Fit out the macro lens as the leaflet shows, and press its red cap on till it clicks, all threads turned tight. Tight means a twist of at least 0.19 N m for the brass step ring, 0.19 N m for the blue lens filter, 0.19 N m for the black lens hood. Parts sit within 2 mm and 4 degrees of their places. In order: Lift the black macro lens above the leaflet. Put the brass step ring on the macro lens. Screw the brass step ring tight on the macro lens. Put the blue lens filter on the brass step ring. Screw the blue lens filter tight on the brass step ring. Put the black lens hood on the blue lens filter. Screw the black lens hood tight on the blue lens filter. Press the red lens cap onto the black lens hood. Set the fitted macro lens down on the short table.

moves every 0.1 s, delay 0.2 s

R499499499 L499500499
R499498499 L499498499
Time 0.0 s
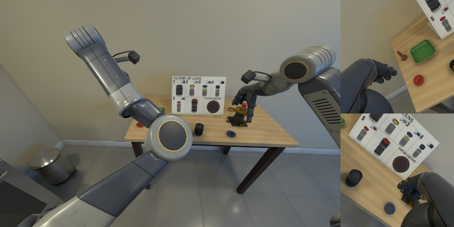C537 R576566351500600500499500600096t515488623i521606624m504606625r487607622l472604602e620560279 L456556364500600500501500400096t515512623i521394624m504394625r487393622l472396602e500547296 E500537

R498494499e499495501 L499494499e499495501
R498489498e500489501 L498489498e499489501
R498484498e500485500 L498485498e500485500
R499480498e499482501 L499481498e499482501
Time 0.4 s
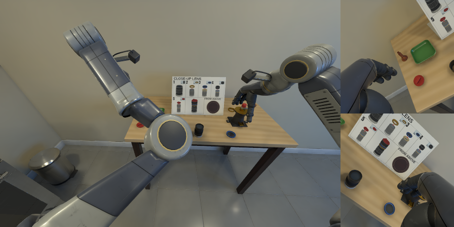C537 R576566351500600500499500600096t515488623i521606624m504606625r487607622l472604602e620561279 L456556364499600500501500400096t515512623i521394624m504394625r487393622l472396602e500548296 E500537

R499475499e499478502 L499476499e498479501
R499477499e499480502 L498478499e498480501
R499480499e499483502 L498481499e499483501
R499481499e499482501 L499481499e499482501
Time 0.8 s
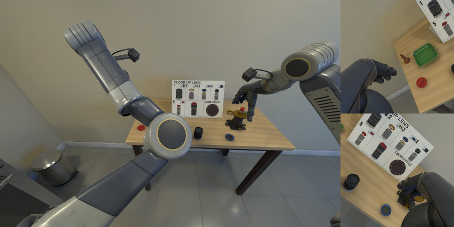C537 R576564351500600500499500600096t515488623i521606624m504606625r487607622l472604602e620559280 L456555364500600500501500400096t515512623i521394624m504394625r487393622l472396602e500546296 E500537

R499482499e500482501 L499481498e500483501
R499481498e500481501 L499480498e500481501
R499477498e499479501 L499478499e499478501
R499478499e499479501 L499479499e500479500
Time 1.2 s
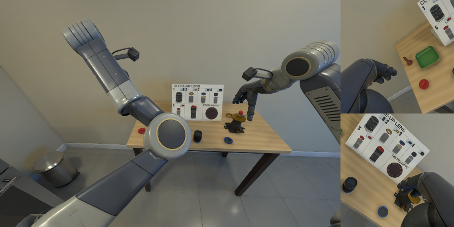C537 R576565351500600500499500600096t515488623i521606624m504606625r487607622l472604602e620559280 L456555364499600500501500400096t515512623i521394624m504394625r487393622l472396602e500546296 E500537

R498479499e499479501 L498479498e499480501
R498480499e500480501 L498480498e499481501
R499479498e499480501 L499480499e499481501
R499480498e499481501 L499480499e500481501
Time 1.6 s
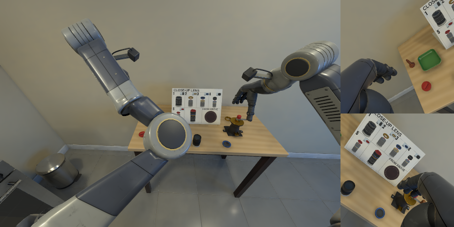C537 R576564351500600500499500600096t515488623i521606624m504606625r487607622l472604602e620559280 L456555364499600500501500400096t515512623i521394624m504394625r487393622l472396602e500546296 E500537

R499479499e500480501 L499479498e500480501
R499477499e499478501 L499478498e499479501
R499478498e499479501 L499479499e499479501
R498478498e499480501 L498479499e499479501
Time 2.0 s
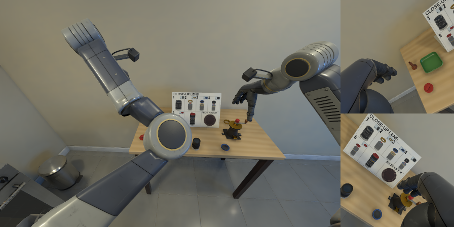C537 R576564351500600500499500600096t515488623i521606624m504606625r487607622l472604602e620559280 L456555364499600500501500400096t515512623i521394624m504394625r487393622l472396602e500546296 E500537

R498479499e499480501 L498479498e499479501
R499479499e499480501 L498479498e499480501
R499478499e499480501 L499479499e499480501
R499479498e500480501 L499480499e499480501
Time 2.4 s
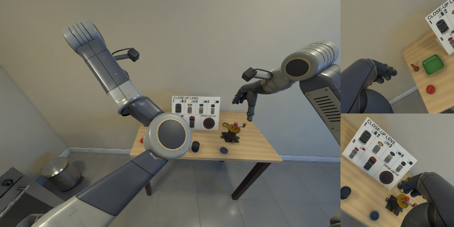C537 R576565351500600500499500600096t515488623i521606624m504606625r487607622l472604602e620560280 L456555364500600500501500400096t515512623i521394624m504394625r487393622l472396602e500547296 E500537

R498482498e500482500 L499483498e500482500
R498487498e500486499 L499488498e501486500
R499492499e500492500 L498492498e500492501
R499497499 Le499496501
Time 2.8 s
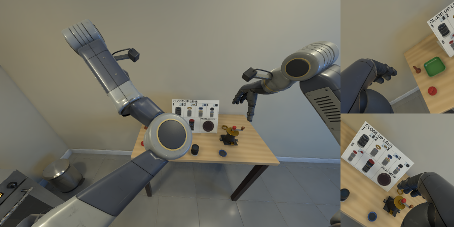C537 R576565351500600500499500600096t515488623i521606624m504606625r487607622l472604602e620560279 L456556364500600500501500400096t515512623i521394624m504394625r487393622l472396602e500547296 E500537

hold
L499499499
hold
hold
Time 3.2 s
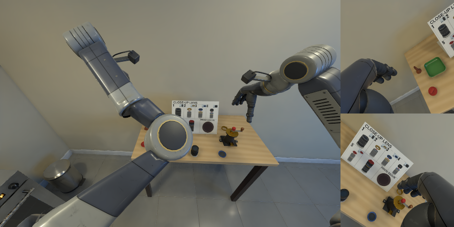C537 R576566351500600500499500600096t515488623i521606624m504606625r487607622l472604602e620560279 L456556364500600500501500400096t515512623i521394624m504394625r487393622l472396602e500547295 E500537

Le498504503
Le495511507
Le492515510
Le492512509
hold
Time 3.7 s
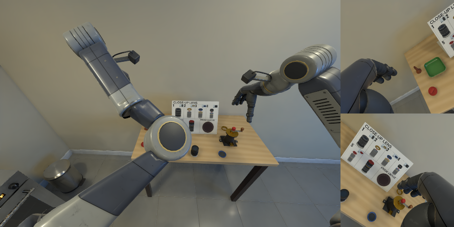C537 R576566351500600500499500600096t515488623i521606624m504606625r487607622l472604602e620560279 L456556364499600500501500400096t515512623i521394624m504394625r487393622l472396602e500549297 E500537

hold
hold
hold
B502498501
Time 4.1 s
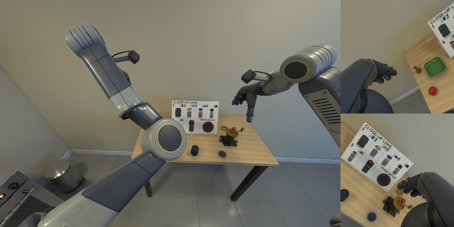C537 R576566351500600500499500600096t515488623i521606624m504606625r487607622l472604602e620560279 L456556364499600500501500400096t515512623i521394624m504394625r487393622l472396602e498552299 E500537

B507493503
B512488505
B518483507
B523477508
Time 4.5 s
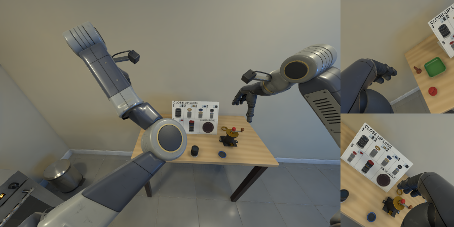C536 R576565351500600500499500600096t515488623i521606624m504606625r487607622l472604602e622560282 L456556364500600500501500400096t515512623i521394624m504394625r487393622l472396602e500552301 E500537

B528472510
B532468513
B536464515
B540461515
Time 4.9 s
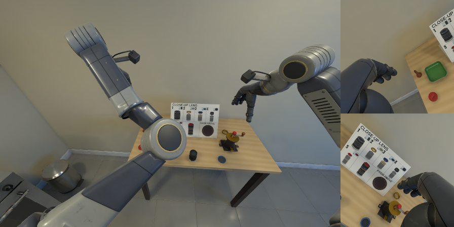C537 R576566351500600500499500600096t515488623i521606624m504606625r487607622l472604602e622560282 L456556364500600500501500400096t515512623i521394624m504394625r487393622l472396602e500552301 E500537

B544458516
B546455518
B548453519
B549452519
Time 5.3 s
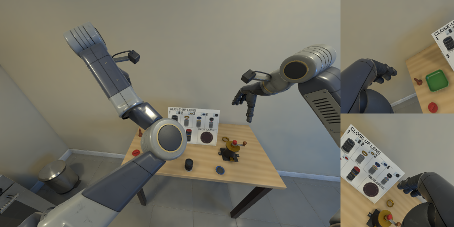C537 R576566351500600500499500600096t515488623i521606624m504606625r487607622l472604602e623560284 L456556364500600500501500400096t515512623i521394624m504394625r487393622l472396602e500552302 E500537

B550452519
B550452519
B550452519
B548452519
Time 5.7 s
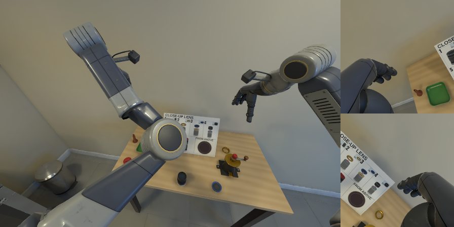C537 R576566351500600500499500600096t515488623i521606624m504606625r487607622l472604602e622560283 L456556364499600500501500400096t515512623i521394624m504394625r487393622l472396602e500552301 E500537

B546454518
B544457517
B542460516
B538463515
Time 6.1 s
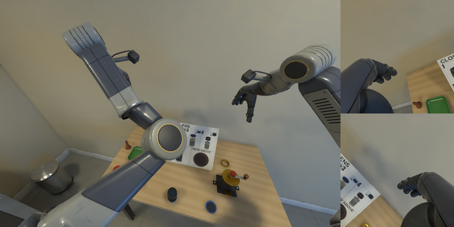C537 R575566351500600500499500600096t515488623i521606624m504606625r487607622l472604602e622560282 L456556364499600500501500400096t515512623i521394624m504394625r487393622l472396602e499552301 E500537

B534467513
B529471512
B525476510
B520481508
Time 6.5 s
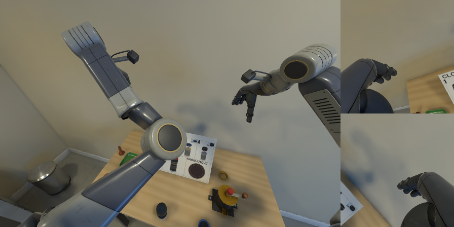C537 R575566350500600499499501600096t515488623i521606624m504606625r487607622l472604602e621560280 L455556363499600500501500400096t515512623i521394624m504394625r487393622l472396602e498552299 E500537

L498499497 B514486505
B508491503
hold
hold
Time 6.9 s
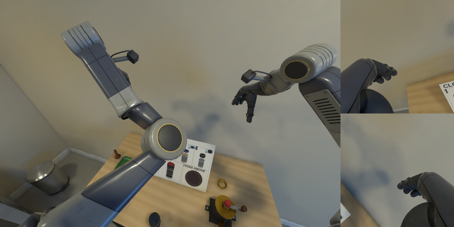C537 R575566350500600499499501600096t515488623i521606624m504606625r487607622l472604602e620560278 L455556363499600500501500400096t515512623i521394624m504394625r487393622l472396602e497552298 E500537

hold
hold
hold
hold
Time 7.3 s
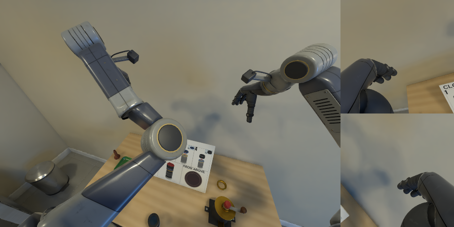C537 R575566350500600500499500600096t515488623i521606624m504606625r487607622l472604602e620560279 L456556363500600500501500400096t515512623i521394624m504394625r487393622l472396602e498552299 E500537

hold
hold
hold
hold
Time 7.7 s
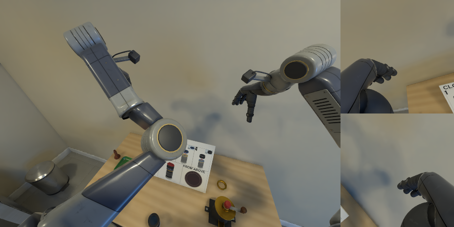C537 R576566351500600499499501600096t515488623i521606624m504606625r487607622l472604602e620560279 L456556364499600500501500400096t515512623i521394624m504394625r487393622l472396602e498552298 E500537

hold
Rr500499500 L499500499
Ri501500500m501500500r500480501l501492504
Ri502500500m502500500r501448487l503463506
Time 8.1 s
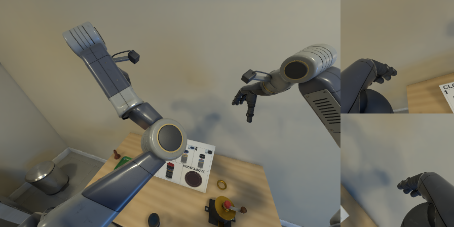C537 R576566351500600500499500600096t515488623i521606624m504606625r487607622l472604602e621560279 L456556364500600500501500400096t515512623i521394624m504394625r487393622l472396602e498552299 E500537

Rr502437457l507439486
Ri502500500r502457447l506446460
Rr502485460l505472455
Rr501499486l501496473
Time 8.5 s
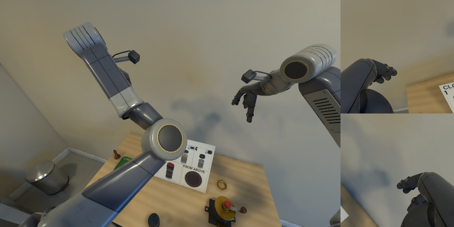C537 R576566351500600500499500600096t515488623i523605624m506606625r489545595l476552601e620560279 L456556364499600500501500400096t515512623i521394624m504394625r487393622l472396602e498552299 E500537

Rr500500498l500500491
Rr500500498
Rr500501497l500500498 L498500499
Rr500500498 L497500500501500500500
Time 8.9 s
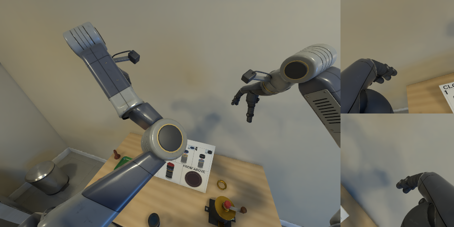C537 R576566351500600500499500600096t515488623i524605624m506606625r490540569l479539563e620560279 L456556364500600500501500400096t515512623i521394624m504394625r487393622l472396602e498552299 E500537

Rr500500499l500500498 L496501502502500501500e495507505
Rr500500499l500500498 L494501504504500501500e492514508
L492502506505500501500e492518508
L491503507506501502500e491520508
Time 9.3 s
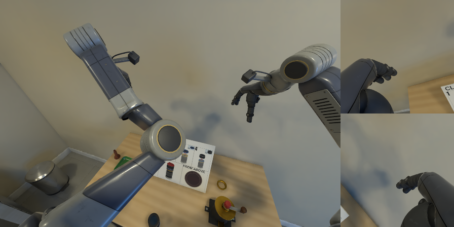C537 R576566351500600500499500600096t515488623i524605624m506606625r490540567l479539561e620560279 L455557365499600502501502400096t515512623i521394624m504394625r487393622l472396602e497553299 E500537

Re500501501 L491504507507502503500e488523509
L491505508507502503500e484527510
L492506509507503503500e482530509
L493508509508505504500e479533508
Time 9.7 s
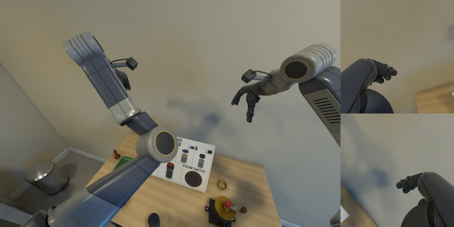C537 R576565351500600500499500600096t515488623i524605624m506606625r490540566l478539560e620560279 L452558369495599511498511401096t515512623i521394624m504394625r487393622l472396602e493562303 E500537

L495510508508507505500e477536506
L499511508508510506500e475536504
L506512509508515508500e476535501
L513513508508519509500e477533498
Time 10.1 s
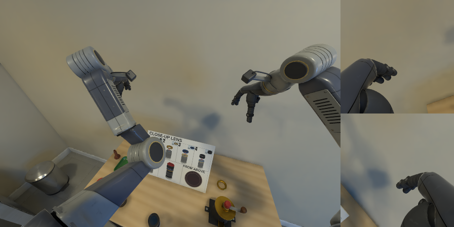C537 R576566351500600500499500600096t515488623i524605624m506606625r490540566l478539560e621560279 L450562374489597524489522403096t515512623i521394624m504394625r487393622l472396602e484576306 E500537

L519514507509522510500e477532495
L523513505509524509500e476529494
L527511503509524506500e476525495
L529509501509524503500e476522494
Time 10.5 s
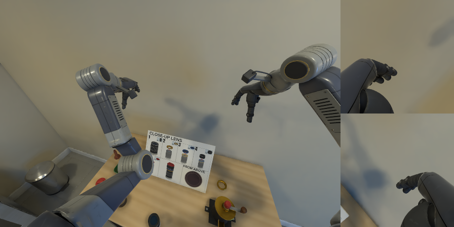C537 R576566351500600500499500600096t515488623i524605624m506606625r490540566l478539560e621560279 L458569379485590541452530417096t515512623i521394624m504394625r487393622l472396602e471594305 E500537

L530510498508525501500e476520493
L530514493506524499500e476519492
L525525489501522495500e473522489
L511544487490516490500e466524485
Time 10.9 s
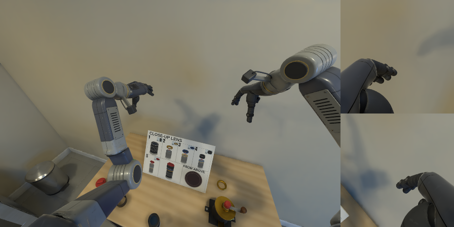C537 R576566351500600500499500600096t515488623i524605624m506606625r490540566l478539560e621560279 L471573380498584554428536441096t515512623i521394624m504394625r487393622l472396602e464602303 E500537

L496561484478510484500e461526479
L486568478472505480500e461526474
L483564472470502477500e465524470
L484556468470501475500e471521468
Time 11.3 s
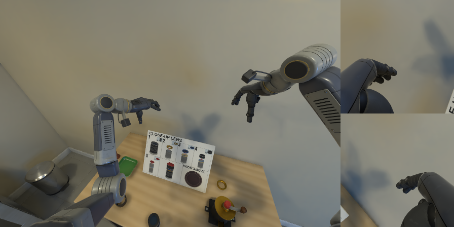C537 R576566351500600500499500600096t515488623i524605624m506606625r490540566l478539560e620560279 L475594373523591534423538449096t515512623i521394624m504394625r487393622l472396602e449612296 E500537

L486546467472500475500e477518468
L488537467473498474500e482516468
L489529468475497474500e487515469
R500500499 L489522471478497475500e491512471
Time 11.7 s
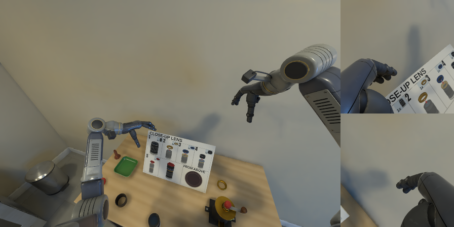C537 R576566351500600500499500600096t515488623i524605624m506606625r490540566l478539560e621560279 L471618358556582494437538432096t515512623i521394624m504394625r487393622l472396602e437623281 E500537

L489516475480497475500e495510474
L490512478482496476500e498508476
L491509481485496479500e500507479
L491505484488497482500e501505483
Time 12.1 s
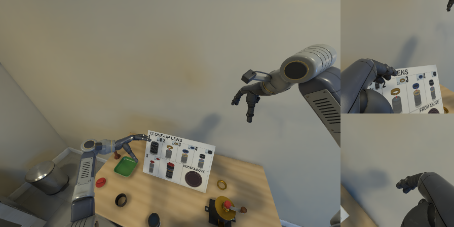C537 R576566351500600500499500600096t515488623i524605624m506606625r490540566l478539560e621560279 L467626345584549476456534417096t515512623i521394624m504394625r487393622l472396602e433629267 E500537

L492503487490497484500e501504486
L494502490492497486500e502503489
L495502493494498490500e502502492
L496501495496499493500e500502496
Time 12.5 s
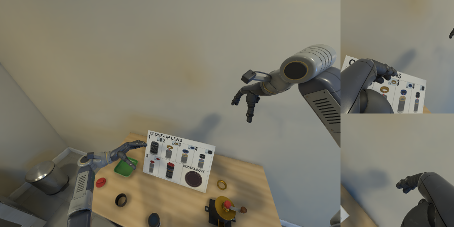C537 R576566351500600500499500600096t515488623i524605624m506606625r490540566l478539560e621560279 L464627339595520475469529409096t515512623i521394624m504394625r487393622l472396602e434632258 E500537

hold
L499500498499500499500
hold
hold
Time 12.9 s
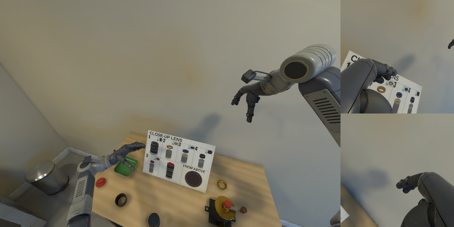C537 R576566351500600500499500600096t515488623i524605624m506606625r490540566l478539560e621560279 L463627338596510475473527407096t515512623i521394624m504394625r487393622l472396602e434632255 E500537

hold
hold
hold
L499499498
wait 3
E495512
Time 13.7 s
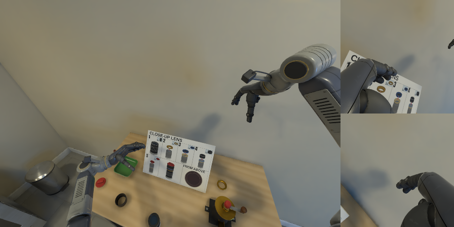C537 R576566351500600500499500600096t515488623i524605624m506606625r490540566l478539560e621560279 L463627338596510475473526407096t515512623i521394624m504394625r487393622l472396602e434632255 E500537

E484539
E470571
E460595
E457601
E464586
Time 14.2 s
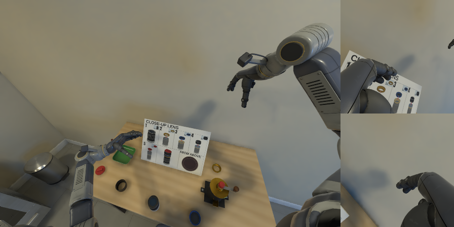C544 R569563357500600500494500600096t515488623i524605624m506606625r490540566l478539560e618557288 L457624337598510481479526406096t515512623i521394624m504394625r487393622l472396602e433630253 E496544

E477555
hold
hold
hold
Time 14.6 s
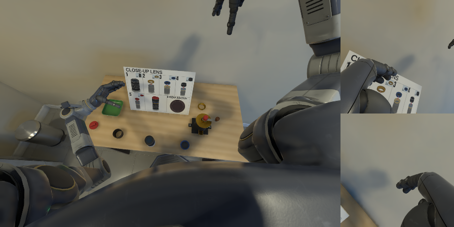C566 R548558372500600500478500598096t515488623i524605624m506606625r490540566l478539560e608552312 L441619335599510496494526404096t515512623i521394624m504394625r487393622l472396602e431624249 E487566

hold
hold
hold
R496498494
R491498488500499500500
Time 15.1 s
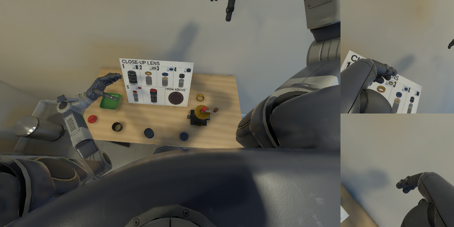C568 R546557374500600500476500597096t515488623i524605624m506606625r490540566l478539560e607551314 L439618335599510498495526404096t515512623i521394624m504394625r487393622l472396602e431624248 E486568

R483503480500498500500 L500499498
R476510473500496500500t500501500i500499500m500499500 Lt500499500i500501500r500501500
R470518467500491500500 Lm500501500
R467525464500487500500t500503501i500498501m500497500 Lr500502500l500501501
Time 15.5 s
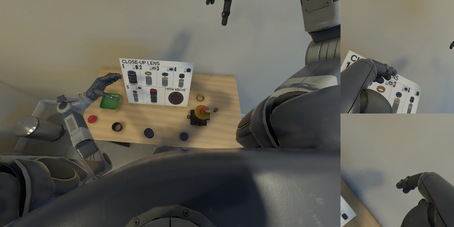C568 R539559366500600500473500596096t515488623i524605624m506606625r490540566l478539560e606553315 L440618335599510498495526404096t515512623i521395624m504394625r487393622l472396602e431624248 E486568

R467529463500483500500e496521502 Lm500502500r500501500
R467530463500479500500t500503501i500497501m500496500e496522501 Lt500499501i500501501m500502500r500502500
R468531464499477500500t500506501i500496501m500499500e493525502 L500500499501500500500r500501500
R469532464499477500500t500504500i500498500m500497500e491527502 Lt500498501i500502501m500502500r500502500l500501501
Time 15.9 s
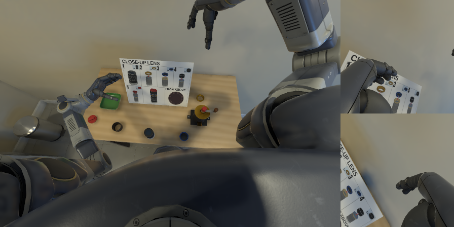C568 R527570353501600500454500589096t515490624i524604625m506604625r490540566l478539560e604559316 L440618335599510498495526404096t515511623i521395624m504395625r488395622l472397603e431624248 E486568

R469533465500477501500t500505501i500499500m500497500e491527500 Lr500501500
R469534465500476501500t500511502i500495501m500492500r500500497l501501498e491527499 Lm500501500r500502500
R470535465500476500500t500501500i500499500m500499500r499500500l501500500 Lt500495501i500503501m500501500r500501500l500501500
R470535466500477500500t500507501i500497501m500497501r500500499l500500499 Lt500498500i500502500m500502500r500502500l500501500
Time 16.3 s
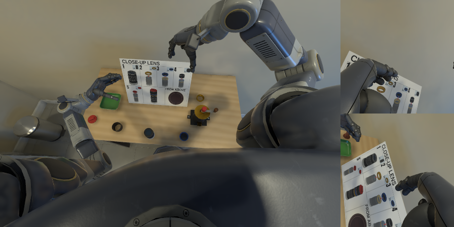C568 R511587335500600500422500563086t515498625i524599626m506599625r490540565l479539559e600573316 L440619335599510498495527404096t515509624i521397625m504397625r488397622l472399604e431624248 E486568

R470536467500477501500t500496498i500500499m501499500r500500502l500500501 Lt500496501i500501500
R471537467500476501500t500498500i500501500r500500501 Lt500492502i500502501m500503501r500502500
R472538468500476500500t500508500i500496500m500494499r500500499l500500499e485520500 Lt500499500i500497499m500501500l499498499
R472538469500477500500t500502500i500497500m500496500r500500501l501500500e483517502 Lt500495500i500497499m500502500r500502500l499498499
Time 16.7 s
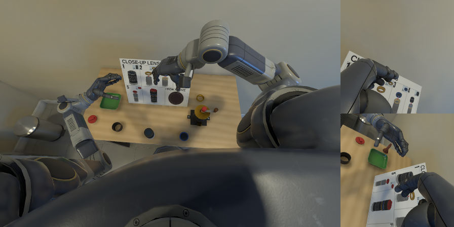C568 R499601323500600500407500536081t515501625i524597626m506596626r490540565l479539559e595582317 L440619335599510498495527404090t515505625i521402627m504399625r488399622l473403606e431624248 E486568

R472539469500477501500t500500499i500498499r500500501e482517501 Lt500503499
R474541470500477501500t500498499i500499499m500498500r500500501l500500501 Lt500499500i500502500r500502500l500499499
R475542471500477500500t500501499i500498499 Lt500491501i500507501m500504500
R476543472500477500500i500495500m500498500 Lt500502500i500501500m500501500r500502500
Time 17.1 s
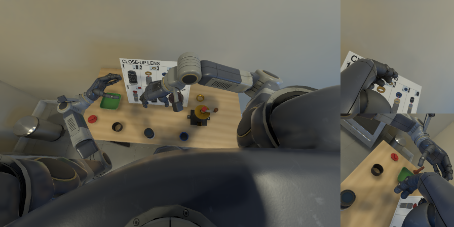C568 R487619309500600500400500500076t515502625i524594626m506592625r490540566l479539559e587590317 L440619335599510498495527404086t515502625i521400626m504401625r488401622l473403606e431624248 E486568

R477545474500478501500t500504500i500497500m500497500 Lt500496500i500501500m500502500
R478546476500480501500t500511501i500494501m500494500r500500497l501500498 Lt499505498i500499499l499497499
R482547479500485500500t499500500i500499500m500499500r500501500l501500500e477512499 L501499499t500501500i500499500m500501500
R486546483500489500500t500497500m500502500r500500501e481512497 Lt500492501i500505501m500504500
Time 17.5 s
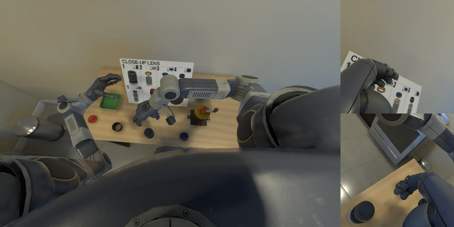C568 R476638297500600500406500466069t515505624i524590625m506589625r490540566l478539560e577597318 L440619335599510498495527404081t515499626i521403626m504403625r488403621l473405607e431624248 E486568

R490540489500493501500m500503500l500500501e488511494 Lt500502500i500501500m500501500
R495532493500497501500e493510493 Lt500503499i500501499m500499500
R498522497 Lm500498500
R500513498
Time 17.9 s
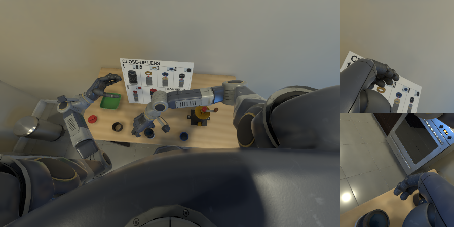C568 R470657291500600500412500452069t515505625i524589625m506589625r490540566l479539560e568602317 L440619335599510498495527404077t515498626i521406626m504406625r488403621l472403606e431624248 E486568

R501505499
R501501499
hold
hold
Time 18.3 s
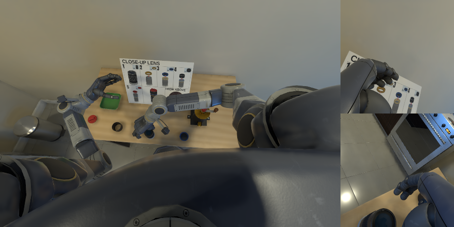C568 R470662291500600500412500452070t515504625i524589625m506589625r490540566l479539560e567604315 L440618335599510498495527404083t515502625i521404625m504404625r488403621l472403606e431624248 E486568

hold
hold
R501499499 L502499499
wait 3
R503503500
R504508502i500499500
R505513503t500505500i500497500m500497500r500500499l500500499
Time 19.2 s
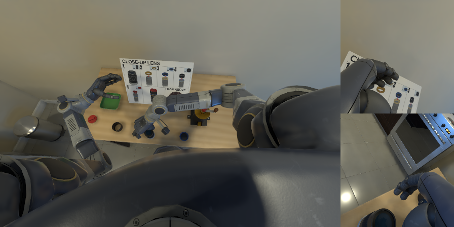C568 R470663291500600500412500452070t515504625i524589625m506589625r490540566l479539560e568604315 L440618335599510498495527404083t515502625i521404625m504404625r488403621l472403606e431624248 E486568

R505515503t500502500i500498500m500498500l501500500
R503515501t500505500i500497500m500497500l500500499
R502514500t500501500i500497500m500497500l500500501
R501511499t500510500i500488500m500489500
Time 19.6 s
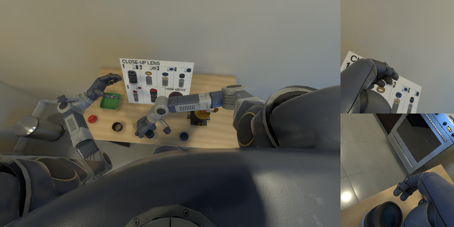C568 R471668292500600500412500452065t515507625i524587625m506587625r490540566l479539559e569605314 L440618335599510498495527404083t515502625i521404625m504404625r488403621l472403606e431624248 E486568

R500509499t500510500i500488500m500488500r500500501
Rt500510500i500488500m500488500
R501501499t500502500i500499500m500499500
Rt500510498i499496499m500496498r500500499l501500498
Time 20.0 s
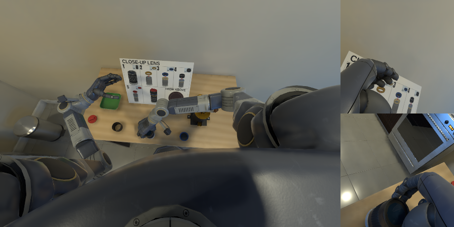C568 R471673292500600500412500452047t515514625i524576626m506577626r490540566l478539560e568607312 L440618335599510498495527404083t515502625i521404625m504404625r488403621l472403606e431624248 E486568

Rt501523495i499491498m500491497r500500497l501500497
Rt502530493i499486497m499486496
Rr500500497l501500497
Rt502530493i498483497m499483496r500500497
Rr500500497l501500497
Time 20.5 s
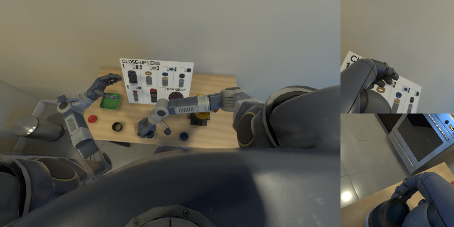C568 R471673292500600500412500452045t515517624i524576625m506578625r490540564l479539558e568607312 L440618335599510498495527404083t515502625i521404625m504404625r488403621l472403606e431624248 E486568

R500499500t503530492i498484497r500500497
R501494500
R501485500r500501497l500500498
R500471500
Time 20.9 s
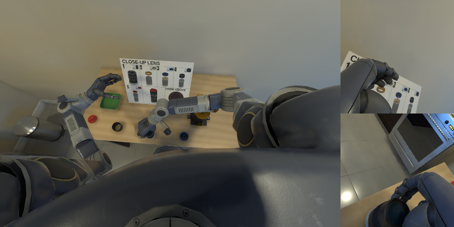C568 R471673292500600500412500452045t515516624i524575625m506576625r490540561l480539555e568607312 L440618335599510498495527404083t515502625i521404625m504404625r488403621l472403606e431624248 E486568

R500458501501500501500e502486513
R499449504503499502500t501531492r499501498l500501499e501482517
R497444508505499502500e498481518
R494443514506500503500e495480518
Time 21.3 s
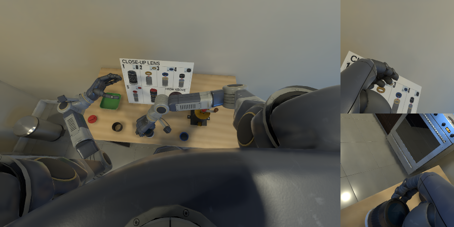C568 R471662293499600500412500452045t516516624i524575625m505576625r491540558l479539553e569603315 L440618335599510498495527404083t515502625i521404625m504404625r488403621l472403606e431624248 E486568

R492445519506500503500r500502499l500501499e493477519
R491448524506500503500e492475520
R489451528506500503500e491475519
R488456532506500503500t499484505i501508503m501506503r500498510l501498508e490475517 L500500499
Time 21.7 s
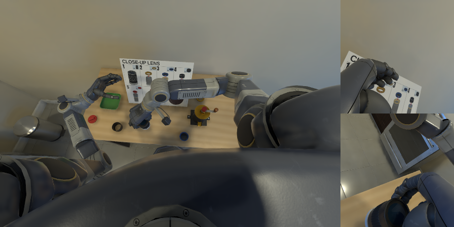C568 R469638299495599509413500451043t515517624i523572625m505577626r490541557l479540552e568595323 L440619335599510498495527404083t515502625i521404625m504404625r488403621l472403606e431624248 E486568

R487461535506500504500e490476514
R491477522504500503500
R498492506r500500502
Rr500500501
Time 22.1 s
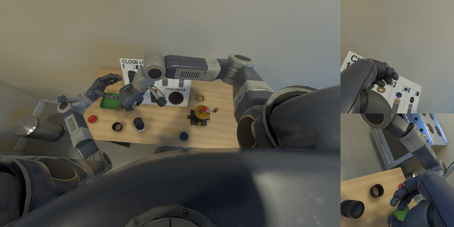C568 R463618314490598518413500451022t515531623i523567625m506568624r490540564l479539557e564583330 L440619335599510498495527404083t515502625i521404625m504404625r488403621l472403606e431624248 E486568

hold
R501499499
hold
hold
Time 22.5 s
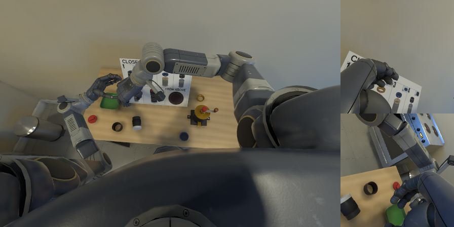C568 R462615316489598519413500451031t515523624i523570626m506570625r490540566l479539559e563582331 L440618335599510498495527404083t515502625i521404625m504404625r488403621l472403606e431624248 E486568

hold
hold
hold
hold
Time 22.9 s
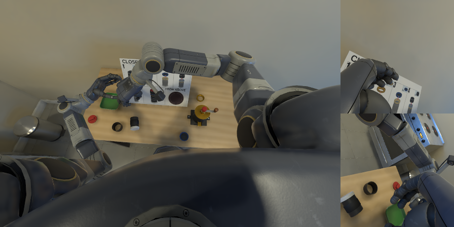C568 R462615316489598519413500451032t515523624i523570626m506570625r490540566l479539559e563582331 L440619335599510498495527404083t515502625i521404625m504404625r488403621l472403606e431624248 E486568

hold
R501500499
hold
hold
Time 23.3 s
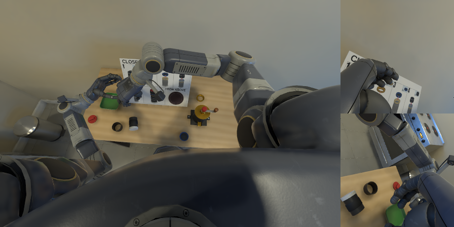C568 R462615316489598519413500451032t515523624i523570626m506570625r490540566l479539559e563582331 L440619335599510498495527404083t515502625i521404625m504404625r488403621l472403606e431624248 E486568

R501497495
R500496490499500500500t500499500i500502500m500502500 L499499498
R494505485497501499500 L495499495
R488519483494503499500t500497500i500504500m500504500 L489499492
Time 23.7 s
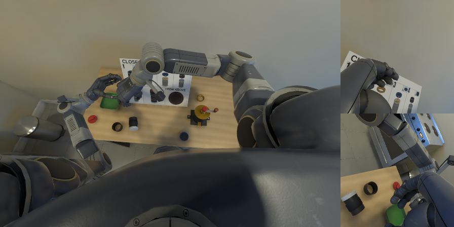C568 R462615314489598519413500451032t515523624i523570626m506570625r490540566l479539559e563582331 L440619335599510498495527404083t515502625i521404625m504404625r488403621l472403606e431624248 E486568

R481533492489506498500t500493500i500506500m500506500 L480500488
R477541505485509496500t500496500i500503500m500503500 L474500484
R477545515483510495500t500490500i500509500m500509500e480517491 L472500483
R478545521482510495500t500497500i500503500m500503500e477514492 L472499483
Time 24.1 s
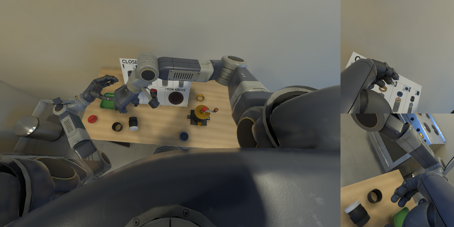C568 R456625310493600507410497458041t515519624i523575626m506575625r490540566l479539559e556589328 L433619331599510498495527404083t515502625i521404625m504404625r488403621l472403606e429623248 E486568

R480545524482510495500t500490500i500510500m500510500e473513491 L474499483
R482544524483509494500t500497500i500502500m500502500 L477499484
R485544521485509494500t500490500i500510500m500510500 L485499489
R488543516487508494500t500490500i500509499m500509500 L493499494
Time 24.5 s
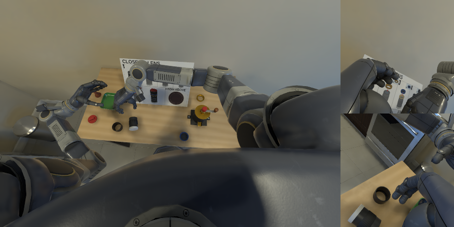C568 R446646319501598479404496473057t515511625i523583626m506583625r490540566l479539559e544595324 L421619324600510498496527404083t515502625i521404625m504404625r488403621l472403606e424622248 E486568

R493537508491505496500
R498529501496503498500
R501519498499502499500
R502511497
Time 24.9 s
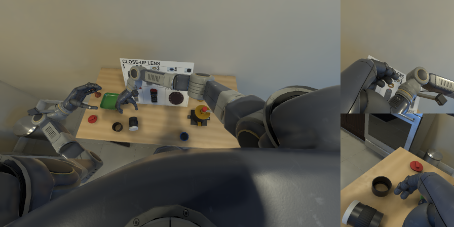C568 R442663324507592462402500482076t515501625i523592625m506592625r490540566l479539559e531597319 L417619322600510498495527404083t515502625i521404625m504404625r488403621l472403606e423621248 E486568

hold
R501501499
hold
hold
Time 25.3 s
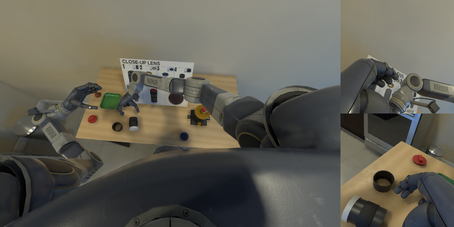C568 R441668323507592461401500483078t515500625i523593625m506593625r490540566l479539559e530598318 L417619322599510498495527404083t515502625i521404625m504404625r488403621l472403606e423621248 E486568

R502503497
R502508495t500501500
R502513493
R502516491t501500500i500499500
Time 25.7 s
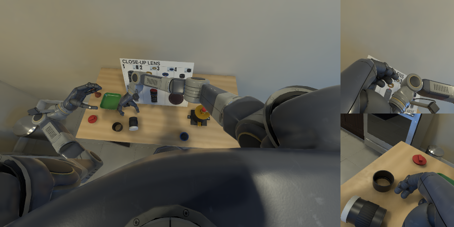C568 R442669323507592462401500483078t515500625i523593625m506593625r490540566l479539559e529599317 L417619322599510498495527404083t515502625i521404625m504404625r488403621l472403606e423621248 E486568

R502517491500500501500t500504501i500496501m500497500r500500499
R502515493t500503500i500498500m500498500r500500499
R503514493t500505500i500496500m500498500
R503513493t500500499m500497500r500500501
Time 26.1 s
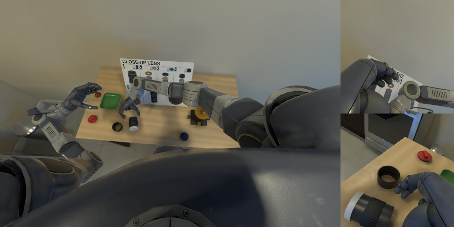C568 R442675320506592462401500483076t515501625i523592625m506592625r490540566l479539559e528601315 L417619322599510498495527404083t515502625i521404625m504404625r488403621l472403606e423621248 E486568

R502512493t500507500i500490500m500489500
R502510494t500511500i500487500m500488500
Rt500512500i500488500m500488500
Rt500510500i500489500m500488500
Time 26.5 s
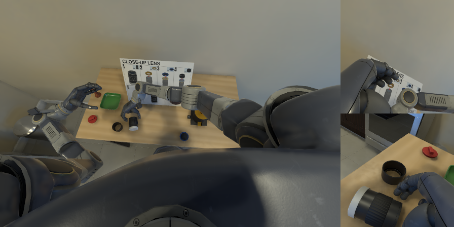C568 R442682317506592462401499484062t515507625i523584625m506584625r490540566l479539559e526603311 L417619322599510498495527404083t515502625i521404625m504404625r488403621l472403606e423621248 E486568

R502499499t500497500i500501500m500498500
Rt500510499i500496500m500497499r500500498l500500499
Rt501523496i499491498m500493497r500500497l500500498
Rt502532493i499485497m499487496l501500497
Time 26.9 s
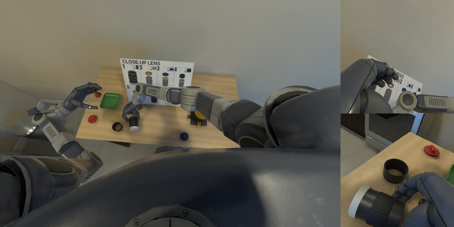C568 R442683317506592462401499484049t515512625i524576626m506576626r490540567l479539559e526604311 L417619322599510498495527404083t515502625i521404625m504404625r488403621l472403606e423621248 E486568

Rt502529493r500500497
Rt502531492i498482496m499484495r500500497l501501497
Rr500500497
Rr500500497l500500498
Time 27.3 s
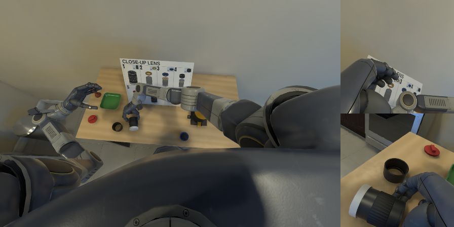C568 R442683317506592462401499484046t515516624i524577625m506577625r490540563l480539556e526604311 L417619322599510498495527404083t515502625i521404625m504404625r488403621l472403606e423621248 E486568

Rr500500497l500500498e498496503
R501498499
Rr500501497l500501498
hold
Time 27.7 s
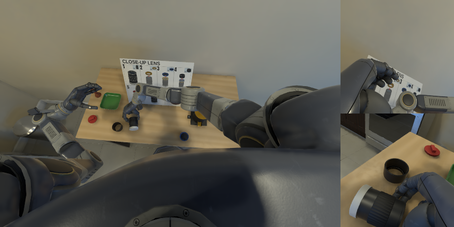C568 R442683317506592462401500483046t515515624i523577625m506576625r490540559l479540553e526603312 L417619322599510498495527404083t515502625i521404625m504404625r488403621l472403606e423621248 E486568

hold
R501494501
R501488504r499501499l500501499
R501479508500500501500 L504499500
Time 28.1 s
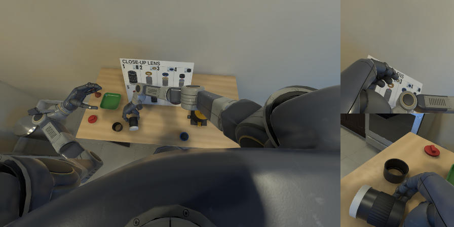C568 R442683317506592462401500484046t514515624i523577625m506576625r491541557l479540552e527603312 L417619322599510498495527404083t515502625i521404625m504404625r488403621l472403606e423621248 E486568

R501470510501498504500 L506499502499500500500
R502462512505494511500t504531493i499483497r500502499 L510500504498500499500
R505458512509491518500 L514500506497500498500
R508461509512488522500e532506504 L515499506497500498500
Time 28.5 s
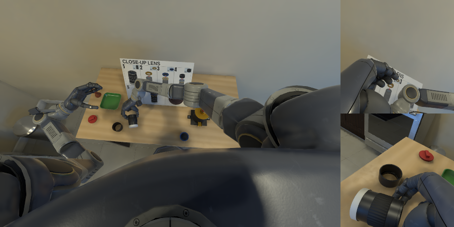C568 R442675320504593463402497482046t514515624i523576625m506576625r490542556l478541551e530602315 L418619322600510498495526404083t515502625i521404625m504404625r488403621l472403606e424621248 E486568

R509465507514486524500e528507500 L514499505497500499500
R509467505515485523500e525508496 L513500506497500499500
R510467505516486522500e522508494 L513500506498500499500
R511469504518487522500e521508493 L513500506498500498500
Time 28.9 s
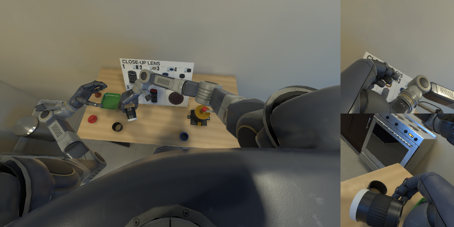C568 R443659325479595479411472463046t514515625i524576626m506576625r490543556l478541551e544604317 L423619325600507497496522403083t515502625i521404625m504404625r488403621l472403606e426623248 E486568

R512469504519487521500 L513500505497500498500
R513469503521487520500 L514500506497500499500
R514470503522488519500 L514500506497500499500
R515471502522489518500 L513500506497500499500
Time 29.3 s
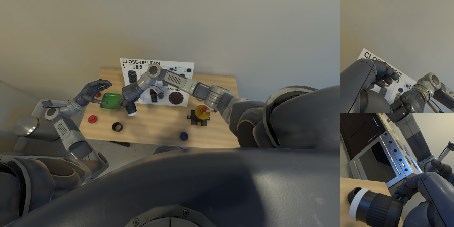C568 R447643329448585500436461433046t515515625i524576626m506576625r490543556l478541551e557609312 L429619329600504497496518402083t515502625i521404625m504404625r488403621l472403606e429623248 E486568

R515471501523489518500e516505490 L513500505497500499500
R514471501525491518500e515505490 L513500506497499498500
R514471501525492517500 L512500506498499498500
R515470501525494515500 L512500505498500499500
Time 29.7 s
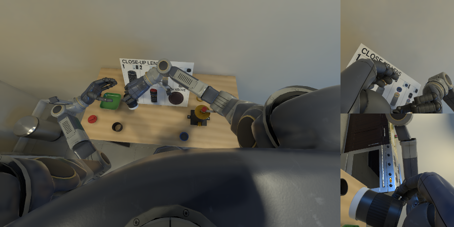C568 R451631330427567514457471415046t515515625i524576626m506575625r490543556l478541551e562611308 L434619331600502496496514401083t515502625i521404625m504404625r488403621l472403606e430624248 E486568

R514469502523495513500 L511500504498500499500
R509472502516497509500 L507500503498500499500
R502478504510498505500t502532492m500486497 L504500501
R496488504505499502500 L502500500
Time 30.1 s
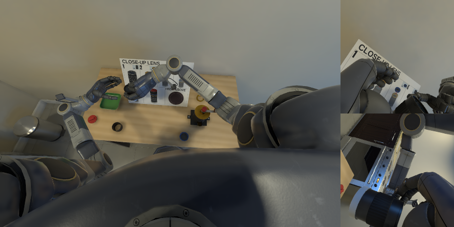C568 R457616332412538528470500405046t516514625i524576626m506575625r490543556l478541551e568614302 L439619335600500497497510401083t515502625i521404625m504404625r488403621l472403606e432624248 E486568

R494496502
R496499500500500501500 L501499499
hold
hold
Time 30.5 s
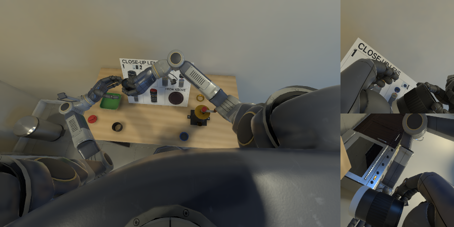C568 R456611334410534529471505404046t516515625i524576626m506575626r490543556l478541551e567613304 L440620335600499497497509400083t515502625i521404625m504404625r488403621l472403606e432624248 E486568

hold
hold
Rt500532492i498483496m500486495
hold
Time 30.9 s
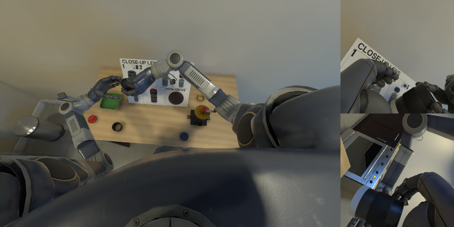C568 R455611334410533529471505404046t516515625i524576626m506576626r490543556l478541551e567613304 L440619335600499497497509400083t515502625i521404625m504404625r488403621l472403606e432624248 E486568

R501500499
hold
hold
hold
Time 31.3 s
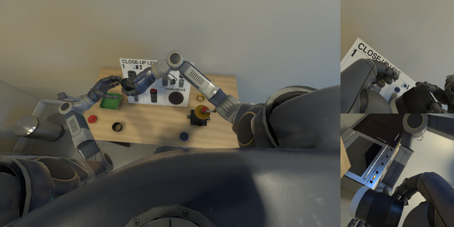C568 R455612334410533529471505404046t515515625i524576625m507576626r490543556l478541551e567613304 L440620335600499497497509400083t515502625i521404625m504404625r488403621l472403606e432624248 E486568

L507499499500500502500
L513499499500500503500t500501500r500501500l500501500
L521499498500500504500t500496501i500503501m500501500
L526499498500499505500t500498500i500501500m500502500r500502500l500501501
L526500498t500495500i500503500
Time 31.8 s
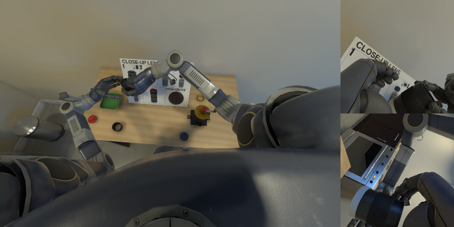C568 R455612334410533529471505404046t515515625i524576625m507576626r490543556l478541551e567613304 L444620335600502497497509400084t515503625i521404625m504404625r488403621l473404606e435625246 E486568

L524500498t500501499i500501500m500502500r500502500l500502501
L523501498t500498500i500502500m500502500
L522501499t500490501i500506501m500505500r500507500l500506502
L519501499t500496500i500504500m500505500r500505500l500511502
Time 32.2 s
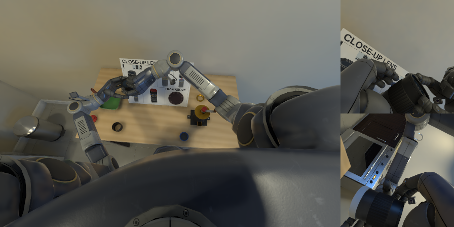C568 R455612334410533529471505404046t515515625i524576625m507576626r490543556l478541551e567613304 L454620335600506498497509400078t515499625i521407626m504406625r488405621l472405607e441626242 E486568

L514500498i500503500m500505500r500505500l500510502
L508499498t500501499i500501499m500505500r500505500l500507501
Lt500498500i500503500m500505500r500505500l500505500
Lt500497500i500504500m500505500r500505500l500505500
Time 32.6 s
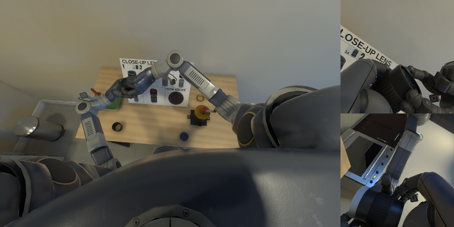C568 R455612334410533529471505404046t515515625i524576625m507576626r490543556l478541551e567613304 L461621335600506498497509400068t515494625i521412626m504411625r488411621l472415609e444627241 E486568

Lt500496500i500505500m500505500r500505500l500504500
Lm500505500r500505500l500505500
Lt500497500i500504500m500505500r500505500l500505500
Lt500496500i500505500m500505500r500505500l500505500
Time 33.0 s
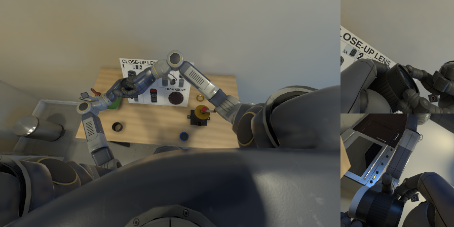C568 R455612334410533529471505404046t515515625i524576625m507576626r490543556l478541551e567613304 L462620335600506498497509400060t515492625i521416626m504417625r488417621l472421609e444627240 E486568

Lt500496500i500505500m500505500r500505500l500505500
Lt500496500i500505500m500505500r499505500l500505500
Lt500495500i500505500m500505500r499505500l500505500
Lt500495500i500505500m500505500r500505500l500505500
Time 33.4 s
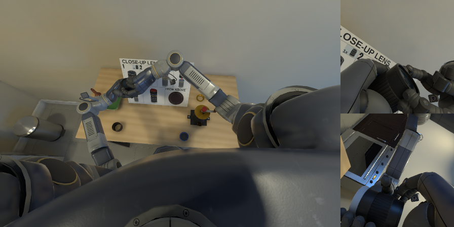C568 R455612334410533529471505404046t515515625i524576625m507576626r490543556l478541551e567613304 L462620335600506498497509400049t515487625i521422626m504424625r488424621l472428609e444627240 E486568

Lt500495500i500506500m500505500r500505500l500505500
Lt500495500i500506500m500505500r500505500l500505500
Rt502531492 Lt500494500i500506500m500505500r500505500l500506500
Lt500494500i500503500m500505500r500505500l500506500
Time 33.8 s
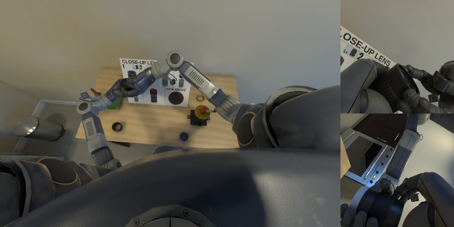C568 R455612334410533529471505404046t515515625i524576625m507576626r490543556l478541551e567613304 L462620335600506498497509400037t515482625i521429626m504431625r487430622l472434609e444627240 E486568

Lt500494500i501500500m500505500r500505500l500506500
Lt500494500i500499500m500505500r500505500l501506500
Lt500497500m500505500r500505500l501506500
Lt500500499m500505500r500505500l501505500
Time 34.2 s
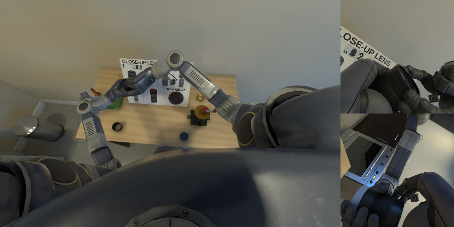C568 R455612334410533529471505404046t516515624i524576625m507576626r490543556l478541551e567613304 L462620335600506498497509400026t515475625i521431626m504437625r487436622l472441609e444627240 E486568

Lm500505500r501500500
Lm500505500r500499500
Lm500505500
Lm500506500
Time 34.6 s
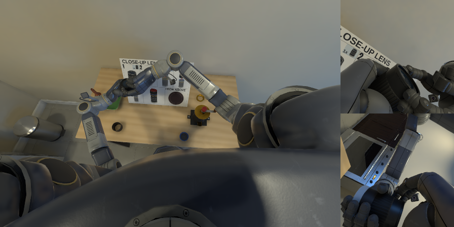C568 R455612334410533529471505404046t516515624i524576625m507576626r490543556l478541551e567613304 L462620335600506498497509400023t515475624i521431626m504442626r487440622l472446610e444627240 E486568

Lt500494499i500504499m500501499r500501500l500495500
Lt501487497i500508498m500502498r500502499
Lt501481495i500511497m500504497r500503499
Rt500524496i498487498m500489497 Lt501482495m500505497r500503499l501500499
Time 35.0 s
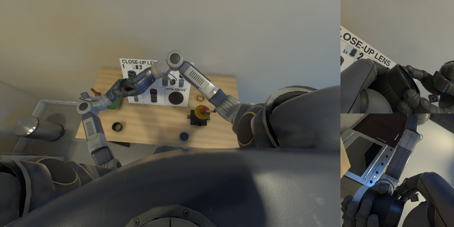C568 R455612334410533529471505404046t516515624i524576625m507576626r490543556l478541551e567613304 L462620335600506498497509400020t515474624i521431625m504446626r487438622l472446610e444627240 E486568

Rt500508499i499495499m500496499 Lt501485496l501503499
R501499499500501500500t500499500i500501500m500501500
Rt500498500i500502500m500502500 Lr501502499
R501500499500500500500t500497500i500503500m500503500 Lm500503499
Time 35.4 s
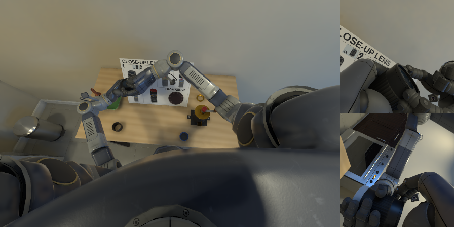C568 R455612334410533529471505404048t516514625i524577625m507576626r490543556l478541551e567613304 L462620335600506498497509400012t515469622i521436624m504448624r487440621l472444609e444627240 E486568

Rt500496500i500504500m500504500
Rt499493500i500510500m500510500r500498504l500500503
Rt499495500i500507500m500507500l500499503
Ri500504500r500498507l501498506
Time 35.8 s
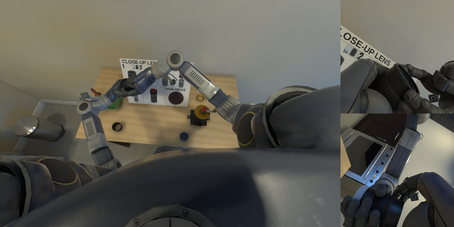C568 R455612334410533529470504405056t516510625i524581625m507581626r490543556l478541551e567613304 L462621335600506498497509400012t515469623i521436624m504448624r488441621l472445609e444627240 E486568

Rr500500504l500499504
Rt500501500r500500504l500500503
Rr500500502l500500502
Rr500500502
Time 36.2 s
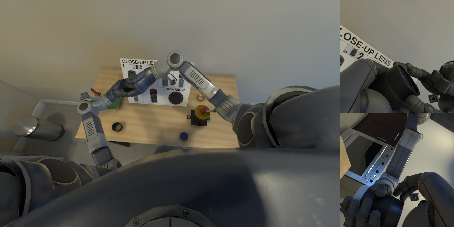C568 R455612334410533529471504405066t515506625i524587626m507587626r490541563l478540557e567613304 L462621335600506498497509400012t515469623i521436624m504448624r488441621l472445609e444627240 E486568

R501499498r500500502
R506497497l500500501e505499500
R513495495r500499501e509500496
R524491492e513503489
R534490490499500500500l501499501e516506482 Lm500502500r500501500l502500500
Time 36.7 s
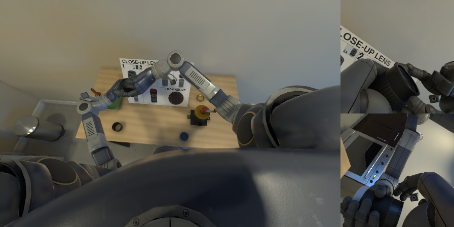C568 R457611334410533529470504405065t515507625i524587626m507587626r490541566l478540559e569613303 L462620335600506498497509400012t515469623i521436624m504448624r488441621l472445609e444627240 E486568

R545493496496501498500e518505479
R552498502493502496500e519503481
R555503508489503493500e519499486
R555507512485505490500t500499500e519496492 Lm501504498
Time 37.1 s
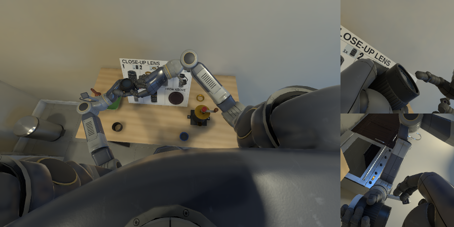C568 R474608332411536529469501405065t515507625i524587626m507587626r490540566l479539560e577616294 L462621335600506498497509400013t515469623i521436624m504447625r488440621l472444609e444627241 E486568

R553508513483507488500e520493496 L500500499500502501500
R552510514481508487500i500501500m500501500e520491498 L500500499501504501500
R552512515481510487500e519489499 L500500498502506502500
R551514515481511486500e519489499 L499502498502508502500
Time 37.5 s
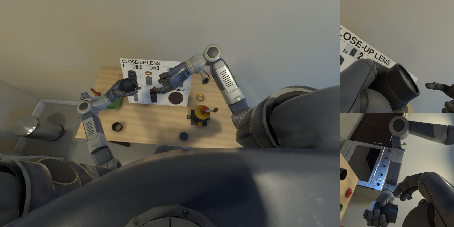C568 R497612337421555527460485410065t515506625i524587626m507587626r490540566l479539560e585613290 L462621334600506496495509401012t515469623i521436624m505447624r488440621l472444609e442627242 E486568

R550516515482512485500e518489501 L499502498502510502500
R549517516484513485500t500499500m499501500e517488501 L499502498502511503500
R547520516485513486500e516488501 L499502497502511503500t502485496m500503499l501501499
R546523515485514485500i500501500e514488502 L499502497503511503500t502484495r500502499
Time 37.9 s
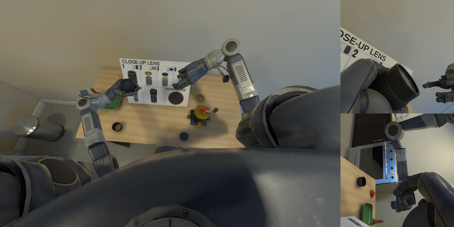C568 R518618343436574521443473422066t515506625i524588626m507587626r490540566l479539560e591610290 L461622334599508485484511402012t515469623i521436624m505447624r488440621l472444609e438626246 E486568

R543527515486515485500e512489503 L499502498503510503500t502485496e481493515
R540531516488515484500t500499500m500501500 L499502498502510503500t502484495
R536535515489516484500 L498503497502511503500t501486496r500501500
R532539514490516484500 L498502498503511503500
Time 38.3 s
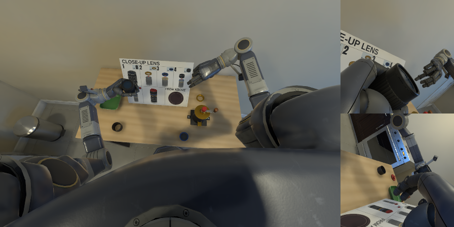C568 R539629350457589514422472444068t515506625i524588626m506588626r490540566l479539560e597605289 L461623333594513469468514406012t516469622i521436624m505447624r488441621l472445608e430623252 E486568

R525545513491516484500 L498502498503511503500
R518549511493515484500e497499506 L498502498502510502500
R510550508495512487500e495501506 L499502498502509502500
R505548505497509490500 L499501498502507502500
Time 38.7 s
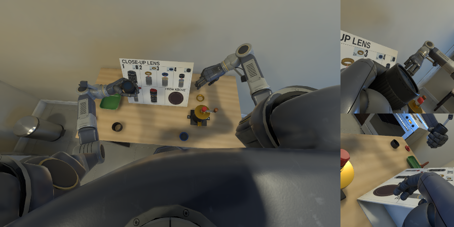C568 R555651357486599504405487471069t515505625i524589626m506589626r490540566l479539560e597604292 L460625331586518453450515415012t516469622i521436624m505447624r488440621l472445608e423619261 E486568

R502541502499506493500 L499500498501505502500r500502499
R500532500500503496500 L499500498501502501500
R499522499
R499512498 L500499498
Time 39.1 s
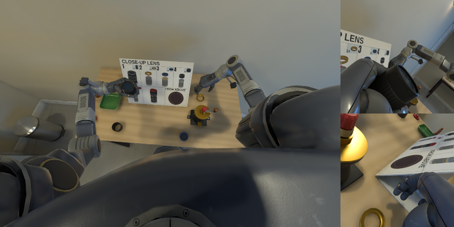C568 R558671359499600500401499484069t515505625i524589626m506589626r490540566l479539560e594606294 L459626331581521445442515420012t516469622i521436624m505447624r488441621l472445608e421617264 E486568

R499505498
R500501499500501500500
hold
hold
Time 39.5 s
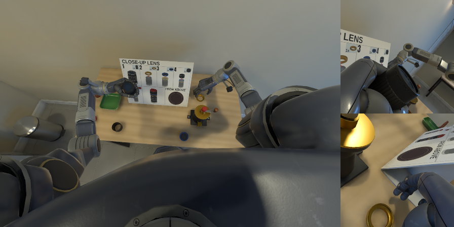C568 R558676359500600500401500484069t515505625i524589626m506589626r490540566l479539560e592607294 L459626331581521445442516420012t516469622i521436624m505447624r487441620l472445608e421617264 E486568

hold
hold
R499498498 L499498498
R498498498
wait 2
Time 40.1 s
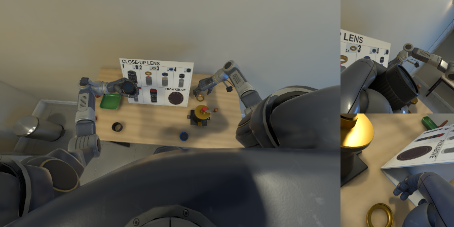C568 R558676359500600500401500485069t515505625i524589626m506589626r490540566l479539560e592607294 L459626331581521445442516420012t516469622i521436624m505447624r487441620l472445608e421617264 E486568

R500499499
hold
R500501499
R500506498
R500512498
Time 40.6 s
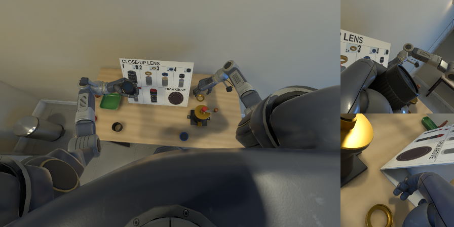C568 R558676359500600500401500485069t515505625i524589626m506589626r490540566l479539560e592607294 L459626331581521445442516420012t516469622i521436624m505447624r487441620l472445608e421617264 E486568

R501516498
R501517497
R500516498
R500513498t500507500i500492500m500492500
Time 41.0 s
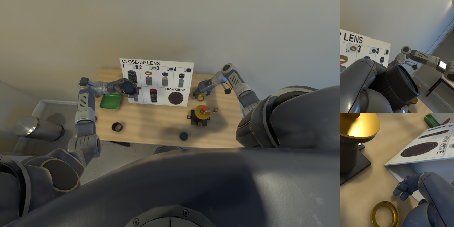C568 R558683359500600500401500485069t515505625i524589626m506589626r490540566l479539560e590608295 L459626331581521445442516420012t516469622i521436624m505447624r487441620l472445608e421617264 E486568

R499510498t500511500i500489500m500488500
R500506499501500500500t500511500i500489500m500488500
R500502499t500508500i500495500m500494500
Rt500503499m500498499
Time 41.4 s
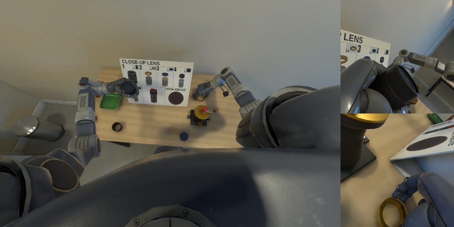C568 R558687359500600500401500485054t515511625i524580626m506581626r490540566l479539560e588608296 L459626331581521445442516420012t516469622i521436624m505447624r487441620l472445608e421617264 E486568

Rt500516498i499493499m500493498r500501498l500501498
Rt501527495i498487498m500487496r500500497l500500497
Rt502530494i498485497m500486496l501500497
Rt502532493i498483497m500484496r500500497l501500497
Ri499483497r500500497
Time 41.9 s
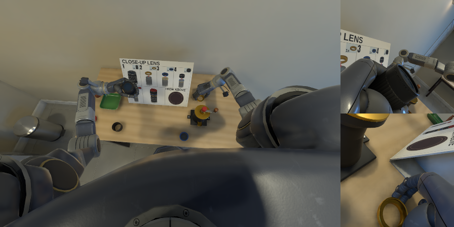C568 R558687359500600500401500485051t515513624i524579625m506578625r490540564l479539558e588608296 L459626331581521445442516420012t516469622i521436624m505447624r487441620l472445608e422617264 E486568

Rr500500497l500500498
R500497498t502531493r500500497l500500498
R500491498t502530494i498484498m500486497l500500498e505496500
R500479499500499500500t502528494i498485498r500501497l500501498e510494498 Li500506499m500502499r500501500l502501500
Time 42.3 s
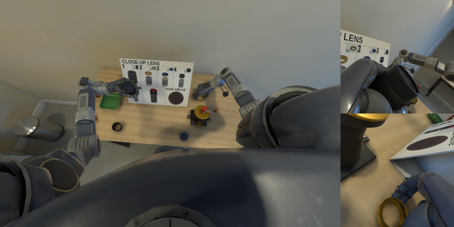C568 R558687359500600500401500485050t515513624i524578625m506578625r490540561l479539555e588608296 L459626331581521445442516420012t516469622i521436624m505447624r487441620l472445608e422617264 E486568

R500465499t501527495i498486498m500487497l500501498
R498453497501496500500t501525496i499487498m500488497
R495444495501491501500t501524496i499488498m500489497r499501499l500501499
R489442493502486501500t501523496l500501499e512486506
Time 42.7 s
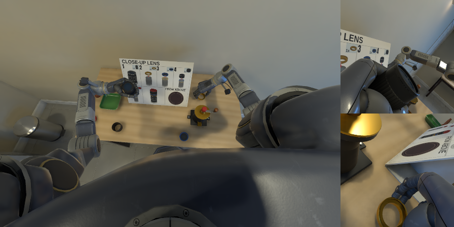C568 R558679359500600500401500484050t515513624i524578626m506578625r491541558l479540552e592607294 L459626331581521445442516420012t516469622i521436624m504447624r487440621l473445608e421617264 E486568

R482444491503481501500t501522496e510483512 L499499499
R476447490503478501500r500501499l500501499e506483517
R471450488503476501500t502523496e501484522
R466453487503475500500t502525496i498488498r500501499e496484525
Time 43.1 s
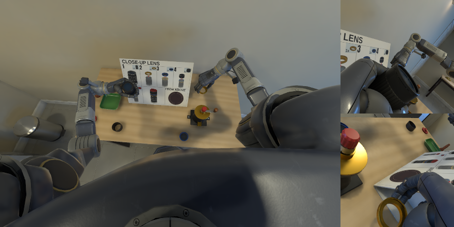C568 R553655357499600504407500464050t515513624i524578626m506578625r490541557l478541551e597602295 L459626331581521445442516420012t516469622i521435624m504447624r487440621l473445609e421617264 E486568

R461456485504475500500t502527495i498487498m500488497r500501499e492484528
R457460485504476500500e489480531 L500499499500501500500
R455464484504476500500e488472536
R453467484505475499500e483468538
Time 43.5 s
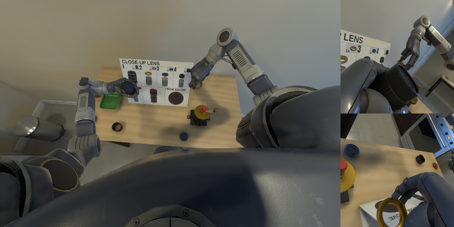C568 R539634352496600509427503432050t515513624i524578626m506578625r490542556l478542551e597595305 L459626331581521445442516420012t516469622i521435624m504447624r487440621l473445609e421617264 E486568

R451470484505475499500e475465539
R449472483505476499500e466468537
R448475483505476499500e457473534 L499499498
R448477483505476498500e453467531
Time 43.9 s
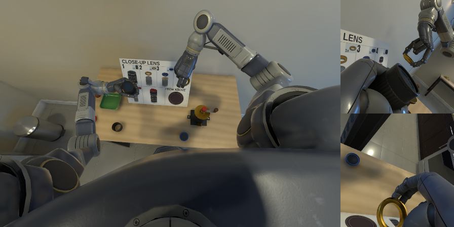C568 R518619346493599514457510410050t515513624i524578626m506578625r490543556l478542551e589581321 L459626331581520445441516420012t516469622i521435624m504447624r487440621l473445609e421616265 E486568

R447478483506476498500e447467526
R446481484506476498500e440473519
R446483484506477497500e435475512
R446485484505480498500e438470505
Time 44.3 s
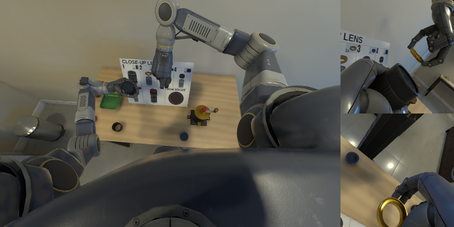C568 R495609339490598519493519402050t515513624i524578626m506578625r490543556l478542551e568567334 L459626331581520445441516420012t516469622i521435624m504447624r487440621l473445609e421616265 E486568

R447488484504484498500e438472498
R453493487504489499500e444482493
R462498490502494500500
R473502494501497500500
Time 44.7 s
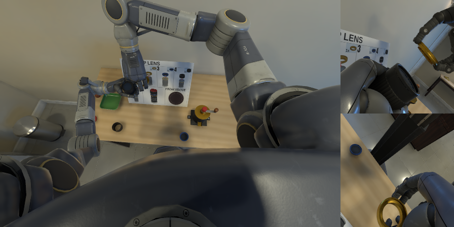C568 R470602333488597523524525406050t515513624i524578626m506578625r490543556l478542551e541555337 L459626331581520445441516420012t516469622i521435624m504447624r487440621l473445609e422616265 E486568

R484504496
R493503498
hold
hold
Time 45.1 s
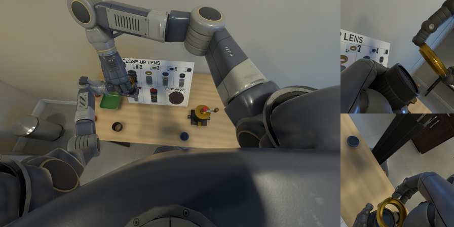C568 R457602330488596524530527408050t515513624i524578626m506578625r490543556l478542551e525553333 L459625331581520445441516420012t516469622i521435624m504447624r487440621l473445609e422616265 E486568

hold
hold
hold
L502499499
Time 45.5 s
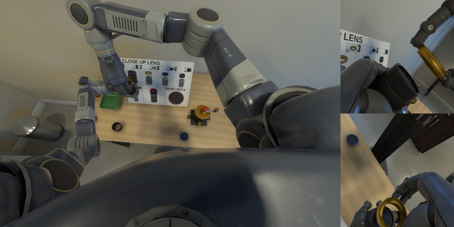C568 R456602330487596524530527408050t515513624i524578626m506578625r490543556l478542551e525553333 L459625331581520445441516420012t516469622i521435624m504447624r487440621l473445609e422616265 E486568

R503499499 L503499499
Lm500502500r500502499l501501500
hold
hold
Rt503526495
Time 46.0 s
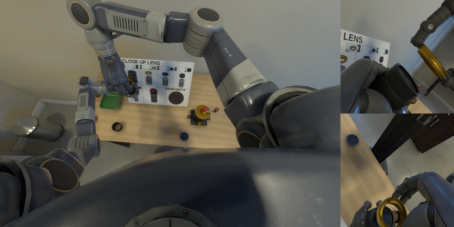C568 R456602330487596524530527408050t515513624i524578626m506578625r490543556l478542551e526553333 L460626331581520445441516420013t516469622i521435624m504446625r487441620l472445609e422617265 E486568

R502500499
R501503499
R500507500
R500510501500500501500
R499511502
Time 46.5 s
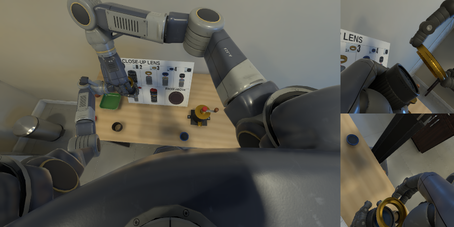C568 R456604331487596524530527408050t516513624i524578626m506578625r490543556l478542551e525554333 L460626331581520445441516420013t516469622i521435624m504446625r487441620l472445609e422617265 E486568

R500510501
R500507500
R501505500
R501505500e499500499
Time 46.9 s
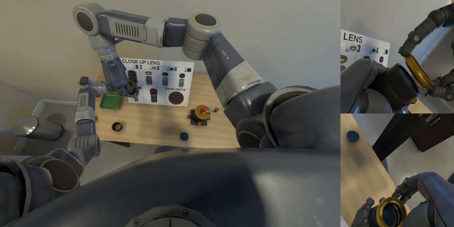C568 R455609331487596524530527408050t516513624i524578626m506578625r490543556l478542551e525557333 L460626331581520445441516420013t516469622i521435624m504446625r487441620l472445609e422617265 E486568

R501504500t501525496i499487498e499500499 Lm500503499r500501500
R501504500e498501499 Lt502484496i499507499
Re498500500 Lt502486496
Ll502501499
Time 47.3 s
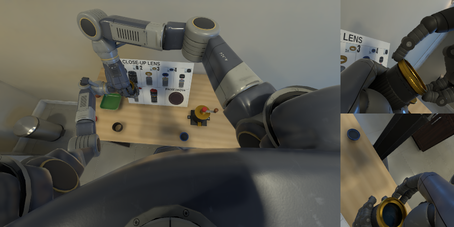C568 R455612332487596524530527408050t516513624i524578626m506578625r490543556l478542551e525558333 L460627331581520445441516420013t515469622i521435624m504446625r487441620l472445609e422617265 E486568

hold
L501497499501500501500t503484495m500504498
R502501499500502501500 L502498499501499501500t503480494i500510498m500505498r501502500
R502501499498513504500 L502498499501495500500t503482495i500509498
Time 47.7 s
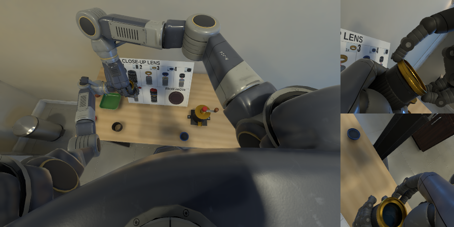C568 R455611332487596524530527408050t516512624i524578626m506577625r490543556l478542551e525556333 L460626331581520445442516420013t515469622i520435624m504447625r487440620l472445608e422616265 E486568

R502500499496526507500 L502497500502491498500t503480494i500510498
R502500500495540510500 L503497501503487497500t504477492i500511497r500503499
R502501500493551513500e550519508 L504497501503483497500
R502501500492556514500t502527495 L504497501503481496500
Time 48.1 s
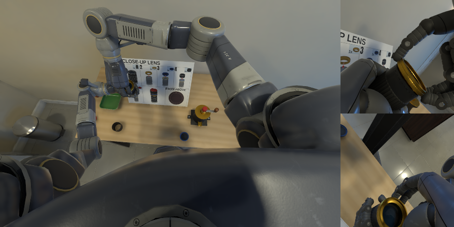C568 R455611332486596524510525404050t515512624i524578625m506577625r490543556l478542551e530559335 L460626331585519451448517417012t515469622i520436624m504447625r488441621l472445608e424618261 E486568

R502500500492556514500 L503497501503481496500
R502500500493552514500e545516496 L502497501503482497500
R501500500493548513500t503526495e536515494 L501497501503484497500
R501501500494545512500e524523491 L500498501502485497500
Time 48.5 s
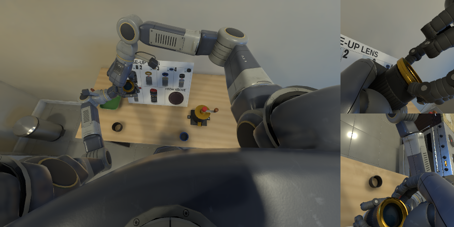C568 R455611332487596525434510426050t514512624i524578625m506578625r490543556l478542551e551568336 L461626333596515476473523407011t515468622i520437624m504447625r487441621l472445608e433624250 E486568

R501502500494543511500 L500498501502485497500
R501501500494542511500t504525496m499488497 L500498501502485497500
R502501499494544511500 L501498501502485497500
R502501499494548511500 L501497501503484497500
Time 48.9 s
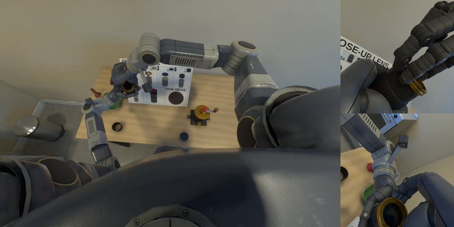C568 R455612333487596524402490485050t514513624i524578625m506578625r490543556l478542551e563576333 L462625336600509499497527404011t515468622i520437624m504447625r487441621l472445608e442627242 E486568

R501501499493551512500 L500497501503483497500
R501501499493555513500 L499497501502482496500t504480494i500508499
R501501499493557514500e449523482 L499497502502481496500t504478492i500509498m501505498
R502502499493557514500t502526496 L499497502503481496500
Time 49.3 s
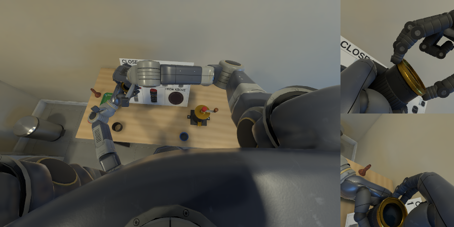C568 R455612333487596524418476552050t516513624i524578625m506578625r490543556l478542551e556591327 L461625338597503524522530407011t515468622i520437624m504447625r487441621l472445608e452627234 E486568

R502502499493551512500e448508482 L500498501503483497500t504480494i500509498m500504498
R502502498494542509500 L501498500502487497500t503484496i500507499m500503499
R502501498497528506500t501514498i499493499m500494499 L501497500501491498500t503481494i500508498
R502501499499515503500t500500499i500500501m500500501e486507488 Lt504477492i500510497m501504498
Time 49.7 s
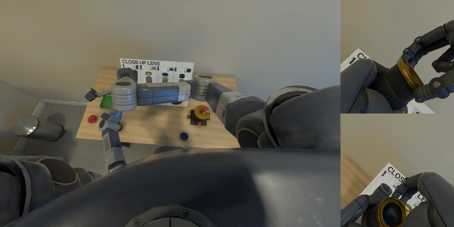C568 R455612333486596524488475596050t516513624i524578625m506577625r490543556l478542551e534599320 L461625340587495549548531418011t515468622i520436624m504448624r487441621l472445608e463625226 E486568

R502501500499506501500t500498500i500502500m500501500 Lt504480493i500508498m500503498
R502502499t500498500i500503500m500503500e499505494 Lt504479493i500508498m500504498
Rt500497500i500503499m500504499 Lt502486497i500504500m500501500r500501500
Rt500494500i500508500m500508500r500499502l500499501
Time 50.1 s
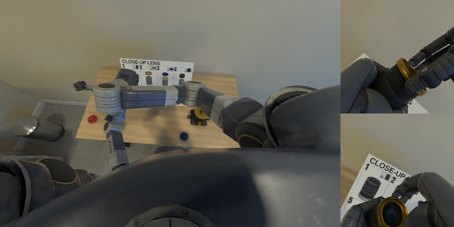C568 R455612333487596524516478596054t516510624i524580626m506579626r490543556l478542551e526601314 L460624341582493556555531423010t516468622i521437624m504448624r487441620l472446608e465624224 E486568

R501499499501493498500t499495500m500508500r500498506l501498505 L501500499499502501500
R501499499503481495500t499497500r500499504l500498504 L501500498499506502500i500507499l502500500
R501499500505467492500r500497504l501498504 L502499497498511503500
R501499500506454489500i499500500r500499505l500499504e547499515 L503499497497516505500
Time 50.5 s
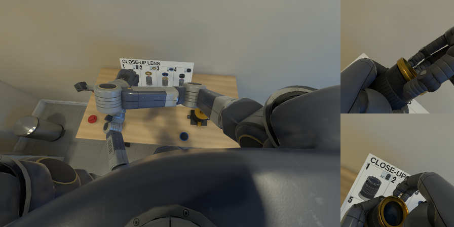C568 R455612333487596524511478597066t516506624i524587626m506586625r490542558l478541552e527601314 L461624341583493555554531422013t516469623i521435624m504447625r487441621l472446608e465624224 E486568

R501498499507446487500m501500500 L502500497497518506500t502482495i500509498m500503499r500502499
R501498499508444487500l500501503e554487517 L502500497497519505500t502483495i500508498
R500499499508445487500t500501500r500500502l501500502 L501499496498519505500t502485495i500507498m500502499
R500499498507447488500r500500501 L500499496498518505500t502485496r500501500
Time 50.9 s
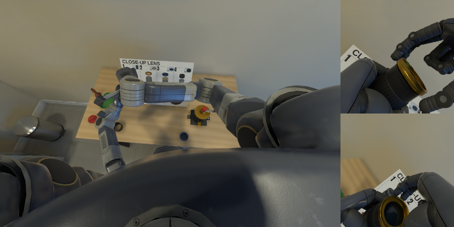C568 R455612334488596524448473581068t515505624i524588626m506588625r490540564l478539558e545601320 L461625339593500536534531411013t516469623i521435625m504447625r487441621l472445608e457626230 E486568

R500498498506449488500 L500500496497517505500t502483495i500507499m500503499
R500498499506452489500 L500500496498516505500t502480493i500509498m500504498
R500498499505454490500 L500499496498515504500t502483495i500507499m500503499
R500498499505455489500 L500499496498515504500t502480494i499510498m500504499r500503499
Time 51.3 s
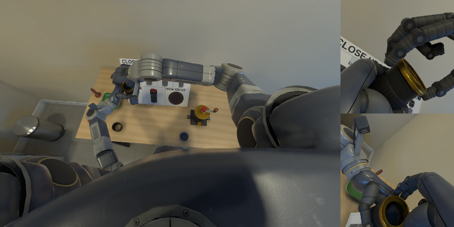C568 R455612333488596525401486505068t515505624i523588626m507588625r490540566l479539560e562585330 L462625336600508506503528404012t516469623i521435624m504447625r487441621l472445608e444627241 E486568

R500498498506454489500 L500499497498515505500t501487497i499506499m500502500r500502499
R500498497506451489500 L499499497498516505500t501483495i500508498m500503499e472493521
R500499498507448487500 L499499496498518505500t502480494i500510498m501504498
R499499498508445486500 L498499496498518505500t503477492i500511497m501505497
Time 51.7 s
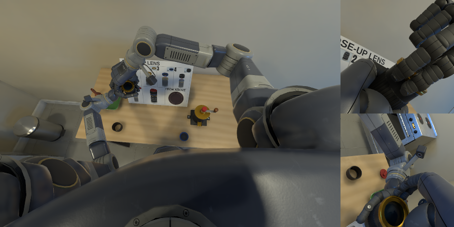C568 R455613333487596525415503447068t515506624i523588626m507588625r490540566l479539560e557576334 L461626334598513486483525405012t516469623i520435624m504447625r487441620l472445608e437625247 E486568

R500499497507444486500e445474498 L499499496498518505500
R501499497507448487500t500502500i500501500 L499499496498517505500m500504498
R502498498506457489500t500508500i500498500m500497500l500500499 L500498497498514505500i500509498m500503499
R502498498504470492500t500503500i500499500l499500500e470484492 L501498498499510503500t502480494i500507499m500502500
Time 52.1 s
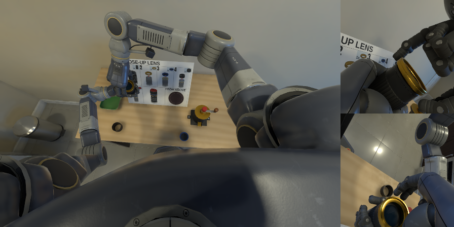C568 R455612332486596524493523403068t515506624i523588626m507588625r490540566l479539560e532564334 L460626332588519456453519414010t516468622i520437624m505448624r487441620l472445608e425619260 E486568

R502499498502486496500t500506500i500498500l500501500 L502498498t501486497i500504500m500501501
Rt500513499i500495500m500494499r500501498l500501498 Lt501485496i500506500m500502500
R503499499501500500500t499499500i500498500m500499500r500501500l501500500 Li500506499m500503499r500501500
Rr500500501 Lt502483495i500508498m500504498
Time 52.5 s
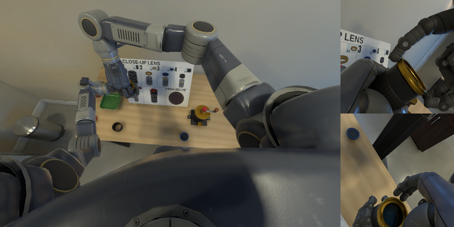C568 R455612332486596523530526408062t516510624i523587626m507586625r490540566l478539559e525560333 L460626331581520445442516420012t515469623i521436624m504447625r487441620l472445608e423617264 E486568

Rt499494501 L500498500500500501500t503480494i499510497
Rt500499500i500493500m500495500 Lt502485496i500506499m500503499
R502499497501501500500i500490500m500495500 Lm500502499
R503498497502501501500t500499500i500495500m500495500
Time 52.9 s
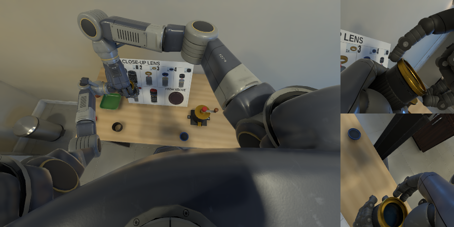C568 R455612332486596524530527409061t515508625i523585626m507584625r490540566l479539559e524560333 L460626331581520445442516420012t515469623i520436624m504447625r487441621l472445608e422617264 E486568

R503499498501501501500i500496500m500495500
Rt501511499i500496499m500496499r500500499
R502499499500501500500t501523498i499490498m499492498r500500497l500500498
R501499499500507502500t502533494i499485497m499488496 L501499499501498500500
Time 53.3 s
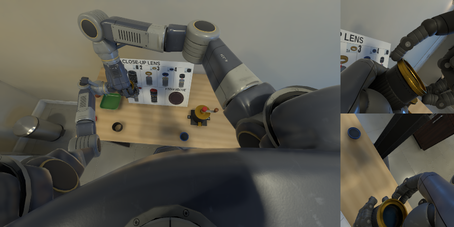C568 R455612332486596525529529409056t515507625i523578626m507578625r490540566l479539559e526560333 L460626331581520445442516420013t515469623i521435625m504447625r487441621l472445608e422617264 E486568

R501499499498519505500m499487496r500500497l501500497 L502499500502494499500
R502499498495532509500t503531494i498482497m500485496r500500497 L503498500502489498500
R503499498493544512500r500500497l501501497e543520507 L503498501502485496500t503485496i499507498
R503499499492552514500r500500497 L504498501503482495500
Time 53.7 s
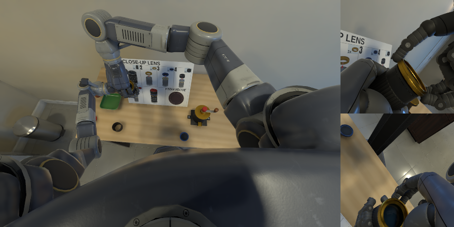C568 R455612332487596526515528405050t514512624i524576625m506577625r490540563l479539557e529562334 L460626331584520449446517418013t515469623i521435625m504447625r487441621l472445608e424618262 E486568

R502499499492555515500t504529495i498484497m500486497r500500497l500500498e552523500 L503498501503481495500
R502499499493554515500t504527495i498486497m500487497r500500497l500500498 L502498501502482496500t502485496i500506499
R502499499493549514500t504525496m500488497l500500498 L500498501502484496500t502484495i500507499m500503499
R501499499493545512500t504523496i498487497m500489497r499501498 L499498501503485496500t502481494i500508498m500504498
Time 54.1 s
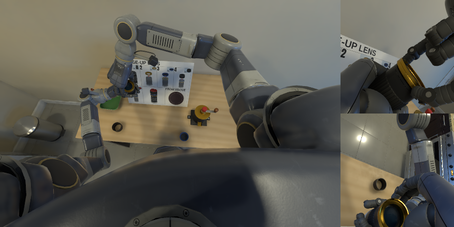C568 R455612332487596526434511426050t513511624i524576626m506577625r491540559l479540554e554573335 L461626333596515476473524407012t515469623i520436624m504447625r487441621l472445608e434625249 E486568

R501500499494544511500l500501499 L499498502502485496500t503478493i500511498r501502499
R501501499495543511500t504522497l500501499 L499499502502485496500t503478492i500512497m501505498
R502500498494544512500t504523497m500488497r500501499 L499498501502485496500i500511497
R502500498493547512500t504524496i499485497m500487497r500502499l500501499 L499498501502484496500r500501500
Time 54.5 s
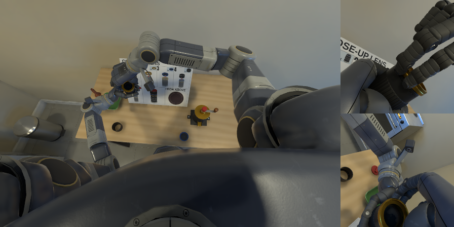C568 R455612332486596525403492477050t514512624i524576625m506577625r490540557l479540552e562580332 L462625335599510496493527404011t515468622i520436624m504448624r487441620l472445608e441626243 E486568

R502500498493550512500t503525496 L498498502503483495500
R501501498493554513500i498484497 L497498502503482495500i499508498
R501501498493556513500r500501499e450523482 L497498503502481495500
R501501498492556513500 L497498503502481495500
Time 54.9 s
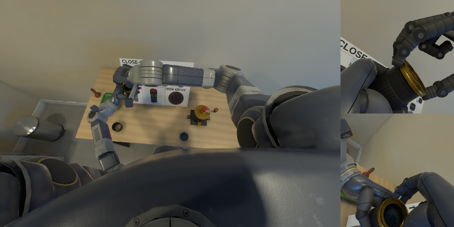C568 R455611332485596524421474555050t515512624i525577625m506578625r490542556l478542551e552598322 L462625337597502523521531407010t515468622i521437623m505448624r488441620l472445608e454627232 E486568

R501501498492554513500e445505484 L497497503503482495500
R502501497494545510500 L498498502502485496500
R503500497496533507500t501517498i499489498m500491498 L499498501501489497500
R503500497498519503500t500505500i500497500m500497500e480503488 L500498501501494498500
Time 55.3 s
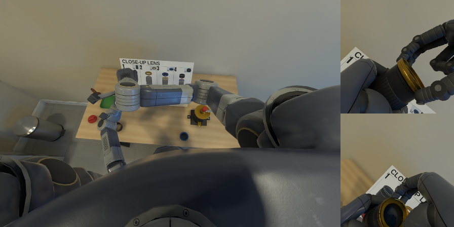C568 R455612333484596524483473595050t515512624i524577626m506577625r490543556l478542551e536602317 L461624339588495546545532417010t515468622i520437623m505448624r487441620l472445608e461625227 E486568

R503500497499508500500t499499500i500501500m500501500e490506489
Rt499498500i499502500m500503500
Rt499497500i499503500m500504500
R501500498500500499500t499496500i499504500m500505500r500500501
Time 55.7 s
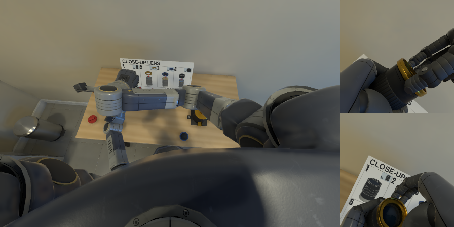C568 R455612333485595526517477596053t516511625i525579626m506579626r490543556l478542551e526603312 L460624340582492556555532423010t515468622i520437623m505448624r487441620l472445608e465624224 E486568

R501500498500497499500t499494500i500509500m500508500r500499502l500499501
R501500498502486496500t500496500i500509500r500498506l501498505 L503499498499505501500
R501500499505472492500t500498500i500504500r500499504l500498504 L503499497498510503500t501486497i500504500m500501500l503501499
R501499500506458489500r500499506l501498504 L503499497498515505500t501487497
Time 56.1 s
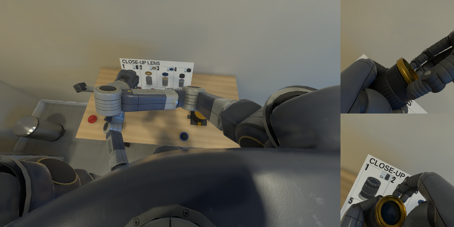C568 R455612332485596525512477596066t515506625i524587626m506586626r490542557l478541551e528604312 L460624340583492555554532422010t516468622i520437623m505448624r487441620l472445608e464624225 E486568

R502499499507449487500t500501500r500499505l501498503e551499515 L503500497497518505500t502485496
R502499499508445486500r500499505 L502500497497519506500t502485496
R501499499508444486500r500500502l500500502e550483518 L501500497497518506500t502484496i500507499
R501499498508445486500r500500501 L501499496497518505500m500503499
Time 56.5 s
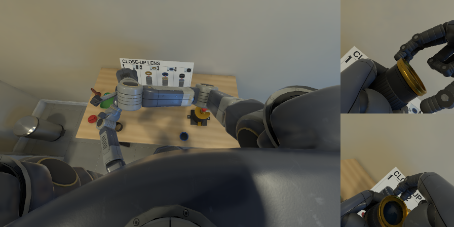C568 R455612332487596525446472580068t515505625i524589626m506588625r490540564l479538557e548603318 L461624339594498534533531411012t516469622i520435624m505447625r487441620l472445608e455626232 E486568

R501499498508447487500 L500499496497518505500
R500499499507450488500l500501501 L500499496498517505500t502481494i500509497
R500498500506452488500 L500499496498516505500t502484495i500508498l502500500
R501498499506453488500 L500499496498516505500t502481494i500508498m500503498
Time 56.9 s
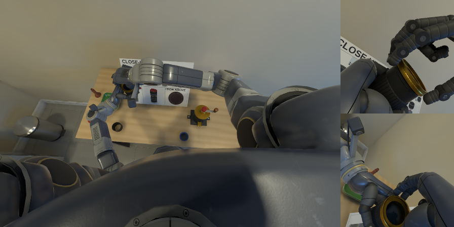C568 R455612332487596526402484511068t515505625i524589626m506588625r490540566l479538558e561590327 L461625336600506507505529404013t516469623i521435625m505447625r487441620l472445608e445627240 E486568

R500498499506454488500 L500499497498516505500t502479493i500508499m500504498r500502499l502501500
R500498499506453488500 L500499497498516505500t502481494
R500498498507449487500 L499499496498517505500t502478493i499510498e473491523
R500499498508445485500 L499499496498518506500i499511497r500501500e472488525
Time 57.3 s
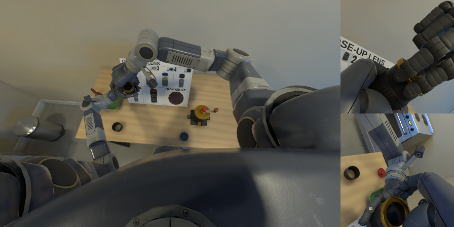C568 R455612332487596526418504443068t515505625i524589626m506588625r490540566l479539559e555577334 L461626334598513483480525405011t516468622i521436624m504448624r487441620l472445608e435625249 E486568

R500499498508444485500 L498499496498518506500
R500499498508447486500t500503500i500497500m500497500 L499499497498517505500t503478492
R501499498507455488500e455477493 L500499497498515505500i500509498r500502500
R502498499505467491500t500509500i500492500m500491500 L501498497498511504500t502483495i500506499m500503499
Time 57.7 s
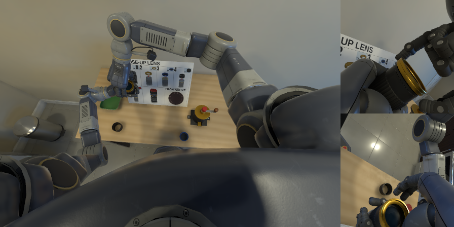C568 R455612332486596526488524404068t515505625i524589626m506588625r490540566l479539559e534566335 L460626332588519456453519414011t515468622i520437624m504448624r487441620l472445608e425619260 E486568

R502498499503484495500t500499500i500489500m500489500 Lt501486497i500505500m500502500
Rm500495500
R502500498m500495500 L502499500501500501500t502482494i500508498m500503499
Rt500508500i499498499m500497499 Lt502484496i500507498m500502499
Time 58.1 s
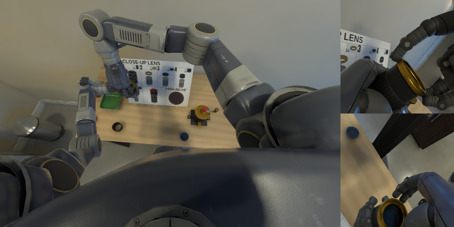C568 R455612332486596526529529409055t516508625i524579626m506578626r490540566l479539559e526561333 L460626331581520445442515420013t515469623i520435625m504447625r487441621l472446608e423617264 E486568

Rt501521498i499493498m500491497r500500498l500500498
Rt502532495i499488497m500487496r500500497l501500497 Lt501486496
R501499499499504501500i499487498 L501498499500499500500
R502499498497515504500t501532494i499484497m500483496r500500497l501501497 L501498499501495499500
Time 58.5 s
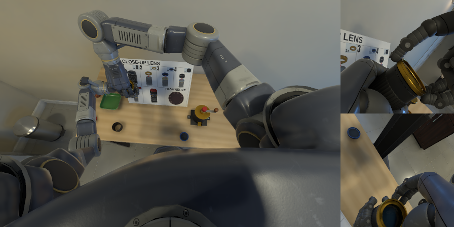C568 R455612332486596526528529409052t515509625i523576625m506576625r490540565l479539559e525561333 L460626331581521445442516420012t515469623i520436624m504447625r487441621l472446608e423617265 E486568

R502499498496529508500i498484497m500483495r500500497 L502498500502490498500
R503499499494543512500l500500498e541518508 L503498501502485497500
R502499500493552514500t503531494i498486497m499484495r500500497l500500498 L503498501503482496500
R502499500492555515500t504530495m499485496l500500498 L503498501503482495500
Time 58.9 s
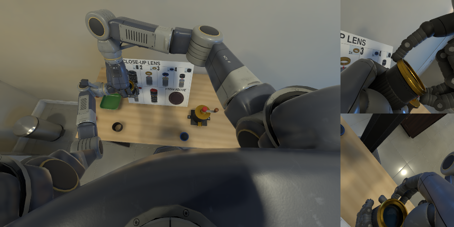C568 R455612332487596526496526403050t514510625i524575625m507576625r491540561l479540555e537566335 L460626331587519454451518415012t515469623i520436624m504447625r487441621l472446608e427620258 E486568

R502499500492555515500t505528495i498487498r500501497l500501498e549526495 L502498501503482495500t501484495i500507498m500504498
R502499500493552514500t505527496i498488498m500486496l500501498 L501498501503482495500t502481494i500509498r501503499
R502500499493548513500t504525496 L500498501503483496500t502478493i500510498m500505498
R501500499493546513500t503524496m500486496r499501499l500501499 L499498501502484496500
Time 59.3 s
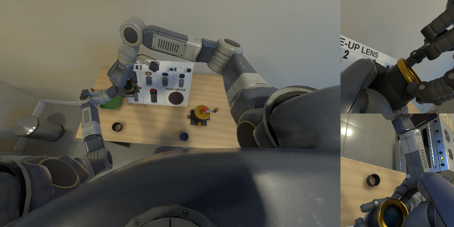C568 R455612332487596526423506437050t514511625i524575625m506576625r491540558l479540552e556577334 L461626334597514480477525406011t515468622i520436624m504447625r487441621l472446608e436625247 E486568

R501500499494545512500t503523497i499488498 L498498501502485496500
R502500499494546512500r499501499 L498498501503484496500t502478492
R502500499494548512500r500501499 L498498502503483495500
R502500499493551513500 L498497502502482495500
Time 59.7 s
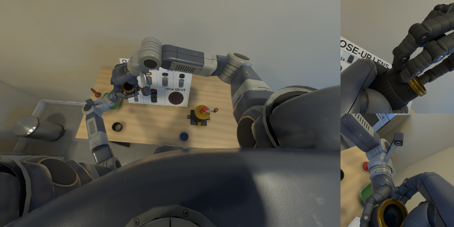C568 R455612332486596525401485501050t515511625i524576625m506576625r490541557l478542551e562589328 L462625336600508504501529404011t515468622i521436624m504448624r488442621l472446608e446627239 E486568

R502500499492554513500e463530480 L498497502502482495500
R502500499492555513500 L497497502503482495500
R501501499493556514500e446512484 L497498502503481495500
R502501498493554513500 L498498502503482495500
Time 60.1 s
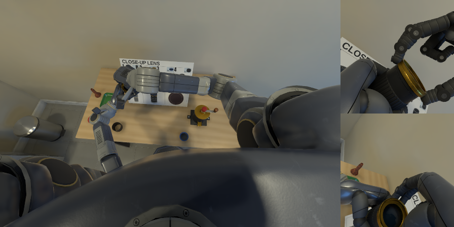C568 R455612333485596524435472571050t516511625i524576626m506576625r490542556l478542551e547602319 L461625338595501530529531409011t515469622i521437624m504448624r488442620l472446608e456626230 E486568

R502501498494545510500 L499498501502485495500
R502501498495534507500t499516498i499491499m500491498r500501500 L499498501501489497500
R503500498498520504500t500505500i500497500m500497500r500501500 L500498500501494498500
R503500498499508501500t500499500i500501500m500501500r500499500
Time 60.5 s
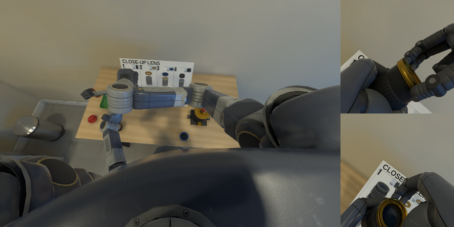C568 R455612333485596525498474597050t517511625i524576626m506576625r490542556l478542551e531603314 L460624340586493551550532420011t515469622i521437624m504448624r488442620l472446608e463624225 E486568

R502500498500502500500t500498500i500502500m500502500r500499500
Rt499497500i499503500m500504500
Rt499496500i499505500m500505500
R501500499500497499500t498494500i499511500m500510500r500498503l501498503e503497504 L502499499499501501500
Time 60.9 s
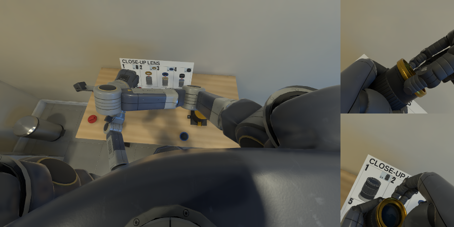C568 R455612333485596526517477596055t518508625i524579626m506578626r490542556l478542551e526603312 L460624340582491556556532423011t515468622i521437624m504448624r488442620l472446608e465624224 E486568

R501499499502486496500t498498500i500509500r500499506l501498506 L502499498499505502500t502486497i500504500m501501500r500501500
R501499499504473493500i500505500l500499504 L502499498499510503500t503485496i500505499
R501499499506459489500t499502500r500500503l500499502e541501513 L503500498498514504500t502486497
R501499499508449487500r500500502l500500502 L503500497497517505500t502483495
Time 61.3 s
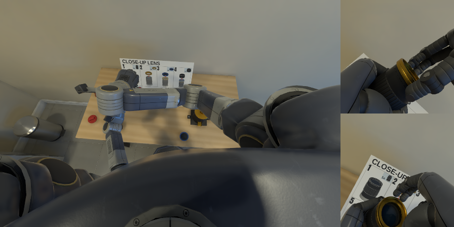C568 R455612333486596525501474597070t516504625i523589626m506588626r490540561l479540555e532603315 L460624340585493552551532420012t515469622i521436625m504448625r488442621l472446608e462625226 E486568

R501499499508445486500r500500502e555491517 L502499496497519506500t502480494i499507498m500503498r500502499
R501499498508445486500l500500502 L502499496497519506500t502483495i499505499m500502499
R501499498508446486500r500500502l500500502e543471521 L501499497497518506500t502484496
R501499498507447487500r500500502 L500500497497517505500
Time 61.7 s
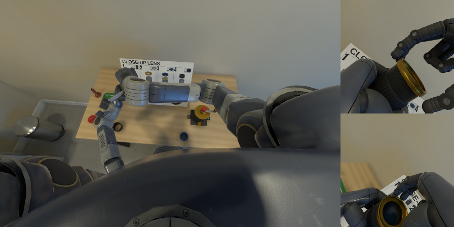C568 R455612333487596525438472573068t515505625i523589626m506588626r490540563l479539557e548601320 L461625338595499531530531410012t516469622i521436624m505448625r488441621l472446608e455626231 E486568

R501498499506450488500 L500500496498516505500t502482495i500508499m500503499
R500498499506454489500 L501499496498516505500t501486496i500506499m500502499r500501500
R500498499506455489500 L500498496498516505500t501483495i500508498
R500498499506454488500 L500499497498515505500t502480494i500510498m500503499
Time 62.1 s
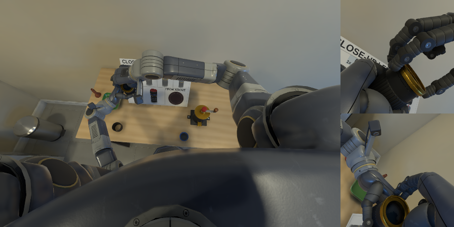C568 R455613332487596526401488494068t515505625i523589626m506588626r490540566l478539559e562583331 L461626335600508502500528404012t516469623i520435624m504448625r487442620l472446608e443627242 E486568

R499498498506453488500 L500499497498515505500t501483495i500507498m500502499
R500499498507450487500 L499499496498517505500t502480494i500508498m500503499r500502499e473492523
R500499498508446486500 L499499496498518505500t502477492i500510497m500504498r500503499e472490525
R500498498508444485500 L499499497497518505500i500509498
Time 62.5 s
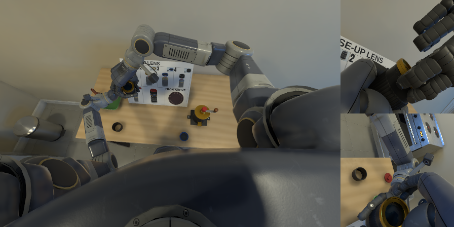C568 R455613332487596526422506438068t515505625i523589626m506588626r490540566l478539559e556574335 L461626334597514481479525406012t516469623i520436624m504448624r487441621l472446608e436625249 E486568

R501498498507447486500t500503500i500497500m500496500 L500499497497518506500
R501499498506455488500 L499499497498515505500t502478493
R502499498506466491500t500508500i500493500m500492500e466482493 L500498497499511504500t501482495i500507499m500502500r501502500
R502499498504482495500t500510500i500490500m500489500 L502498498500506502500t501487497i500504500m500501500r500501500
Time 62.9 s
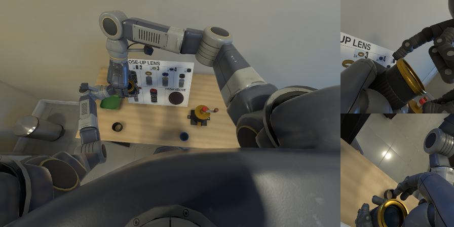C568 R455612332486596525494525403067t515506625i523588626m506588626r490540566l478539559e535565335 L460626332587519455452518414010t516468622i521437624m504448624r487442620l472446608e426620260 E486568

Rt499498500i500490500m500495500 Lt501485496i500505500
Ri500495499m500495499 Lt502481494i500508499m500503499r500503499
R502499499500501500500t499505499 Lt503477492i500510497
R501500499500502500500t500520498i499493499m500491498r500500498l501500498 Lt502481494i500510497
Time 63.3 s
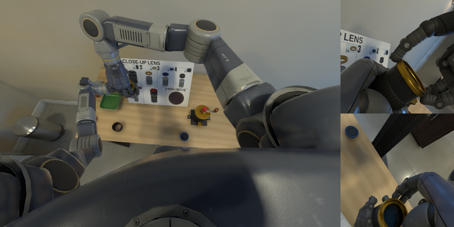C568 R455612332486596526527529408054t517510625i523578626m506578626r490540566l478539559e527560333 L460626331581520446442516420013t515469623i521435625m504447625r487441621l472445608e423617264 E486568

R501500499499504501500t502531495i499488498m500487496r500500497 L501499499500499501500t501486496i500506498m500502499r500502499
R501499498498514504500t501531495i499486498m500485496l501500497 L501499499501495500500t502485496
R502499498496527507500t502532494i499484497m499483495r500500497 L502498500502491498500t502481494i500506499m501503498
R502499499494540511500r500500497l500500498 L503498501502487497500t503478493i499508499
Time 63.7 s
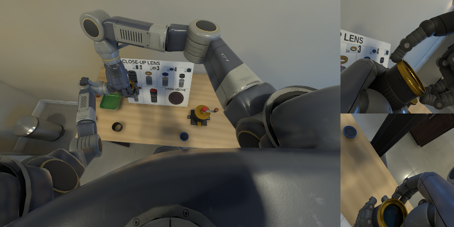C568 R455612332486596525521528406051t515511624i524576625m507576625r490540563l479539557e529561334 L460626331582520447444516419012t515469623i521437624m504448625r487442620l472446608e424618263 E486568

R502499499493549513500m499483495l500500498e547521505 L503498501502483496500t502485496i500504500m500501500r500501500
R502499500493552514500r500500497l500500498 L503498501503482496500i500505499
R502499500493552514500 L502498501503482495500t501486496
R502499500493550514500t504532493r500501497l500501498e542519494 L501498501503483495500t501484496i500508498m500503499
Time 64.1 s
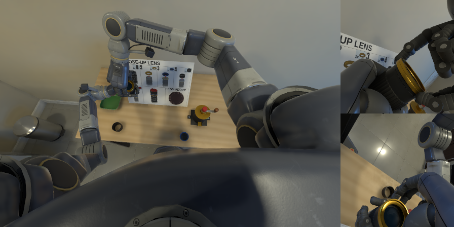C568 R455612332487596525457518412050t514511625i524575625m506576625r491540560l479540555e547570336 L461626332593517467464521409012t516469622i521435625m504447624r487442620l472446608e431623253 E486568

R501499500493548513500 L500498500502484496500t502480494i499510498m501504498r501502499
R501500500494546512500 L499498501502485496500t502478492i499511497m501505497r501503499
R502500500495544512500t504531494r499501499l500501498 L499498501502485496500m500505498
R502500500494544511500 L499498501502485496500m500503499r500502499
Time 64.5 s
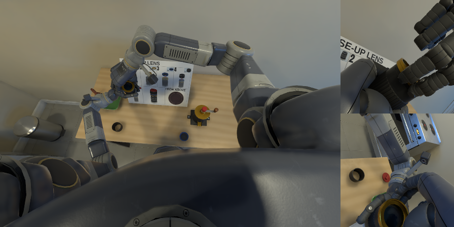C568 R455612332486596525406496465050t514511624i524576625m506577625r491541557l479540553e562578333 L462625335599511491488526404011t516468623i520436624m504447624r487442620l472446608e441626244 E486568

R502500500494546511500 L498498501503484496500i500509498
R502500500494548512500t504531494r500501499 L497498502503483496500
R501500499493551513500 L497498502503482495500
R502501499493552512500 L497498502502482495500
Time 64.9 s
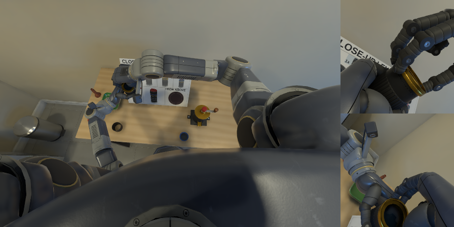C568 R455612332485596524408478532050t515511624i524576625m506577625r490542557l478541551e559593326 L462625336599505514512530405010t516468622i520437624m504448624r487442620l472446608e450627235 E486568

R502501499495545510500e458515486 L497498501502485496500
R502500498496536508500 L498498501502488497500
R502500499496528506500 L498498501501491497500
R503501499497523504500 L499498501501493498500
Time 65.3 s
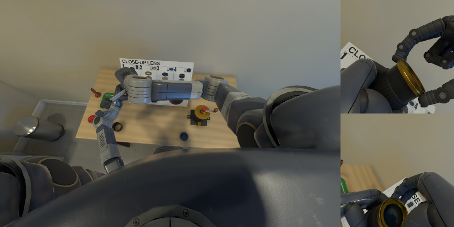C568 R455612333484596525450471581050t516511624i524576625m506576625r490542556l478541551e546601320 L461625338593499536534532411010t515468622i520437624m504448624r487442620l472446608e457626230 E486568

R503501499498519503500 L499498501501494498500
R503500498498517503500 L499498500501494498500
R503500498498516503500 L499498500501495498500
R503500499498515502500t507531494i497484496m499481494e485497498 L498498500501495498500r500501500l503501499
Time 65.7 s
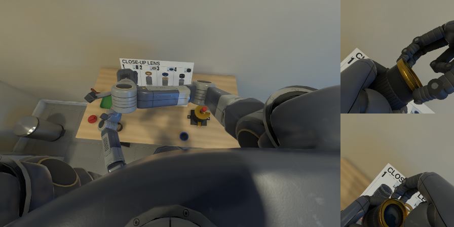C568 R455612333484596525484472595050t514512624i525576625m506577625r490542556l478541551e535602317 L461624339589496546545532417010t515468622i521437624m504448624r487442620l472446608e461625226 E486568

R503501499498514502500 L498499500500495498500
R503500499498514502500t509531494i496484496 L498498500500495499500
R503499498498512502500e487505488 L498498500501496499500
R503500498499509501500e490511483 L500498500501497499500
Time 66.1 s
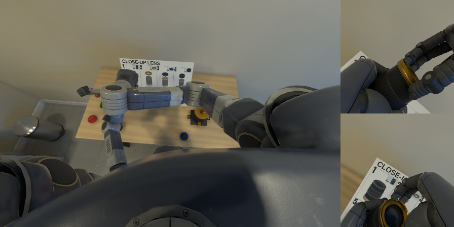C568 R455612333485595525505475597049t512512624i525575625m507577626r490542556l478541551e529602315 L461624340585493552551532420010t515468622i521437624m505448624r487441620l472446608e463624225 E486568

Rt510531494m500484495
R502500498500503500500 Lt502483495i500506499
Lt502486497i500505500m500502500r500501500
Lt502483496i500506499m500502499
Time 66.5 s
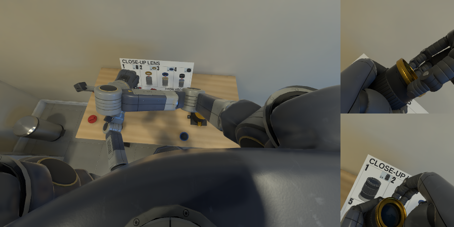C568 R455612333485596526517477596049t513511624i524576625m507575625r490542556l478541551e526604310 L460624340583492555555532422010t515467622i520437624m504448624r487441620l472446608e464624224 E486568

Rt508523497i498488498m499489497 Lt503478493i500510497m500504498r500502500
Rt502507500i499496500m500497500 Lt502486496i500506498m500502499r500501500
Rt499499500i500501500m500501500 Lt502487497i500504500m500501500
R501499498499502500500t500498500i500502500m500502500 Lr501502499
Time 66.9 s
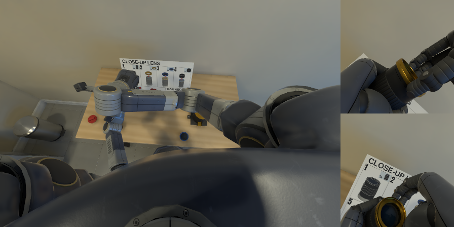C568 R455612333486596526518477596050t513511624i524577625m507575625r490542556l478541551e525604310 L460624340583492555554532422010t515468622i521437623m504448624r487441621l472446608e464624224 E486568

Rt500497500i500503500m500503500
R501500499t501496500i500504500m500505500 Li500506499r500501500l502500500
Rt502493500i500510500m500511500r500498503l501498502
Rt502497500i500508500r500498506l500498505
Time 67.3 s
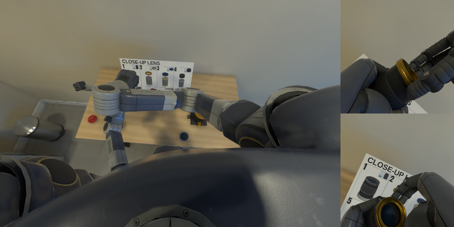C568 R455612333486596525520478596057t512508624i524580625m507579625r490542556l478541551e525604310 L460624340583491556555532423012t515469623i521435625m504448625r488442620l472446608e464624224 E486568

Rm499506500r500498505
Rt501501500
Rt501501500r500500502l500501503
Rr500500502
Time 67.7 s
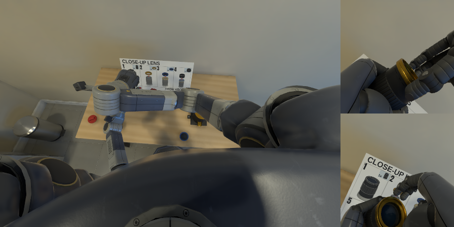C568 R455612333486596525520478595069t514504624i524588625m506588625r490540561l478539555e525604310 L460624340583491556555532423012t515469623i521435625m504448625r487441621l472446608e464624224 E486568

Rr500500502l500500503
R501498499r500500502e499504495
R501494497r500500502l501500501e496509486
R502489495501499501500r500500502l501500501e493514476
R507481491501498500500e489519464
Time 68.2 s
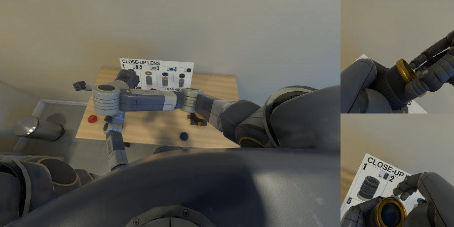C568 R455612333486596525520478596068t515505624i524588625m506588625r490540564l478539559e524606307 L460624340583491556555532423012t515469623i521435625m504448625r487441621l472446608e464624224 E486568

R515478486501495498500e490522456
R530490478502483495500e515528458
R542504473503470491500e544532466
R543512476503461489500 L503499499499501501500
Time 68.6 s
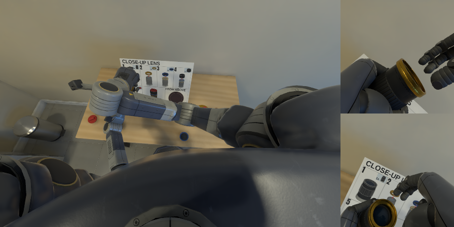C568 R459604328486596525512477597068t515505624i524588625m506588625r490540566l479540560e524616290 L460624340583491556555532423012t515469623i521435625m504448625r487441621l472446608e465624224 E486568

R537515480503456488500 L503499500499503501500
R531517481503454488500 L502499499499505502500
R527517482503453489500 L500500498499508503500
R526517483503453490500 L499500497498511503500
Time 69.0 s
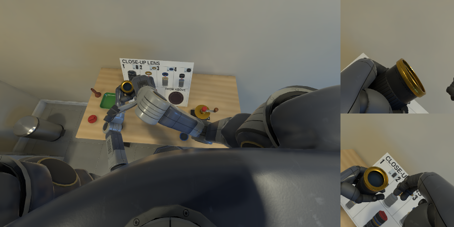C568 R474609319488597521459476588068t515505624i524588625m506588625r490540566l479540560e542625279 L460624340584492554553531422012t515469623i521435625m504448625r487441621l472446608e463624225 E486568

R526518483503453490500 L500501497497513503500t503484495i499508498r500502499l503500500
R525519483502453490500 L501501497497515504500t502485496i499507498
R525520484501453491500 L500500498498516505500
R525521485501452491500 L501500498498515504500r500501500
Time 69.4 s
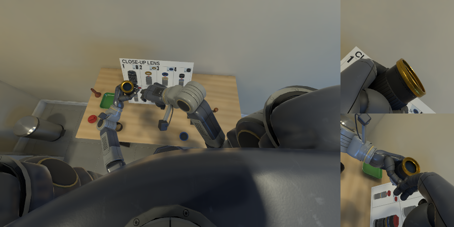C568 R488618311490598517406485530068t515505624i524588625m506588625r490540566l479540560e555627260 L461625339593497538537531412011t516468622i521436624m504448625r487441620l472445608e456626231 E486568

R523520486501455492500 L501500498498514504500t502484495
R516514489500469494500 L501500497498510503500t502486496i500505499
R510508493500482496500 L500499497499505502500
R507505495500488497500 L500498497500503502500
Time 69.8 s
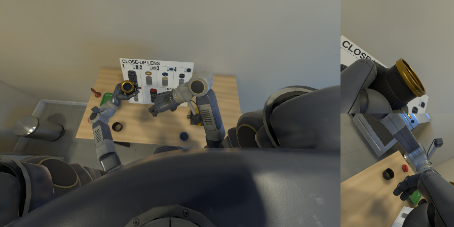C568 R498626305491599513407496465068t515505624i524588625m506588625r490540566l479540560e553627262 L461626337599503516515530406011t516468622i520437624m504448625r487441620l472445608e449627237 E486568

R506504496500490497500e503500509 L500498498500503502500
R504503497500490498500e508499512 L501500499499503501500
R504504498500491499500e512499513 L501500500499503501500
R505505496499492498500e514499511 L501499499500503501500
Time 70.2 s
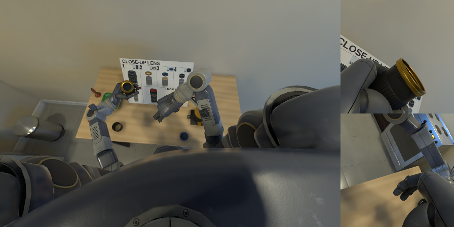C568 R500629304493599512414500450068t515505624i524588625m506588625r490540566l479540560e553627265 L461626337599505512510529405011t516468622i520436624m504448625r487441620l472446608e448627238 E486568

R506504496500493498500e513498510 L501499498500503501500
R507505495500489498500e515497512 L501499498500504502500
R510510493500479498500e524494522 L500499498499506503500
R513514491500472497500e531491529 L500499498499508503500
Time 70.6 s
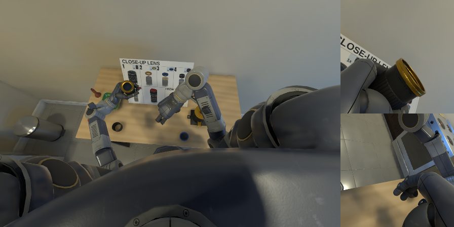C568 R502630302494599511421502439068t515505624i524588625m506588625r490540566l479540560e559626269 L461626336600506507505528404011t516468622i520436624m504448625r487441620l472446608e446627240 E486568

R516517491500468496500i500501500m500501500e532487533 L501500498498510503500
R518521489500461495500e536477544 L501500498498513503500
R520525487499455495500e537465558 L500500497498515504500t501484495i500506499m500502499r501502500l502500500
R520527487499453495500e528455567 L500500497498515505500t501481494i500508499m500503499
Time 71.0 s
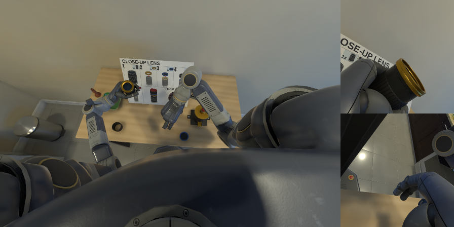C568 R507636299495599509451505413068t515505624i524588625m506588625r490540566l479540560e570623280 L461626335599509495493526404011t516468622i520436624m504448625r487441620l472446608e441626244 E486568

R519528488498452496500e510449569 L500500497498515505500t502478493i500510498r501503499
R518529488498452496500e490447567 L499500497498516504500m500504498
R517531489498453497500e474460552 L499500496498516504500
R516537490498455498500e468482529 L499500496498516504500e479487523
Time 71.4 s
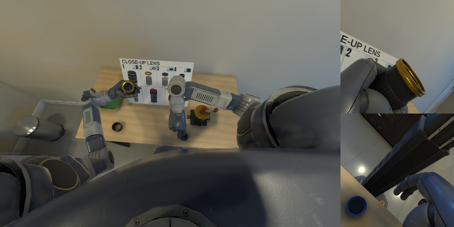C568 R516649294498600505520505402069t515505624i524589625m506589625r490540566l479540560e582604307 L461628334595514472470522407011t515468622i520436624m504448624r488441621l472445608e432624253 E486568

R515541490498460498500 L500500497498514504500
R512538491498472499500 L500499497499510504500m500502500
R507532494499484500500 L501498498500506503500t501483495i500507499m500500501r500501500
R504522497500492500500 L501498499500503501500t501486496i500505499
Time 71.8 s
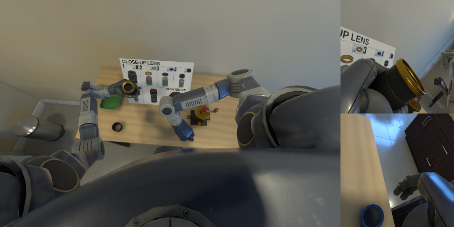C568 R524665290501600501577500436069t515505624i524589625m506589625r490540566l479540560e570594322 L460628332585517450448517416010t515468622i521437624m504449624r488442620l472445608e425618262 E486568

R502513498
L500499499m500502499
R500501499
hold
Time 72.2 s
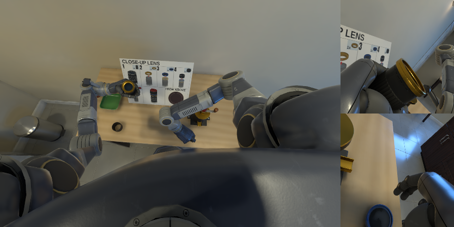C568 R526676288501600500586499449069t515505624i524589625m506589625r490540566l479540560e566597321 L460628331581518445442515420012t515468622i521436624m504447625r488442621l472445608e423617266 E486568

hold
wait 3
R500500498
hold
R500499499
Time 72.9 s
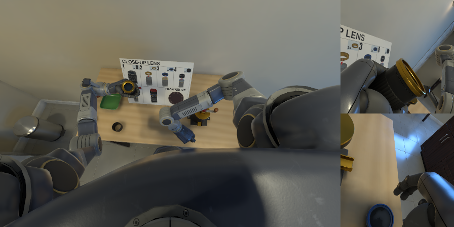C568 R526676288501600500586500449069t515505624i524589625m506589625r490540566l479540560e566597321 L460628331582518445442515420011t515468622i521436624m504448625r488442621l472445608e423617266 E486568

hold
R500500499
R501503499
R501507500
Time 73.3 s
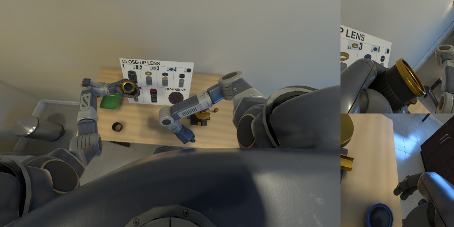C568 R525676288501600500586500449069t515505624i524589625m506589625r490540566l479540560e566597321 L460628331582518445442515420011t515468622i521436624m504448625r488442621l472445608e423617266 E486568

R502513500500500501500
R502517500i500499500m500499500
R502517500
R501515500t500502500i500498500m500498500
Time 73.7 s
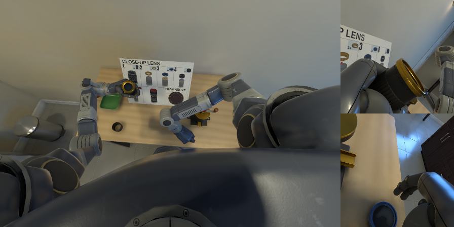C568 R526681289500600500586500448069t515505624i524589625m506589625r490540566l479540560e565599320 L460628331582518445442515420011t515468622i521436624m504448625r488442621l472445608e423617266 E486568

R500512499t500510500i500490500m500490500
R501510499t500512500i500488500m500488500
R501506499t500511500i500490500m500489500
Rt500505500i500498500m500499499
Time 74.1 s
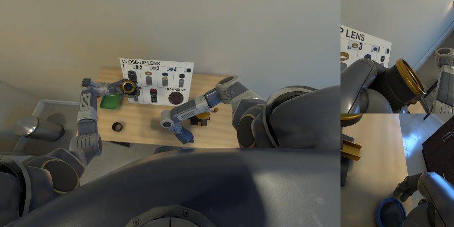C568 R526687289500600500586500448058t515510625i524583625m506583626r490540566l479540560e564601319 L460628331582518445442515420011t515468622i521436624m504448625r488442621l472445608e423617266 E486568

Rt501517498i499494499m500494498r500501498l500500498
Rt502529494i498489498m500489497r500500497
Rt502530493i498487498m500488497l501500497
Rt503531493i499483498m500485497r500500497
Rm500484496r500500497l501501498
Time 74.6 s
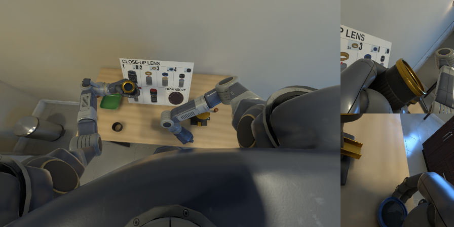C568 R526687289500600500586500449051t515514624i524580625m506580625r490540564l479540558e564601319 L460628331582518445442515420011t515468622i521436624m504448625r488442621l472445608e423617266 E486568

R501501499l500500498
Rt502529494i498484498m500486497r500500497l500500498
R500496500t502528494i498485498l500500498
R500490500t502527494m500487497r500501497l500501498
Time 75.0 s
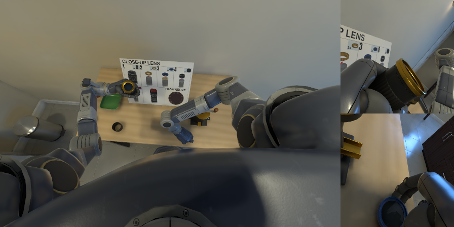C568 R526687289500600500586500448050t515514624i524579626m506579625r490540561l479540555e564601319 L460628331582518445442515420011t515468622i521436624m504448625r488442621l472445608e423617266 E486568

R500477500t502526495i498486498m500488497l500501498
R499463500t502525495i498487498l500501498
R494453502501503501500r499501498l500501498
R487448506502506501500i499487498
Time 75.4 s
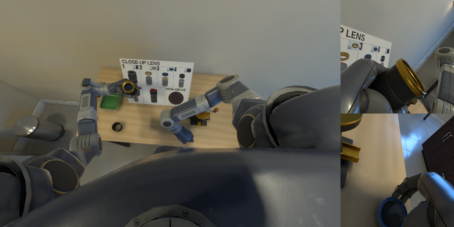C568 R526680289500600500586500449050t515514624i524579626m506579625r490541558l479541553e566598321 L460628331582518445442515420011t515468622i521436624m504448625r488442621l472445608e423617265 E486568

R481447510503509501500r499501499e496478516
R477448513504511502500e488467523 L501499499500500501500
R472450515504512503500e483462524
R468452515503512503500e483469518
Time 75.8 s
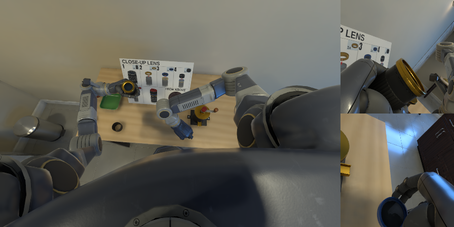C568 R519658293498600504580504440050t515514624i524579626m506579625r490542556l478542551e565588328 L460628331582518445442515420011t515468622i521436624m504448625r488442621l472445608e423617266 E486568

R467454516503512503500e481466516 L500498498
R465457518504513504500e481465514 L500498498501500501500
R463458519504513504500e481474509
R462460520503512504500e481479506
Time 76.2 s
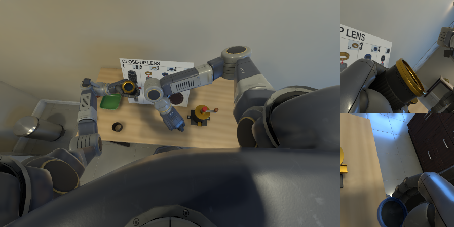C568 R505637301495599510567511427050t515514624i524579626m506579625r490542556l478542551e557572335 L460628331581518445442515420011t515468622i521436624m504448625r488442621l472445608e423617265 E486568

R461462521503512505500e479481504
R460463522504513505500e477480503
R460465522504512505500e477479502 L501498499
R459467523503511505500e475481500
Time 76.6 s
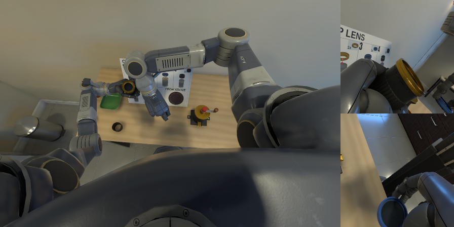C568 R488620311491598516551519416050t515514624i524579626m506579625r490542556l478542551e548564337 L460629331581519445442515420011t515468622i521436624m504448625r488442621l472445608e423617265 E486568

R459471524503511505500e473482498
R459474524502509504500
R463481522502506503500
R470491518502503502500
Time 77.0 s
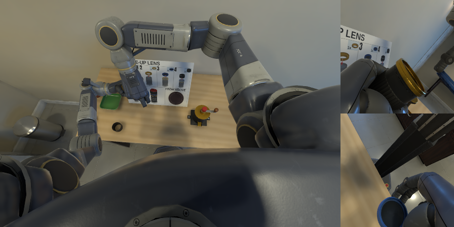C568 R469606322488597522535525410050t515514624i524579626m506579625r490542556l478542551e535556336 L460628331581519445442515420011t515468622i521436624m504448625r488442621l472445608e423617265 E486568

R480499513
R490503508501500501500
R497503504
hold
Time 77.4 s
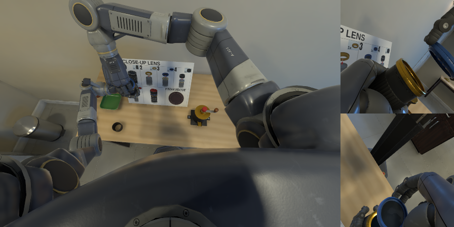C568 R457603330487596524530527408050t515514624i524579626m506579625r490542556l478542551e526554334 L460628331581519445442515420011t515468622i521436624m504448625r488442621l472445608e423617265 E486568

hold
Lm501503498l501500500
hold
hold
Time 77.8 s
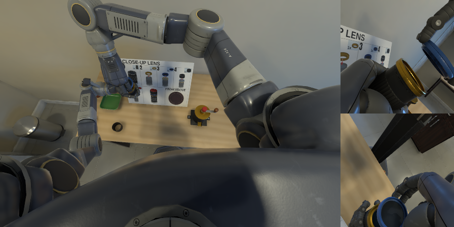C568 R456603331487596524530527409050t515514624i524579626m506579625r490542556l478542551e526554333 L460628331581519445442515420011t515468622i521436624m504448624r488442621l472446608e423617265 E486568

Lm500500501
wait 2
R501503500 Lt501487497m500502499
R501506501
R500509502500500499500
R500510502t503524495m499489498r500501500
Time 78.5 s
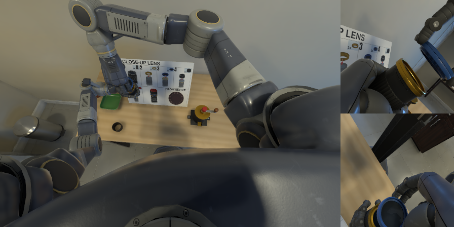C568 R456605331487596524530527409050t515514624i524579626m506579625r490542556l478542551e526555333 L460628331581519445442515420012t515469623i521436624m505447625r488441621l472446608e423617265 E486568

R500509501
R500506501
R501504500e498498500
R501504500t502526495i498486498m500488498 Le499499503
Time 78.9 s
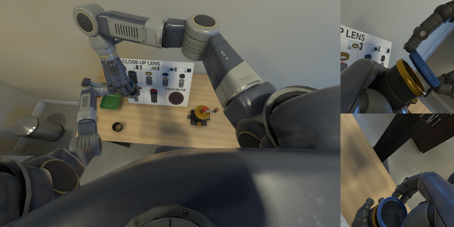C568 R455609332488596524530527409050t516514624i524580626m505579625r490542556l478542551e524557333 L460628331581519445442515420012t515469623i521436624m505448625r488441621l472446608e423617265 E486568

R501503500
R501504500
L502500498500501501500
Rt501525495 Lt501484495m500502499l503500500
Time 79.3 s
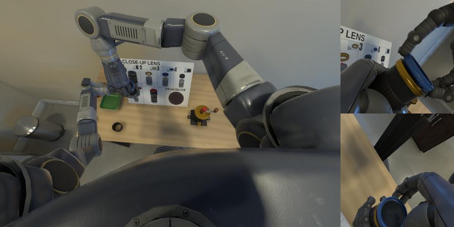C568 R455611333488596524530527409050t516514624i523580626m505579626r490543556l478542551e524555333 L460628331581519445442515420012t515469623i521436624m505448625r488441621l472446608e423617265 E486568

R502499499 L501498499t501485496i500505499
Lt502484495i500506499
R502499499500503501500 L502498499501499500500t501486496i500505499l502501499
R502499499498513503500 L502498499501495499500
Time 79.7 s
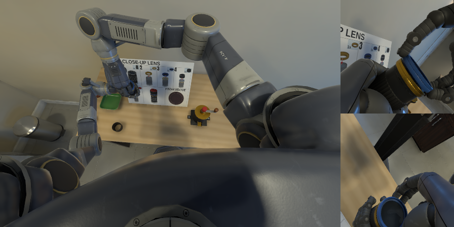C568 R455611333488596524530527409050t516514624i523580626m505579626r490543556l478542551e524556333 L460628331581519444442514420011t515469623i521436624m504448624r488441621l472445609e423617266 E486568

R502500499497526506500 L502498500502491498500
R502500499495541510500t501524495m501489497 L503498501502486497500
R503500499493551513500e551521509 L504498501503482497500t502483495i500507499
R503500499493555514500 L504498501503481496500t502486496i500505499m500501500
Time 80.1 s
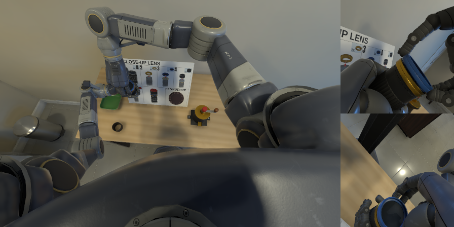C568 R455611333489596524491523403050t515514624i523580626m506579626r490543556l478542551e535561336 L461628332588517456453518413011t515468623i521436624m504448624r488441621l472445608e427620260 E486568

R502499499493556514500e553518500 L503497501503481496500t502483495i500507498m500502499
R501499499493552514500 L501497501502483496500t503480494i499509498m500503499
R501500499494547512500t502525495i499486498m500488497 L501498501502484497500t503478492i499509498m500504498r500503499
R501500498494544511500e525521492 L500498502503484497500
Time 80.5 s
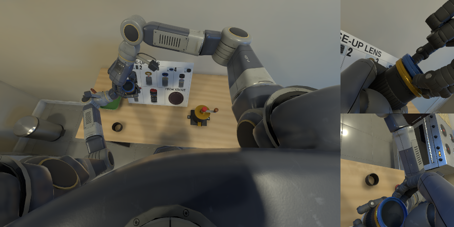C568 R455611333489597523426508433050t514514624i524580626m506579626r490543556l478542551e552567337 L462628334597513479477523405011t515468622i521437624m504448624r487441621l472445608e433624251 E486568

R501500498494542511500e514537487 L500498501503485497500t502481494i500508499m500503499
R501500498494542511500e503540485 L500498501502486497500t502483495i500507499m500502500r500502499
R501500498495544510500 L500498502502486497500
R501500499494546510500t505525495m499487497 L500498502502485497500t502487497i500506499m500501500r500501500
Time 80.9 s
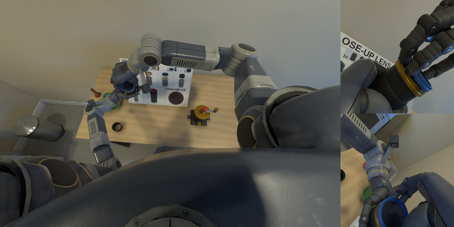C568 R455611333487597522401486501050t513514624i524579626m507580625r490543556l478542551e563581331 L462627336600507505503527404011t515468622i520436624m504448624r487442620l472446608e445627240 E486568

R500500498494549511500 L500498501502483496500t502485496i500507499m500502499
R500501498493553512500 L499498502502482496500t502486496i500506499r500500501
R500500498493556513500e448522483 L499498502502482496500
R500501498493557513500 L500498502503481496500r500501500
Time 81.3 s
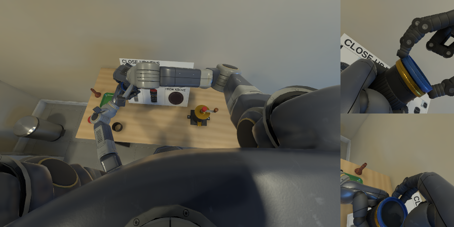C568 R455611333486597522424476560050t515514624i524580626m506579625r490543556l478542551e556592327 L462627338596501526525529408012t515469623i520436625m504448625r487442620l472446608e452627234 E486568

R500501498493552511500e445505484 L500498502503482496500m500501500r500503499l502500500
R501501497495542508500 L500498501502486497500t501484496i500507499
R500499497497529506500t501514498i499492499m500493499e468505483 L501498500501491498500t501485496
R500499497498515503500t500501500i500499500m500499500e481517474 L502498500500495499500t501486496r500501500
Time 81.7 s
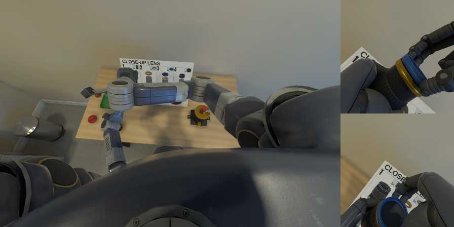C568 R455611333485596523495476597050t515514624i524580626m506579625r490543556l478542551e534599319 L461626341586494551550529419012t515469623i520436625m504448625r487442621l472446608e461625226 E486568

R502501498499506500500t500499500i500501500m500501500e491520474 Li500507498
R503501498t501498500i500503500m500502500 L502499499t502484496m501502499
Rt501497500i500504500m500503500 Lt502485496r501502499
Rt501493500i500507500m500507500r500499502l500499501 Li500504499
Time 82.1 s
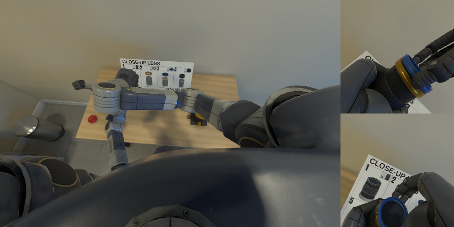C568 R455611333486596523517479596054t514512624i524581626m506581626r490543556l478542551e525604310 L461626342582492557556529422012t515469623i520437624m504448625r487441621l472445608e464624224 E486568

R501500499501494499500t500493500m500507500r500500504l501498503 L501499499500502501500m500501500
R501500499502482496500t500495500m500504500r500499503l501498506 L502499498499506502500r500501500
R502499499504468492500t500499500i499501500r500499506l500500504 L502499497498511503500t502483495i500506499
R502499499506454489500l500500502 L503499496498516504500t502484495m500502499
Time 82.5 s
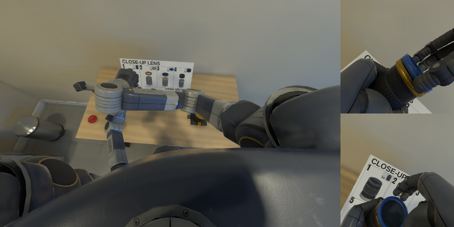C568 R455611333486596523504477597068t515505624i524588626m506588626r490542559l479540554e528606310 L461626341584493553553529420012t515469623i520437624m505447625r487442620l472445608e462625225 E486568

R502499499507446487500r500499505l500500502e550504510 L503500496498518505500t502483495r500502499
R502499499508444487500r500500502 L502500497497519506500t502484496
R501499499508444487500r500500502e544487517 L501500496497519506500t502484495m500502499
R501499499507444487500l500500502 L501499496497519505500t502484496r500501500
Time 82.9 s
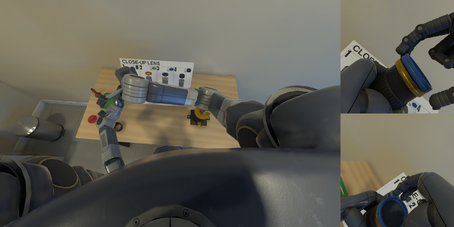C568 R455612333488597523432475569068t515505624i523589626m506588626r490540565l478540557e547607314 L462627339595500530528529409011t515468622i521436624m505448625r487442620l472445608e454627232 E486568

R501499499507445488500 L500499496498518505500t502483495
R501498499506447488500l501500501 L500499496498518505500t502480494i500508498m500503499
R501498500506448488500l501499501 L500500495498518505500t502482494i500507498m500502499r500502499
R500498500506447488500 L500499495498518505500t502480493i500508498m500503499
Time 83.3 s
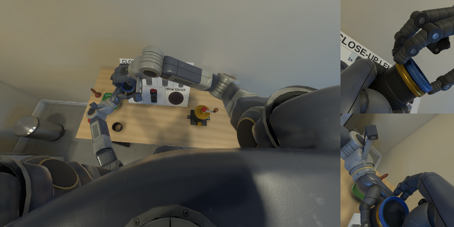C568 R455612333489597523401490493068t515505624i523589626m506588626r490541566l478540559e558595324 L462627336600507502500526404011t515468622i521436624m505448624r487441621l472445608e444627242 E486568

R500498499506446487500 L500499496497518505500t503478492i500509498
R500498498506445487500 L499499496498518505500
R499498498507444487500 L499499496498518505500t502479493m500504498e473490526
R499498498507444487500 L499499496498518506500
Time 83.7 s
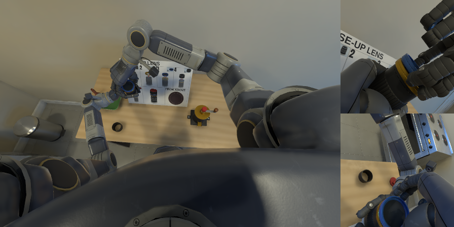C568 R456612333489597524437511423068t515505624i523588626m506588626r490540566l479539560e547580332 L462628334596513474472522407009t516467622i521437624m504448624r487442620l472445608e434624252 E486568

R500498498507446487500t500503500i500496500m500497500 L498499496498518506500
R501498498506454489500t500505500i500499500l500500499 L499498496498515504500
R501499498505466491500t500515500i500494500m500493499r500500498l500500498e469479493 L500498497499511503500
R502499498503482495500t500504500i500499500m500498499r500499500l500501500 L502498498500506502500t501487497i500504500m500500501r500501500
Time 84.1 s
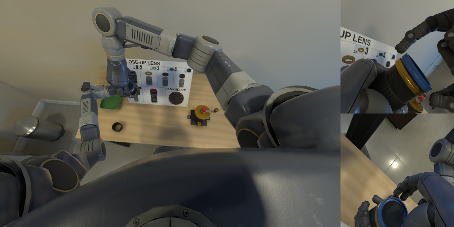C568 R455611333488596523506524403065t515507624i523587626m506587626r490540566l479539560e532570333 L461628332586518452449516416009t515467622i521437624m504449624r487442620l472445608e427620260 E486568

Rt500498500m500501500r500500501l500500501
Rt499495500r500500501 L502499500500500501500t502484495i500506499m500501500
Rt499496500 Lt502485496i500506499
Rt500498500
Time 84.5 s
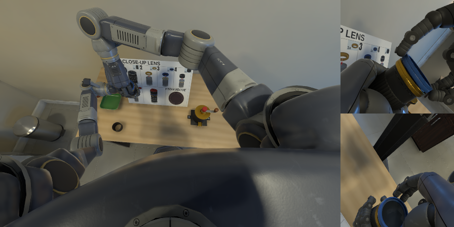C568 R455611333488596524530526408059t516511624i523585626m506584625r490540566l478539560e523565331 L460628331582519445442515420012t515469623i521435625m504447625r487441620l472445608e424617265 E486568

Rt500505500i500496500m500495500 Lt502486496
R501500499500500501500t500510500i500490500 L501498498
R501500499500500502500t500505500m500495500
R502500499t500499500i500500499m500495500
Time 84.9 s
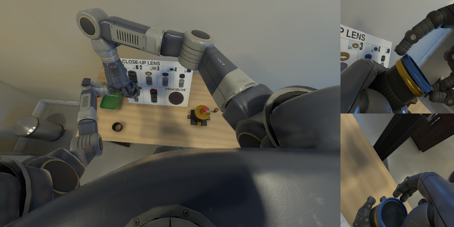C568 R455611333488596524529526408054t515512625i523581626m506582625r490540566l478539560e523565331 L460628331581519445442515420012t515468622i521436624m504448625r487441620l472445608e424617265 E486568

R502500499500501501500t500506499i500497499m500497499l501500499
Rt501519497i499492499m500493498r500500497l501500498
R502499499500504501500t502531494i499486499m500488497l501500497 L502498499501499501500t502485496i499507498
R502499499498515503500t503530494i498485498m500486497r500500497 L502498500501495500500t502486496
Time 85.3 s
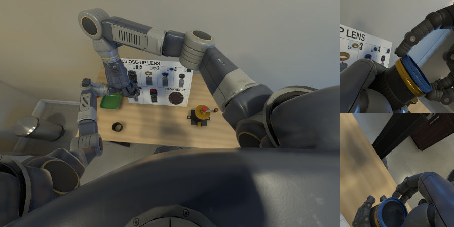C568 R455611333486596524528527408052t515513624i524580625m506580625r490540565l479539559e524565331 L460628331581518445442515420012t515468622i521436624m504448625r487441620l472445608e424617265 E486568

R502500499496528507500t503531493i498483497m500484496r500500497l501500497 L502499500502491498500
R502500499495541510500r500500497e537520506 L503498501502486497500t502485496i500505499m500502499r501501500
R502499499494551512500r500500497l501501498 L504498502502482496500t502486496
R502499499493555514500r500500497l500500498 L504498501503481496500
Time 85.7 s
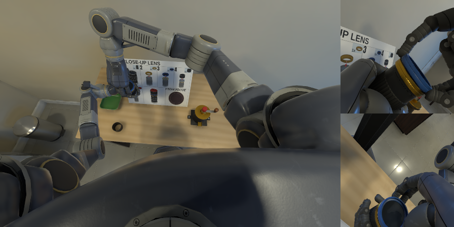C568 R455612333487596524487523403050t515514624i524579625m506579625r490540561l479539556e535571333 L461628332589517457454518413011t515468622i520437624m504448625r487441620l472445608e428620259 E486568

R502499499492556515500 L503498501503481496500
R502499499492555514500t503529494i498485498m500486497r500501497l500500498e540530488 L502497501503482496500t502485496r500502499
R501499499493553513500t503527494i498486498m500487497l500501498 L501498501503482496500t502481494i500508499m500503499r500503499
R500500499493552512500t503526495m500488497 L501498502503482496500t502478492i500510498m500504498
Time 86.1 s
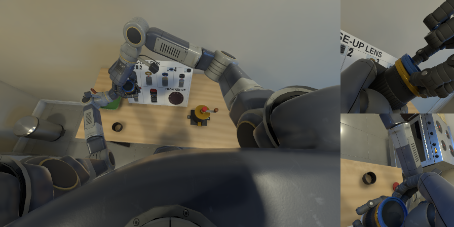C568 R455611333488596524422506437050t515514624i524579625m506579625r490540559l479539554e549582332 L462628334597512481478523405011t515468622i520436624m504448624r488441621l472445608e434624250 E486568

R500500499493551512500t503525495i498487498r499501499l500501499 L500498502503483496500
R501500499493551513500l500501499 L500498501502483496500t502479493
R501500499494552513500t503524495r500501499 L500498502502482496500t501485496i500507499m501501500r500501500
R501500499493554512500t502525495r500502499l500501499 L500498502503481496500t501488497i500505499
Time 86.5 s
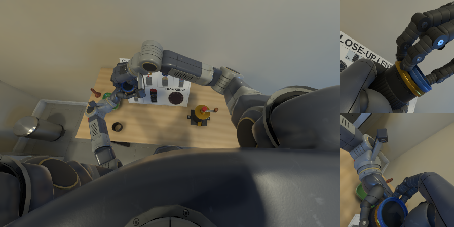C568 R455611333487597523404483520050t515514624i524579625m506579625r490541557l478541552e558598322 L462627337599505511509527404009t515467622i520437624m504449624r487442620l472445608e447627238 E486568

R500500499493556513500 L500498502503481496500
R500500499493557513500e452508486 L500498501502481496500t502485496i500506499m500501500
R501501499493556512500 L500498501502482496500t502482495i500507499
R501500499494549510500 L500498501503484496500t502479493i500509498m500503499r500502499
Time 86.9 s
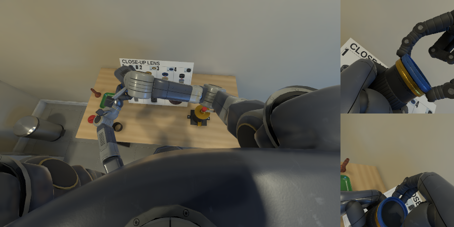C568 R455611333486596523446474580050t515514624i524579625m506579625r490543556l478542551e546606315 L461626340594499535534529411011t515469623i520436624m505448624r487442620l472445608e455626231 E486568

R501500499495538508500t502524496m501489498 L500498501502487497500t502478492i500511497
R501500499497524505500t501511499i499494500m500495499e477493496 L501498500501492499500m500504498
R502500499499512502500t500499500i500501500m500501500 L501498500501496500500t502482494i500508498m500503498r500501500
Rt500499500i500502500m499502500 Lt501487497i500505500m500501500
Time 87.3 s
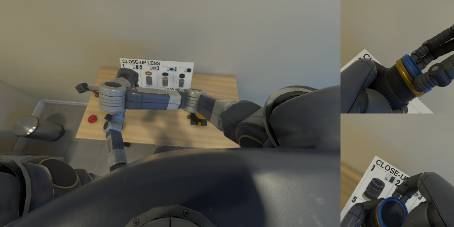C568 R455611333486596523510478597050t515514624i524579625m506579625r490543556l478542551e528606310 L461626341583493555554529421010t515467622i521437624m505448625r487442620l472445608e462625225 E486568

Rt500498500i500503500m500503500 L502499499500500500500t501487497i500504500
Rt500497500i500504500m500504500
Rt500492500i500508500m500508500r500499502l500499501 Li500507498r500501500
R501499498501491497500i500506500m500506500r500499504l501498506 L501499498499503501500
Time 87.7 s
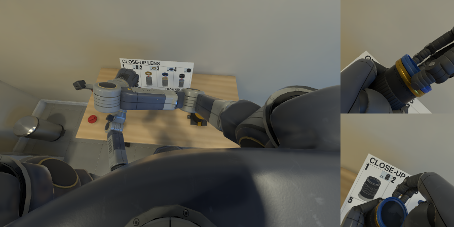C568 R455612333487596523516479596057t515510625i524583626m506582625r490543556l478542551e525605310 L461626341582492556556529422012t515469623i521435625m504447625r487442620l472445608e463624224 E486568

R501499498503478494500t500496500m501504500r500497505l500499504 L502499497499508502500t502485496m500502499
R501500499505463492500t499500500r500498506l500499503 L502499497498513504500i500504500
R501500500506451489500t500501500r500500504l500500502e547504512 L502499497497516505500
R501499499507446487500t500501500r500501504 L503500497497518505500t502484495i500506499
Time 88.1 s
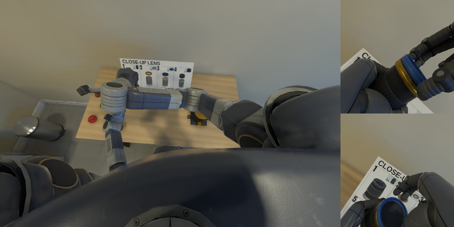C568 R455612333487596523483475595069t515504625i524588626m506588625r490540561l478540555e533606312 L461626341588495547546529416011t515469623i521437624m504448625r487441621l472445608e460625227 E486568

R502498499508444487500r500500502e548492515 L503500496498519505500t502485496
R501498498507444487500r500500502l501500502 L501499496498519505500t502482495i499509498m500502499
R501499498507445488500r500499501 L500499496497518506500t503481494r501502499
R500499498507447488500 L499499496497518506500t503482494
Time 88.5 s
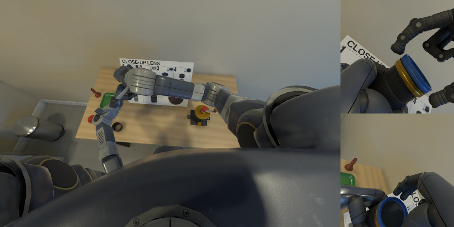C568 R455612333489597524420477556068t515505625i524588626m507588625r490541565l478540557e549605316 L462627338597501524523529407011t515468622i521436624m504448625r487441621l472445608e453627233 E486568

R500498499506448488500l500500501 L500499496498518505500t502484496i500506499m500501500
R500498499506449488500 L500499496498517504500t502484495i500507498r500501500
R500498499506449489500 L500500496498517505500t502481494i500509498m500502499
R500498498506448488500 L499499496498517505500t503477492i500510497m500504498e473493523
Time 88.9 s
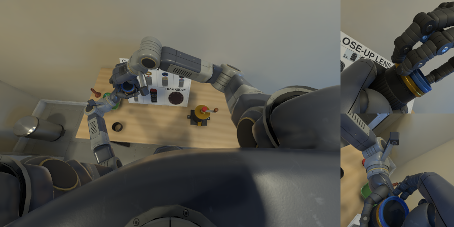C568 R455612333489596525405497470068t515505625i524588626m507588625r490540566l479540559e557589328 L462627336599509493491525404011t515468623i520436624m504448625r488442620l472445608e441626245 E486568

R500498498506446487500l500499501 L499499495498518505500i500509498r500502499
R500498498507444487500 L499499495498518505500m500503499
R500499498507444487500 L499499496498519505500
R501499498507447487500t500504500i500496500m500497500e450468498 L499499497498518505500
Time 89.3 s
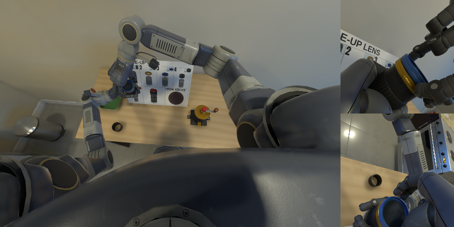C568 R455612333487596524458517411068t515505625i524588626m507588625r490540566l478539560e542576334 L461628333593515467464520409009t515467622i520437624m504449624r487442620l472445608e431623255 E486568

R501498498506455489500t500506500i499498500l501500499 L500498497498515505500
R501498499505467492500t500500499i499500500m500499500l501500500 L501498497499510504500t502479493r500501500
R502499499503484496500t500506500i500493500m500492500 L501498498500505502500t501487497i500504500m500501500r500499501
Rt500502500i500499500m500498500
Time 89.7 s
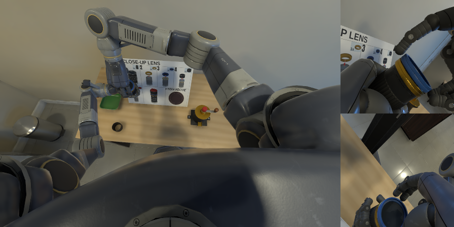C568 R455611333486596524521526406062t515509625i524586626m507586625r490540566l479539559e528566333 L461628331583518447445515418010t515468622i520437624m504448624r487442620l472445608e425618263 E486568

Rt501514499i500494499m500494499r500501498l500501498 Li500505499r500501500
Rt500503500i500496500m500496500r500501500l500501500 Lt502485496
Rt500499500m500499500r500500501
Rt500506500m500497500r500500501l500500501
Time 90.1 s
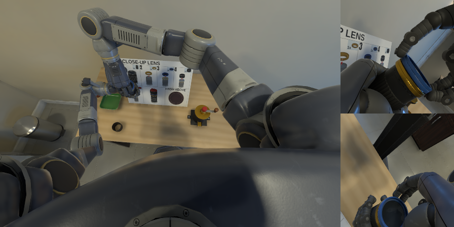C568 R455611333487596524529527408053t516514624i524582625m507582625r490541565l479539558e524564332 L460628331581519445442515420012t515469623i520436624m504448625r487441621l472445608e424617265 E486568

R501499498499504501500t501520497i499493499m500493498r500500498l500500498 L501498499501499500500
R502499498498515504500t502532493i499488498m499487497r500500497 L502498499501495499500
R503500499496529507500t503531493i499487498m499486497r500500497l501500497e526513506 L503498500502490498500
R503500499494543511500t503532493i499485498m499484497r500500497l501501498 L504498501502485498500t503483495i500506499
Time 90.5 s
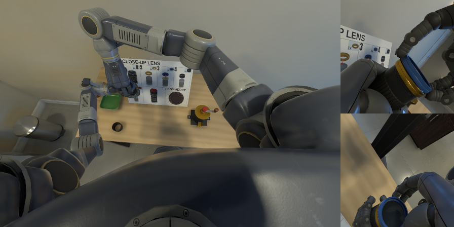C568 R455611333487596524524526407051t515514624i524580625m507581625r490540565l479540558e525565332 L460628331582518446443516419011t515469623i520437624m504448625r487441620l472445608e424617265 E486568

R503500499493552513500r500500497l501501498e548528503 L504498502502482497500t503482495i500507499m500502499
R503500498493555514500r500500497l500500498 L503498502503481496500t502486496i500505499m500501499
R502499498493555514500t503530493i498486498m501486496r500500497l500500498 L503497502503482496500
R501499498492554513500t503528494i498487498m501486497l500500498e540528489 L502497502502482496500
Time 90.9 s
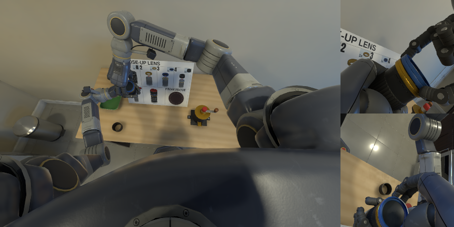C568 R455612333488596525446514417050t515515624i525580625m505580625r490540561l479540555e546578333 L461628333595515471468521408011t515468623i520436624m504448624r487441620l472445608e432623253 E486568

R501500498493552513500t503527494m500487497r500501497l500500498 L501498502502483496500
R501501498493550512500t503526494i498488498m500487497l500501498 L500498501503483496500
R501500498493549512500t503525495 L500498502503483496500
R500500498494550512500r499501499l500501499 L500498502502483496500
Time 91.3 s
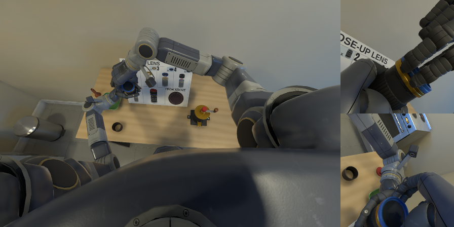C568 R455612333488596524404495471050t515515624i524580625m506581625r490541558l479540553e557586330 L462627336599509494492525404011t515468623i520436624m504448624r487441620l472445608e440626245 E486568

R500501498494552512500t504525495l500501499 L500498502502483496500t502485496
R500501498493554512500r499501499 L500498502502482496500t503481494i500507498m501502499
R500500499493556513500t504526495r500501499 L500498502502481496500t503479493i500509498m501503499r500502499
R500501498493556513500e451510486 L499498502503481496500t503477492
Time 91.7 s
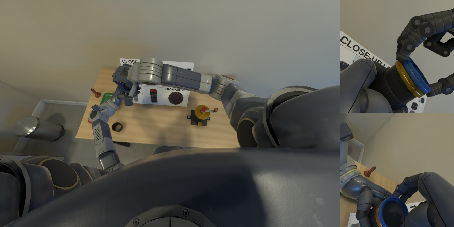C568 R455612333487597522420477555050t515515624i524580625m506581625r490542556l478542551e552603318 L462627339597502524523528407011t515468623i520437624m504448624r487441620l472445608e452627234 E486568

R501501498493556512500 L499498502503482496500t503482494i500506499m500501500
R501500499494550510500 L500498502502484496500t502487497i500504500m500500501r500501500
R501500498495540508500t502525494r500501500 L500498501501487497500
R501500498497527505500t500512498i499494499m500494499 L500498500501492498500r500500501
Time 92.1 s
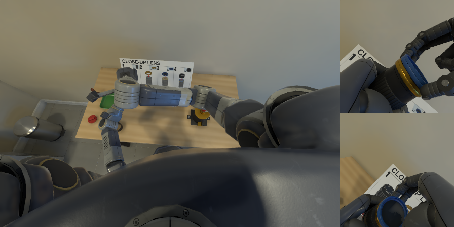C568 R455611333486596522490476597050t517515625i524580625m506581625r490542556l478542551e532605312 L461626341587494549549529418011t515468622i521437624m505448624r487442620l472445608e460625226 E486568

R502500498499513502500t499500500i500501500m500501500r500499500 L501498500501496499500t502485496i500506499
R502500498500504500500t500498500i500502500m500502500r500499500 Lt503482495i500508498m500503499r500501500
R502500499t500497500i500503500m500503500 Lt503479493i499509497m500503498r501503499
Rt500497500i500503500m500503500 Lt503477492i499510497m500504498r501504499
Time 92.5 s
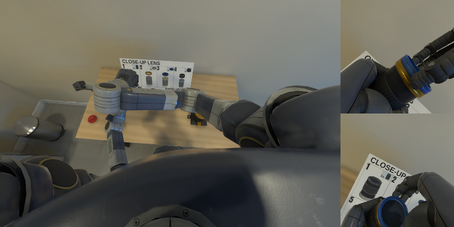C568 R455612333487596523516479596054t516513625i524582625m506583625r490542556l478542551e525604310 L461626342582492556556529423012t515469623i521436624m505447625r487440621l472445608e463624224 E486568

Rt500491500i500508500m500507500r500499502l500499502
R501499498501492498500t499493500i499506500m500504500r500499504e508499505 L502499498499503501500t502482495i500505500m500501500r500502499
R501499498502480495500i499502500l501498506 L502499497499507503500t502487496i500503500m500500501
R502499500504465492500r500499506l500499503 L502499497498512504500
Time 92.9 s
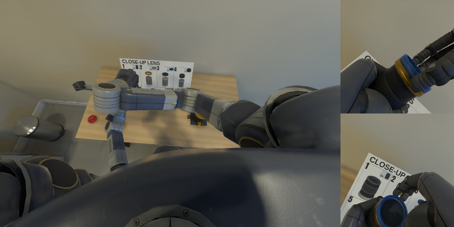C568 R455612333487596523514479597065t516508625i525588625m506587625r490541557l478541552e525604310 L461626342583492556556529422009t516467622i520438623m505448624r488442621l472445608e463624224 E486568

R502500500506452489500t499500500e547504512 L503500497497516504500t502486496i500506499m500501499r500501500
R502499499508446487500r500500504l501499503 L503500497497518505500t502483495i500507498m500503498
R502499499508444487500r500500502e550492515 L502500496497519505500t501486497i500506499m500502499
R501499499507445488500r500500502l501499503 L501499495498519505500t502483495i500507498
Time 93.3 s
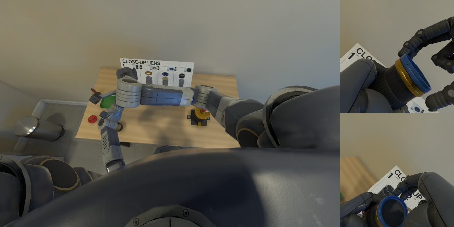C568 R455612333488597523456474586068t515505625i524588625m506588625r490540563l478540556e538606314 L461626340592497539538529412011t516468622i520436624m505447625r487442620l472445608e458626228 E486568

R501499499507446488500 L501499496498518505500t501486496i500505499
R501498499507447488500l500500501 L500499496498517505500t502481494i500507499m500502499l503501500
R501498499506450488500 L500499496498517505500t502479493i500508499m500503499r500502499
R500498499506451489500 L500499496498517505500t502478492i500509498m500504498
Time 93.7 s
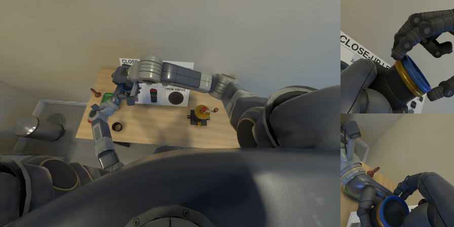C568 R455612333489596524404483521068t515505625i524588625m506588625r490540566l479539559e556599321 L462627337599505512510528404011t516468622i520437624m505448625r487442621l472445608e449627237 E486568

R500498499506450489500 L500499496498517505500i500510497l502501499
R500498499506449488500 L500499496498517505500
R500498499506447487500 L499499496498517505500t502479493m500502499e473491524
R499498499507445487500 L499500496498518505500
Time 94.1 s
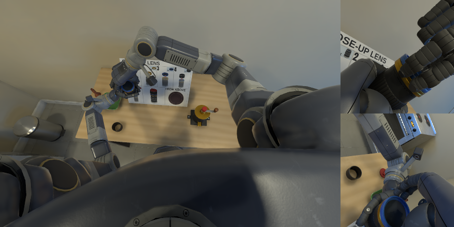C568 R456612333488596525420506440068t515505625i524588625m506588625r490540566l479539559e554582332 L462627335598512482480524405009t516467622i521438623m505449624r487442620l472446608e437625249 E486568

R499499498507444487500 L498500496497518506500i500507499
R500499498507446487500t500503500i500497500m500497500e448468499 L499499495498518506500
R501498498506454489500t500506500i500496500 L499498496499516504500
R501498498505465491500t500502500m500497500 L500498497499512503500t502482494i500507499m500501500r500501500
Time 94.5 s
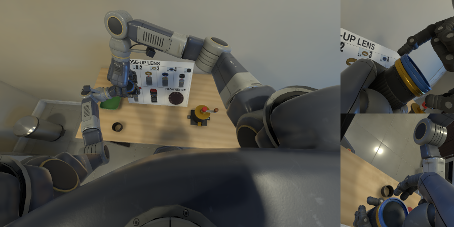C568 R455612333487596524483522404068t515505625i524588625m506588625r490540566l479539559e539572334 L461628332590517459456518412009t516467622i521437624m504449624r487442620l472446608e429622257 E486568

R502499499503480495500t500509500i500490500m500490500 L502498498499506503500t501487497i500504500m500500501
R502499499t500509500i500495500m500490500 L502498499500502502500
Ri500495500m500495500 Li500506499m500501500
R502500499500502500500t500504499 Lr501500500l502500500
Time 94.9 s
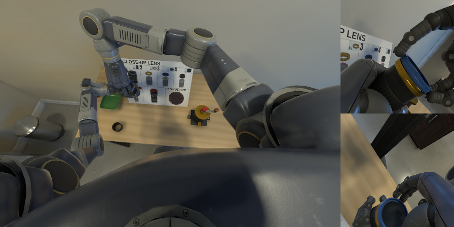C568 R455612333487596523527526408054t515511625i524580625m506581625r490540566l479539559e525564332 L460628331582519446443515419012t515469623i521436625m504448625r487442620l472446608e425617265 E486568

Rt501516498i499492499m500493498r500500498l500501498 L501499499
R501500499500503501500t502527495i499486498m500486496r500500497l500500497 L501499499500499500500
R501499498499513503500t503530494i499485498m500485496l501500497 L501498499501496499500
R502499498497526506500t503531493i499483497m499483495r500500497l501500498e523510506 L502498500502491499500
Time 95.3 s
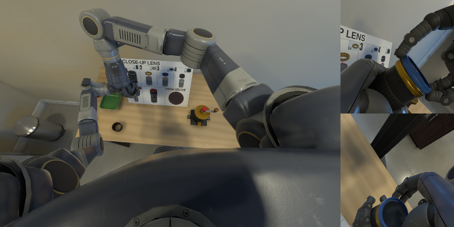C568 R455612333487596524526526407051t515513624i524579625m506580625r490540565l479539558e525564332 L460628331582519446443515419012t515469623i521436625m504447625r488441620l472445608e424617265 E486568

R503500499495539510500m499483496r500500497l501501498 L504498501502487498500
R503499499494549513500l500500498 L504498501502484496500t502484495m500502499
R503499499493553514500r500500497l500500498e549529499 L503498501503482496500t503481494i499508498m500503498
R503499499492553513500 L503498501503482496500t503478492i499510497m500504498r500502500
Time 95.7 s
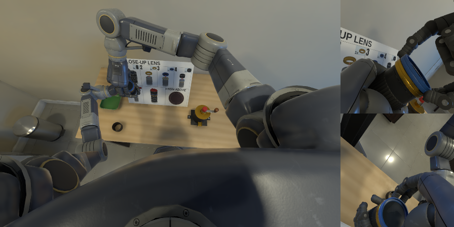C568 R455612333488596525468520407050t515514624i525578625m506579625r490540561l479540555e540572334 L461628333591516462459519411012t515469623i521436625m504447625r488441620l472445608e430622257 E486568

R502500499493552513500r500501497l500501498 L502498501503482496500t503478492i500511497
R501500499493552513500e534524488 L501498501503482496500i500510498r500502499
R501500499493550512500 L500498502503483496500i500509498r500503499l503501499
R501500499494549512500t504531493r499501499l500501499 L500498502502483496500
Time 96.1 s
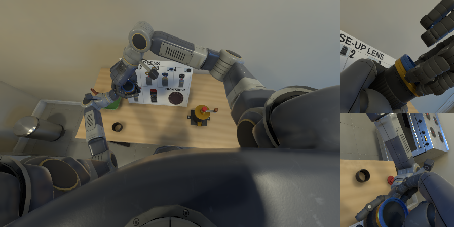C568 R455612333488596524414502449050t514514624i525578625m506579625r491540558l479540553e554582332 L462628335598512485483524404009t516467622i521437624m504448624r488441621l472445608e436625249 E486568

R501500499494550512500 L499498502502483496500
R501500498494551512500 L499498502503483496500t502480493i500508498m500502499r500501500
R501501498494552512500i497484497r500501499l500501499 L499498502503482496500t501486496i500505499m500501500
R500500498493553512500 L498497502502482496500t501483495i500506499
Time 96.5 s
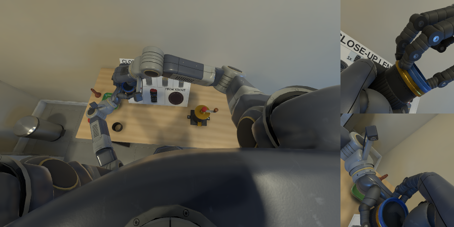C568 R455612333487597523404482523050t515514624i525578625m506579625r490541557l478541552e560593325 L462627337599506511509527404009t516467622i521437624m504449624r488442620l472446608e446627239 E486568

R501500498494549510500e458514487 L498497502502484496500t502479493i500507498m500502499l502500500
R501501498495541508500 L499498501502486496500t502477492i500508498
R501501498496532506500 L499499501501489497500
R502501498497525504500 L500498501501492498500r500502499
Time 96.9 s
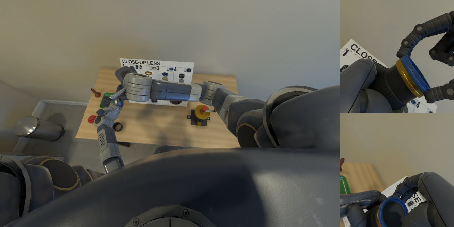C568 R455612333486596522455474586050t516514624i524578625m506579625r490542556l478542551e542604316 L462626340592498538537529412009t515468622i521438623m504449624r487442620l472445608e457626229 E486568

R502501498498520503500 L500498501501494498500t503478493
R502500498498518503500 L500498501501495499500
R502500498498516503500e484496498 L500498500501495499500
R502501498498515502500 L500498500501495498500
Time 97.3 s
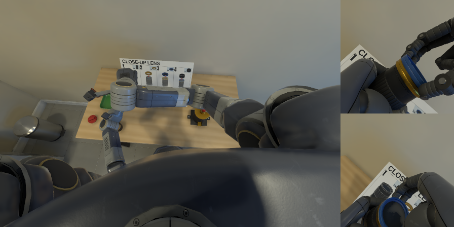C568 R455612333486596523487475596050t513514624i524578625m506580626r490542556l478542551e533605313 L461626341588496547547530417009t515468622i521438623m504449624r487442620l472445608e460625226 E486568

R502501498498515502500t508530493r500501499 L500498500500495499500
R502500498498514502500 L499498500500495499500
R502500497498512502500e487501492 L499498500501496499500
R502500498498511501500e488506486 L499498500501497499500
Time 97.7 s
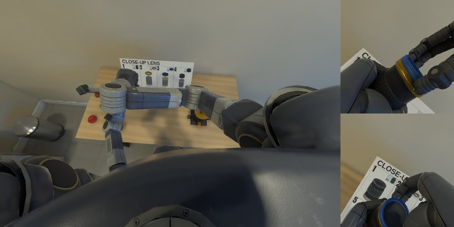C568 R454612333486596524508477597050t511514624i524578625m507580626r490543556l478542551e527604312 L461626341584494554553529420009t515468622i521438623m504449624r487442620l472445608e462624224 E486568

R503501498498508500500t511530493m499481494 L500498500500498499500
Re495504493
hold
Rt513531493i496484497m499483495
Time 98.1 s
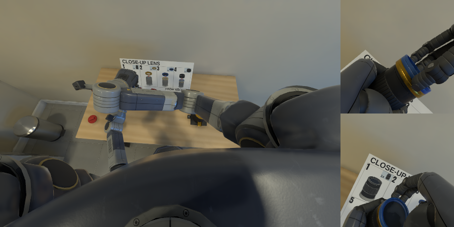C568 R455612333486596523517479596049t511514624i525578625m506579625r490543556l478542551e524606308 L461626341583493555555529422009t515468622i521438623m504449624r487442620l472446608e462624224 E486568

Rt512529494i497484497
Rt506515498i498492499m500492498
R503500497500503500500t499500500i500501500m501500500
Rt499499500i500502500m500502500
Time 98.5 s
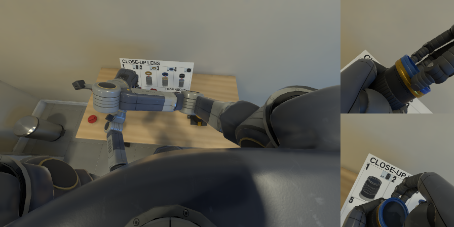C568 R454612333486596523517479596050t512514624i526578625m506579625r490543556l478542551e524606308 L461626341583493555555529422009t515468622i521438623m504449624r487442620l472446608e462624224 E486568

R502501498499502499500t500497500i499503500m500502500
R501500498t500497500i500503500m500504500
Rt501492500i499507500m500508500r500498502l500499502 L502499499500500500500
Rt502493500i499509500m500506500r500499503l500499503 Lt503486496i500503500m500500501r500500501l503501500
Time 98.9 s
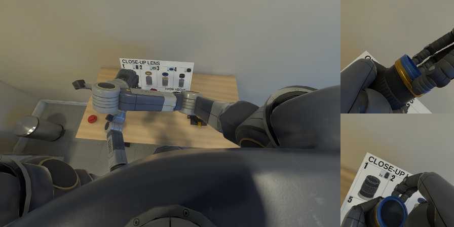C568 R455612333487596523519480596056t511511624i525582625m507582625r490543556l478542551e524606308 L460626342582492556556529422009t515467622i521438623m504449624r487442620l472445608e462624224 E486568

Rt503496500i498505500r500498507l501498506 Lt503487497
Ri499501500l500499503 Lr500501500
Rr500499503l501498503 Lt501486496r500503499
Rt501500500r500500502l501499503
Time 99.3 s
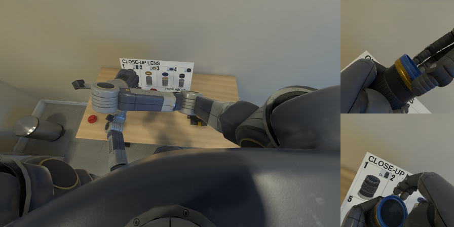C568 R455612333487596523519480596069t513505624i524589625m507588625r490541561l478540555e523606308 L461626342582492556556529422011t516468622i521436624m504447625r487441621l473446608e463624224 E486568

Rr500500502l501499503
hold
Rr500500502l500500501 B501503500
Rr500500502l500500501 Li499506499m501502499r500501500 B504512501
R500500499 B507524502
B510536502
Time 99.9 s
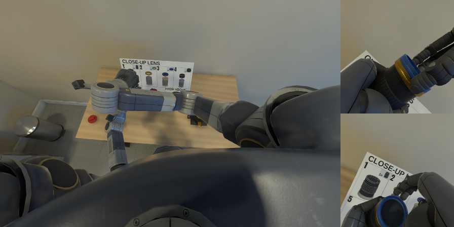C568 R455612333487596523519480596068t514505624i524588625m507588625r490540565l479539559e521606308 L460626342582492556556529422011t516468622i521436624m504447625r487442620l473446608e460624224 E486568

B513545503
B515552504
B516555504
B517556503
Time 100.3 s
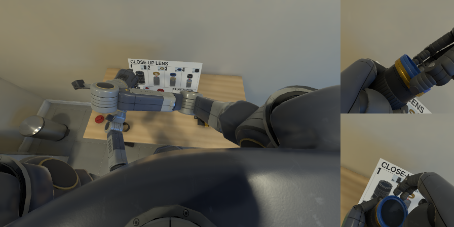C568 R454612333487596523519480596068t514505624i524588625m507588625r490540566l479539560e519606308 L460626342582492556556529422011t516468622i520436624m505448625r487442621l473446608e458624224 E486568

B516554503
Lt500487497l502500500 B515550503
B513544503
B510535503
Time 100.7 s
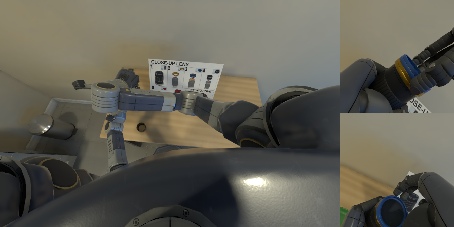C568 R455612333487597523519480596068t514505624i524588625m507588625r490540566l479539560e524606307 L461626342582492556556529422011t516468622i520436624m505448625r487442621l473446608e463624224 E486568

B507524502
B504512501
hold
hold
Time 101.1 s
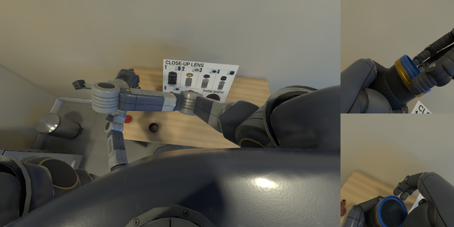C568 R456612333488597523519480596068t515505624i524588625m507588625r490540566l479539560e526606308 L462626342582491556556529422012t515469623i520436624m505448625r487442621l472445608e465624224 E486568

hold
hold
Lt501485496i500504500m499500500
hold
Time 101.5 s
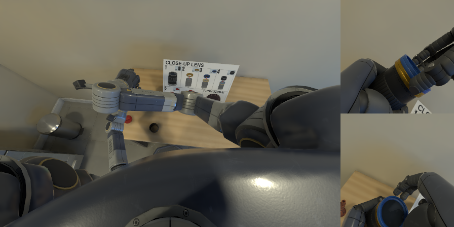C568 R455612333487596523519480596068t515505624i524588625m507588625r490540566l479539560e523606308 L461626341583492556556529422012t515469623i520436624m505448625r487442621l472445608e461624224 E486568

hold
Li500507498m500502499
hold
L502499499500500500500
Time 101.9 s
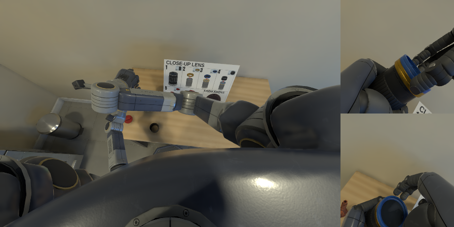C568 R455612333487597523519480596068t515505624i524588625m507588625r490540566l479539560e524606308 L461626342582492556556529422013t515469623i520435625m504447625r487442621l472445609e463624224 E486568

R500497498e498503494
R500494497e494509485 Li500504500m500501500
R502485495e488514471
R506473491500499500500e480515458
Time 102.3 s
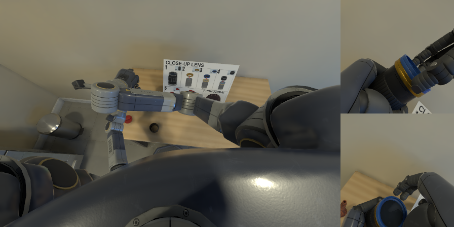C568 R455611332487597523519480596068t515505624i524588625m507588625r490540566l479539560e522608304 L460626342582491556556529422011t515469623i520437624m504448624r487442621l472445609e462624224 E486568

R516478479500493498500e490517457 Li500506499
R527494465501483495500e512523464 L502499498500501501500
R531513461501473492500e536528470 L502499498499506503500t502482495i500509498r501502499l502500499
R529531464500464490500i500501500m500501500 L503500497498514505500t502485496i500507499
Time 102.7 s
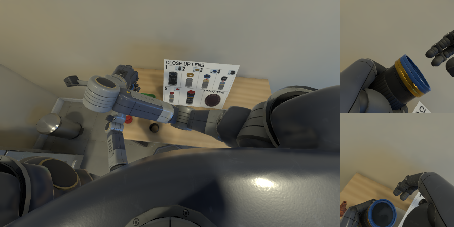C568 R459603326487597521511480597068t515505624i524588625m507588625r490540566l479539560e520616287 L461626342582491556556529422012t515469623i520435625m504448625r487442621l472445609e463624224 E486568

R524543470499458489500t500499500 L503501497497522506500t502483495i500508498
R520550474498457490500 L502503496496528508500t502480493i500509497m500503498l502501500
R515553478498457491500i500501500m500501500 L501503494496531509500t503477492i500511497
R512555481498457492500 L500502493496532509500i500509498
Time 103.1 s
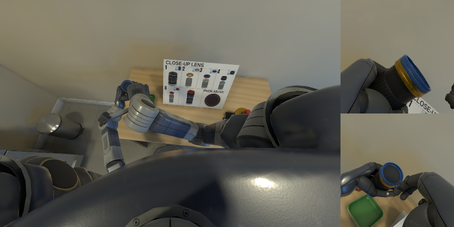C568 R469615313491598516462482591069t515505624i524589625m507589625r490540566l479539560e539625277 L461627340592497539538530412012t515469623i520436625m504448625r488442620l472445608e456626230 E486568

R510557485497456494500t501499500i500501500m500501500 L500502493496532510500i500507499
R508559489496456495500 L500502494496532510500i500508498m501502500
R506558493496459496500 L499502494496531509500
R505557495496462497500 L498502495496530509500
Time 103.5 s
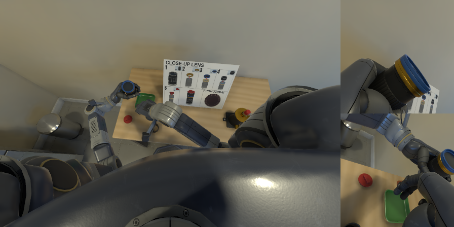C568 R475640304496600508412493547071t515504624i524590625m507590625r490540566l479539560e560626256 L462629336599510492489526404009t515467622i520437624m504449623r488442620l472446608e440626246 E486568

R503551497497471498500 L499501496498523507500
R502541498498483499500 L500499497499514505500
R502529497499492499500 L501499497500507503500t501482494i500505499m500501499
R502518497500496500500 Lt501487496i500503500m499500500r500501500
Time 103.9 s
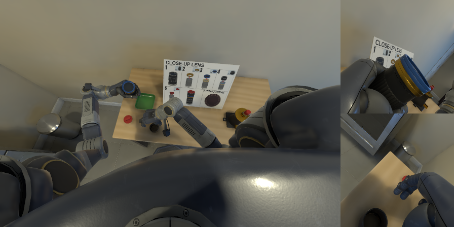C568 R477666301500600500400500492071t515504624i524590625m507590625r490540566l479539560e559626254 L461631332584520449446517418009t516467622i521438623m505448624r488442620l472446608e427618265 E486568

R502509498 L501498498500501501500
Lm500501500
R500500500 Li500506499
hold
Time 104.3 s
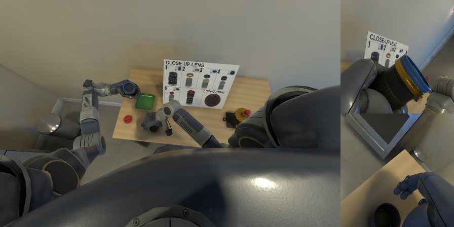C568 R478674301500600500401500486071t515504624i524590625m507590625r490540566l479539560e558626255 L460631331581521445442516420011t515468622i521436624m504447625r488441620l472446608e426617267 E486568

hold
hold
hold
hold
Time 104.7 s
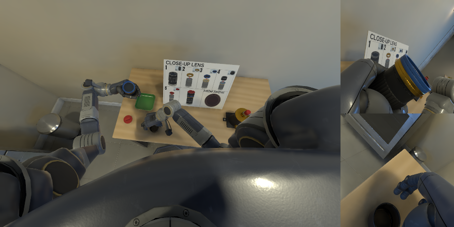C568 R477674301500600500401500486071t515504624i524590625m507590625r490540566l479539560e558626255 L460631331581521445442516420011t515468622i521436624m504447625r488441620l472446608e426617267 E486568

R500499499
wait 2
R501501499
R501504500
R501508502
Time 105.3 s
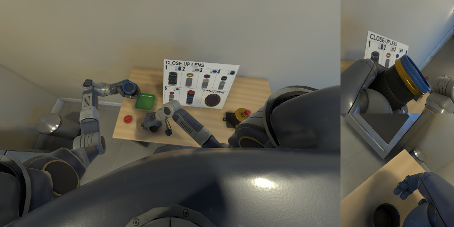C568 R477674301500600500401500486071t515504624i524590625m507590625r490540566l479539560e558626255 L460631331581521445442516420011t515468622i521436624m504447625r488441620l472446608e426617267 E486568

R500512502
R500515502i500499500
R501516500
R501514499t500505500i500496500m500496500
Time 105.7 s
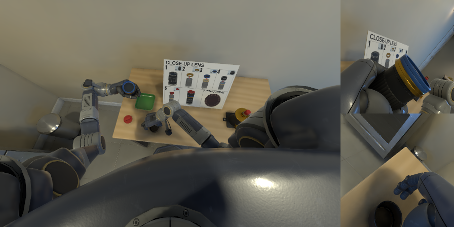C568 R477677302500600500401500487071t515504624i524590625m507590625r490540566l479539560e558626256 L460631332581521445442516420011t515468622i521436624m504447625r488441620l472446608e426617267 E486568

R501511499t500512500i500488500m500488500
R501508499t500512500i500488500m500488500
R501505499t500503500i500499500m500499500
Rt500512499i499496500m499496499r500500498l500500498
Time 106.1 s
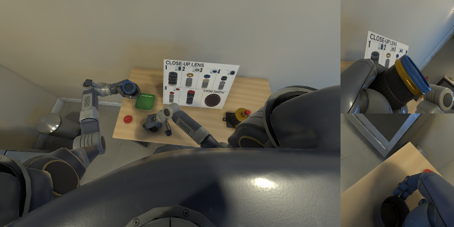C568 R477684303500600500401500486057t515510624i524582625m507583625r490540566l479539560e557626256 L460631331581521445442516420011t515468622i521436624m504447625r488441620l472446608e426617267 E486568

Rt501524497i499491499m499491498r500500497
Rt502530494i499485498m499486497l501500497
Rm500486497r500500497l501501497
Rt502530493i498483497m500483496r500500497
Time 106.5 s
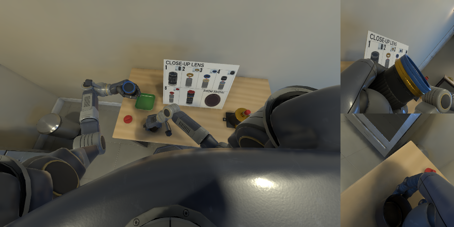C568 R477685303500600500401500487053t515514624i524581625m506582625r490540564l479539558e557626256 L460631332581521445442516420011t515468622i521436624m504447625r488441620l472446608e426617267 E486568

Rr500500497l501500498
Rr500500497l500500498
Rl500500498
Rt502529494i499484498m500485497r500501497l500500498
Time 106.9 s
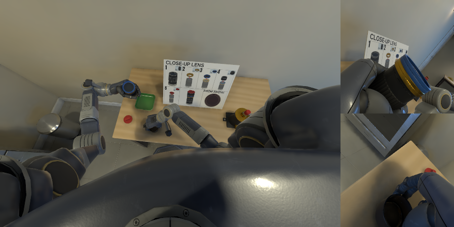C568 R477685303500600500401500487052t515514624i524580625m506581625r490540560l479540554e558626256 L460631332581521445442516420011t515468622i521436624m504447625r488441620l472446608e426617267 E486568

Rt502528494i499485498l500501498
Rt501527494i499486498m500486497 Lt500487497l503501499
Rt501526495r499501498
Rt501525495i498487498m500487497l500501499
Rt502524495r499501499
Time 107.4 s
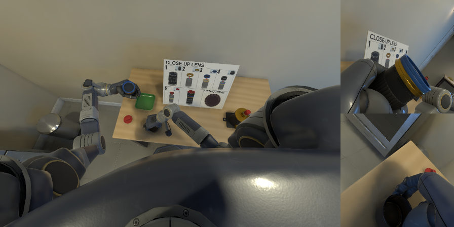C568 R477685303500600500401500486052t515514624i524580625m506581625r491541557l479541552e557626256 L460631331581521445442516420011t515468622i521436624m504447625r488441620l472446608e426617267 E486568

Rr500502499l500501499
R501497499
R501492499t502526495
R501482500
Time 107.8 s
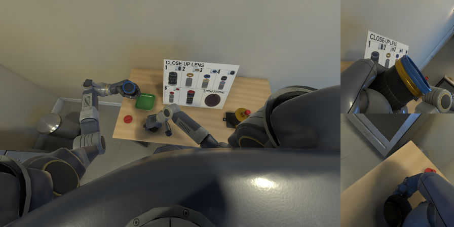C568 R477684303500600500401500486052t515513624i524580625m507581625r490543556l478542551e558626256 L460631331581521445442516420012t515469623i521436624m504447625r488441620l472446608e426617267 E486568

R501470499500498500500t502527494i499486498m500486497 Lt502486496l503500500
R500458500501492500500
R499450501503484501500
R498446502504476501500
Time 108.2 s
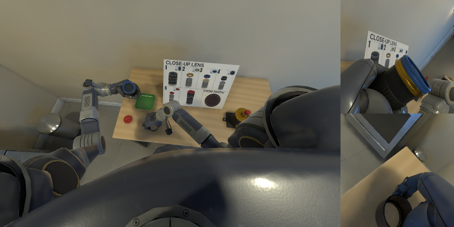C568 R477675303500600500401500484052t515513624i524580625m507581625r490543556l478542551e558626256 L460631331581521445442516420011t515468623i521436624m504447625r488441620l472445608e426617267 E486568

R497444503505469501500
R496443504505465501500t502526495m499487497
R495444506506463500500
R495450507506467499500
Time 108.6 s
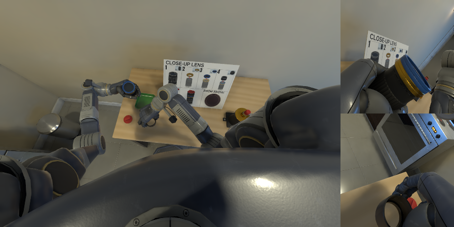C568 R476648305496600507419501442052t515513624i524580625m507581625r490543556l478542551e548626271 L460631332581521445442516420011t515468623i521436624m504447625r488441620l472445608e426617267 E486568

R495459506504473499500t502525495i498487498
R494465505504477499500e485481546 L501498498501499501500
R493464507505477499500e498471563
R493461511506474498500e500457574
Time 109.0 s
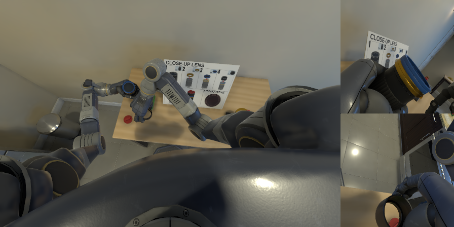C568 R473631307493599512448507415052t515513624i524580625m506581625r490543556l478542551e538622286 L461631331581521445442516420011t515468623i521436624m504447625r488441620l472445608e426617266 E486568

R492459514506470497500e494443572
R488456518507468496500e487430563 L500498500
R484456521507469496500e482422551
R481461523507472497500e479424535
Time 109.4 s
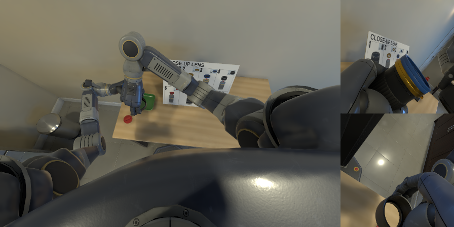C568 R469613313490598519487517402052t515513624i524580625m506581625r490543556l478542551e536604315 L460631331581522446443516420011t515468623i521436624m504447625r488441620l472445608e426618266 E486568

R480469525506478498500e479433520
R482484524503486499500e482453508
R486497519502493499500e487470502
R493504512501497500500e494484501 L502499499
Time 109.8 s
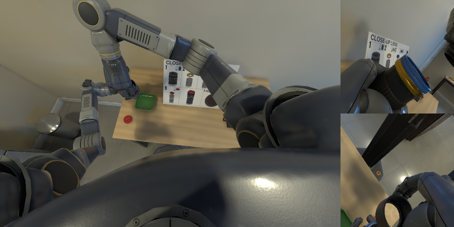C568 R460599326487596523527526407052t515513624i524580625m506581625r490543556l478542551e526568332 L460631331581521446443516420011t515468623i521436624m504447625r488441620l472445608e426618266 E486568

R498506506501499501500e498494501
hold
R501500499
hold
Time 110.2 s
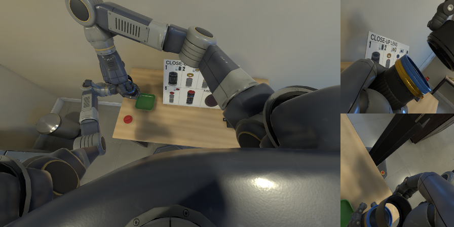C568 R457600330487596524530527408052t515513624i524580625m506581625r490543556l478542551e524563332 L460631331581522446443516420011t515468623i521436624m504447625r488441620l472445608e426618265 E486568

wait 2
R502500499
hold
R502499498
hold
R502499498
hold
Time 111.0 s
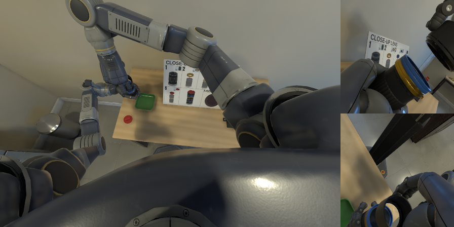C568 R457600330486596524530527408052t515513624i524580625m506581625r490543556l478542551e524563332 L460631331581521446443516420011t515468623i521436624m504447625r488441620l472445608e426618265 E486568

Lt503486496l502501500
R502502499
R501506500e501497501
R500510501501500500500e502493502
R500512501e502493502
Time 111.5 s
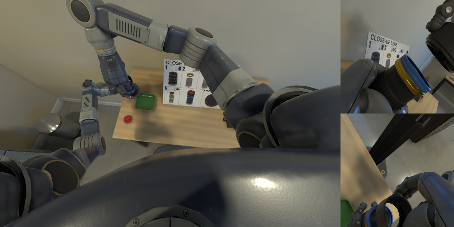C568 R457601330486596524530527408052t515513624i524580625m506581625r490543556l478542551e524564332 L460630331581522446443516420011t516468622i521436624m504447625r488441620l472446608e426618266 E486568

R501511501e502497501
R501508501e501496501
R501506501
R501505500
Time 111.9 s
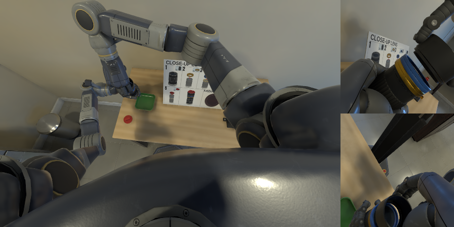C568 R456607331487596525530528409052t515513624i524580625m506581625r490543556l478542551e526561333 L460630331581521446443516420011t516468622i521436624m504447625r488441620l472446608e426618266 E486568

R501505500
R501504500 Lt501486496
R501503499
hold
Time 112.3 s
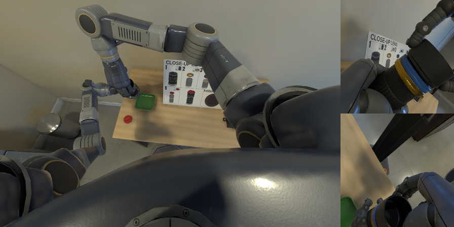C568 R456609331487596525530528409052t515513624i524580625m506581625r490543556l478542551e526561333 L460631331581521446443516420011t516468622i521436624m504447625r488441620l472446608e426618265 E486568

Lt502483495i500508498m500503499
Lt503480494i500509498
Rt502527495 Lt503478492i500510497m500504498r500502499
R502501499499509503500 L501497500502497500500i500509498m500503499
R502501499497522506500 L502497500502493499500i500508498
R503502499495537510500e533517507 L503497501502488498500t503479493
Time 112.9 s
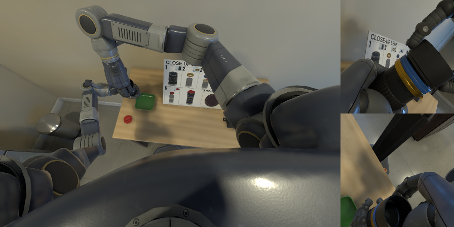C568 R456609331486596525530528409052t515513624i524580625m506581625r490543556l478542551e525562333 L460631331581521446443516420010t515468622i521437624m504448624r487441620l472445609e426618266 E486568

R503502499493549513500 L503497501503483497500
R503501498492554515500 L504497501504481496500
R503501499492556515500e550531495 L503496502504481496500
R502501499492554515500 L502496502503482496500
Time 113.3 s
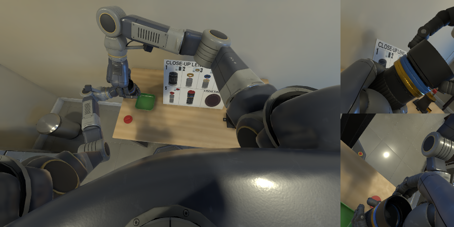C568 R456609331486596526477523405052t514513624i524580625m506581625r490543556l478542551e540569335 L461631332590518461458520411009t515467622i521438623m504448624r487442620l472445609e431622258 E486568

R501502499492551515500 L501497501503483496500
R500502499493549514500 L501498501503484496500
R500501499493548513500 L500497502503484497500
R500502499493548513500 L501497502503484497500
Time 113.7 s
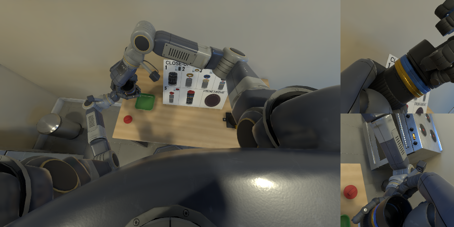C568 R456610331486596526409498459052t514513624i524580625m506581625r490543556l478542551e560585330 L462630335599511491488526404009t515467622i521438623m504448624r487442620l472445608e441626245 E486568

R500502499493550514500 L501497501503483496500
R501501499493552514500t504526495e477534479 L500497501503482496500
R500501499493555514500 L500496502503482496500
R500501500492556515500e453520482 L500496502503482496500
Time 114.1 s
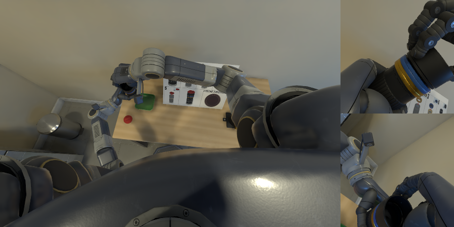C568 R456610331486596526408478532052t514513624i524580625m506581625r490543556l478542551e556598322 L462630338599505516514530406009t515467622i521438623m504448624r487442620l472445608e450627236 E486568

R500502500492557515500 L500497502503481496500
R501502500493556514500 L500497502502482495500
R501502499494545511500e456498487 L500497501502485496500
R501501499496533508500e468498487 L501497500501489498500
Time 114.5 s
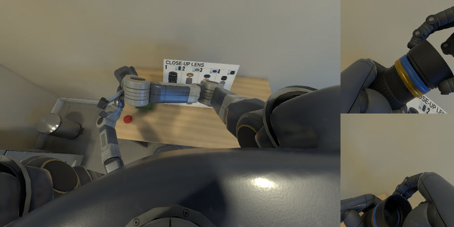C568 R455609331486596526458471586052t515513624i524580625m506581625r490543556l478542551e541604317 L461628340592498540538531413009t515467622i521438623m504448624r487442620l472445609e456626229 E486568

R502501499497523505500t501515498i499492499m500493499e476509477 L501497500501493499500t505479493i500507499m500503498r500501500l503501499
R503502499498513503500t500502500i500499500m500499500e486513477 L502498500500496500500
R503503499499506501500t500499500i500501500m500501500e494509485
Rt500497500i500502500m500502500
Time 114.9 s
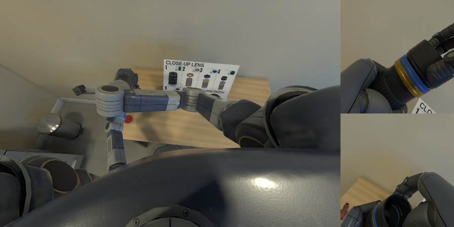C568 R455609331486596526513476596053t516513624i524580625m506581625r490543556l478542551e524607307 L461628342583492555555531422009t515467622i521437624m504449624r487441620l472446608e460625224 E486568

Rt500497500i500504500m500503500 L501498499500500501500
Rt500492500i500507500m500507500r500499502l500499501 Lt503479493i499509498m500501500
R501499499501494499500i499508500m500508500r500498504l500498504 L502499499499502501500
R501499499503482495500t500496500i500504500m500504500r500496505l501497504 L502500498498506502500t502481494i500508498
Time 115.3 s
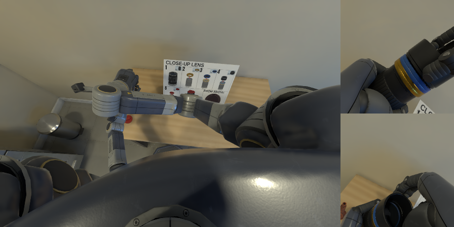C568 R455610332487596526516476596058t516510624i524583625m506584625r490543556l478542551e524608305 L461628342582492556556531423009t516467622i521437624m504449623r487441620l472446608e460625224 E486568

R502499499505468491500r500498506l501499505 L503500497498511504500t502480494
R503499499506455488500i500499500r500500504 L503500497498516505500t502487497i500505500m500500501
R503499499507448486500r500501503l500500503e549506509 L503500496497518505500t502484495i500505499
R502499499508445486500r500500502 L502500496497518506500t502481494i500507499m500502500
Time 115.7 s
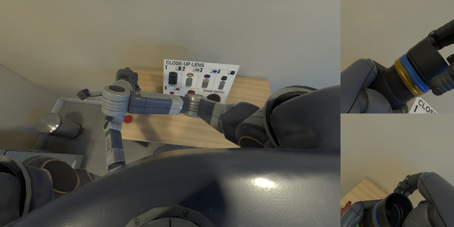C568 R455610332487596526488472595071t516504624i524590625m506590625r490540561l479539555e531610307 L461628341587494549548531418009t516467622i521437624m504449624r487441620l472446608e459625226 E486568

R501499498508444486500r500500502l500500502e542491516 L502500496497519506500t503478492i500511497m500504498
R501499498508444486500r500500502 L500499496497519506500i499510498
R501499499507444486500 L499499496497519506500
R501499500507444486500 L500500495497519506500t502480493
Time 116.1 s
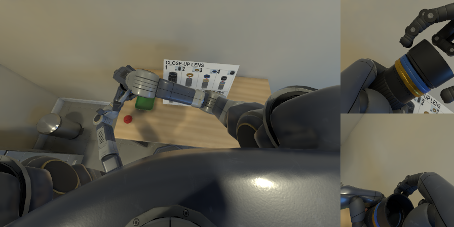C568 R455611331488596527418475551070t515504624i524589625m506590625r490540564l478539558e549610311 L462629339597503523521530407010t516468622i521437624m504448625r487442620l472446608e451627235 E486568

R502498500507444486500 L500500495498519506500
R502498500507444485500 L500499496498518506500e473495524
R500497500507444485500 L499499496498518506500
R499497499507444485500 L498499495497519506500
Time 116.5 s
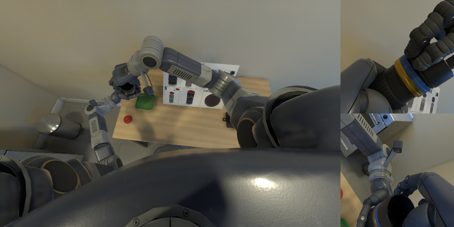C568 R456611331487595527409499459070t516504624i524589625m506589625r490541566l478539559e554591327 L462630335599512490487527404009t516467622i520436624m504449624r487442620l472446608e439626248 E486568

R500498498507444485500 L499499495497519506500
R500498498507445485500 L499499496498518506500
R500498498507449486500t500503500i500498500m500499500 L499499496498517505500
R501498498506457488500t500510500i500495500m500496500r500500499l501500499 L500498496499514504500
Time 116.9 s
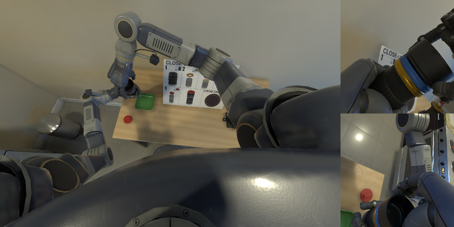C568 R456610332486596526473521406070t516504624i524589625m506589625r490541566l478539559e536575333 L461631333591518462459520411009t516467622i520436624m504449624r487442620l472446608e430621259 E486568

R502498499504471492500t500504500i500498500m500499500r500499500l501500501 L501498497499510503500
R502499499502487497500t500510500i500494500m500494500r500500499l500500499 Lt501486496i500507498m501500500
R502499499501497499500t499497500i500500501m500499500r500500501l500500501 Lt501487497
L502498499501500501500t502483495i500507498
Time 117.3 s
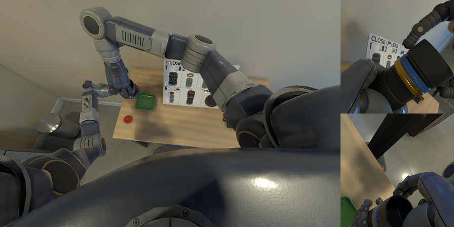C568 R456610331486596525527528408061t516510624i524586625m506587625r490540565l479539559e525568331 L461631331582521446443516420009t516467622i520437624m504449624r487442620l472446608e426618265 E486568

Rt499495500i500502500 Lt503479493i500507498m500502499
R501499498t499500500i500493499m500495500e500496501 Lt502484496i500504500m500501500r500500501
R500498497501500500500t500501500i500490499m500495500e500492502 Lt501487497i500503500
R500497496501501500500t500501500i500495500m500495500e500491502 Lt501488497r500501500
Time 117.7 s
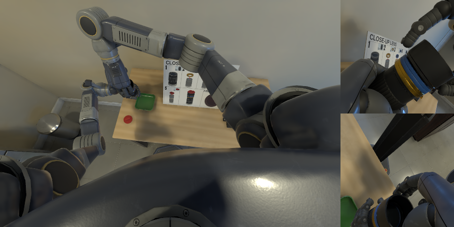C568 R456610331487596525530528409063t515507624i524585626m506586625r490540566l479539560e524567331 L460631331581522446442516420009t515467622i520438623m505448624r487441620l472446608e426618266 E486568

Ri500501500m500495500e500494501 Li500506499r500503499
hold
R502499499500501501500t501510500i499494500r500500499l500500499
R502499499499507502500t501522498i499488499m500492498r500500497l500500497 L502499499500498500500
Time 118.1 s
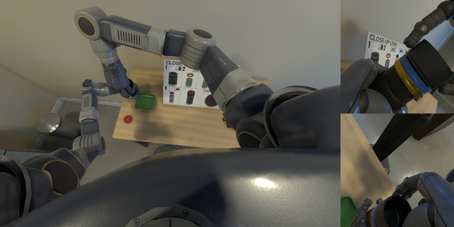C568 R456609331487596526529529409057t515508624i524580625m506580625r490540566l479539560e524565332 L460631331581521446442516420011t515468622i520436624m505448625r487441621l472446608e426618266 E486568

R502499499498519505500t502532494i499484497m500486496e515506505 L502499500501494499500
R502500499496532509500i499485497r500500497 L502498501502489498500
R502499499494544512500t503531494i498482497m499484496r500500497l501501498 L503498502502484497500
R502499499493552515500l501501498 L504497502503482496500
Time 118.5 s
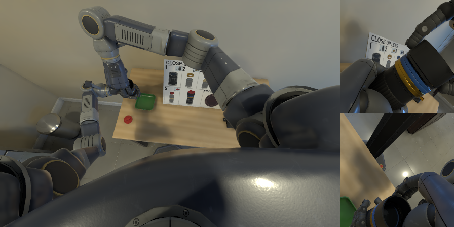C568 R456609331488595527509528404052t514511624i524579625m507579625r490540563l479540557e532568334 L461630332585521451447518417011t515468622i521436624m505448625r487442621l472446608e428620262 E486568

R502499499493555516500i498483497r500500497l501501498 L503498501503481495500
R502499499493555515500t504530494i499484497m500486496r500500497l500500498 L503498501503481495500
R502500499493554515500t504528495i499485498m500487497l500500498 L502498502503482495500t502485496l502500500
R501500499493553515500t503526496i499486498r500501497l500500498 L500498502503482495500t502481494i500509498m500502499
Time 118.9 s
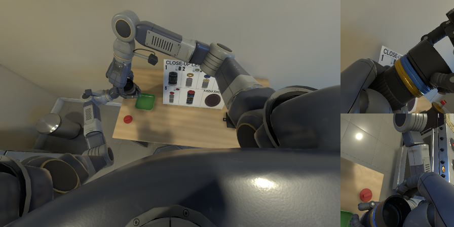C568 R456609331488596527442515420052t514511624i524578625m506578625r490540561l479540555e546579333 L462630334595516473470523408011t515468622i521436624m505448625r487442621l472446608e434624253 E486568

R501500499493553514500m500488497l500501498 L500498502502482496500t503478493i500510497m500503499
R501500498493553514500t503524496i498486498 L500498502502482496500
R501500498493554514500r499501499l500501499 L499497502503482495500t502481494i500507498m500501499
R501500498493555514500 L499497503502481495500t503479493m500502499r501503499l502501499
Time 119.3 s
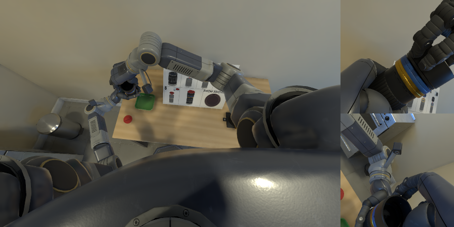C568 R456609331488596526401488498052t514511624i524579625m506579625r491541557l479541552e557597323 L462629336600509504501528404010t515468622i521438624m505448624r487442621l472446608e446627240 E486568

R500500498493556514500r499501499 L499498503502481495500t503478492
R500501498493556514500t504525496m499487497r500501499l500500499 L499498502502481495500
R501501498493556514500e450503486 L499498503502482495500t503479493r500502499
R502501497494553512500 L500498503502483495500
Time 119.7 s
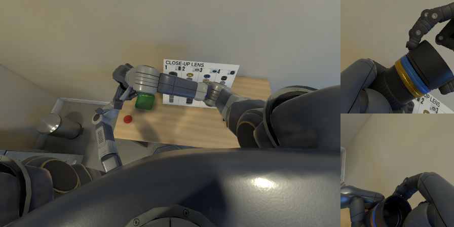C568 R455609331487596525429473565052t514511624i524579625m506579625r490542557l478542552e548606315 L462628339596501529527531409009t515468622i521438623m505449624r487442620l472446608e453627233 E486568

R501501497495542509500 L500498502502486496500
R501500497496530507500t501521497i499488498m500490498e468501483 L500498500501490497500
R502500497497518504500t500508499i500495499m500496499e479506480 L501498500500495499500
R502501497499509501500t500499500i500501500m500501500e489506485 L502499500500498500500
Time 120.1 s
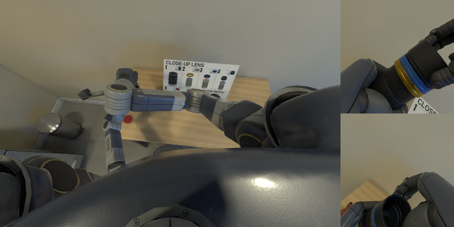C568 R455609332486596526504474597052t516511624i524579625m506578625r490542556l478542551e526607308 L461628341584493554553531421009t515467622i521438623m505448624r487442620l472446608e460625224 E486568

Rt500498500i500502500m500502500
Rt500497500i500503500m500503500
Rt500496500i500504500m500504500
R501500498500499499500t500494500i499508500m500508500r500498503l500499501
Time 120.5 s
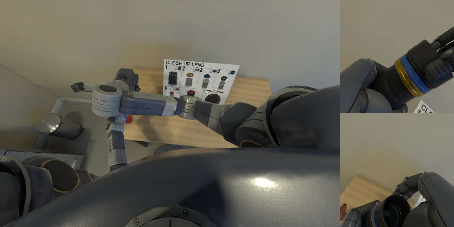C568 R455609332486595526516476596056t516509624i524581625m506581625r490542556l478542551e523609304 L461628342582492557556531423009t516467622i521438623m505448624r487442620l472446608e461625224 E486568

R501499498501488496500t500496500r500498506l501498505 L502498498499504501500
R502499498503475493500i500504500r500499505l500499504 L502499497498509503500t502482495m500501500r500501500l503501500
R502500499505461490500r500500503l501499506 L503499497498514505500t502479493i499508498m500502499
R502500500507450487500r500500502 L504499497498517505500t502482494i500506499
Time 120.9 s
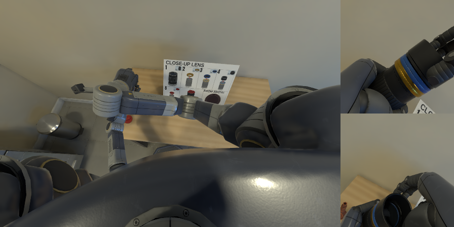C568 R456609331487596526503474597070t516504624i523589625m506589625r490540560l478540554e528610305 L461628341584492553553530421009t516467622i521438623m505448624r487442620l472446608e460625225 E486568

R502499499508446485500r500500502l501499504e545505508 L503500496497518505500t502479493i500507499
R501498499508444485500r500500502l500500502 L501500496497519506500
R500499499507444486500r500500502 L500500496497519506500i499508498
R500499498507444486500t499501500r500500502l500500501 L500500495498519506500
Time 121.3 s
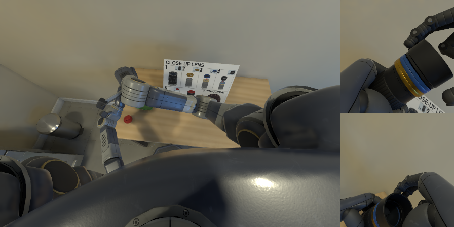C568 R456610331489596526432473568071t516504624i524589625m506589625r490541563l479539559e545612308 L462629339595500530529530409009t516467622i521437624m505449624r487442620l472446608e452627234 E486568

R501499498507444485500r500500502 L500499495498519506500
R501498499507444485500 L500499496497519506500
R501498500506444485500 L500499496498518506500
R501498499506444485500 L500499495498518506500
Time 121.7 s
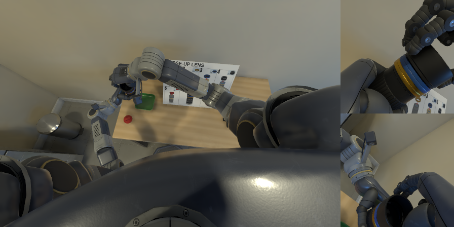C568 R456610331489596527401488501070t515504624i524589625m506589625r490541565l478539560e552605317 L462629337600508505502528404009t516467622i520438623m504449624r487442620l472446608e446627241 E486568

R500498498506444486500 L499499495498519506500
R500498498507444485500 L499499495498519506500e473490527
R500498498507444485500 L499499496498519506500
R500498498507445485500t500503500i500497500m500497500 L498499496498518506500
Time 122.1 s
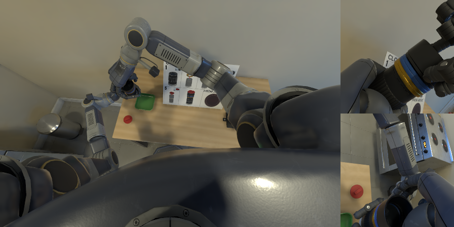C568 R456610331488596527443515419070t515504624i524589625m506589625r490541566l479539560e541584330 L462630334595516473470523408009t516467622i520438623m504449624r487442620l472446608e433623255 E486568

R500498498506453487500t500506500l500500499e460466499 L500499496498515505500
R501499498505464490500t500502500i500498500l501500500e472468499 L500498497499512504500
R502499499503479495500t500509500i500491500m500491500 L501498498500507503500t501486496i501504500m500499501
Rt500504500i500498500m500498500 Lt501485496m500500501
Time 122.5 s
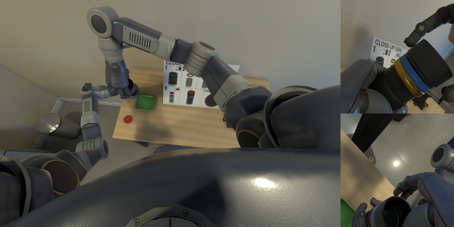C568 R456610331487596526518528406064t515508624i524587625m506587625r490541566l478539559e525569331 L461631331584521449446517418009t516467622i520438623m504449624r487442620l472446608e427618265 E486568

Rt501514499i499494500m500495499r500500498l500500498
Rt501523497i499492499m500492498r500500497 Li500506499
Rt502528495i499488499m500489498l500500497 Lt502481494i499508498m500503499
Ri499488499m500489498r500500497l501500497 Lt503478492i499510497m500504498
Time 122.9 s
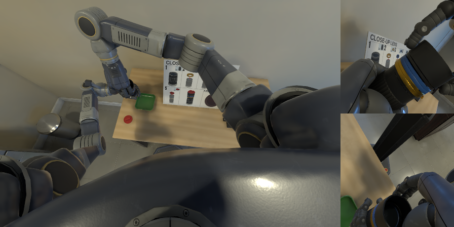C568 R456609331487596526530529409056t515512624i524583626m506583625r490541565l479539559e524567331 L460631331581522446442516420012t515468622i521436624m504447625r487442620l472446608e426618266 E486568

R501499498500502500500t502530493i499483498m500484497r500500497 Li499509498
R502499498498512503500l501501498e509503503 L502498500500496499500r500502499
R502500498497525507500r500500497l500500498 L502498501501492498500t502480493m500502499
R503500498495539511500t503531493l500500498 L503498501501487497500
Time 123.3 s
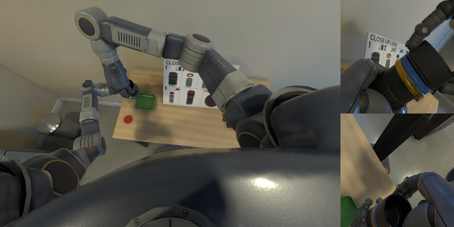C568 R456609331487596527526529408052t515514624i524581625m506581625r490540561l479539555e526568331 L460631331582522447443517419009t515467622i521438624m504449624r487442620l472446608e427618265 E486568

R503499499493550514500e544529503 L504497502502483496500
R503499499493555515500t503529494i498487498m500487497r500501498l500501498 L504497502502482496500
R502499498493555516500t503527494m500488497 L502497502502481495500
R501500498493555516500t504526495i498488499m500489498 L501498502502481495500
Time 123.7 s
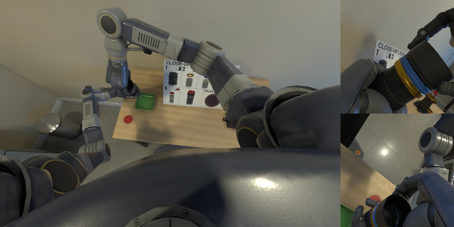C568 R456609331488596527462520410052t514513624i525580625m506580625r490540559l479540553e543579332 L462630333592518466463522410009t514467622i520437624m504449624r487442620l472446608e433623254 E486568

R501500499492556516500r499501498l500501499 L501498502502481496500
R501499499493555515500t504525496i498489499 L500498502503482496500t504479494r500501500
R501500499493554514500r499501499 L500497502503482495500
R500500499493554515500i498488498r500502499 L500498503502482495500
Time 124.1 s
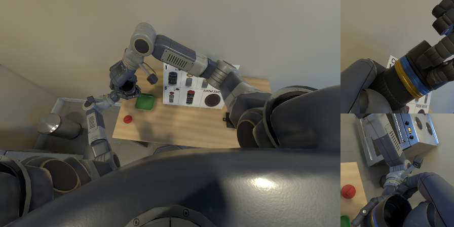C568 R456609331488596526405496469052t515513624i524581626m506581625r490542557l479541552e556595324 L462630336599511494492527404009t514468622i520437624m504449624r487442620l472446608e443626244 E486568

R501500499493555515500 L500498503502482495500t504480494i500507498m500501500
R501500498493556514500e470521478 L500498502502481496500t503485496i500504499m500499501r501500500
R501500498493557514500t503526494i499486498m500488497 L500497502502481496500t503482495i500505499m500501500
R500500499493557514500 L499497502502482495500
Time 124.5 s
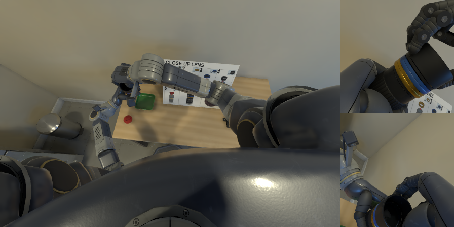C568 R455609331487596525416476549052t515514625i524581625m506581625r490543556l478541551e549608313 L462629338597503522520530407010t515468622i520438624m504448624r487442620l472446608e452627234 E486568

R500501499493556514500e449496490 L499498502502482495500t502487497i500504500m500501500
R501500498495548512500t503528494i498485498m500486497 L500498502502484496500
R502499498496537509500t502524496i498487499m500488498 L500497501502488497500i500505499
R502500498497523505500t501510499i499495500m500495499e476499487 L501498500501493499500t502484496i500507499m500502499r499500500
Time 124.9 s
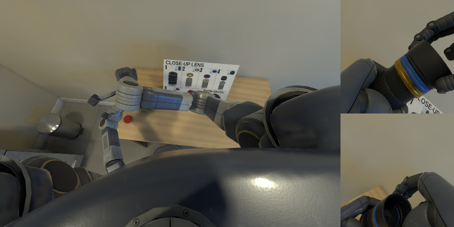C568 R455610331486596526486473595052t515514624i524581625m506581625r490543556l478541551e530608308 L461628341587494548548530417012t516469623i521436624m504447625r488441620l472446608e459625226 E486568

R502500499498511502500t500499500i500501500m500501500e486504486 L502498500500497500500t502481494i500508498m500503498
R502500499499504500500t500498500i500502500m500502500 Lt503479493i500509498m500504498r500501500
Rt500497500i500503500m500503500 Lm500503499
Rt500497500i500504500m500504500 Lt502486496i500505499m500501500r500501500
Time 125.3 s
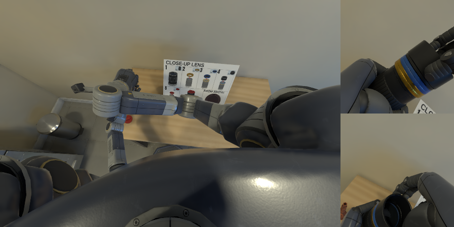C568 R455609331486596526516476596054t515513624i524582626m506582625r490543556l478541551e523608304 L461628342582492556556530423011t515469623i521436625m504448625r487441620l472446608e461625224 E486568

R501499499500499500500t500491500i500507500m500507500r500498504l500499502 Lt502487497m501500500
R501499498502489497500t500493500i500504500m500504500r500499503l500498505 L501499498500503501500
R501499498504477494500t500496500r500498507 L502499498499508503500t502485496
R502500499505463490500r500500504 L503500497498513504500t502481494i500507498m500502499
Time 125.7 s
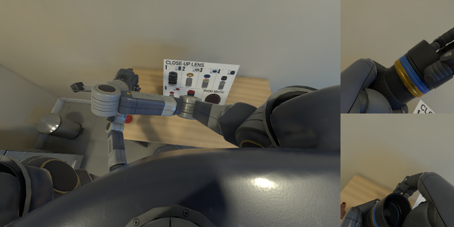C568 R455609331487596526514476596067t515506625i524589626m506588625r490542558l478541552e524609304 L461628342583492556555530422011t515468623i521436624m504448625r487441620l472446608e460625224 E486568

R502499500506452487500i499500500r500500504l501500502 L503500496497517505500t503479493i499509498
R502499499507447486500r500500502l501500502e545505507 L502500496497518506500i499508498
R501499499507445486500r500500502 L502499496497518506500m500502499r500502500
R501499499507444486500l500500502 L501500496498519506500t502479493i500509498m500503499
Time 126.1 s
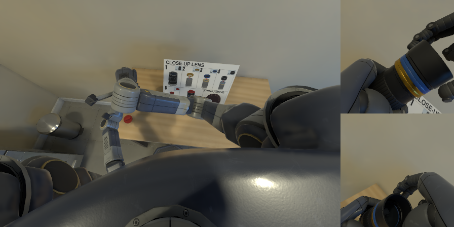C568 R455610331488596526462472588070t515504625i524589626m506589625r490542562l478539556e536612305 L462628340591497540539531413010t516468622i521437624m505448624r487441620l472446608e456626229 E486568

R501499498508445486500r500499501l500500502 L501500496498519506500
R501499499507445486500r500499501 L500499496497518506500i500508498r501503499
R501499499507445485500r500499501 L500499495497518506500
R501498499507445486500 L500499495498518506500
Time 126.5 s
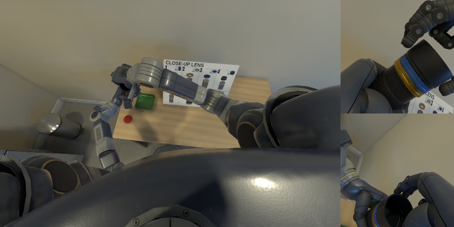C568 R455610331488596527405481527070t515504625i523589625m506589625r490541565l479539559e550609312 L462629338599505513511529405009t516467622i521437624m505449624r487441621l472446608e448627238 E486568

R501498499506445485500r500500501 L500499496498519506500
R500498499506445485500 L499499496498519505500
R500498499506445485500 L499499496498518505500
R500498498507445485500 L499499495498518506500
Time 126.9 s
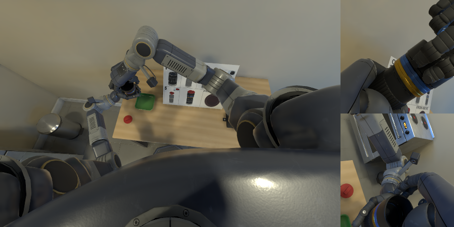C568 R456610331488595527422508438070t515504625i523589625m506589625r490540566l479539560e546589328 L462630334597514481478525406009t516468622i521438623m505449624r488442620l472446608e437625252 E486568

R500498498507445486500t500502500i500498500m500497500 L499499495498518506500
R501499498506452487500t500505500 L499499496498516505500e480487524
R501498498505463490500t500501500i500499500m500498500e470472499 L500498497499513504500
R502498499503478494500t499508500i500492500m500492500 L500498498499507503500t502480493i500506499m500501500r500501500
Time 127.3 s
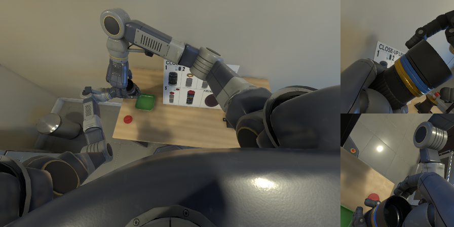C568 R456610331487596527487525404069t515505625i523589625m506588625r490541566l479539560e533577331 L461631332589519458455520413009t516468622i521438623m505449624r488442620l472446608e431621260 E486568

R502499499t499510500i500489500m500490500 L502499499500502502500t501487497i500502501m500499501
Rt500502500i500499500m500499500
Rt501510499i500499500m500498499r500500498l500500498 Lt501484496i500506499m500501500
R501499499500502501500t501522497i499494499m500492498r500500497 L501498499t502480493i500510497m500503498
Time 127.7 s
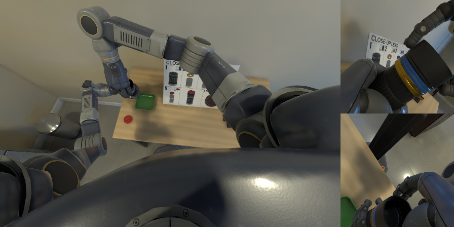C568 R456609331487596526524529407056t515510625i523582626m506581625r490541566l479539560e525569331 L461631331582521447444516419010t516468622i521437624m505448625r487442620l472446608e427618265 E486568

R501499499500503501500t502529495i499488499m500487498l501500497e502499501 Lt502477492i500512497m500504498
R502500498499511503500m500487497r500500497e509503503 L501498500501497500500i500509497
R502500498497522506500t502530493i499484498m500483496r500500497l501501497 L502498501501493499500i499508498r500502499
R502500498495535510500m500483496 L503498501501488497500t503479493m500502500
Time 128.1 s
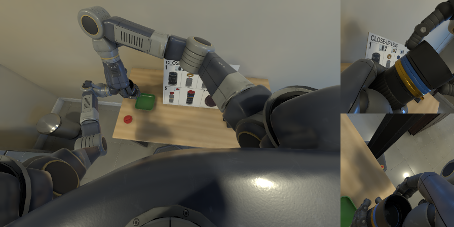C568 R456610331487596527520529406053t515514624i523582625m506581625r490540563l479539557e527570331 L461631331582521448444517419009t515467622i521438624m504448624r487441620l472446608e428619264 E486568

R503499499494546513500t502531493r500500497l500500498e540528501 L503497502502484496500
R503499499493552515500l500500498 L503497502502482496500
R502499498493553515500t503532493r500501497l500500498 L503497502502482496500
R501500498493553515500 L502498502503482495500
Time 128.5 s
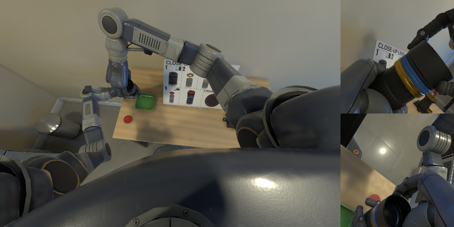C568 R456610331488596527461520410052t514513624i524580625m506580625r490540560l479540554e542582331 L462630333592518466462521410010t515468622i520438623m504448625r487442620l472446608e434623255 E486568

R501500499493553515500t505532493r500501498l500501498 L501498502503482495500
R500500499493553514500 L501498502502482496500
R500500498493553514500r499501499 L500497502502482496500
R501500498494553514500 L500497502502483496500
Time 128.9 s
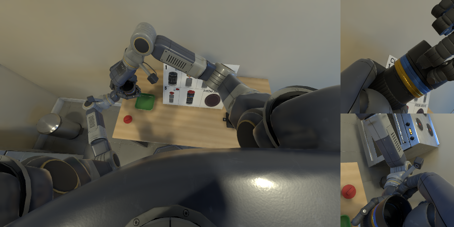C568 R456610331488596526410500457052t514513624i524580625m506580625r490541558l479540552e553594325 L462630335599512489486527405010t515468622i520438623m504448625r487442620l472446608e440626247 E486568

R501500499494553514500 L500497502502483495500i500507499m500503498r500501500
R501501499493553514500r500501499l500501499e476521477 L500498502502482495500
R501501498493553514500 L499498502502482496500
R501500498495547512500 L499498502502485497500t503480493m500501500
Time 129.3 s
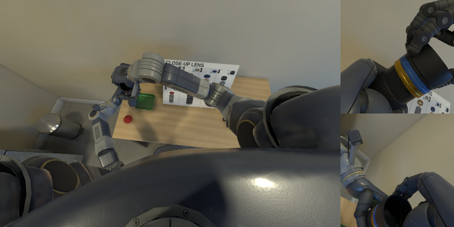C568 R455609331487596526409478536052t515513625i524580625m506580625r490542557l478541551e551607314 L462629338599505516514530406010t515468622i520438624m504448625r487442620l472446608e449627237 E486568

R501500498496538509500 L500498502501488497500t502485496i500505499m500499501r500501500
R501501499496529506500e474495498 L500498501501490497500t502482494i500506498m500501500l502501499
R501500499497523505500 L500498501501492498500t503479493i500508498m500502499
R502500498498520504500 L501498501501494499500t503478492m500504498
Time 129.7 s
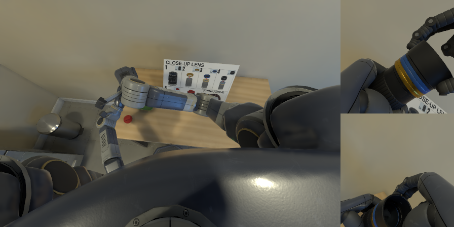C568 R455609331486596526463471588052t515514625i524581625m506580625r490543556l478542551e536611308 L462628340591497540539531413011t515468622i521437624m504448625r487441620l472446608e457626228 E486568

R502500498498517504500 L501498500500495499500t503479493r500502500
R501500498498516503500 L500498499500495499500m500503499
R501500498498515503500t508531493i497485498 L500498500501495499500i500508498r501503499
R502500498498514503500 L500498500501495499500
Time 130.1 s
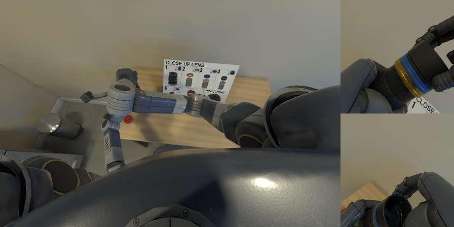C568 R455609331486595526488472595052t512514624i525580625m507581625r490543556l478542551e531610306 L461628341588495548547531417009t515467622i521437624m504449624r487441621l472446607e458625226 E486568

R502501499498513503500t510531493 L500499500500495499500
R502500499498512503500e489499493 L500498500500496499500
R502500499498510502500t514531493m498482496e489503488 L500498500500496499500
R502500498498507501500
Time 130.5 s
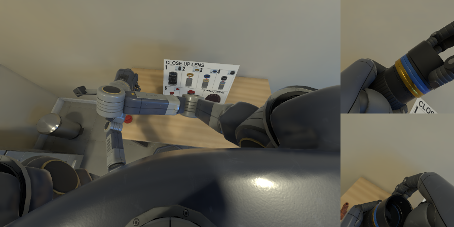C568 R455610331487595527511475596052t510514624i525580625m507581625r490543556l478542551e524608304 L461628342584493554553531421008t515467622i521438623m504449624r488442620l472447607e460625224 E486568

hold
R502499499500502501500
R502500500t512532492m499484496
hold
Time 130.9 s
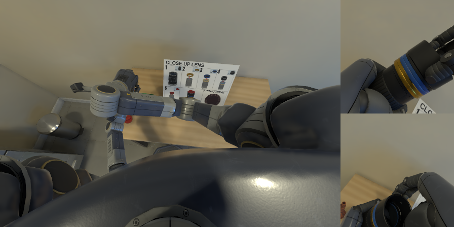C568 R455610331487596526517477596052t513514624i525580625m506580625r490543556l478542551e522609302 L461628342583492555554531422006t516466621i521439623m504450624r488442620l473447607e460625224 E486568

Rt511527494i497487498m499486497
Rt505512499i499494500m500494499
Rt500499500i500501500m500501500e497501496
R502499499500503500500t500498500i500502500m500502500 Lt501483495i500505500m500501500
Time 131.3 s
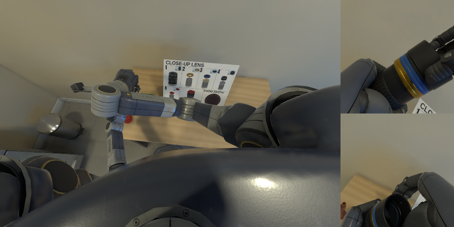C568 R455610331487596526517477596052t513514624i525580625m506580625r490543556l478542551e522609302 L461628342583493555554531422006t516466621i521439623m504450624r488442620l473447607e460625224 E486568

Rt500497500i500503500m500504500 Lt500490498i500501501m500499501r500501500
Rt500497500i500504500m500504500 L502498498500499500500
R500499499500500501500t501491500i500508500m500508500r500500503l500499503 Li500504499l500500501
Rt502492500i499505500m500505500r500499504 Lt501488497
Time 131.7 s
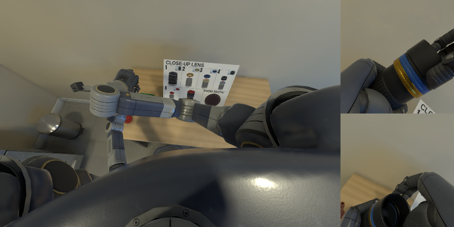C568 R456610331488596526519477595057t513510624i525582626m506582625r490543556l478542551e522610301 L461628342583492556555530422008t516466622i521437624m504449624r488442620l473447607e460625224 E486568

Rt502495500r500498507l501498506
Rt501500500m500501500l501499503 L501499499
Rt500502500r500500504
Rt500502500r500500502l500500502
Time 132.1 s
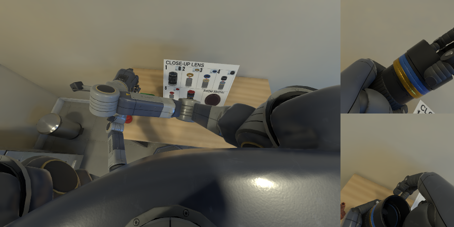C568 R455610331487596526520477595072t515502624i524589626m506589625r490541561l478540555e522610301 L461628342582492556556530423009t515467622i521438624m504448625r488441620l473446608e460625224 E486568

Rr500500502
hold
R502496498r500500502l500500502e497502494
R503491496r500499501e494505486
R507483494e489508475
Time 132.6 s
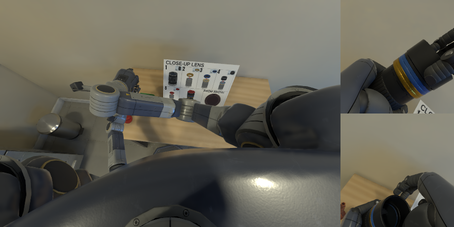C568 R455609331487596526520477595070t515504624i524589626m506589625r490541565l478540558e521610300 L461628342582492556556530423009t515467622i521438624m504448625r488441620l473446608e460625224 E486568

R514476493t500502500i500499500m500499500l501499501e487510467
R529486496500498499500t500504500m500498500l501499500e502516467
R545503502499495497500t500502500e523522470 Lm501501499l499500500
R547522505498493496500t500504500i500499500m500498500e538525473 L497498495499501501500
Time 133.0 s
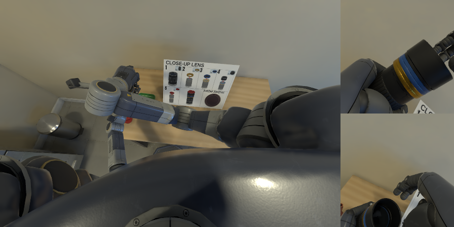C568 R458603330487596526519477595070t515504624i524589626m506589625r490540566l478540559e517613291 L461628342582492556556530423009t515467622i521438624m504448625r488441620l473446608e460625224 E486568

R537536503498491496500t501513500i499494500m500494500r500501498l500500498 L489497490499502501500t501487497m500502499r500502499l500496501
R515545498497489495500t500505500i500496500m500495500r500501500l500500501 L476494482499504502500
R493549493496489495500t500504500i500496500m500495500r500500501l500500501 L464493474499506502500
R476547490496489495500t500501500i500496500m500495500 L456492469498507502500t502484495i499505498
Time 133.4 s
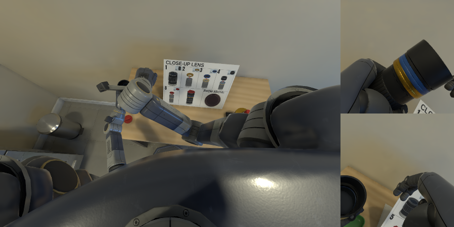C568 R476613331490597521506480598057t515513625i524585626m506584625r490540565l479539558e535624276 L456627339584492554554530421009t515467622i521437624m504449624r487442620l472444609e461624224 E486568

R466543489497489496500t500503500i500495500m500495500 L453492467498508502500t502481494i499507498m500502499
R462540488496488497500t500503500i500495500m500495500 L454492467498508503500t502479492i499508498m500503498
R461538488496488497500t500504500i500495500m500495500 L455492467498508503500t502480493
R461536489496489497500t500504500i500495500m500495500 L455491467498508502500
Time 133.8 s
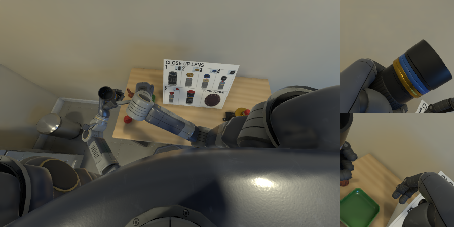C568 R468632328494599514490485598050t515515624i524581626m506579625r490540566l479539560e539625274 L440625327588495547546530416007t516466622i520439623m504449624r487442620l473442609e460625228 E486568

R460535489496489497500t500504500i500494500m500495500 L455491467498508502500m501502500r500502499
R461534489496489498500t500504500i500494500m500496500 L457491468499508503500
R464533490496489498500t500504500m500497500 L459491470499508503500
R471529491497491499500t500504499i500497499m500497499r500500499 L467492476499507502500e464496514
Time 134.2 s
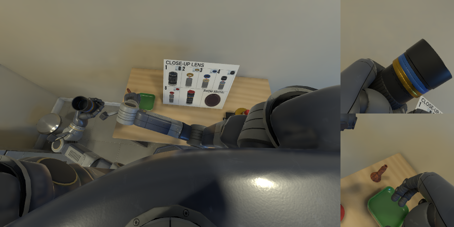C568 R448651322498600506470494595038t515520624i524573626m506572625r490540566l479539560e531623278 L418621311593499536535528411006t516465621i520438623m504450623r487442619l473442609e448627242 E486568

R478525493498494500500t500501500i500499500m500499500r500501500 L477493483499505502500e469496498
R483523495498496500500t500503500i500498500m500498500 L484494487499503502500t501482494m500501499r500501500e475496489
R487524496t500508498i500495499m500496499r500500498l500500498 L489495490499502501500t501483495i500506499e481496489
R490523496500499501500t499500500i500501500m500501500r500499500l500500499 L493497493500502501500t501481493i500507498e486497492
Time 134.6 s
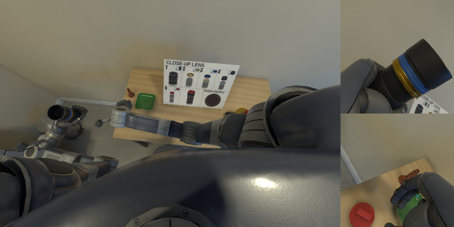C568 R437663319500600502459499591031t515524624i524570625m506569625r490540566l479539560e527620279 L406619302596501528527528408006t516465621i520438623m505450624r487442619l473442609e438626244 E486568

R495517498500499501500t500498500i500502500l501500500 L497498496e492499496
R498509499m500503501r500500501l500500501 Le496499498
R500503499
R502500499 L502498499
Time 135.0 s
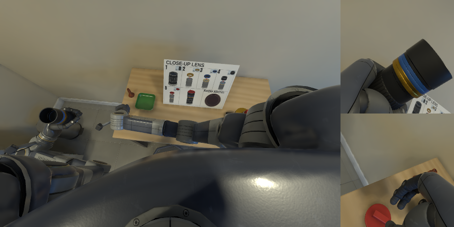C568 R432673318500600500457500590030t515525624i524569625m506570625r490540566l479539559e522619281 L402618299597502526524527407005t515465621i520439623m505450623r487442619l473442609e432625241 E486568

hold
hold
hold
R501503500
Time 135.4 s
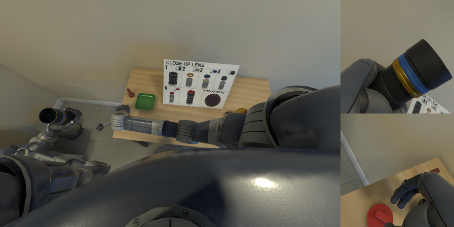C568 R432674318500600500457500590031t515524624i524570625m506570625r490540566l478539560e522619280 L402619299597502526524527407005t515465621i520439623m505450623r487442619l473442609e431625241 E486568

R501508501m500499500
R501512501t500504499i500498499m500497499r500500499l501500499
R501515500t500501500i500498500m500498500r499500500l501500500
R501515500t500504500m500498500
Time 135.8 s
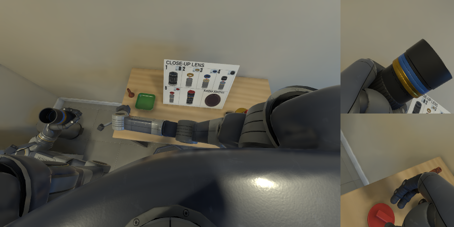C568 R432677319500600500457500590030t515525624i524569625m506569625r490540566l479539559e522618281 L402619299597502526524527407005t515465621i520439623m505450623r487442619l473442609e431625241 E486568

R501513499t500500501m500498501r500500501
R501510499t500503500i500496500m500495500
R501508499t500503500i500496500m500495500
Rt500504500i500496500m500494500
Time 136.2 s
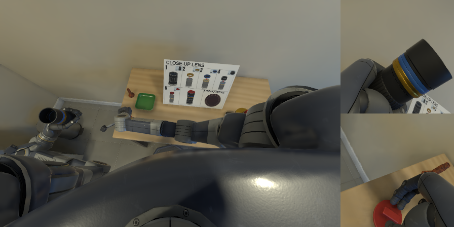C568 R432684319500600500457500590025t515527624i524567625m506566626r490540566l479539560e521618281 L402619299597502526524527407005t515465621i520439623m505450623r487442619l473442609e432625241 E486568

Ri500496500m500495500
R502500500499500500500t500503500i500496500m500495500
Rt499504500i500495500m500494500 L501499499499500501500
Ri500495500m500500499
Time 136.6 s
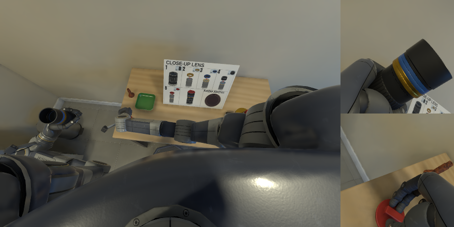C568 R432685319500600500457500590015t516531624i524562625m506560625r490540566l479539560e520618281 L402619299597502526524527407005t515465621i520439623m505450623r487442619l473442609e431625241 E486568

Rt500499500i500495500m500501500
Rt500499500i500497500 L502498499
Rt501511497i499496498m500493498r500500498l500500499
R502499499t502523492i498492496m499488495r500500497l500500497
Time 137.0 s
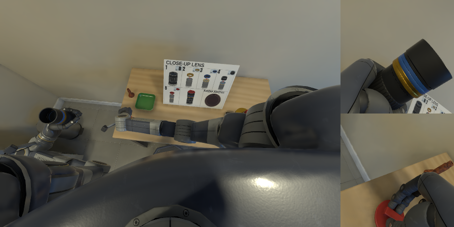C568 R432685319500600499457500590013t515531625i524558626m506559625r490540566l479539560e520618281 L401619299597502526524527407005t515465621i520439623m505450623r487442619l473442609e431625241 E486568

R502494499t503530488i497488495m499486494
R502485499m499487494r500500497l501500497 L503499500
R504472500t503527489i498487495r500500497l501501497 L508499503500501502500
R508462501501499501500t502526489m499487493r500500497 L515500507
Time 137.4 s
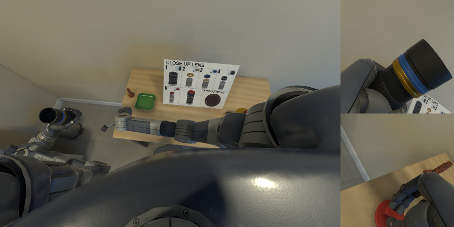C568 R432682319500600499457501590008t516534624i523558625m506557625r490540563l479539557e521618281 L402619299597502526524527407005t515465621i520439623m505450623r487442619l473442609e432625241 E486568

R519455504502497501500r500500497l500500498 L527502515500503502500
R531453507502495501500r500500497l500500498 L538504521499505502500
R538454508503493501500 L544505526499505502500
R542457509504492501500 L546506527499505502500
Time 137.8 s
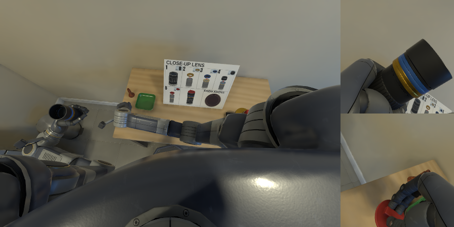C568 R438666320499600501454498589008t516534624i524558625m507557625r490540560l479540554e527621280 L410620304597504522520527406005t515465621i520439623m505450623r487442619l473442609e436625241 E486568

R543459509505492502500r500501498l500501499 L547506527499506502500
R543459509505492502500 L546506527499506502500
R542459508505491501500 L545506527499505502500
R541458509505491501500r499501499l500501499 L545506527500505502500t501482494i501506499r501503499
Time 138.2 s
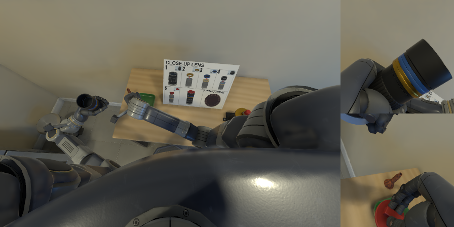C568 R457645325495600508443490582008t516534624i524558625m507557625r491540557l479540552e543626273 L432624318599506512510526404005t515465621i520439623m505450623r487442619l473442609e444627240 E486568

R540457509505492501500 L546506527500505502500
R538455508505492500500 L546506527499505502500
R532451507505491500500r500502499 L542506525499505502500
R524448506505491501500 L536505522499504502500
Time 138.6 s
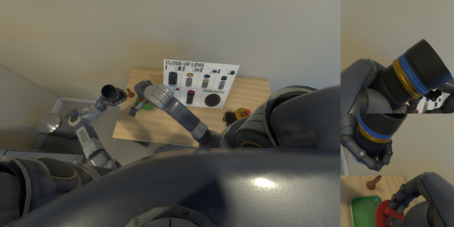C568 R472628329492599514434484574008t516534624i524558625m507557625r490541557l478541551e548627269 L449627328600508504502526403006t515465621i521439623m505450623r488442619l473442609e445627240 E486568

R508446502505492501500 L524503515500502502500
R490447498505492500500 L513500508500501501500
R472455495504493500500 L505499502
R461467492503495500500
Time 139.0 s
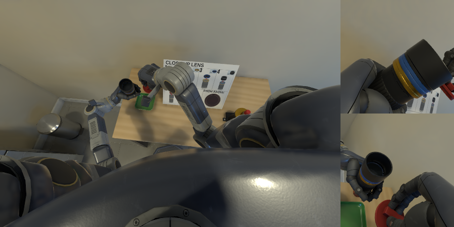C568 R477603331488597522425477562008t516534624i524558625m507557625r490543556l478541551e538624282 L463629336599510498495525403006t515465621i521439623m505450623r488442619l473442609e441626242 E486568

R461481492502496500500
R467493494
R479500497501499501500
R489502498
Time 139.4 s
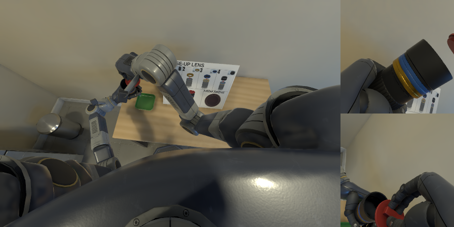C568 R462594328487596524421476556008t516534624i524558625m507557625r490543556l478541551e527617291 L464629336600510498496524403006t515465621i521439623m505450623r488442619l473442609e443627242 E486568

R496502498
hold
hold
hold
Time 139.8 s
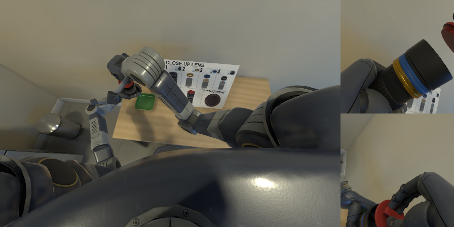C568 R458595328486596524421475556008t516534624i524558625m507557625r490543556l478541551e526617291 L464629336600510498496524403006t515465621i521439623m505450623r488442619l473442609e442627242 E486568

R501503500
R500507502499500500500
R499509502
R499509502499500500500
R499507501
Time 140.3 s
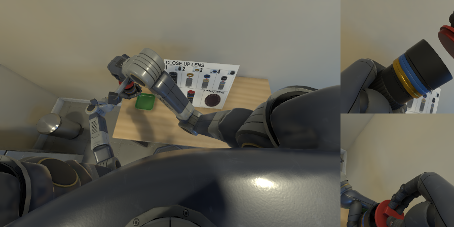C568 R458596329486596524421475556008t516534624i524558625m507557625r490543556l478541551e527617290 L464629336600510498496524403006t515465621i521439623m505450623r488442619l473442609e442627242 E486568

R500506500
R500505499
R501504500 Lt502482494i499507498m500501500r500502500
R501504500
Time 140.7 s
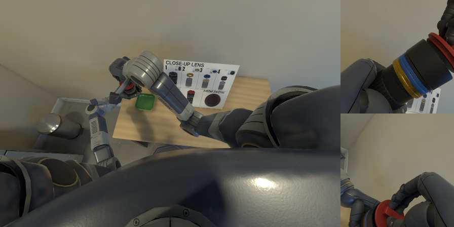C568 R457600330487597522421476556008t516534624i524558625m507557625r490543556l478541551e528618289 L464629336600510498496524403006t515465621i521439623m505450623r488442619l473442609e442627242 E486568

R501505500
R500505500
R500506501
R501507501 L501497499
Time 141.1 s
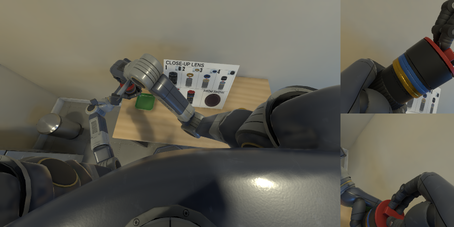C568 R456602330486596523421476556008t516534624i524557625m507557625r490543556l478541551e530619288 L464629336600510498496524403005t515465621i520439623m505449624r487442620l473442609e442627242 E486568

R501509501
R501509501
R501510501 Lt503480493i500508498m500504498r501500501
hold
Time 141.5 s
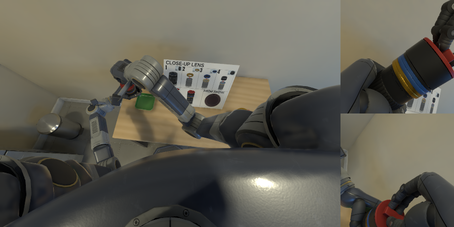C568 R456603331486596523421475556008t516534624i524557625m507556625r490543556l478541551e530620287 L464630337600509498496523403005t515465621i520439623m505449624r487442620l472442609e442626242 E486568

hold
hold
hold
R502505500
R503503500
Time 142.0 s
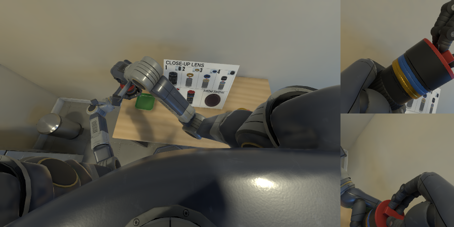C568 R456604331486596523421475556008t516534624i524557625m507556625r490543556l478541551e531620287 L464631337600508498496523403004t514465621i520440623m505450623r488440621l472442609e442626243 E486568

R503500499
R503498498t501526490i498488495m498487493
R502497498
R502497498
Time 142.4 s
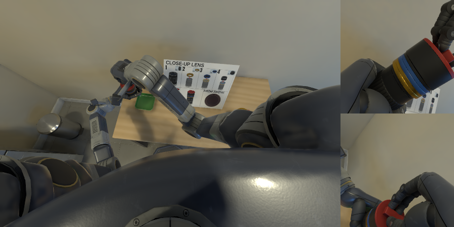C568 R456603330486596523421475556008t516534624i524557625m506556625r490543556l478541551e530620288 L464630336600509498496524403004t515465621i520440623m505451623r488440621l472442609e442626242 E486568

R502497498
hold
hold
hold
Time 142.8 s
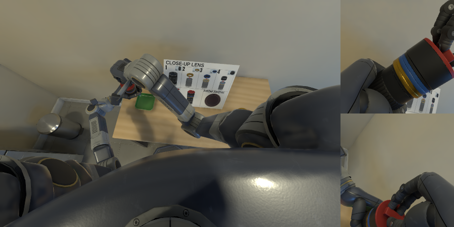C568 R456602330487597523421476556008t515533624i524557625m504556625r490543556l478541551e530619288 L464629336600510498496524403004t515465621i520440623m505451623r488440621l472442609e442627242 E486568

Rt501514496i499494498m501493497
Rt501500500i500499500m500499500
Rt500499500i500502500m500502500
Rt500498500i500503500m499503500
Rt500497500i500504500m499504500
Rt500493500i500508500m500508500r500499502l500499501 Lt501480493m500502499
R502500499t500486499i500516500m501516500r500497503l500499504
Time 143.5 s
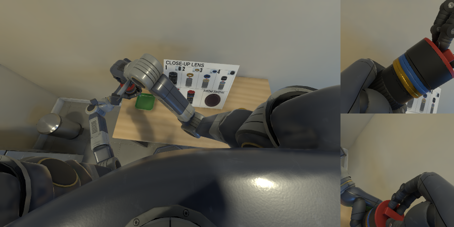C568 R456602330487596523421476556013t515531625i524559625m504558625r490543556l478541551e530619288 L464629336599510498496524403004t515465621i520440623m505451623r488440621l472442609e442627242 E486568

Rt500480499i500519500m502518500r500498506l500499503
Rt500479500i500523500m502520501r500499504l501499506
R501500499501500500500m501517500l501499504
Rm501511500r500501504l501499504
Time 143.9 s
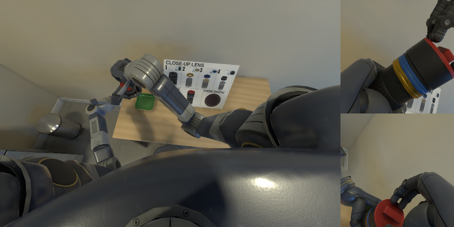C568 R457602330487596523421476556048t515514624i524578625m505576625r490540560l478540554e530619288 L464629336600510498496524403004t515465621i520440623m505451622r488440621l472442609e442627242 E486568

R502500498l500500502
Rr500500502
Rr500500502l500500501
R502499499500500501500r500499501
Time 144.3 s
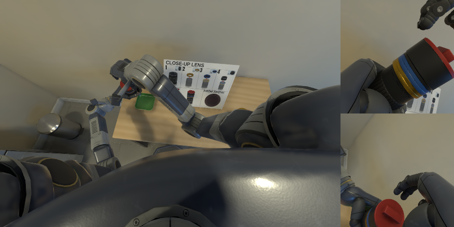C568 R457602330487596523421475556072t515503625i524590625m506590625r490541564l479539559e530620288 L464629336600510498496524403004t515465621i520440623m505451622r488440621l472442609e442627242 E486568

hold
R501500499
R501501499
R501505500
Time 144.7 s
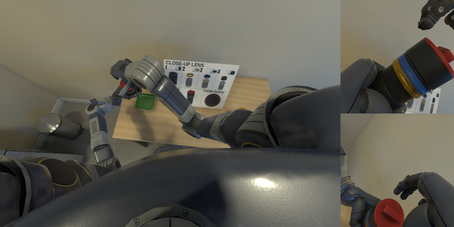C568 R457602330486596523421475556072t515503625i524590625m506590625r490540566l479539560e530620287 L464629336600510498496524403004t515465621i520440623m505451622r488440621l472442609e442627242 E486568

R500509501
R500511502
R500511502501500500500t500504500i500495500m500496500
R499511502t500511500i500487500m500488500 Lt500480493m500501500
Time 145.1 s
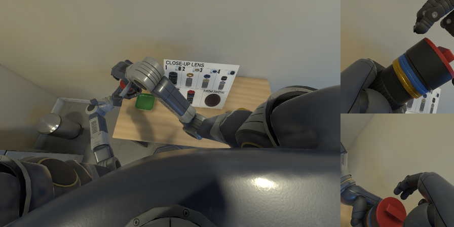C568 R457605331486596523421475556072t515503625i524590625m506590625r490540566l479539560e532620286 L464629336600510498496524403004t515465621i520440623m505451622r488440621l472442609e442627242 E486568

R499509501t500511500i500487500m500488500
R501505500t500511500i500488500m500488500
Rt501500500i499500500m500499500
Rt501512499i499495500m500496499r500500499l500500499
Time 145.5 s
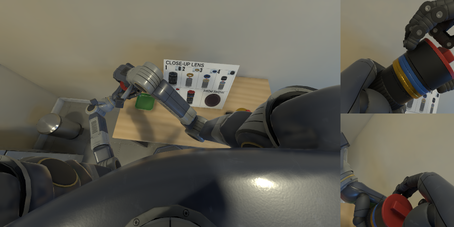C568 R456609332486596524421475556055t515510625i524580625m506580626r490540566l479539560e534622284 L464629336600510498496524403005t513465621i520440623m505450623r488440621l472442609e442627242 E486568

Rt501524496i498490498m500491497r500500497l501500497
Rt502532494i499485498m500487496
Rt502530494m500486496r500500497
Rt502531493i498482497m500484496r500500497l501500497
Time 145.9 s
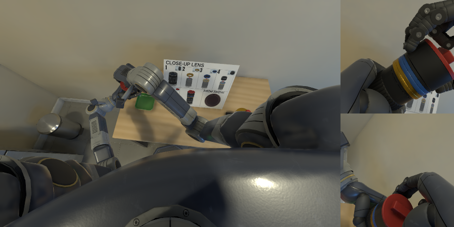C568 R456610332486596524421474556053t515512624i524580625m506580625r490540564l479539558e534622284 L464629337600509498496524403005t513465621i520440623m505450623r488439621l472442609e442626242 E486568

R501500499
Rr500500497 L501499499t502485495i500506499m500502499
Rr500500497l500500498 Lt501495499i500502500m500501500r500501500
Lt500501500i500499500m500499500r500499500l500499500
Lt500501500i500498500m500497500r500497500l500497500
Rr499501498l500501498 Lt500501500i500497500m500496500r500496500
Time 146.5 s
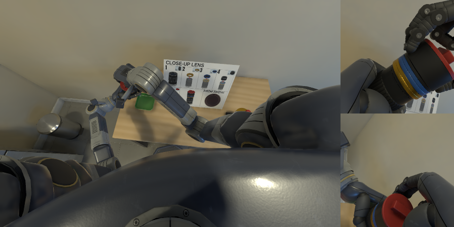C568 R456610332486596524421475556052t515512624i524579625m506579625r491540559l479539554e534622284 L464630337600509498496524403006t513466621i520439623m505450623r488439621l472442609e442626242 E486568

Lt500502500i500496500m500495500r500495500l500496500
Lt501513502i500484502m500479502r500488500l500483500
Rr500502499l500501499 Lt503526502i500472501m500475502r500482500l502475500
Lt503531501i501467501m500472502r500476501l501464494
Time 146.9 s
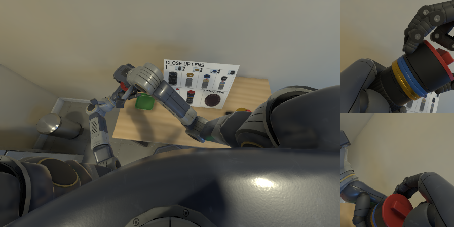C568 R456610332486596524421475556052t515512624i524579625m506579625r490541557l479540552e534622284 L464629337600510498496524403015t512470622i520435623m505445623r488434621l471438609e442626242 E486568

Lt501522500i501478500m500475500l502471492
Lt500510500i500493500m499482500r500486500l501487496
Li500503500l500500501
hold
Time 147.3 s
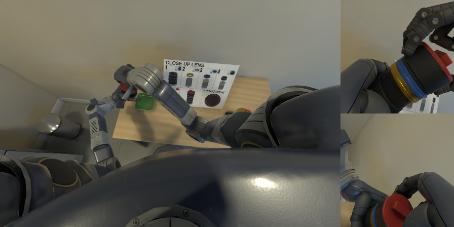C568 R456610332486596524421475556052t515512624i524579625m506579625r490542556l478541551e534622284 L464629337599510498496524403080t515501624i521400625m505411626r488409622l473399604e442626242 E486568

hold
hold
hold
L500499499
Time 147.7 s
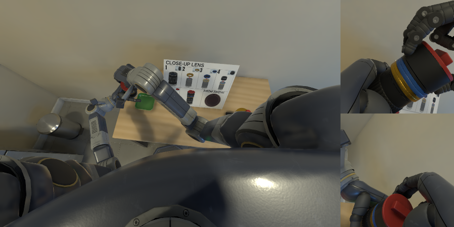C568 R456610332486596524421475556052t515512624i524579625m506579625r490542556l478541551e534622284 L464629337599510498496524403082t515502624i521405625m504405625r488404622l473404607e442626242 E486568

L496499499
L489498499
L480498499
L472497500
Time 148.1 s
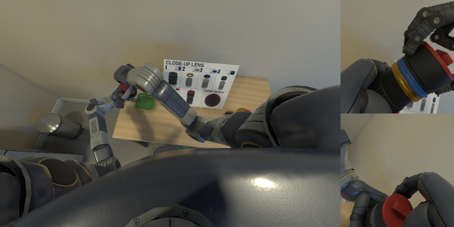C568 R456610332486596524421475556052t515512624i524579625m506579625r490542556l478541551e534622284 L462629337599510498496524403082t515502624i521405625m504405625r488404622l473404607e441626243 E486568

L467497500e480496510
L467497500e478495510
L468497499
L470497499
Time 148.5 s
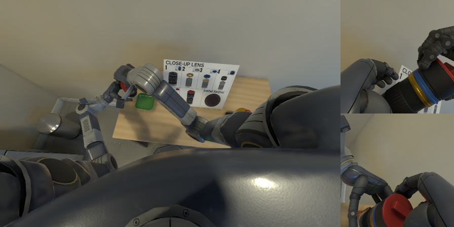C568 R456610332486596524421475556052t515512624i524579625m506579625r490542556l478541551e534622284 L449628337599510498496524403082t515502624i521405625m504405625r488404622l473404607e434625247 E486568

L478498499
L486498499
L494498500
hold
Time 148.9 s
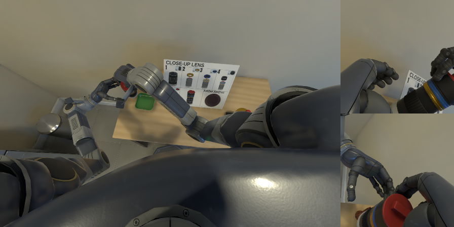C568 R456610332486596524421475556052t515512624i524579625m506579625r490542556l478541551e535622284 L438628337599510498496524403082t515502624i521405625m504405625r488404622l473404607e429623250 E486568

hold
hold
hold
R505494496
R510490493500499500500
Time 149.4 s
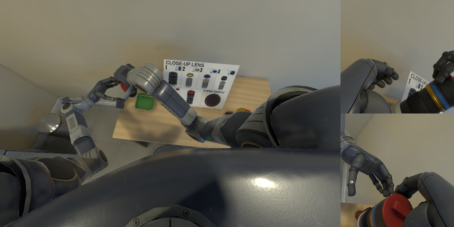C568 R456610332486596524421475556052t515512624i524579625m506579625r490542556l478541551e534622284 L436627337599510498496524403082t515502624i521405625m504405625r488404622l473404607e427623251 E486568

R519489487500496499500 L502499498
R530492482500493498500
R539495477500485496500
R545500475500477494500
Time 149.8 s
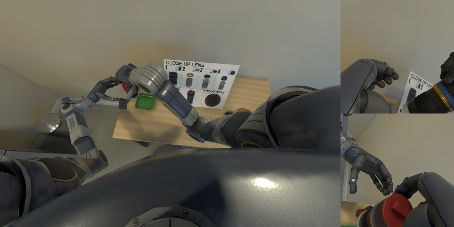C568 R462607328486596523418476553052t515512624i524579625m506579625r490542556l478541551e537623282 L436628337599510498496524403082t515502624i521405625m504405625r488404622l473404607e428623251 E486568

R546505475500472492500
R546509475500469492500
R545512476500467492500
R542513477499467492500
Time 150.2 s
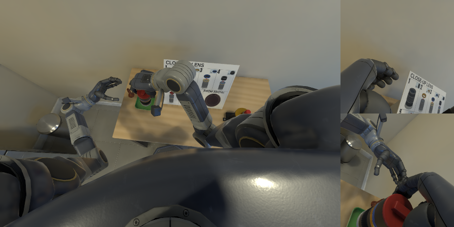C568 R478608319488597519405483527052t515512624i524579625m506579625r490542556l478541551e543625278 L436627337599510498496524403082t515502624i521405625m504405625r488404622l473404607e427623251 E486568

R530510483499476494500
R518506489499486497500
R512504492499490498500
R511503494500491498500e510500503
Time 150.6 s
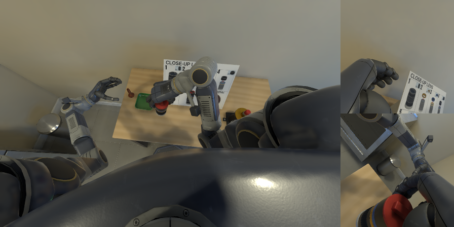C568 R495614310491598514402493481052t515512624i524579625m506579625r490542556l478541551e548626273 L436627337599510498496524403082t515502624i521405625m504405625r488404622l473404607e427623251 E486568

R512504494500491498500e518499506
R513505493499491498500e521499507
R513505492499491498500e522499507
R513505493500491498500e522498506
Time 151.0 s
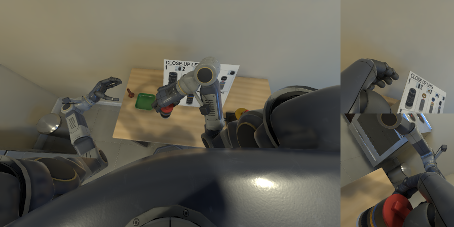C568 R500617307491599513405496468052t515512624i524579625m506579625r490542556l478541551e555626274 L436628337599510498496524403082t515502624i521405625m504405625r488404622l473404607e427623251 E486568

R515507492499488498500e525497505
R518510490499485498500e530495504
R521512488499483497500e532493503
R523513487499482497500e533492503
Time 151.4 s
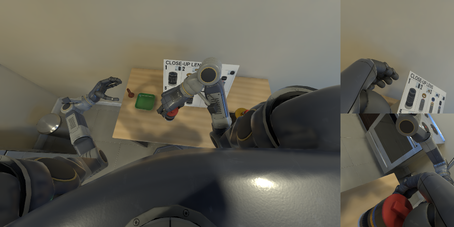C568 R505619305492599511411498455052t515512624i524579625m506579625r490542556l478541551e562625275 L436627337599510498496524403082t515502624i521405625m504405625r488404622l473404607e427623251 E486568

R528519485498476496500e538489502
R533527483498470496500e545483502
R533534482497468496500e551475506
R531538483497469496500e550468515
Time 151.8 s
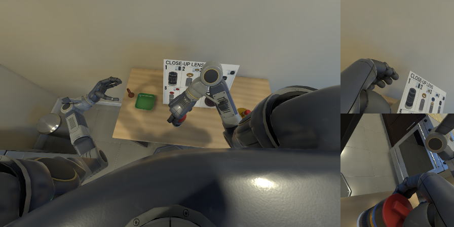C568 R515627299494600507429501430052t515512624i524579625m506579625r490542556l478541551e576622275 L436627337599510498496524403082t515502624i521405625m504405625r488404622l473404607e427623251 E486568

R525540487498473497500e543466521
R518541490498480499500e531468524
R511536493498488499500e516480516
R505529496499494500500e504494505
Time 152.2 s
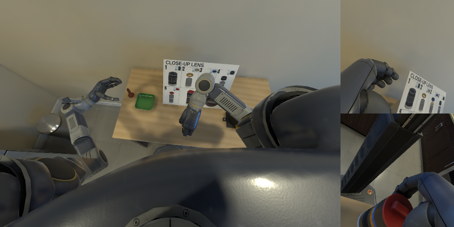C568 R528644292498600502467501406052t515512624i524579625m506579625r490542556l478541551e597609280 L436627337599510498496524403082t515502624i521405625m504405625r488404622l473404607e427623251 E486568

R501520498
R500511499
R500505499
R500504499
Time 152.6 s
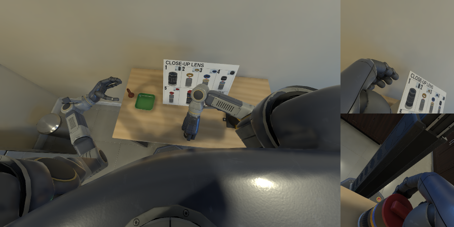C568 R531658290498600499478499402052t515512624i524579625m506579625r490542556l478541551e601604283 L436627337599510498496524403082t515502624i521405625m504405625r488404622l473404607e427623251 E486568

R500503499
R500502499
R500501499
R500501499
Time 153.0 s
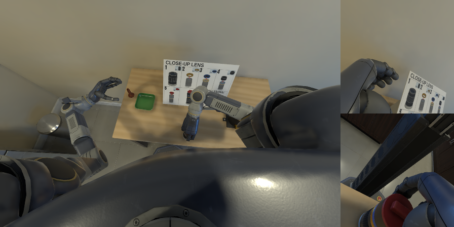C568 R531661291498600500478499402052t515512624i524579625m506579625r490542556l478541551e601605283 L436627337599510498496524403082t515502624i521405625m504405625r488404622l473404607e427623251 E486568

hold
R500499498
hold
R500499499
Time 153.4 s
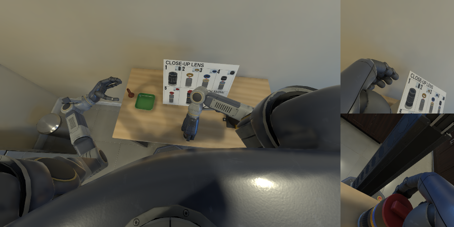C568 R531662291498600500478499402052t515512624i524579625m506579625r490542556l478541551e601605283 L436627337599510498496524403082t515502624i521405625m504405625r488404622l473404607e427623251 E486568

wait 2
R501500499t500518498i499490499m500491498
Rt500502500i500499500m500499500
Rt500499500i500501500m500501500
Rt501498500i500503500m500503500
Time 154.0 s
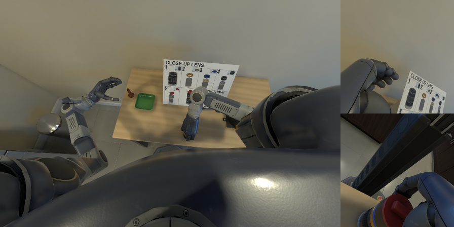C568 R531662291498600500478499402052t515512624i524579625m506579625r490542556l478541551e601605283 L436627337599510498496524403082t515502624i521405625m504405625r488404622l473404607e427623251 E486568

Rt501497500i500504500m500503500
R500499500500501500500t501493500i500507500m500506500r500499502l500499501
R500495499t500490500i499511500m500512499r500499504l500499503
R501488499t500493500i499508500
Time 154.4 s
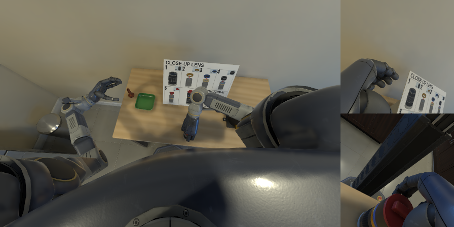C568 R531662291498600500478499402060t515509624i525583625m506583626r490542556l478541551e601605283 L436627337599510498496524403082t515502624i521405625m504405625r488404622l473404607e427623251 E486568

R501480499t500497500m500505500r500499507l501499506
R501473499t500499500i500501500m500501500r500499505
R501469499i500501500r500499505l500500503e506488514
R501467499t500496500i500505500m500504500l500500502e507483519
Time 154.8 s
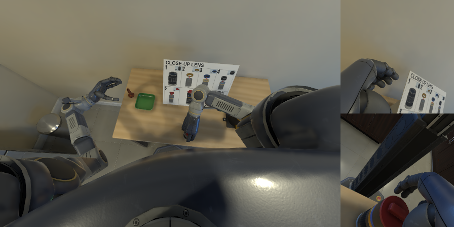C568 R531655291498600500477499403077t515501624i524592625m506594625r490541562l478539556e602603284 L436627337599510498496524403082t515502624i521405625m504405625r488404622l473404607e427623251 E486568

R501466499i500504500e508479522
R501467499t500496500i500504500m500504500e505481520
R501474499i500502500e504485515
R500484498e502489511
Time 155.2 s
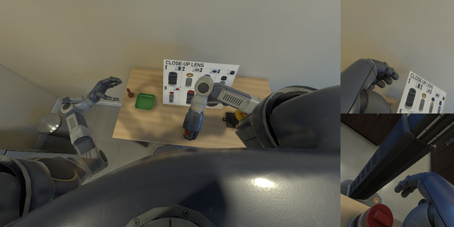C568 R532642291498600500477499403084t515497624i524596626m506596625r490540566l478539559e605597290 L436627337599510498496524403082t515502624i521405625m504405625r488404622l473404607e427623251 E486568

R500493498m500501500e500494506
hold
hold
hold
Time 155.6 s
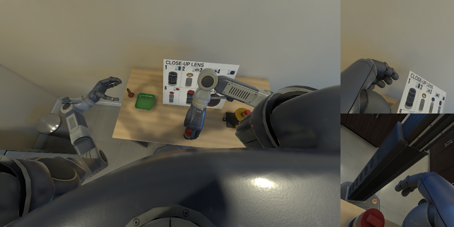C568 R532634291498600500477499403088t515495624i524598626m506598625r490540566l478539559e606592295 L436627337599510498496524403082t515502624i521405625m504405625r488404622l473404607e427623251 E486568

hold
R500499499
R499499500
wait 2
R500500499
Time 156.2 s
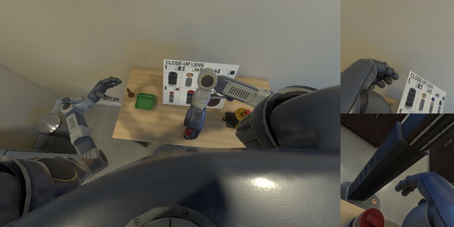C568 R532634291498600500477499403088t515495624i524598626m506598625r490540566l478539559e606592295 L436627337599510498496524403082t515502624i521405625m504405625r488404622l473404607e427623251 E486568

hold
hold
hold
hold
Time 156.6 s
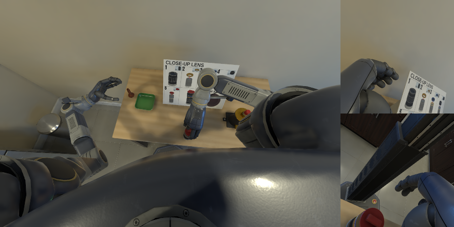C568 R532635291498600500477499403088t515495624i524598626m506598625r490540566l478539559e606592295 L436627337599510498496524403082t515502624i521405625m504405625r488404622l473404607e427623251 E486568

hold
hold
hold
hold
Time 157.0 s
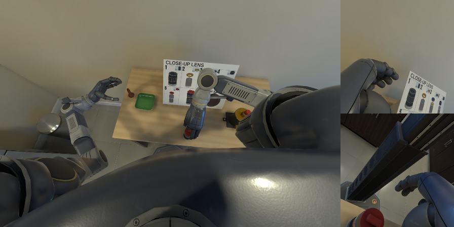C568 R532635291498600500477499403088t515495624i524598626m506598625r490540566l478539559e606592295 L436627337599510498496524403082t515502624i521405625m504405625r488404622l473404607e427623251 E486568

done
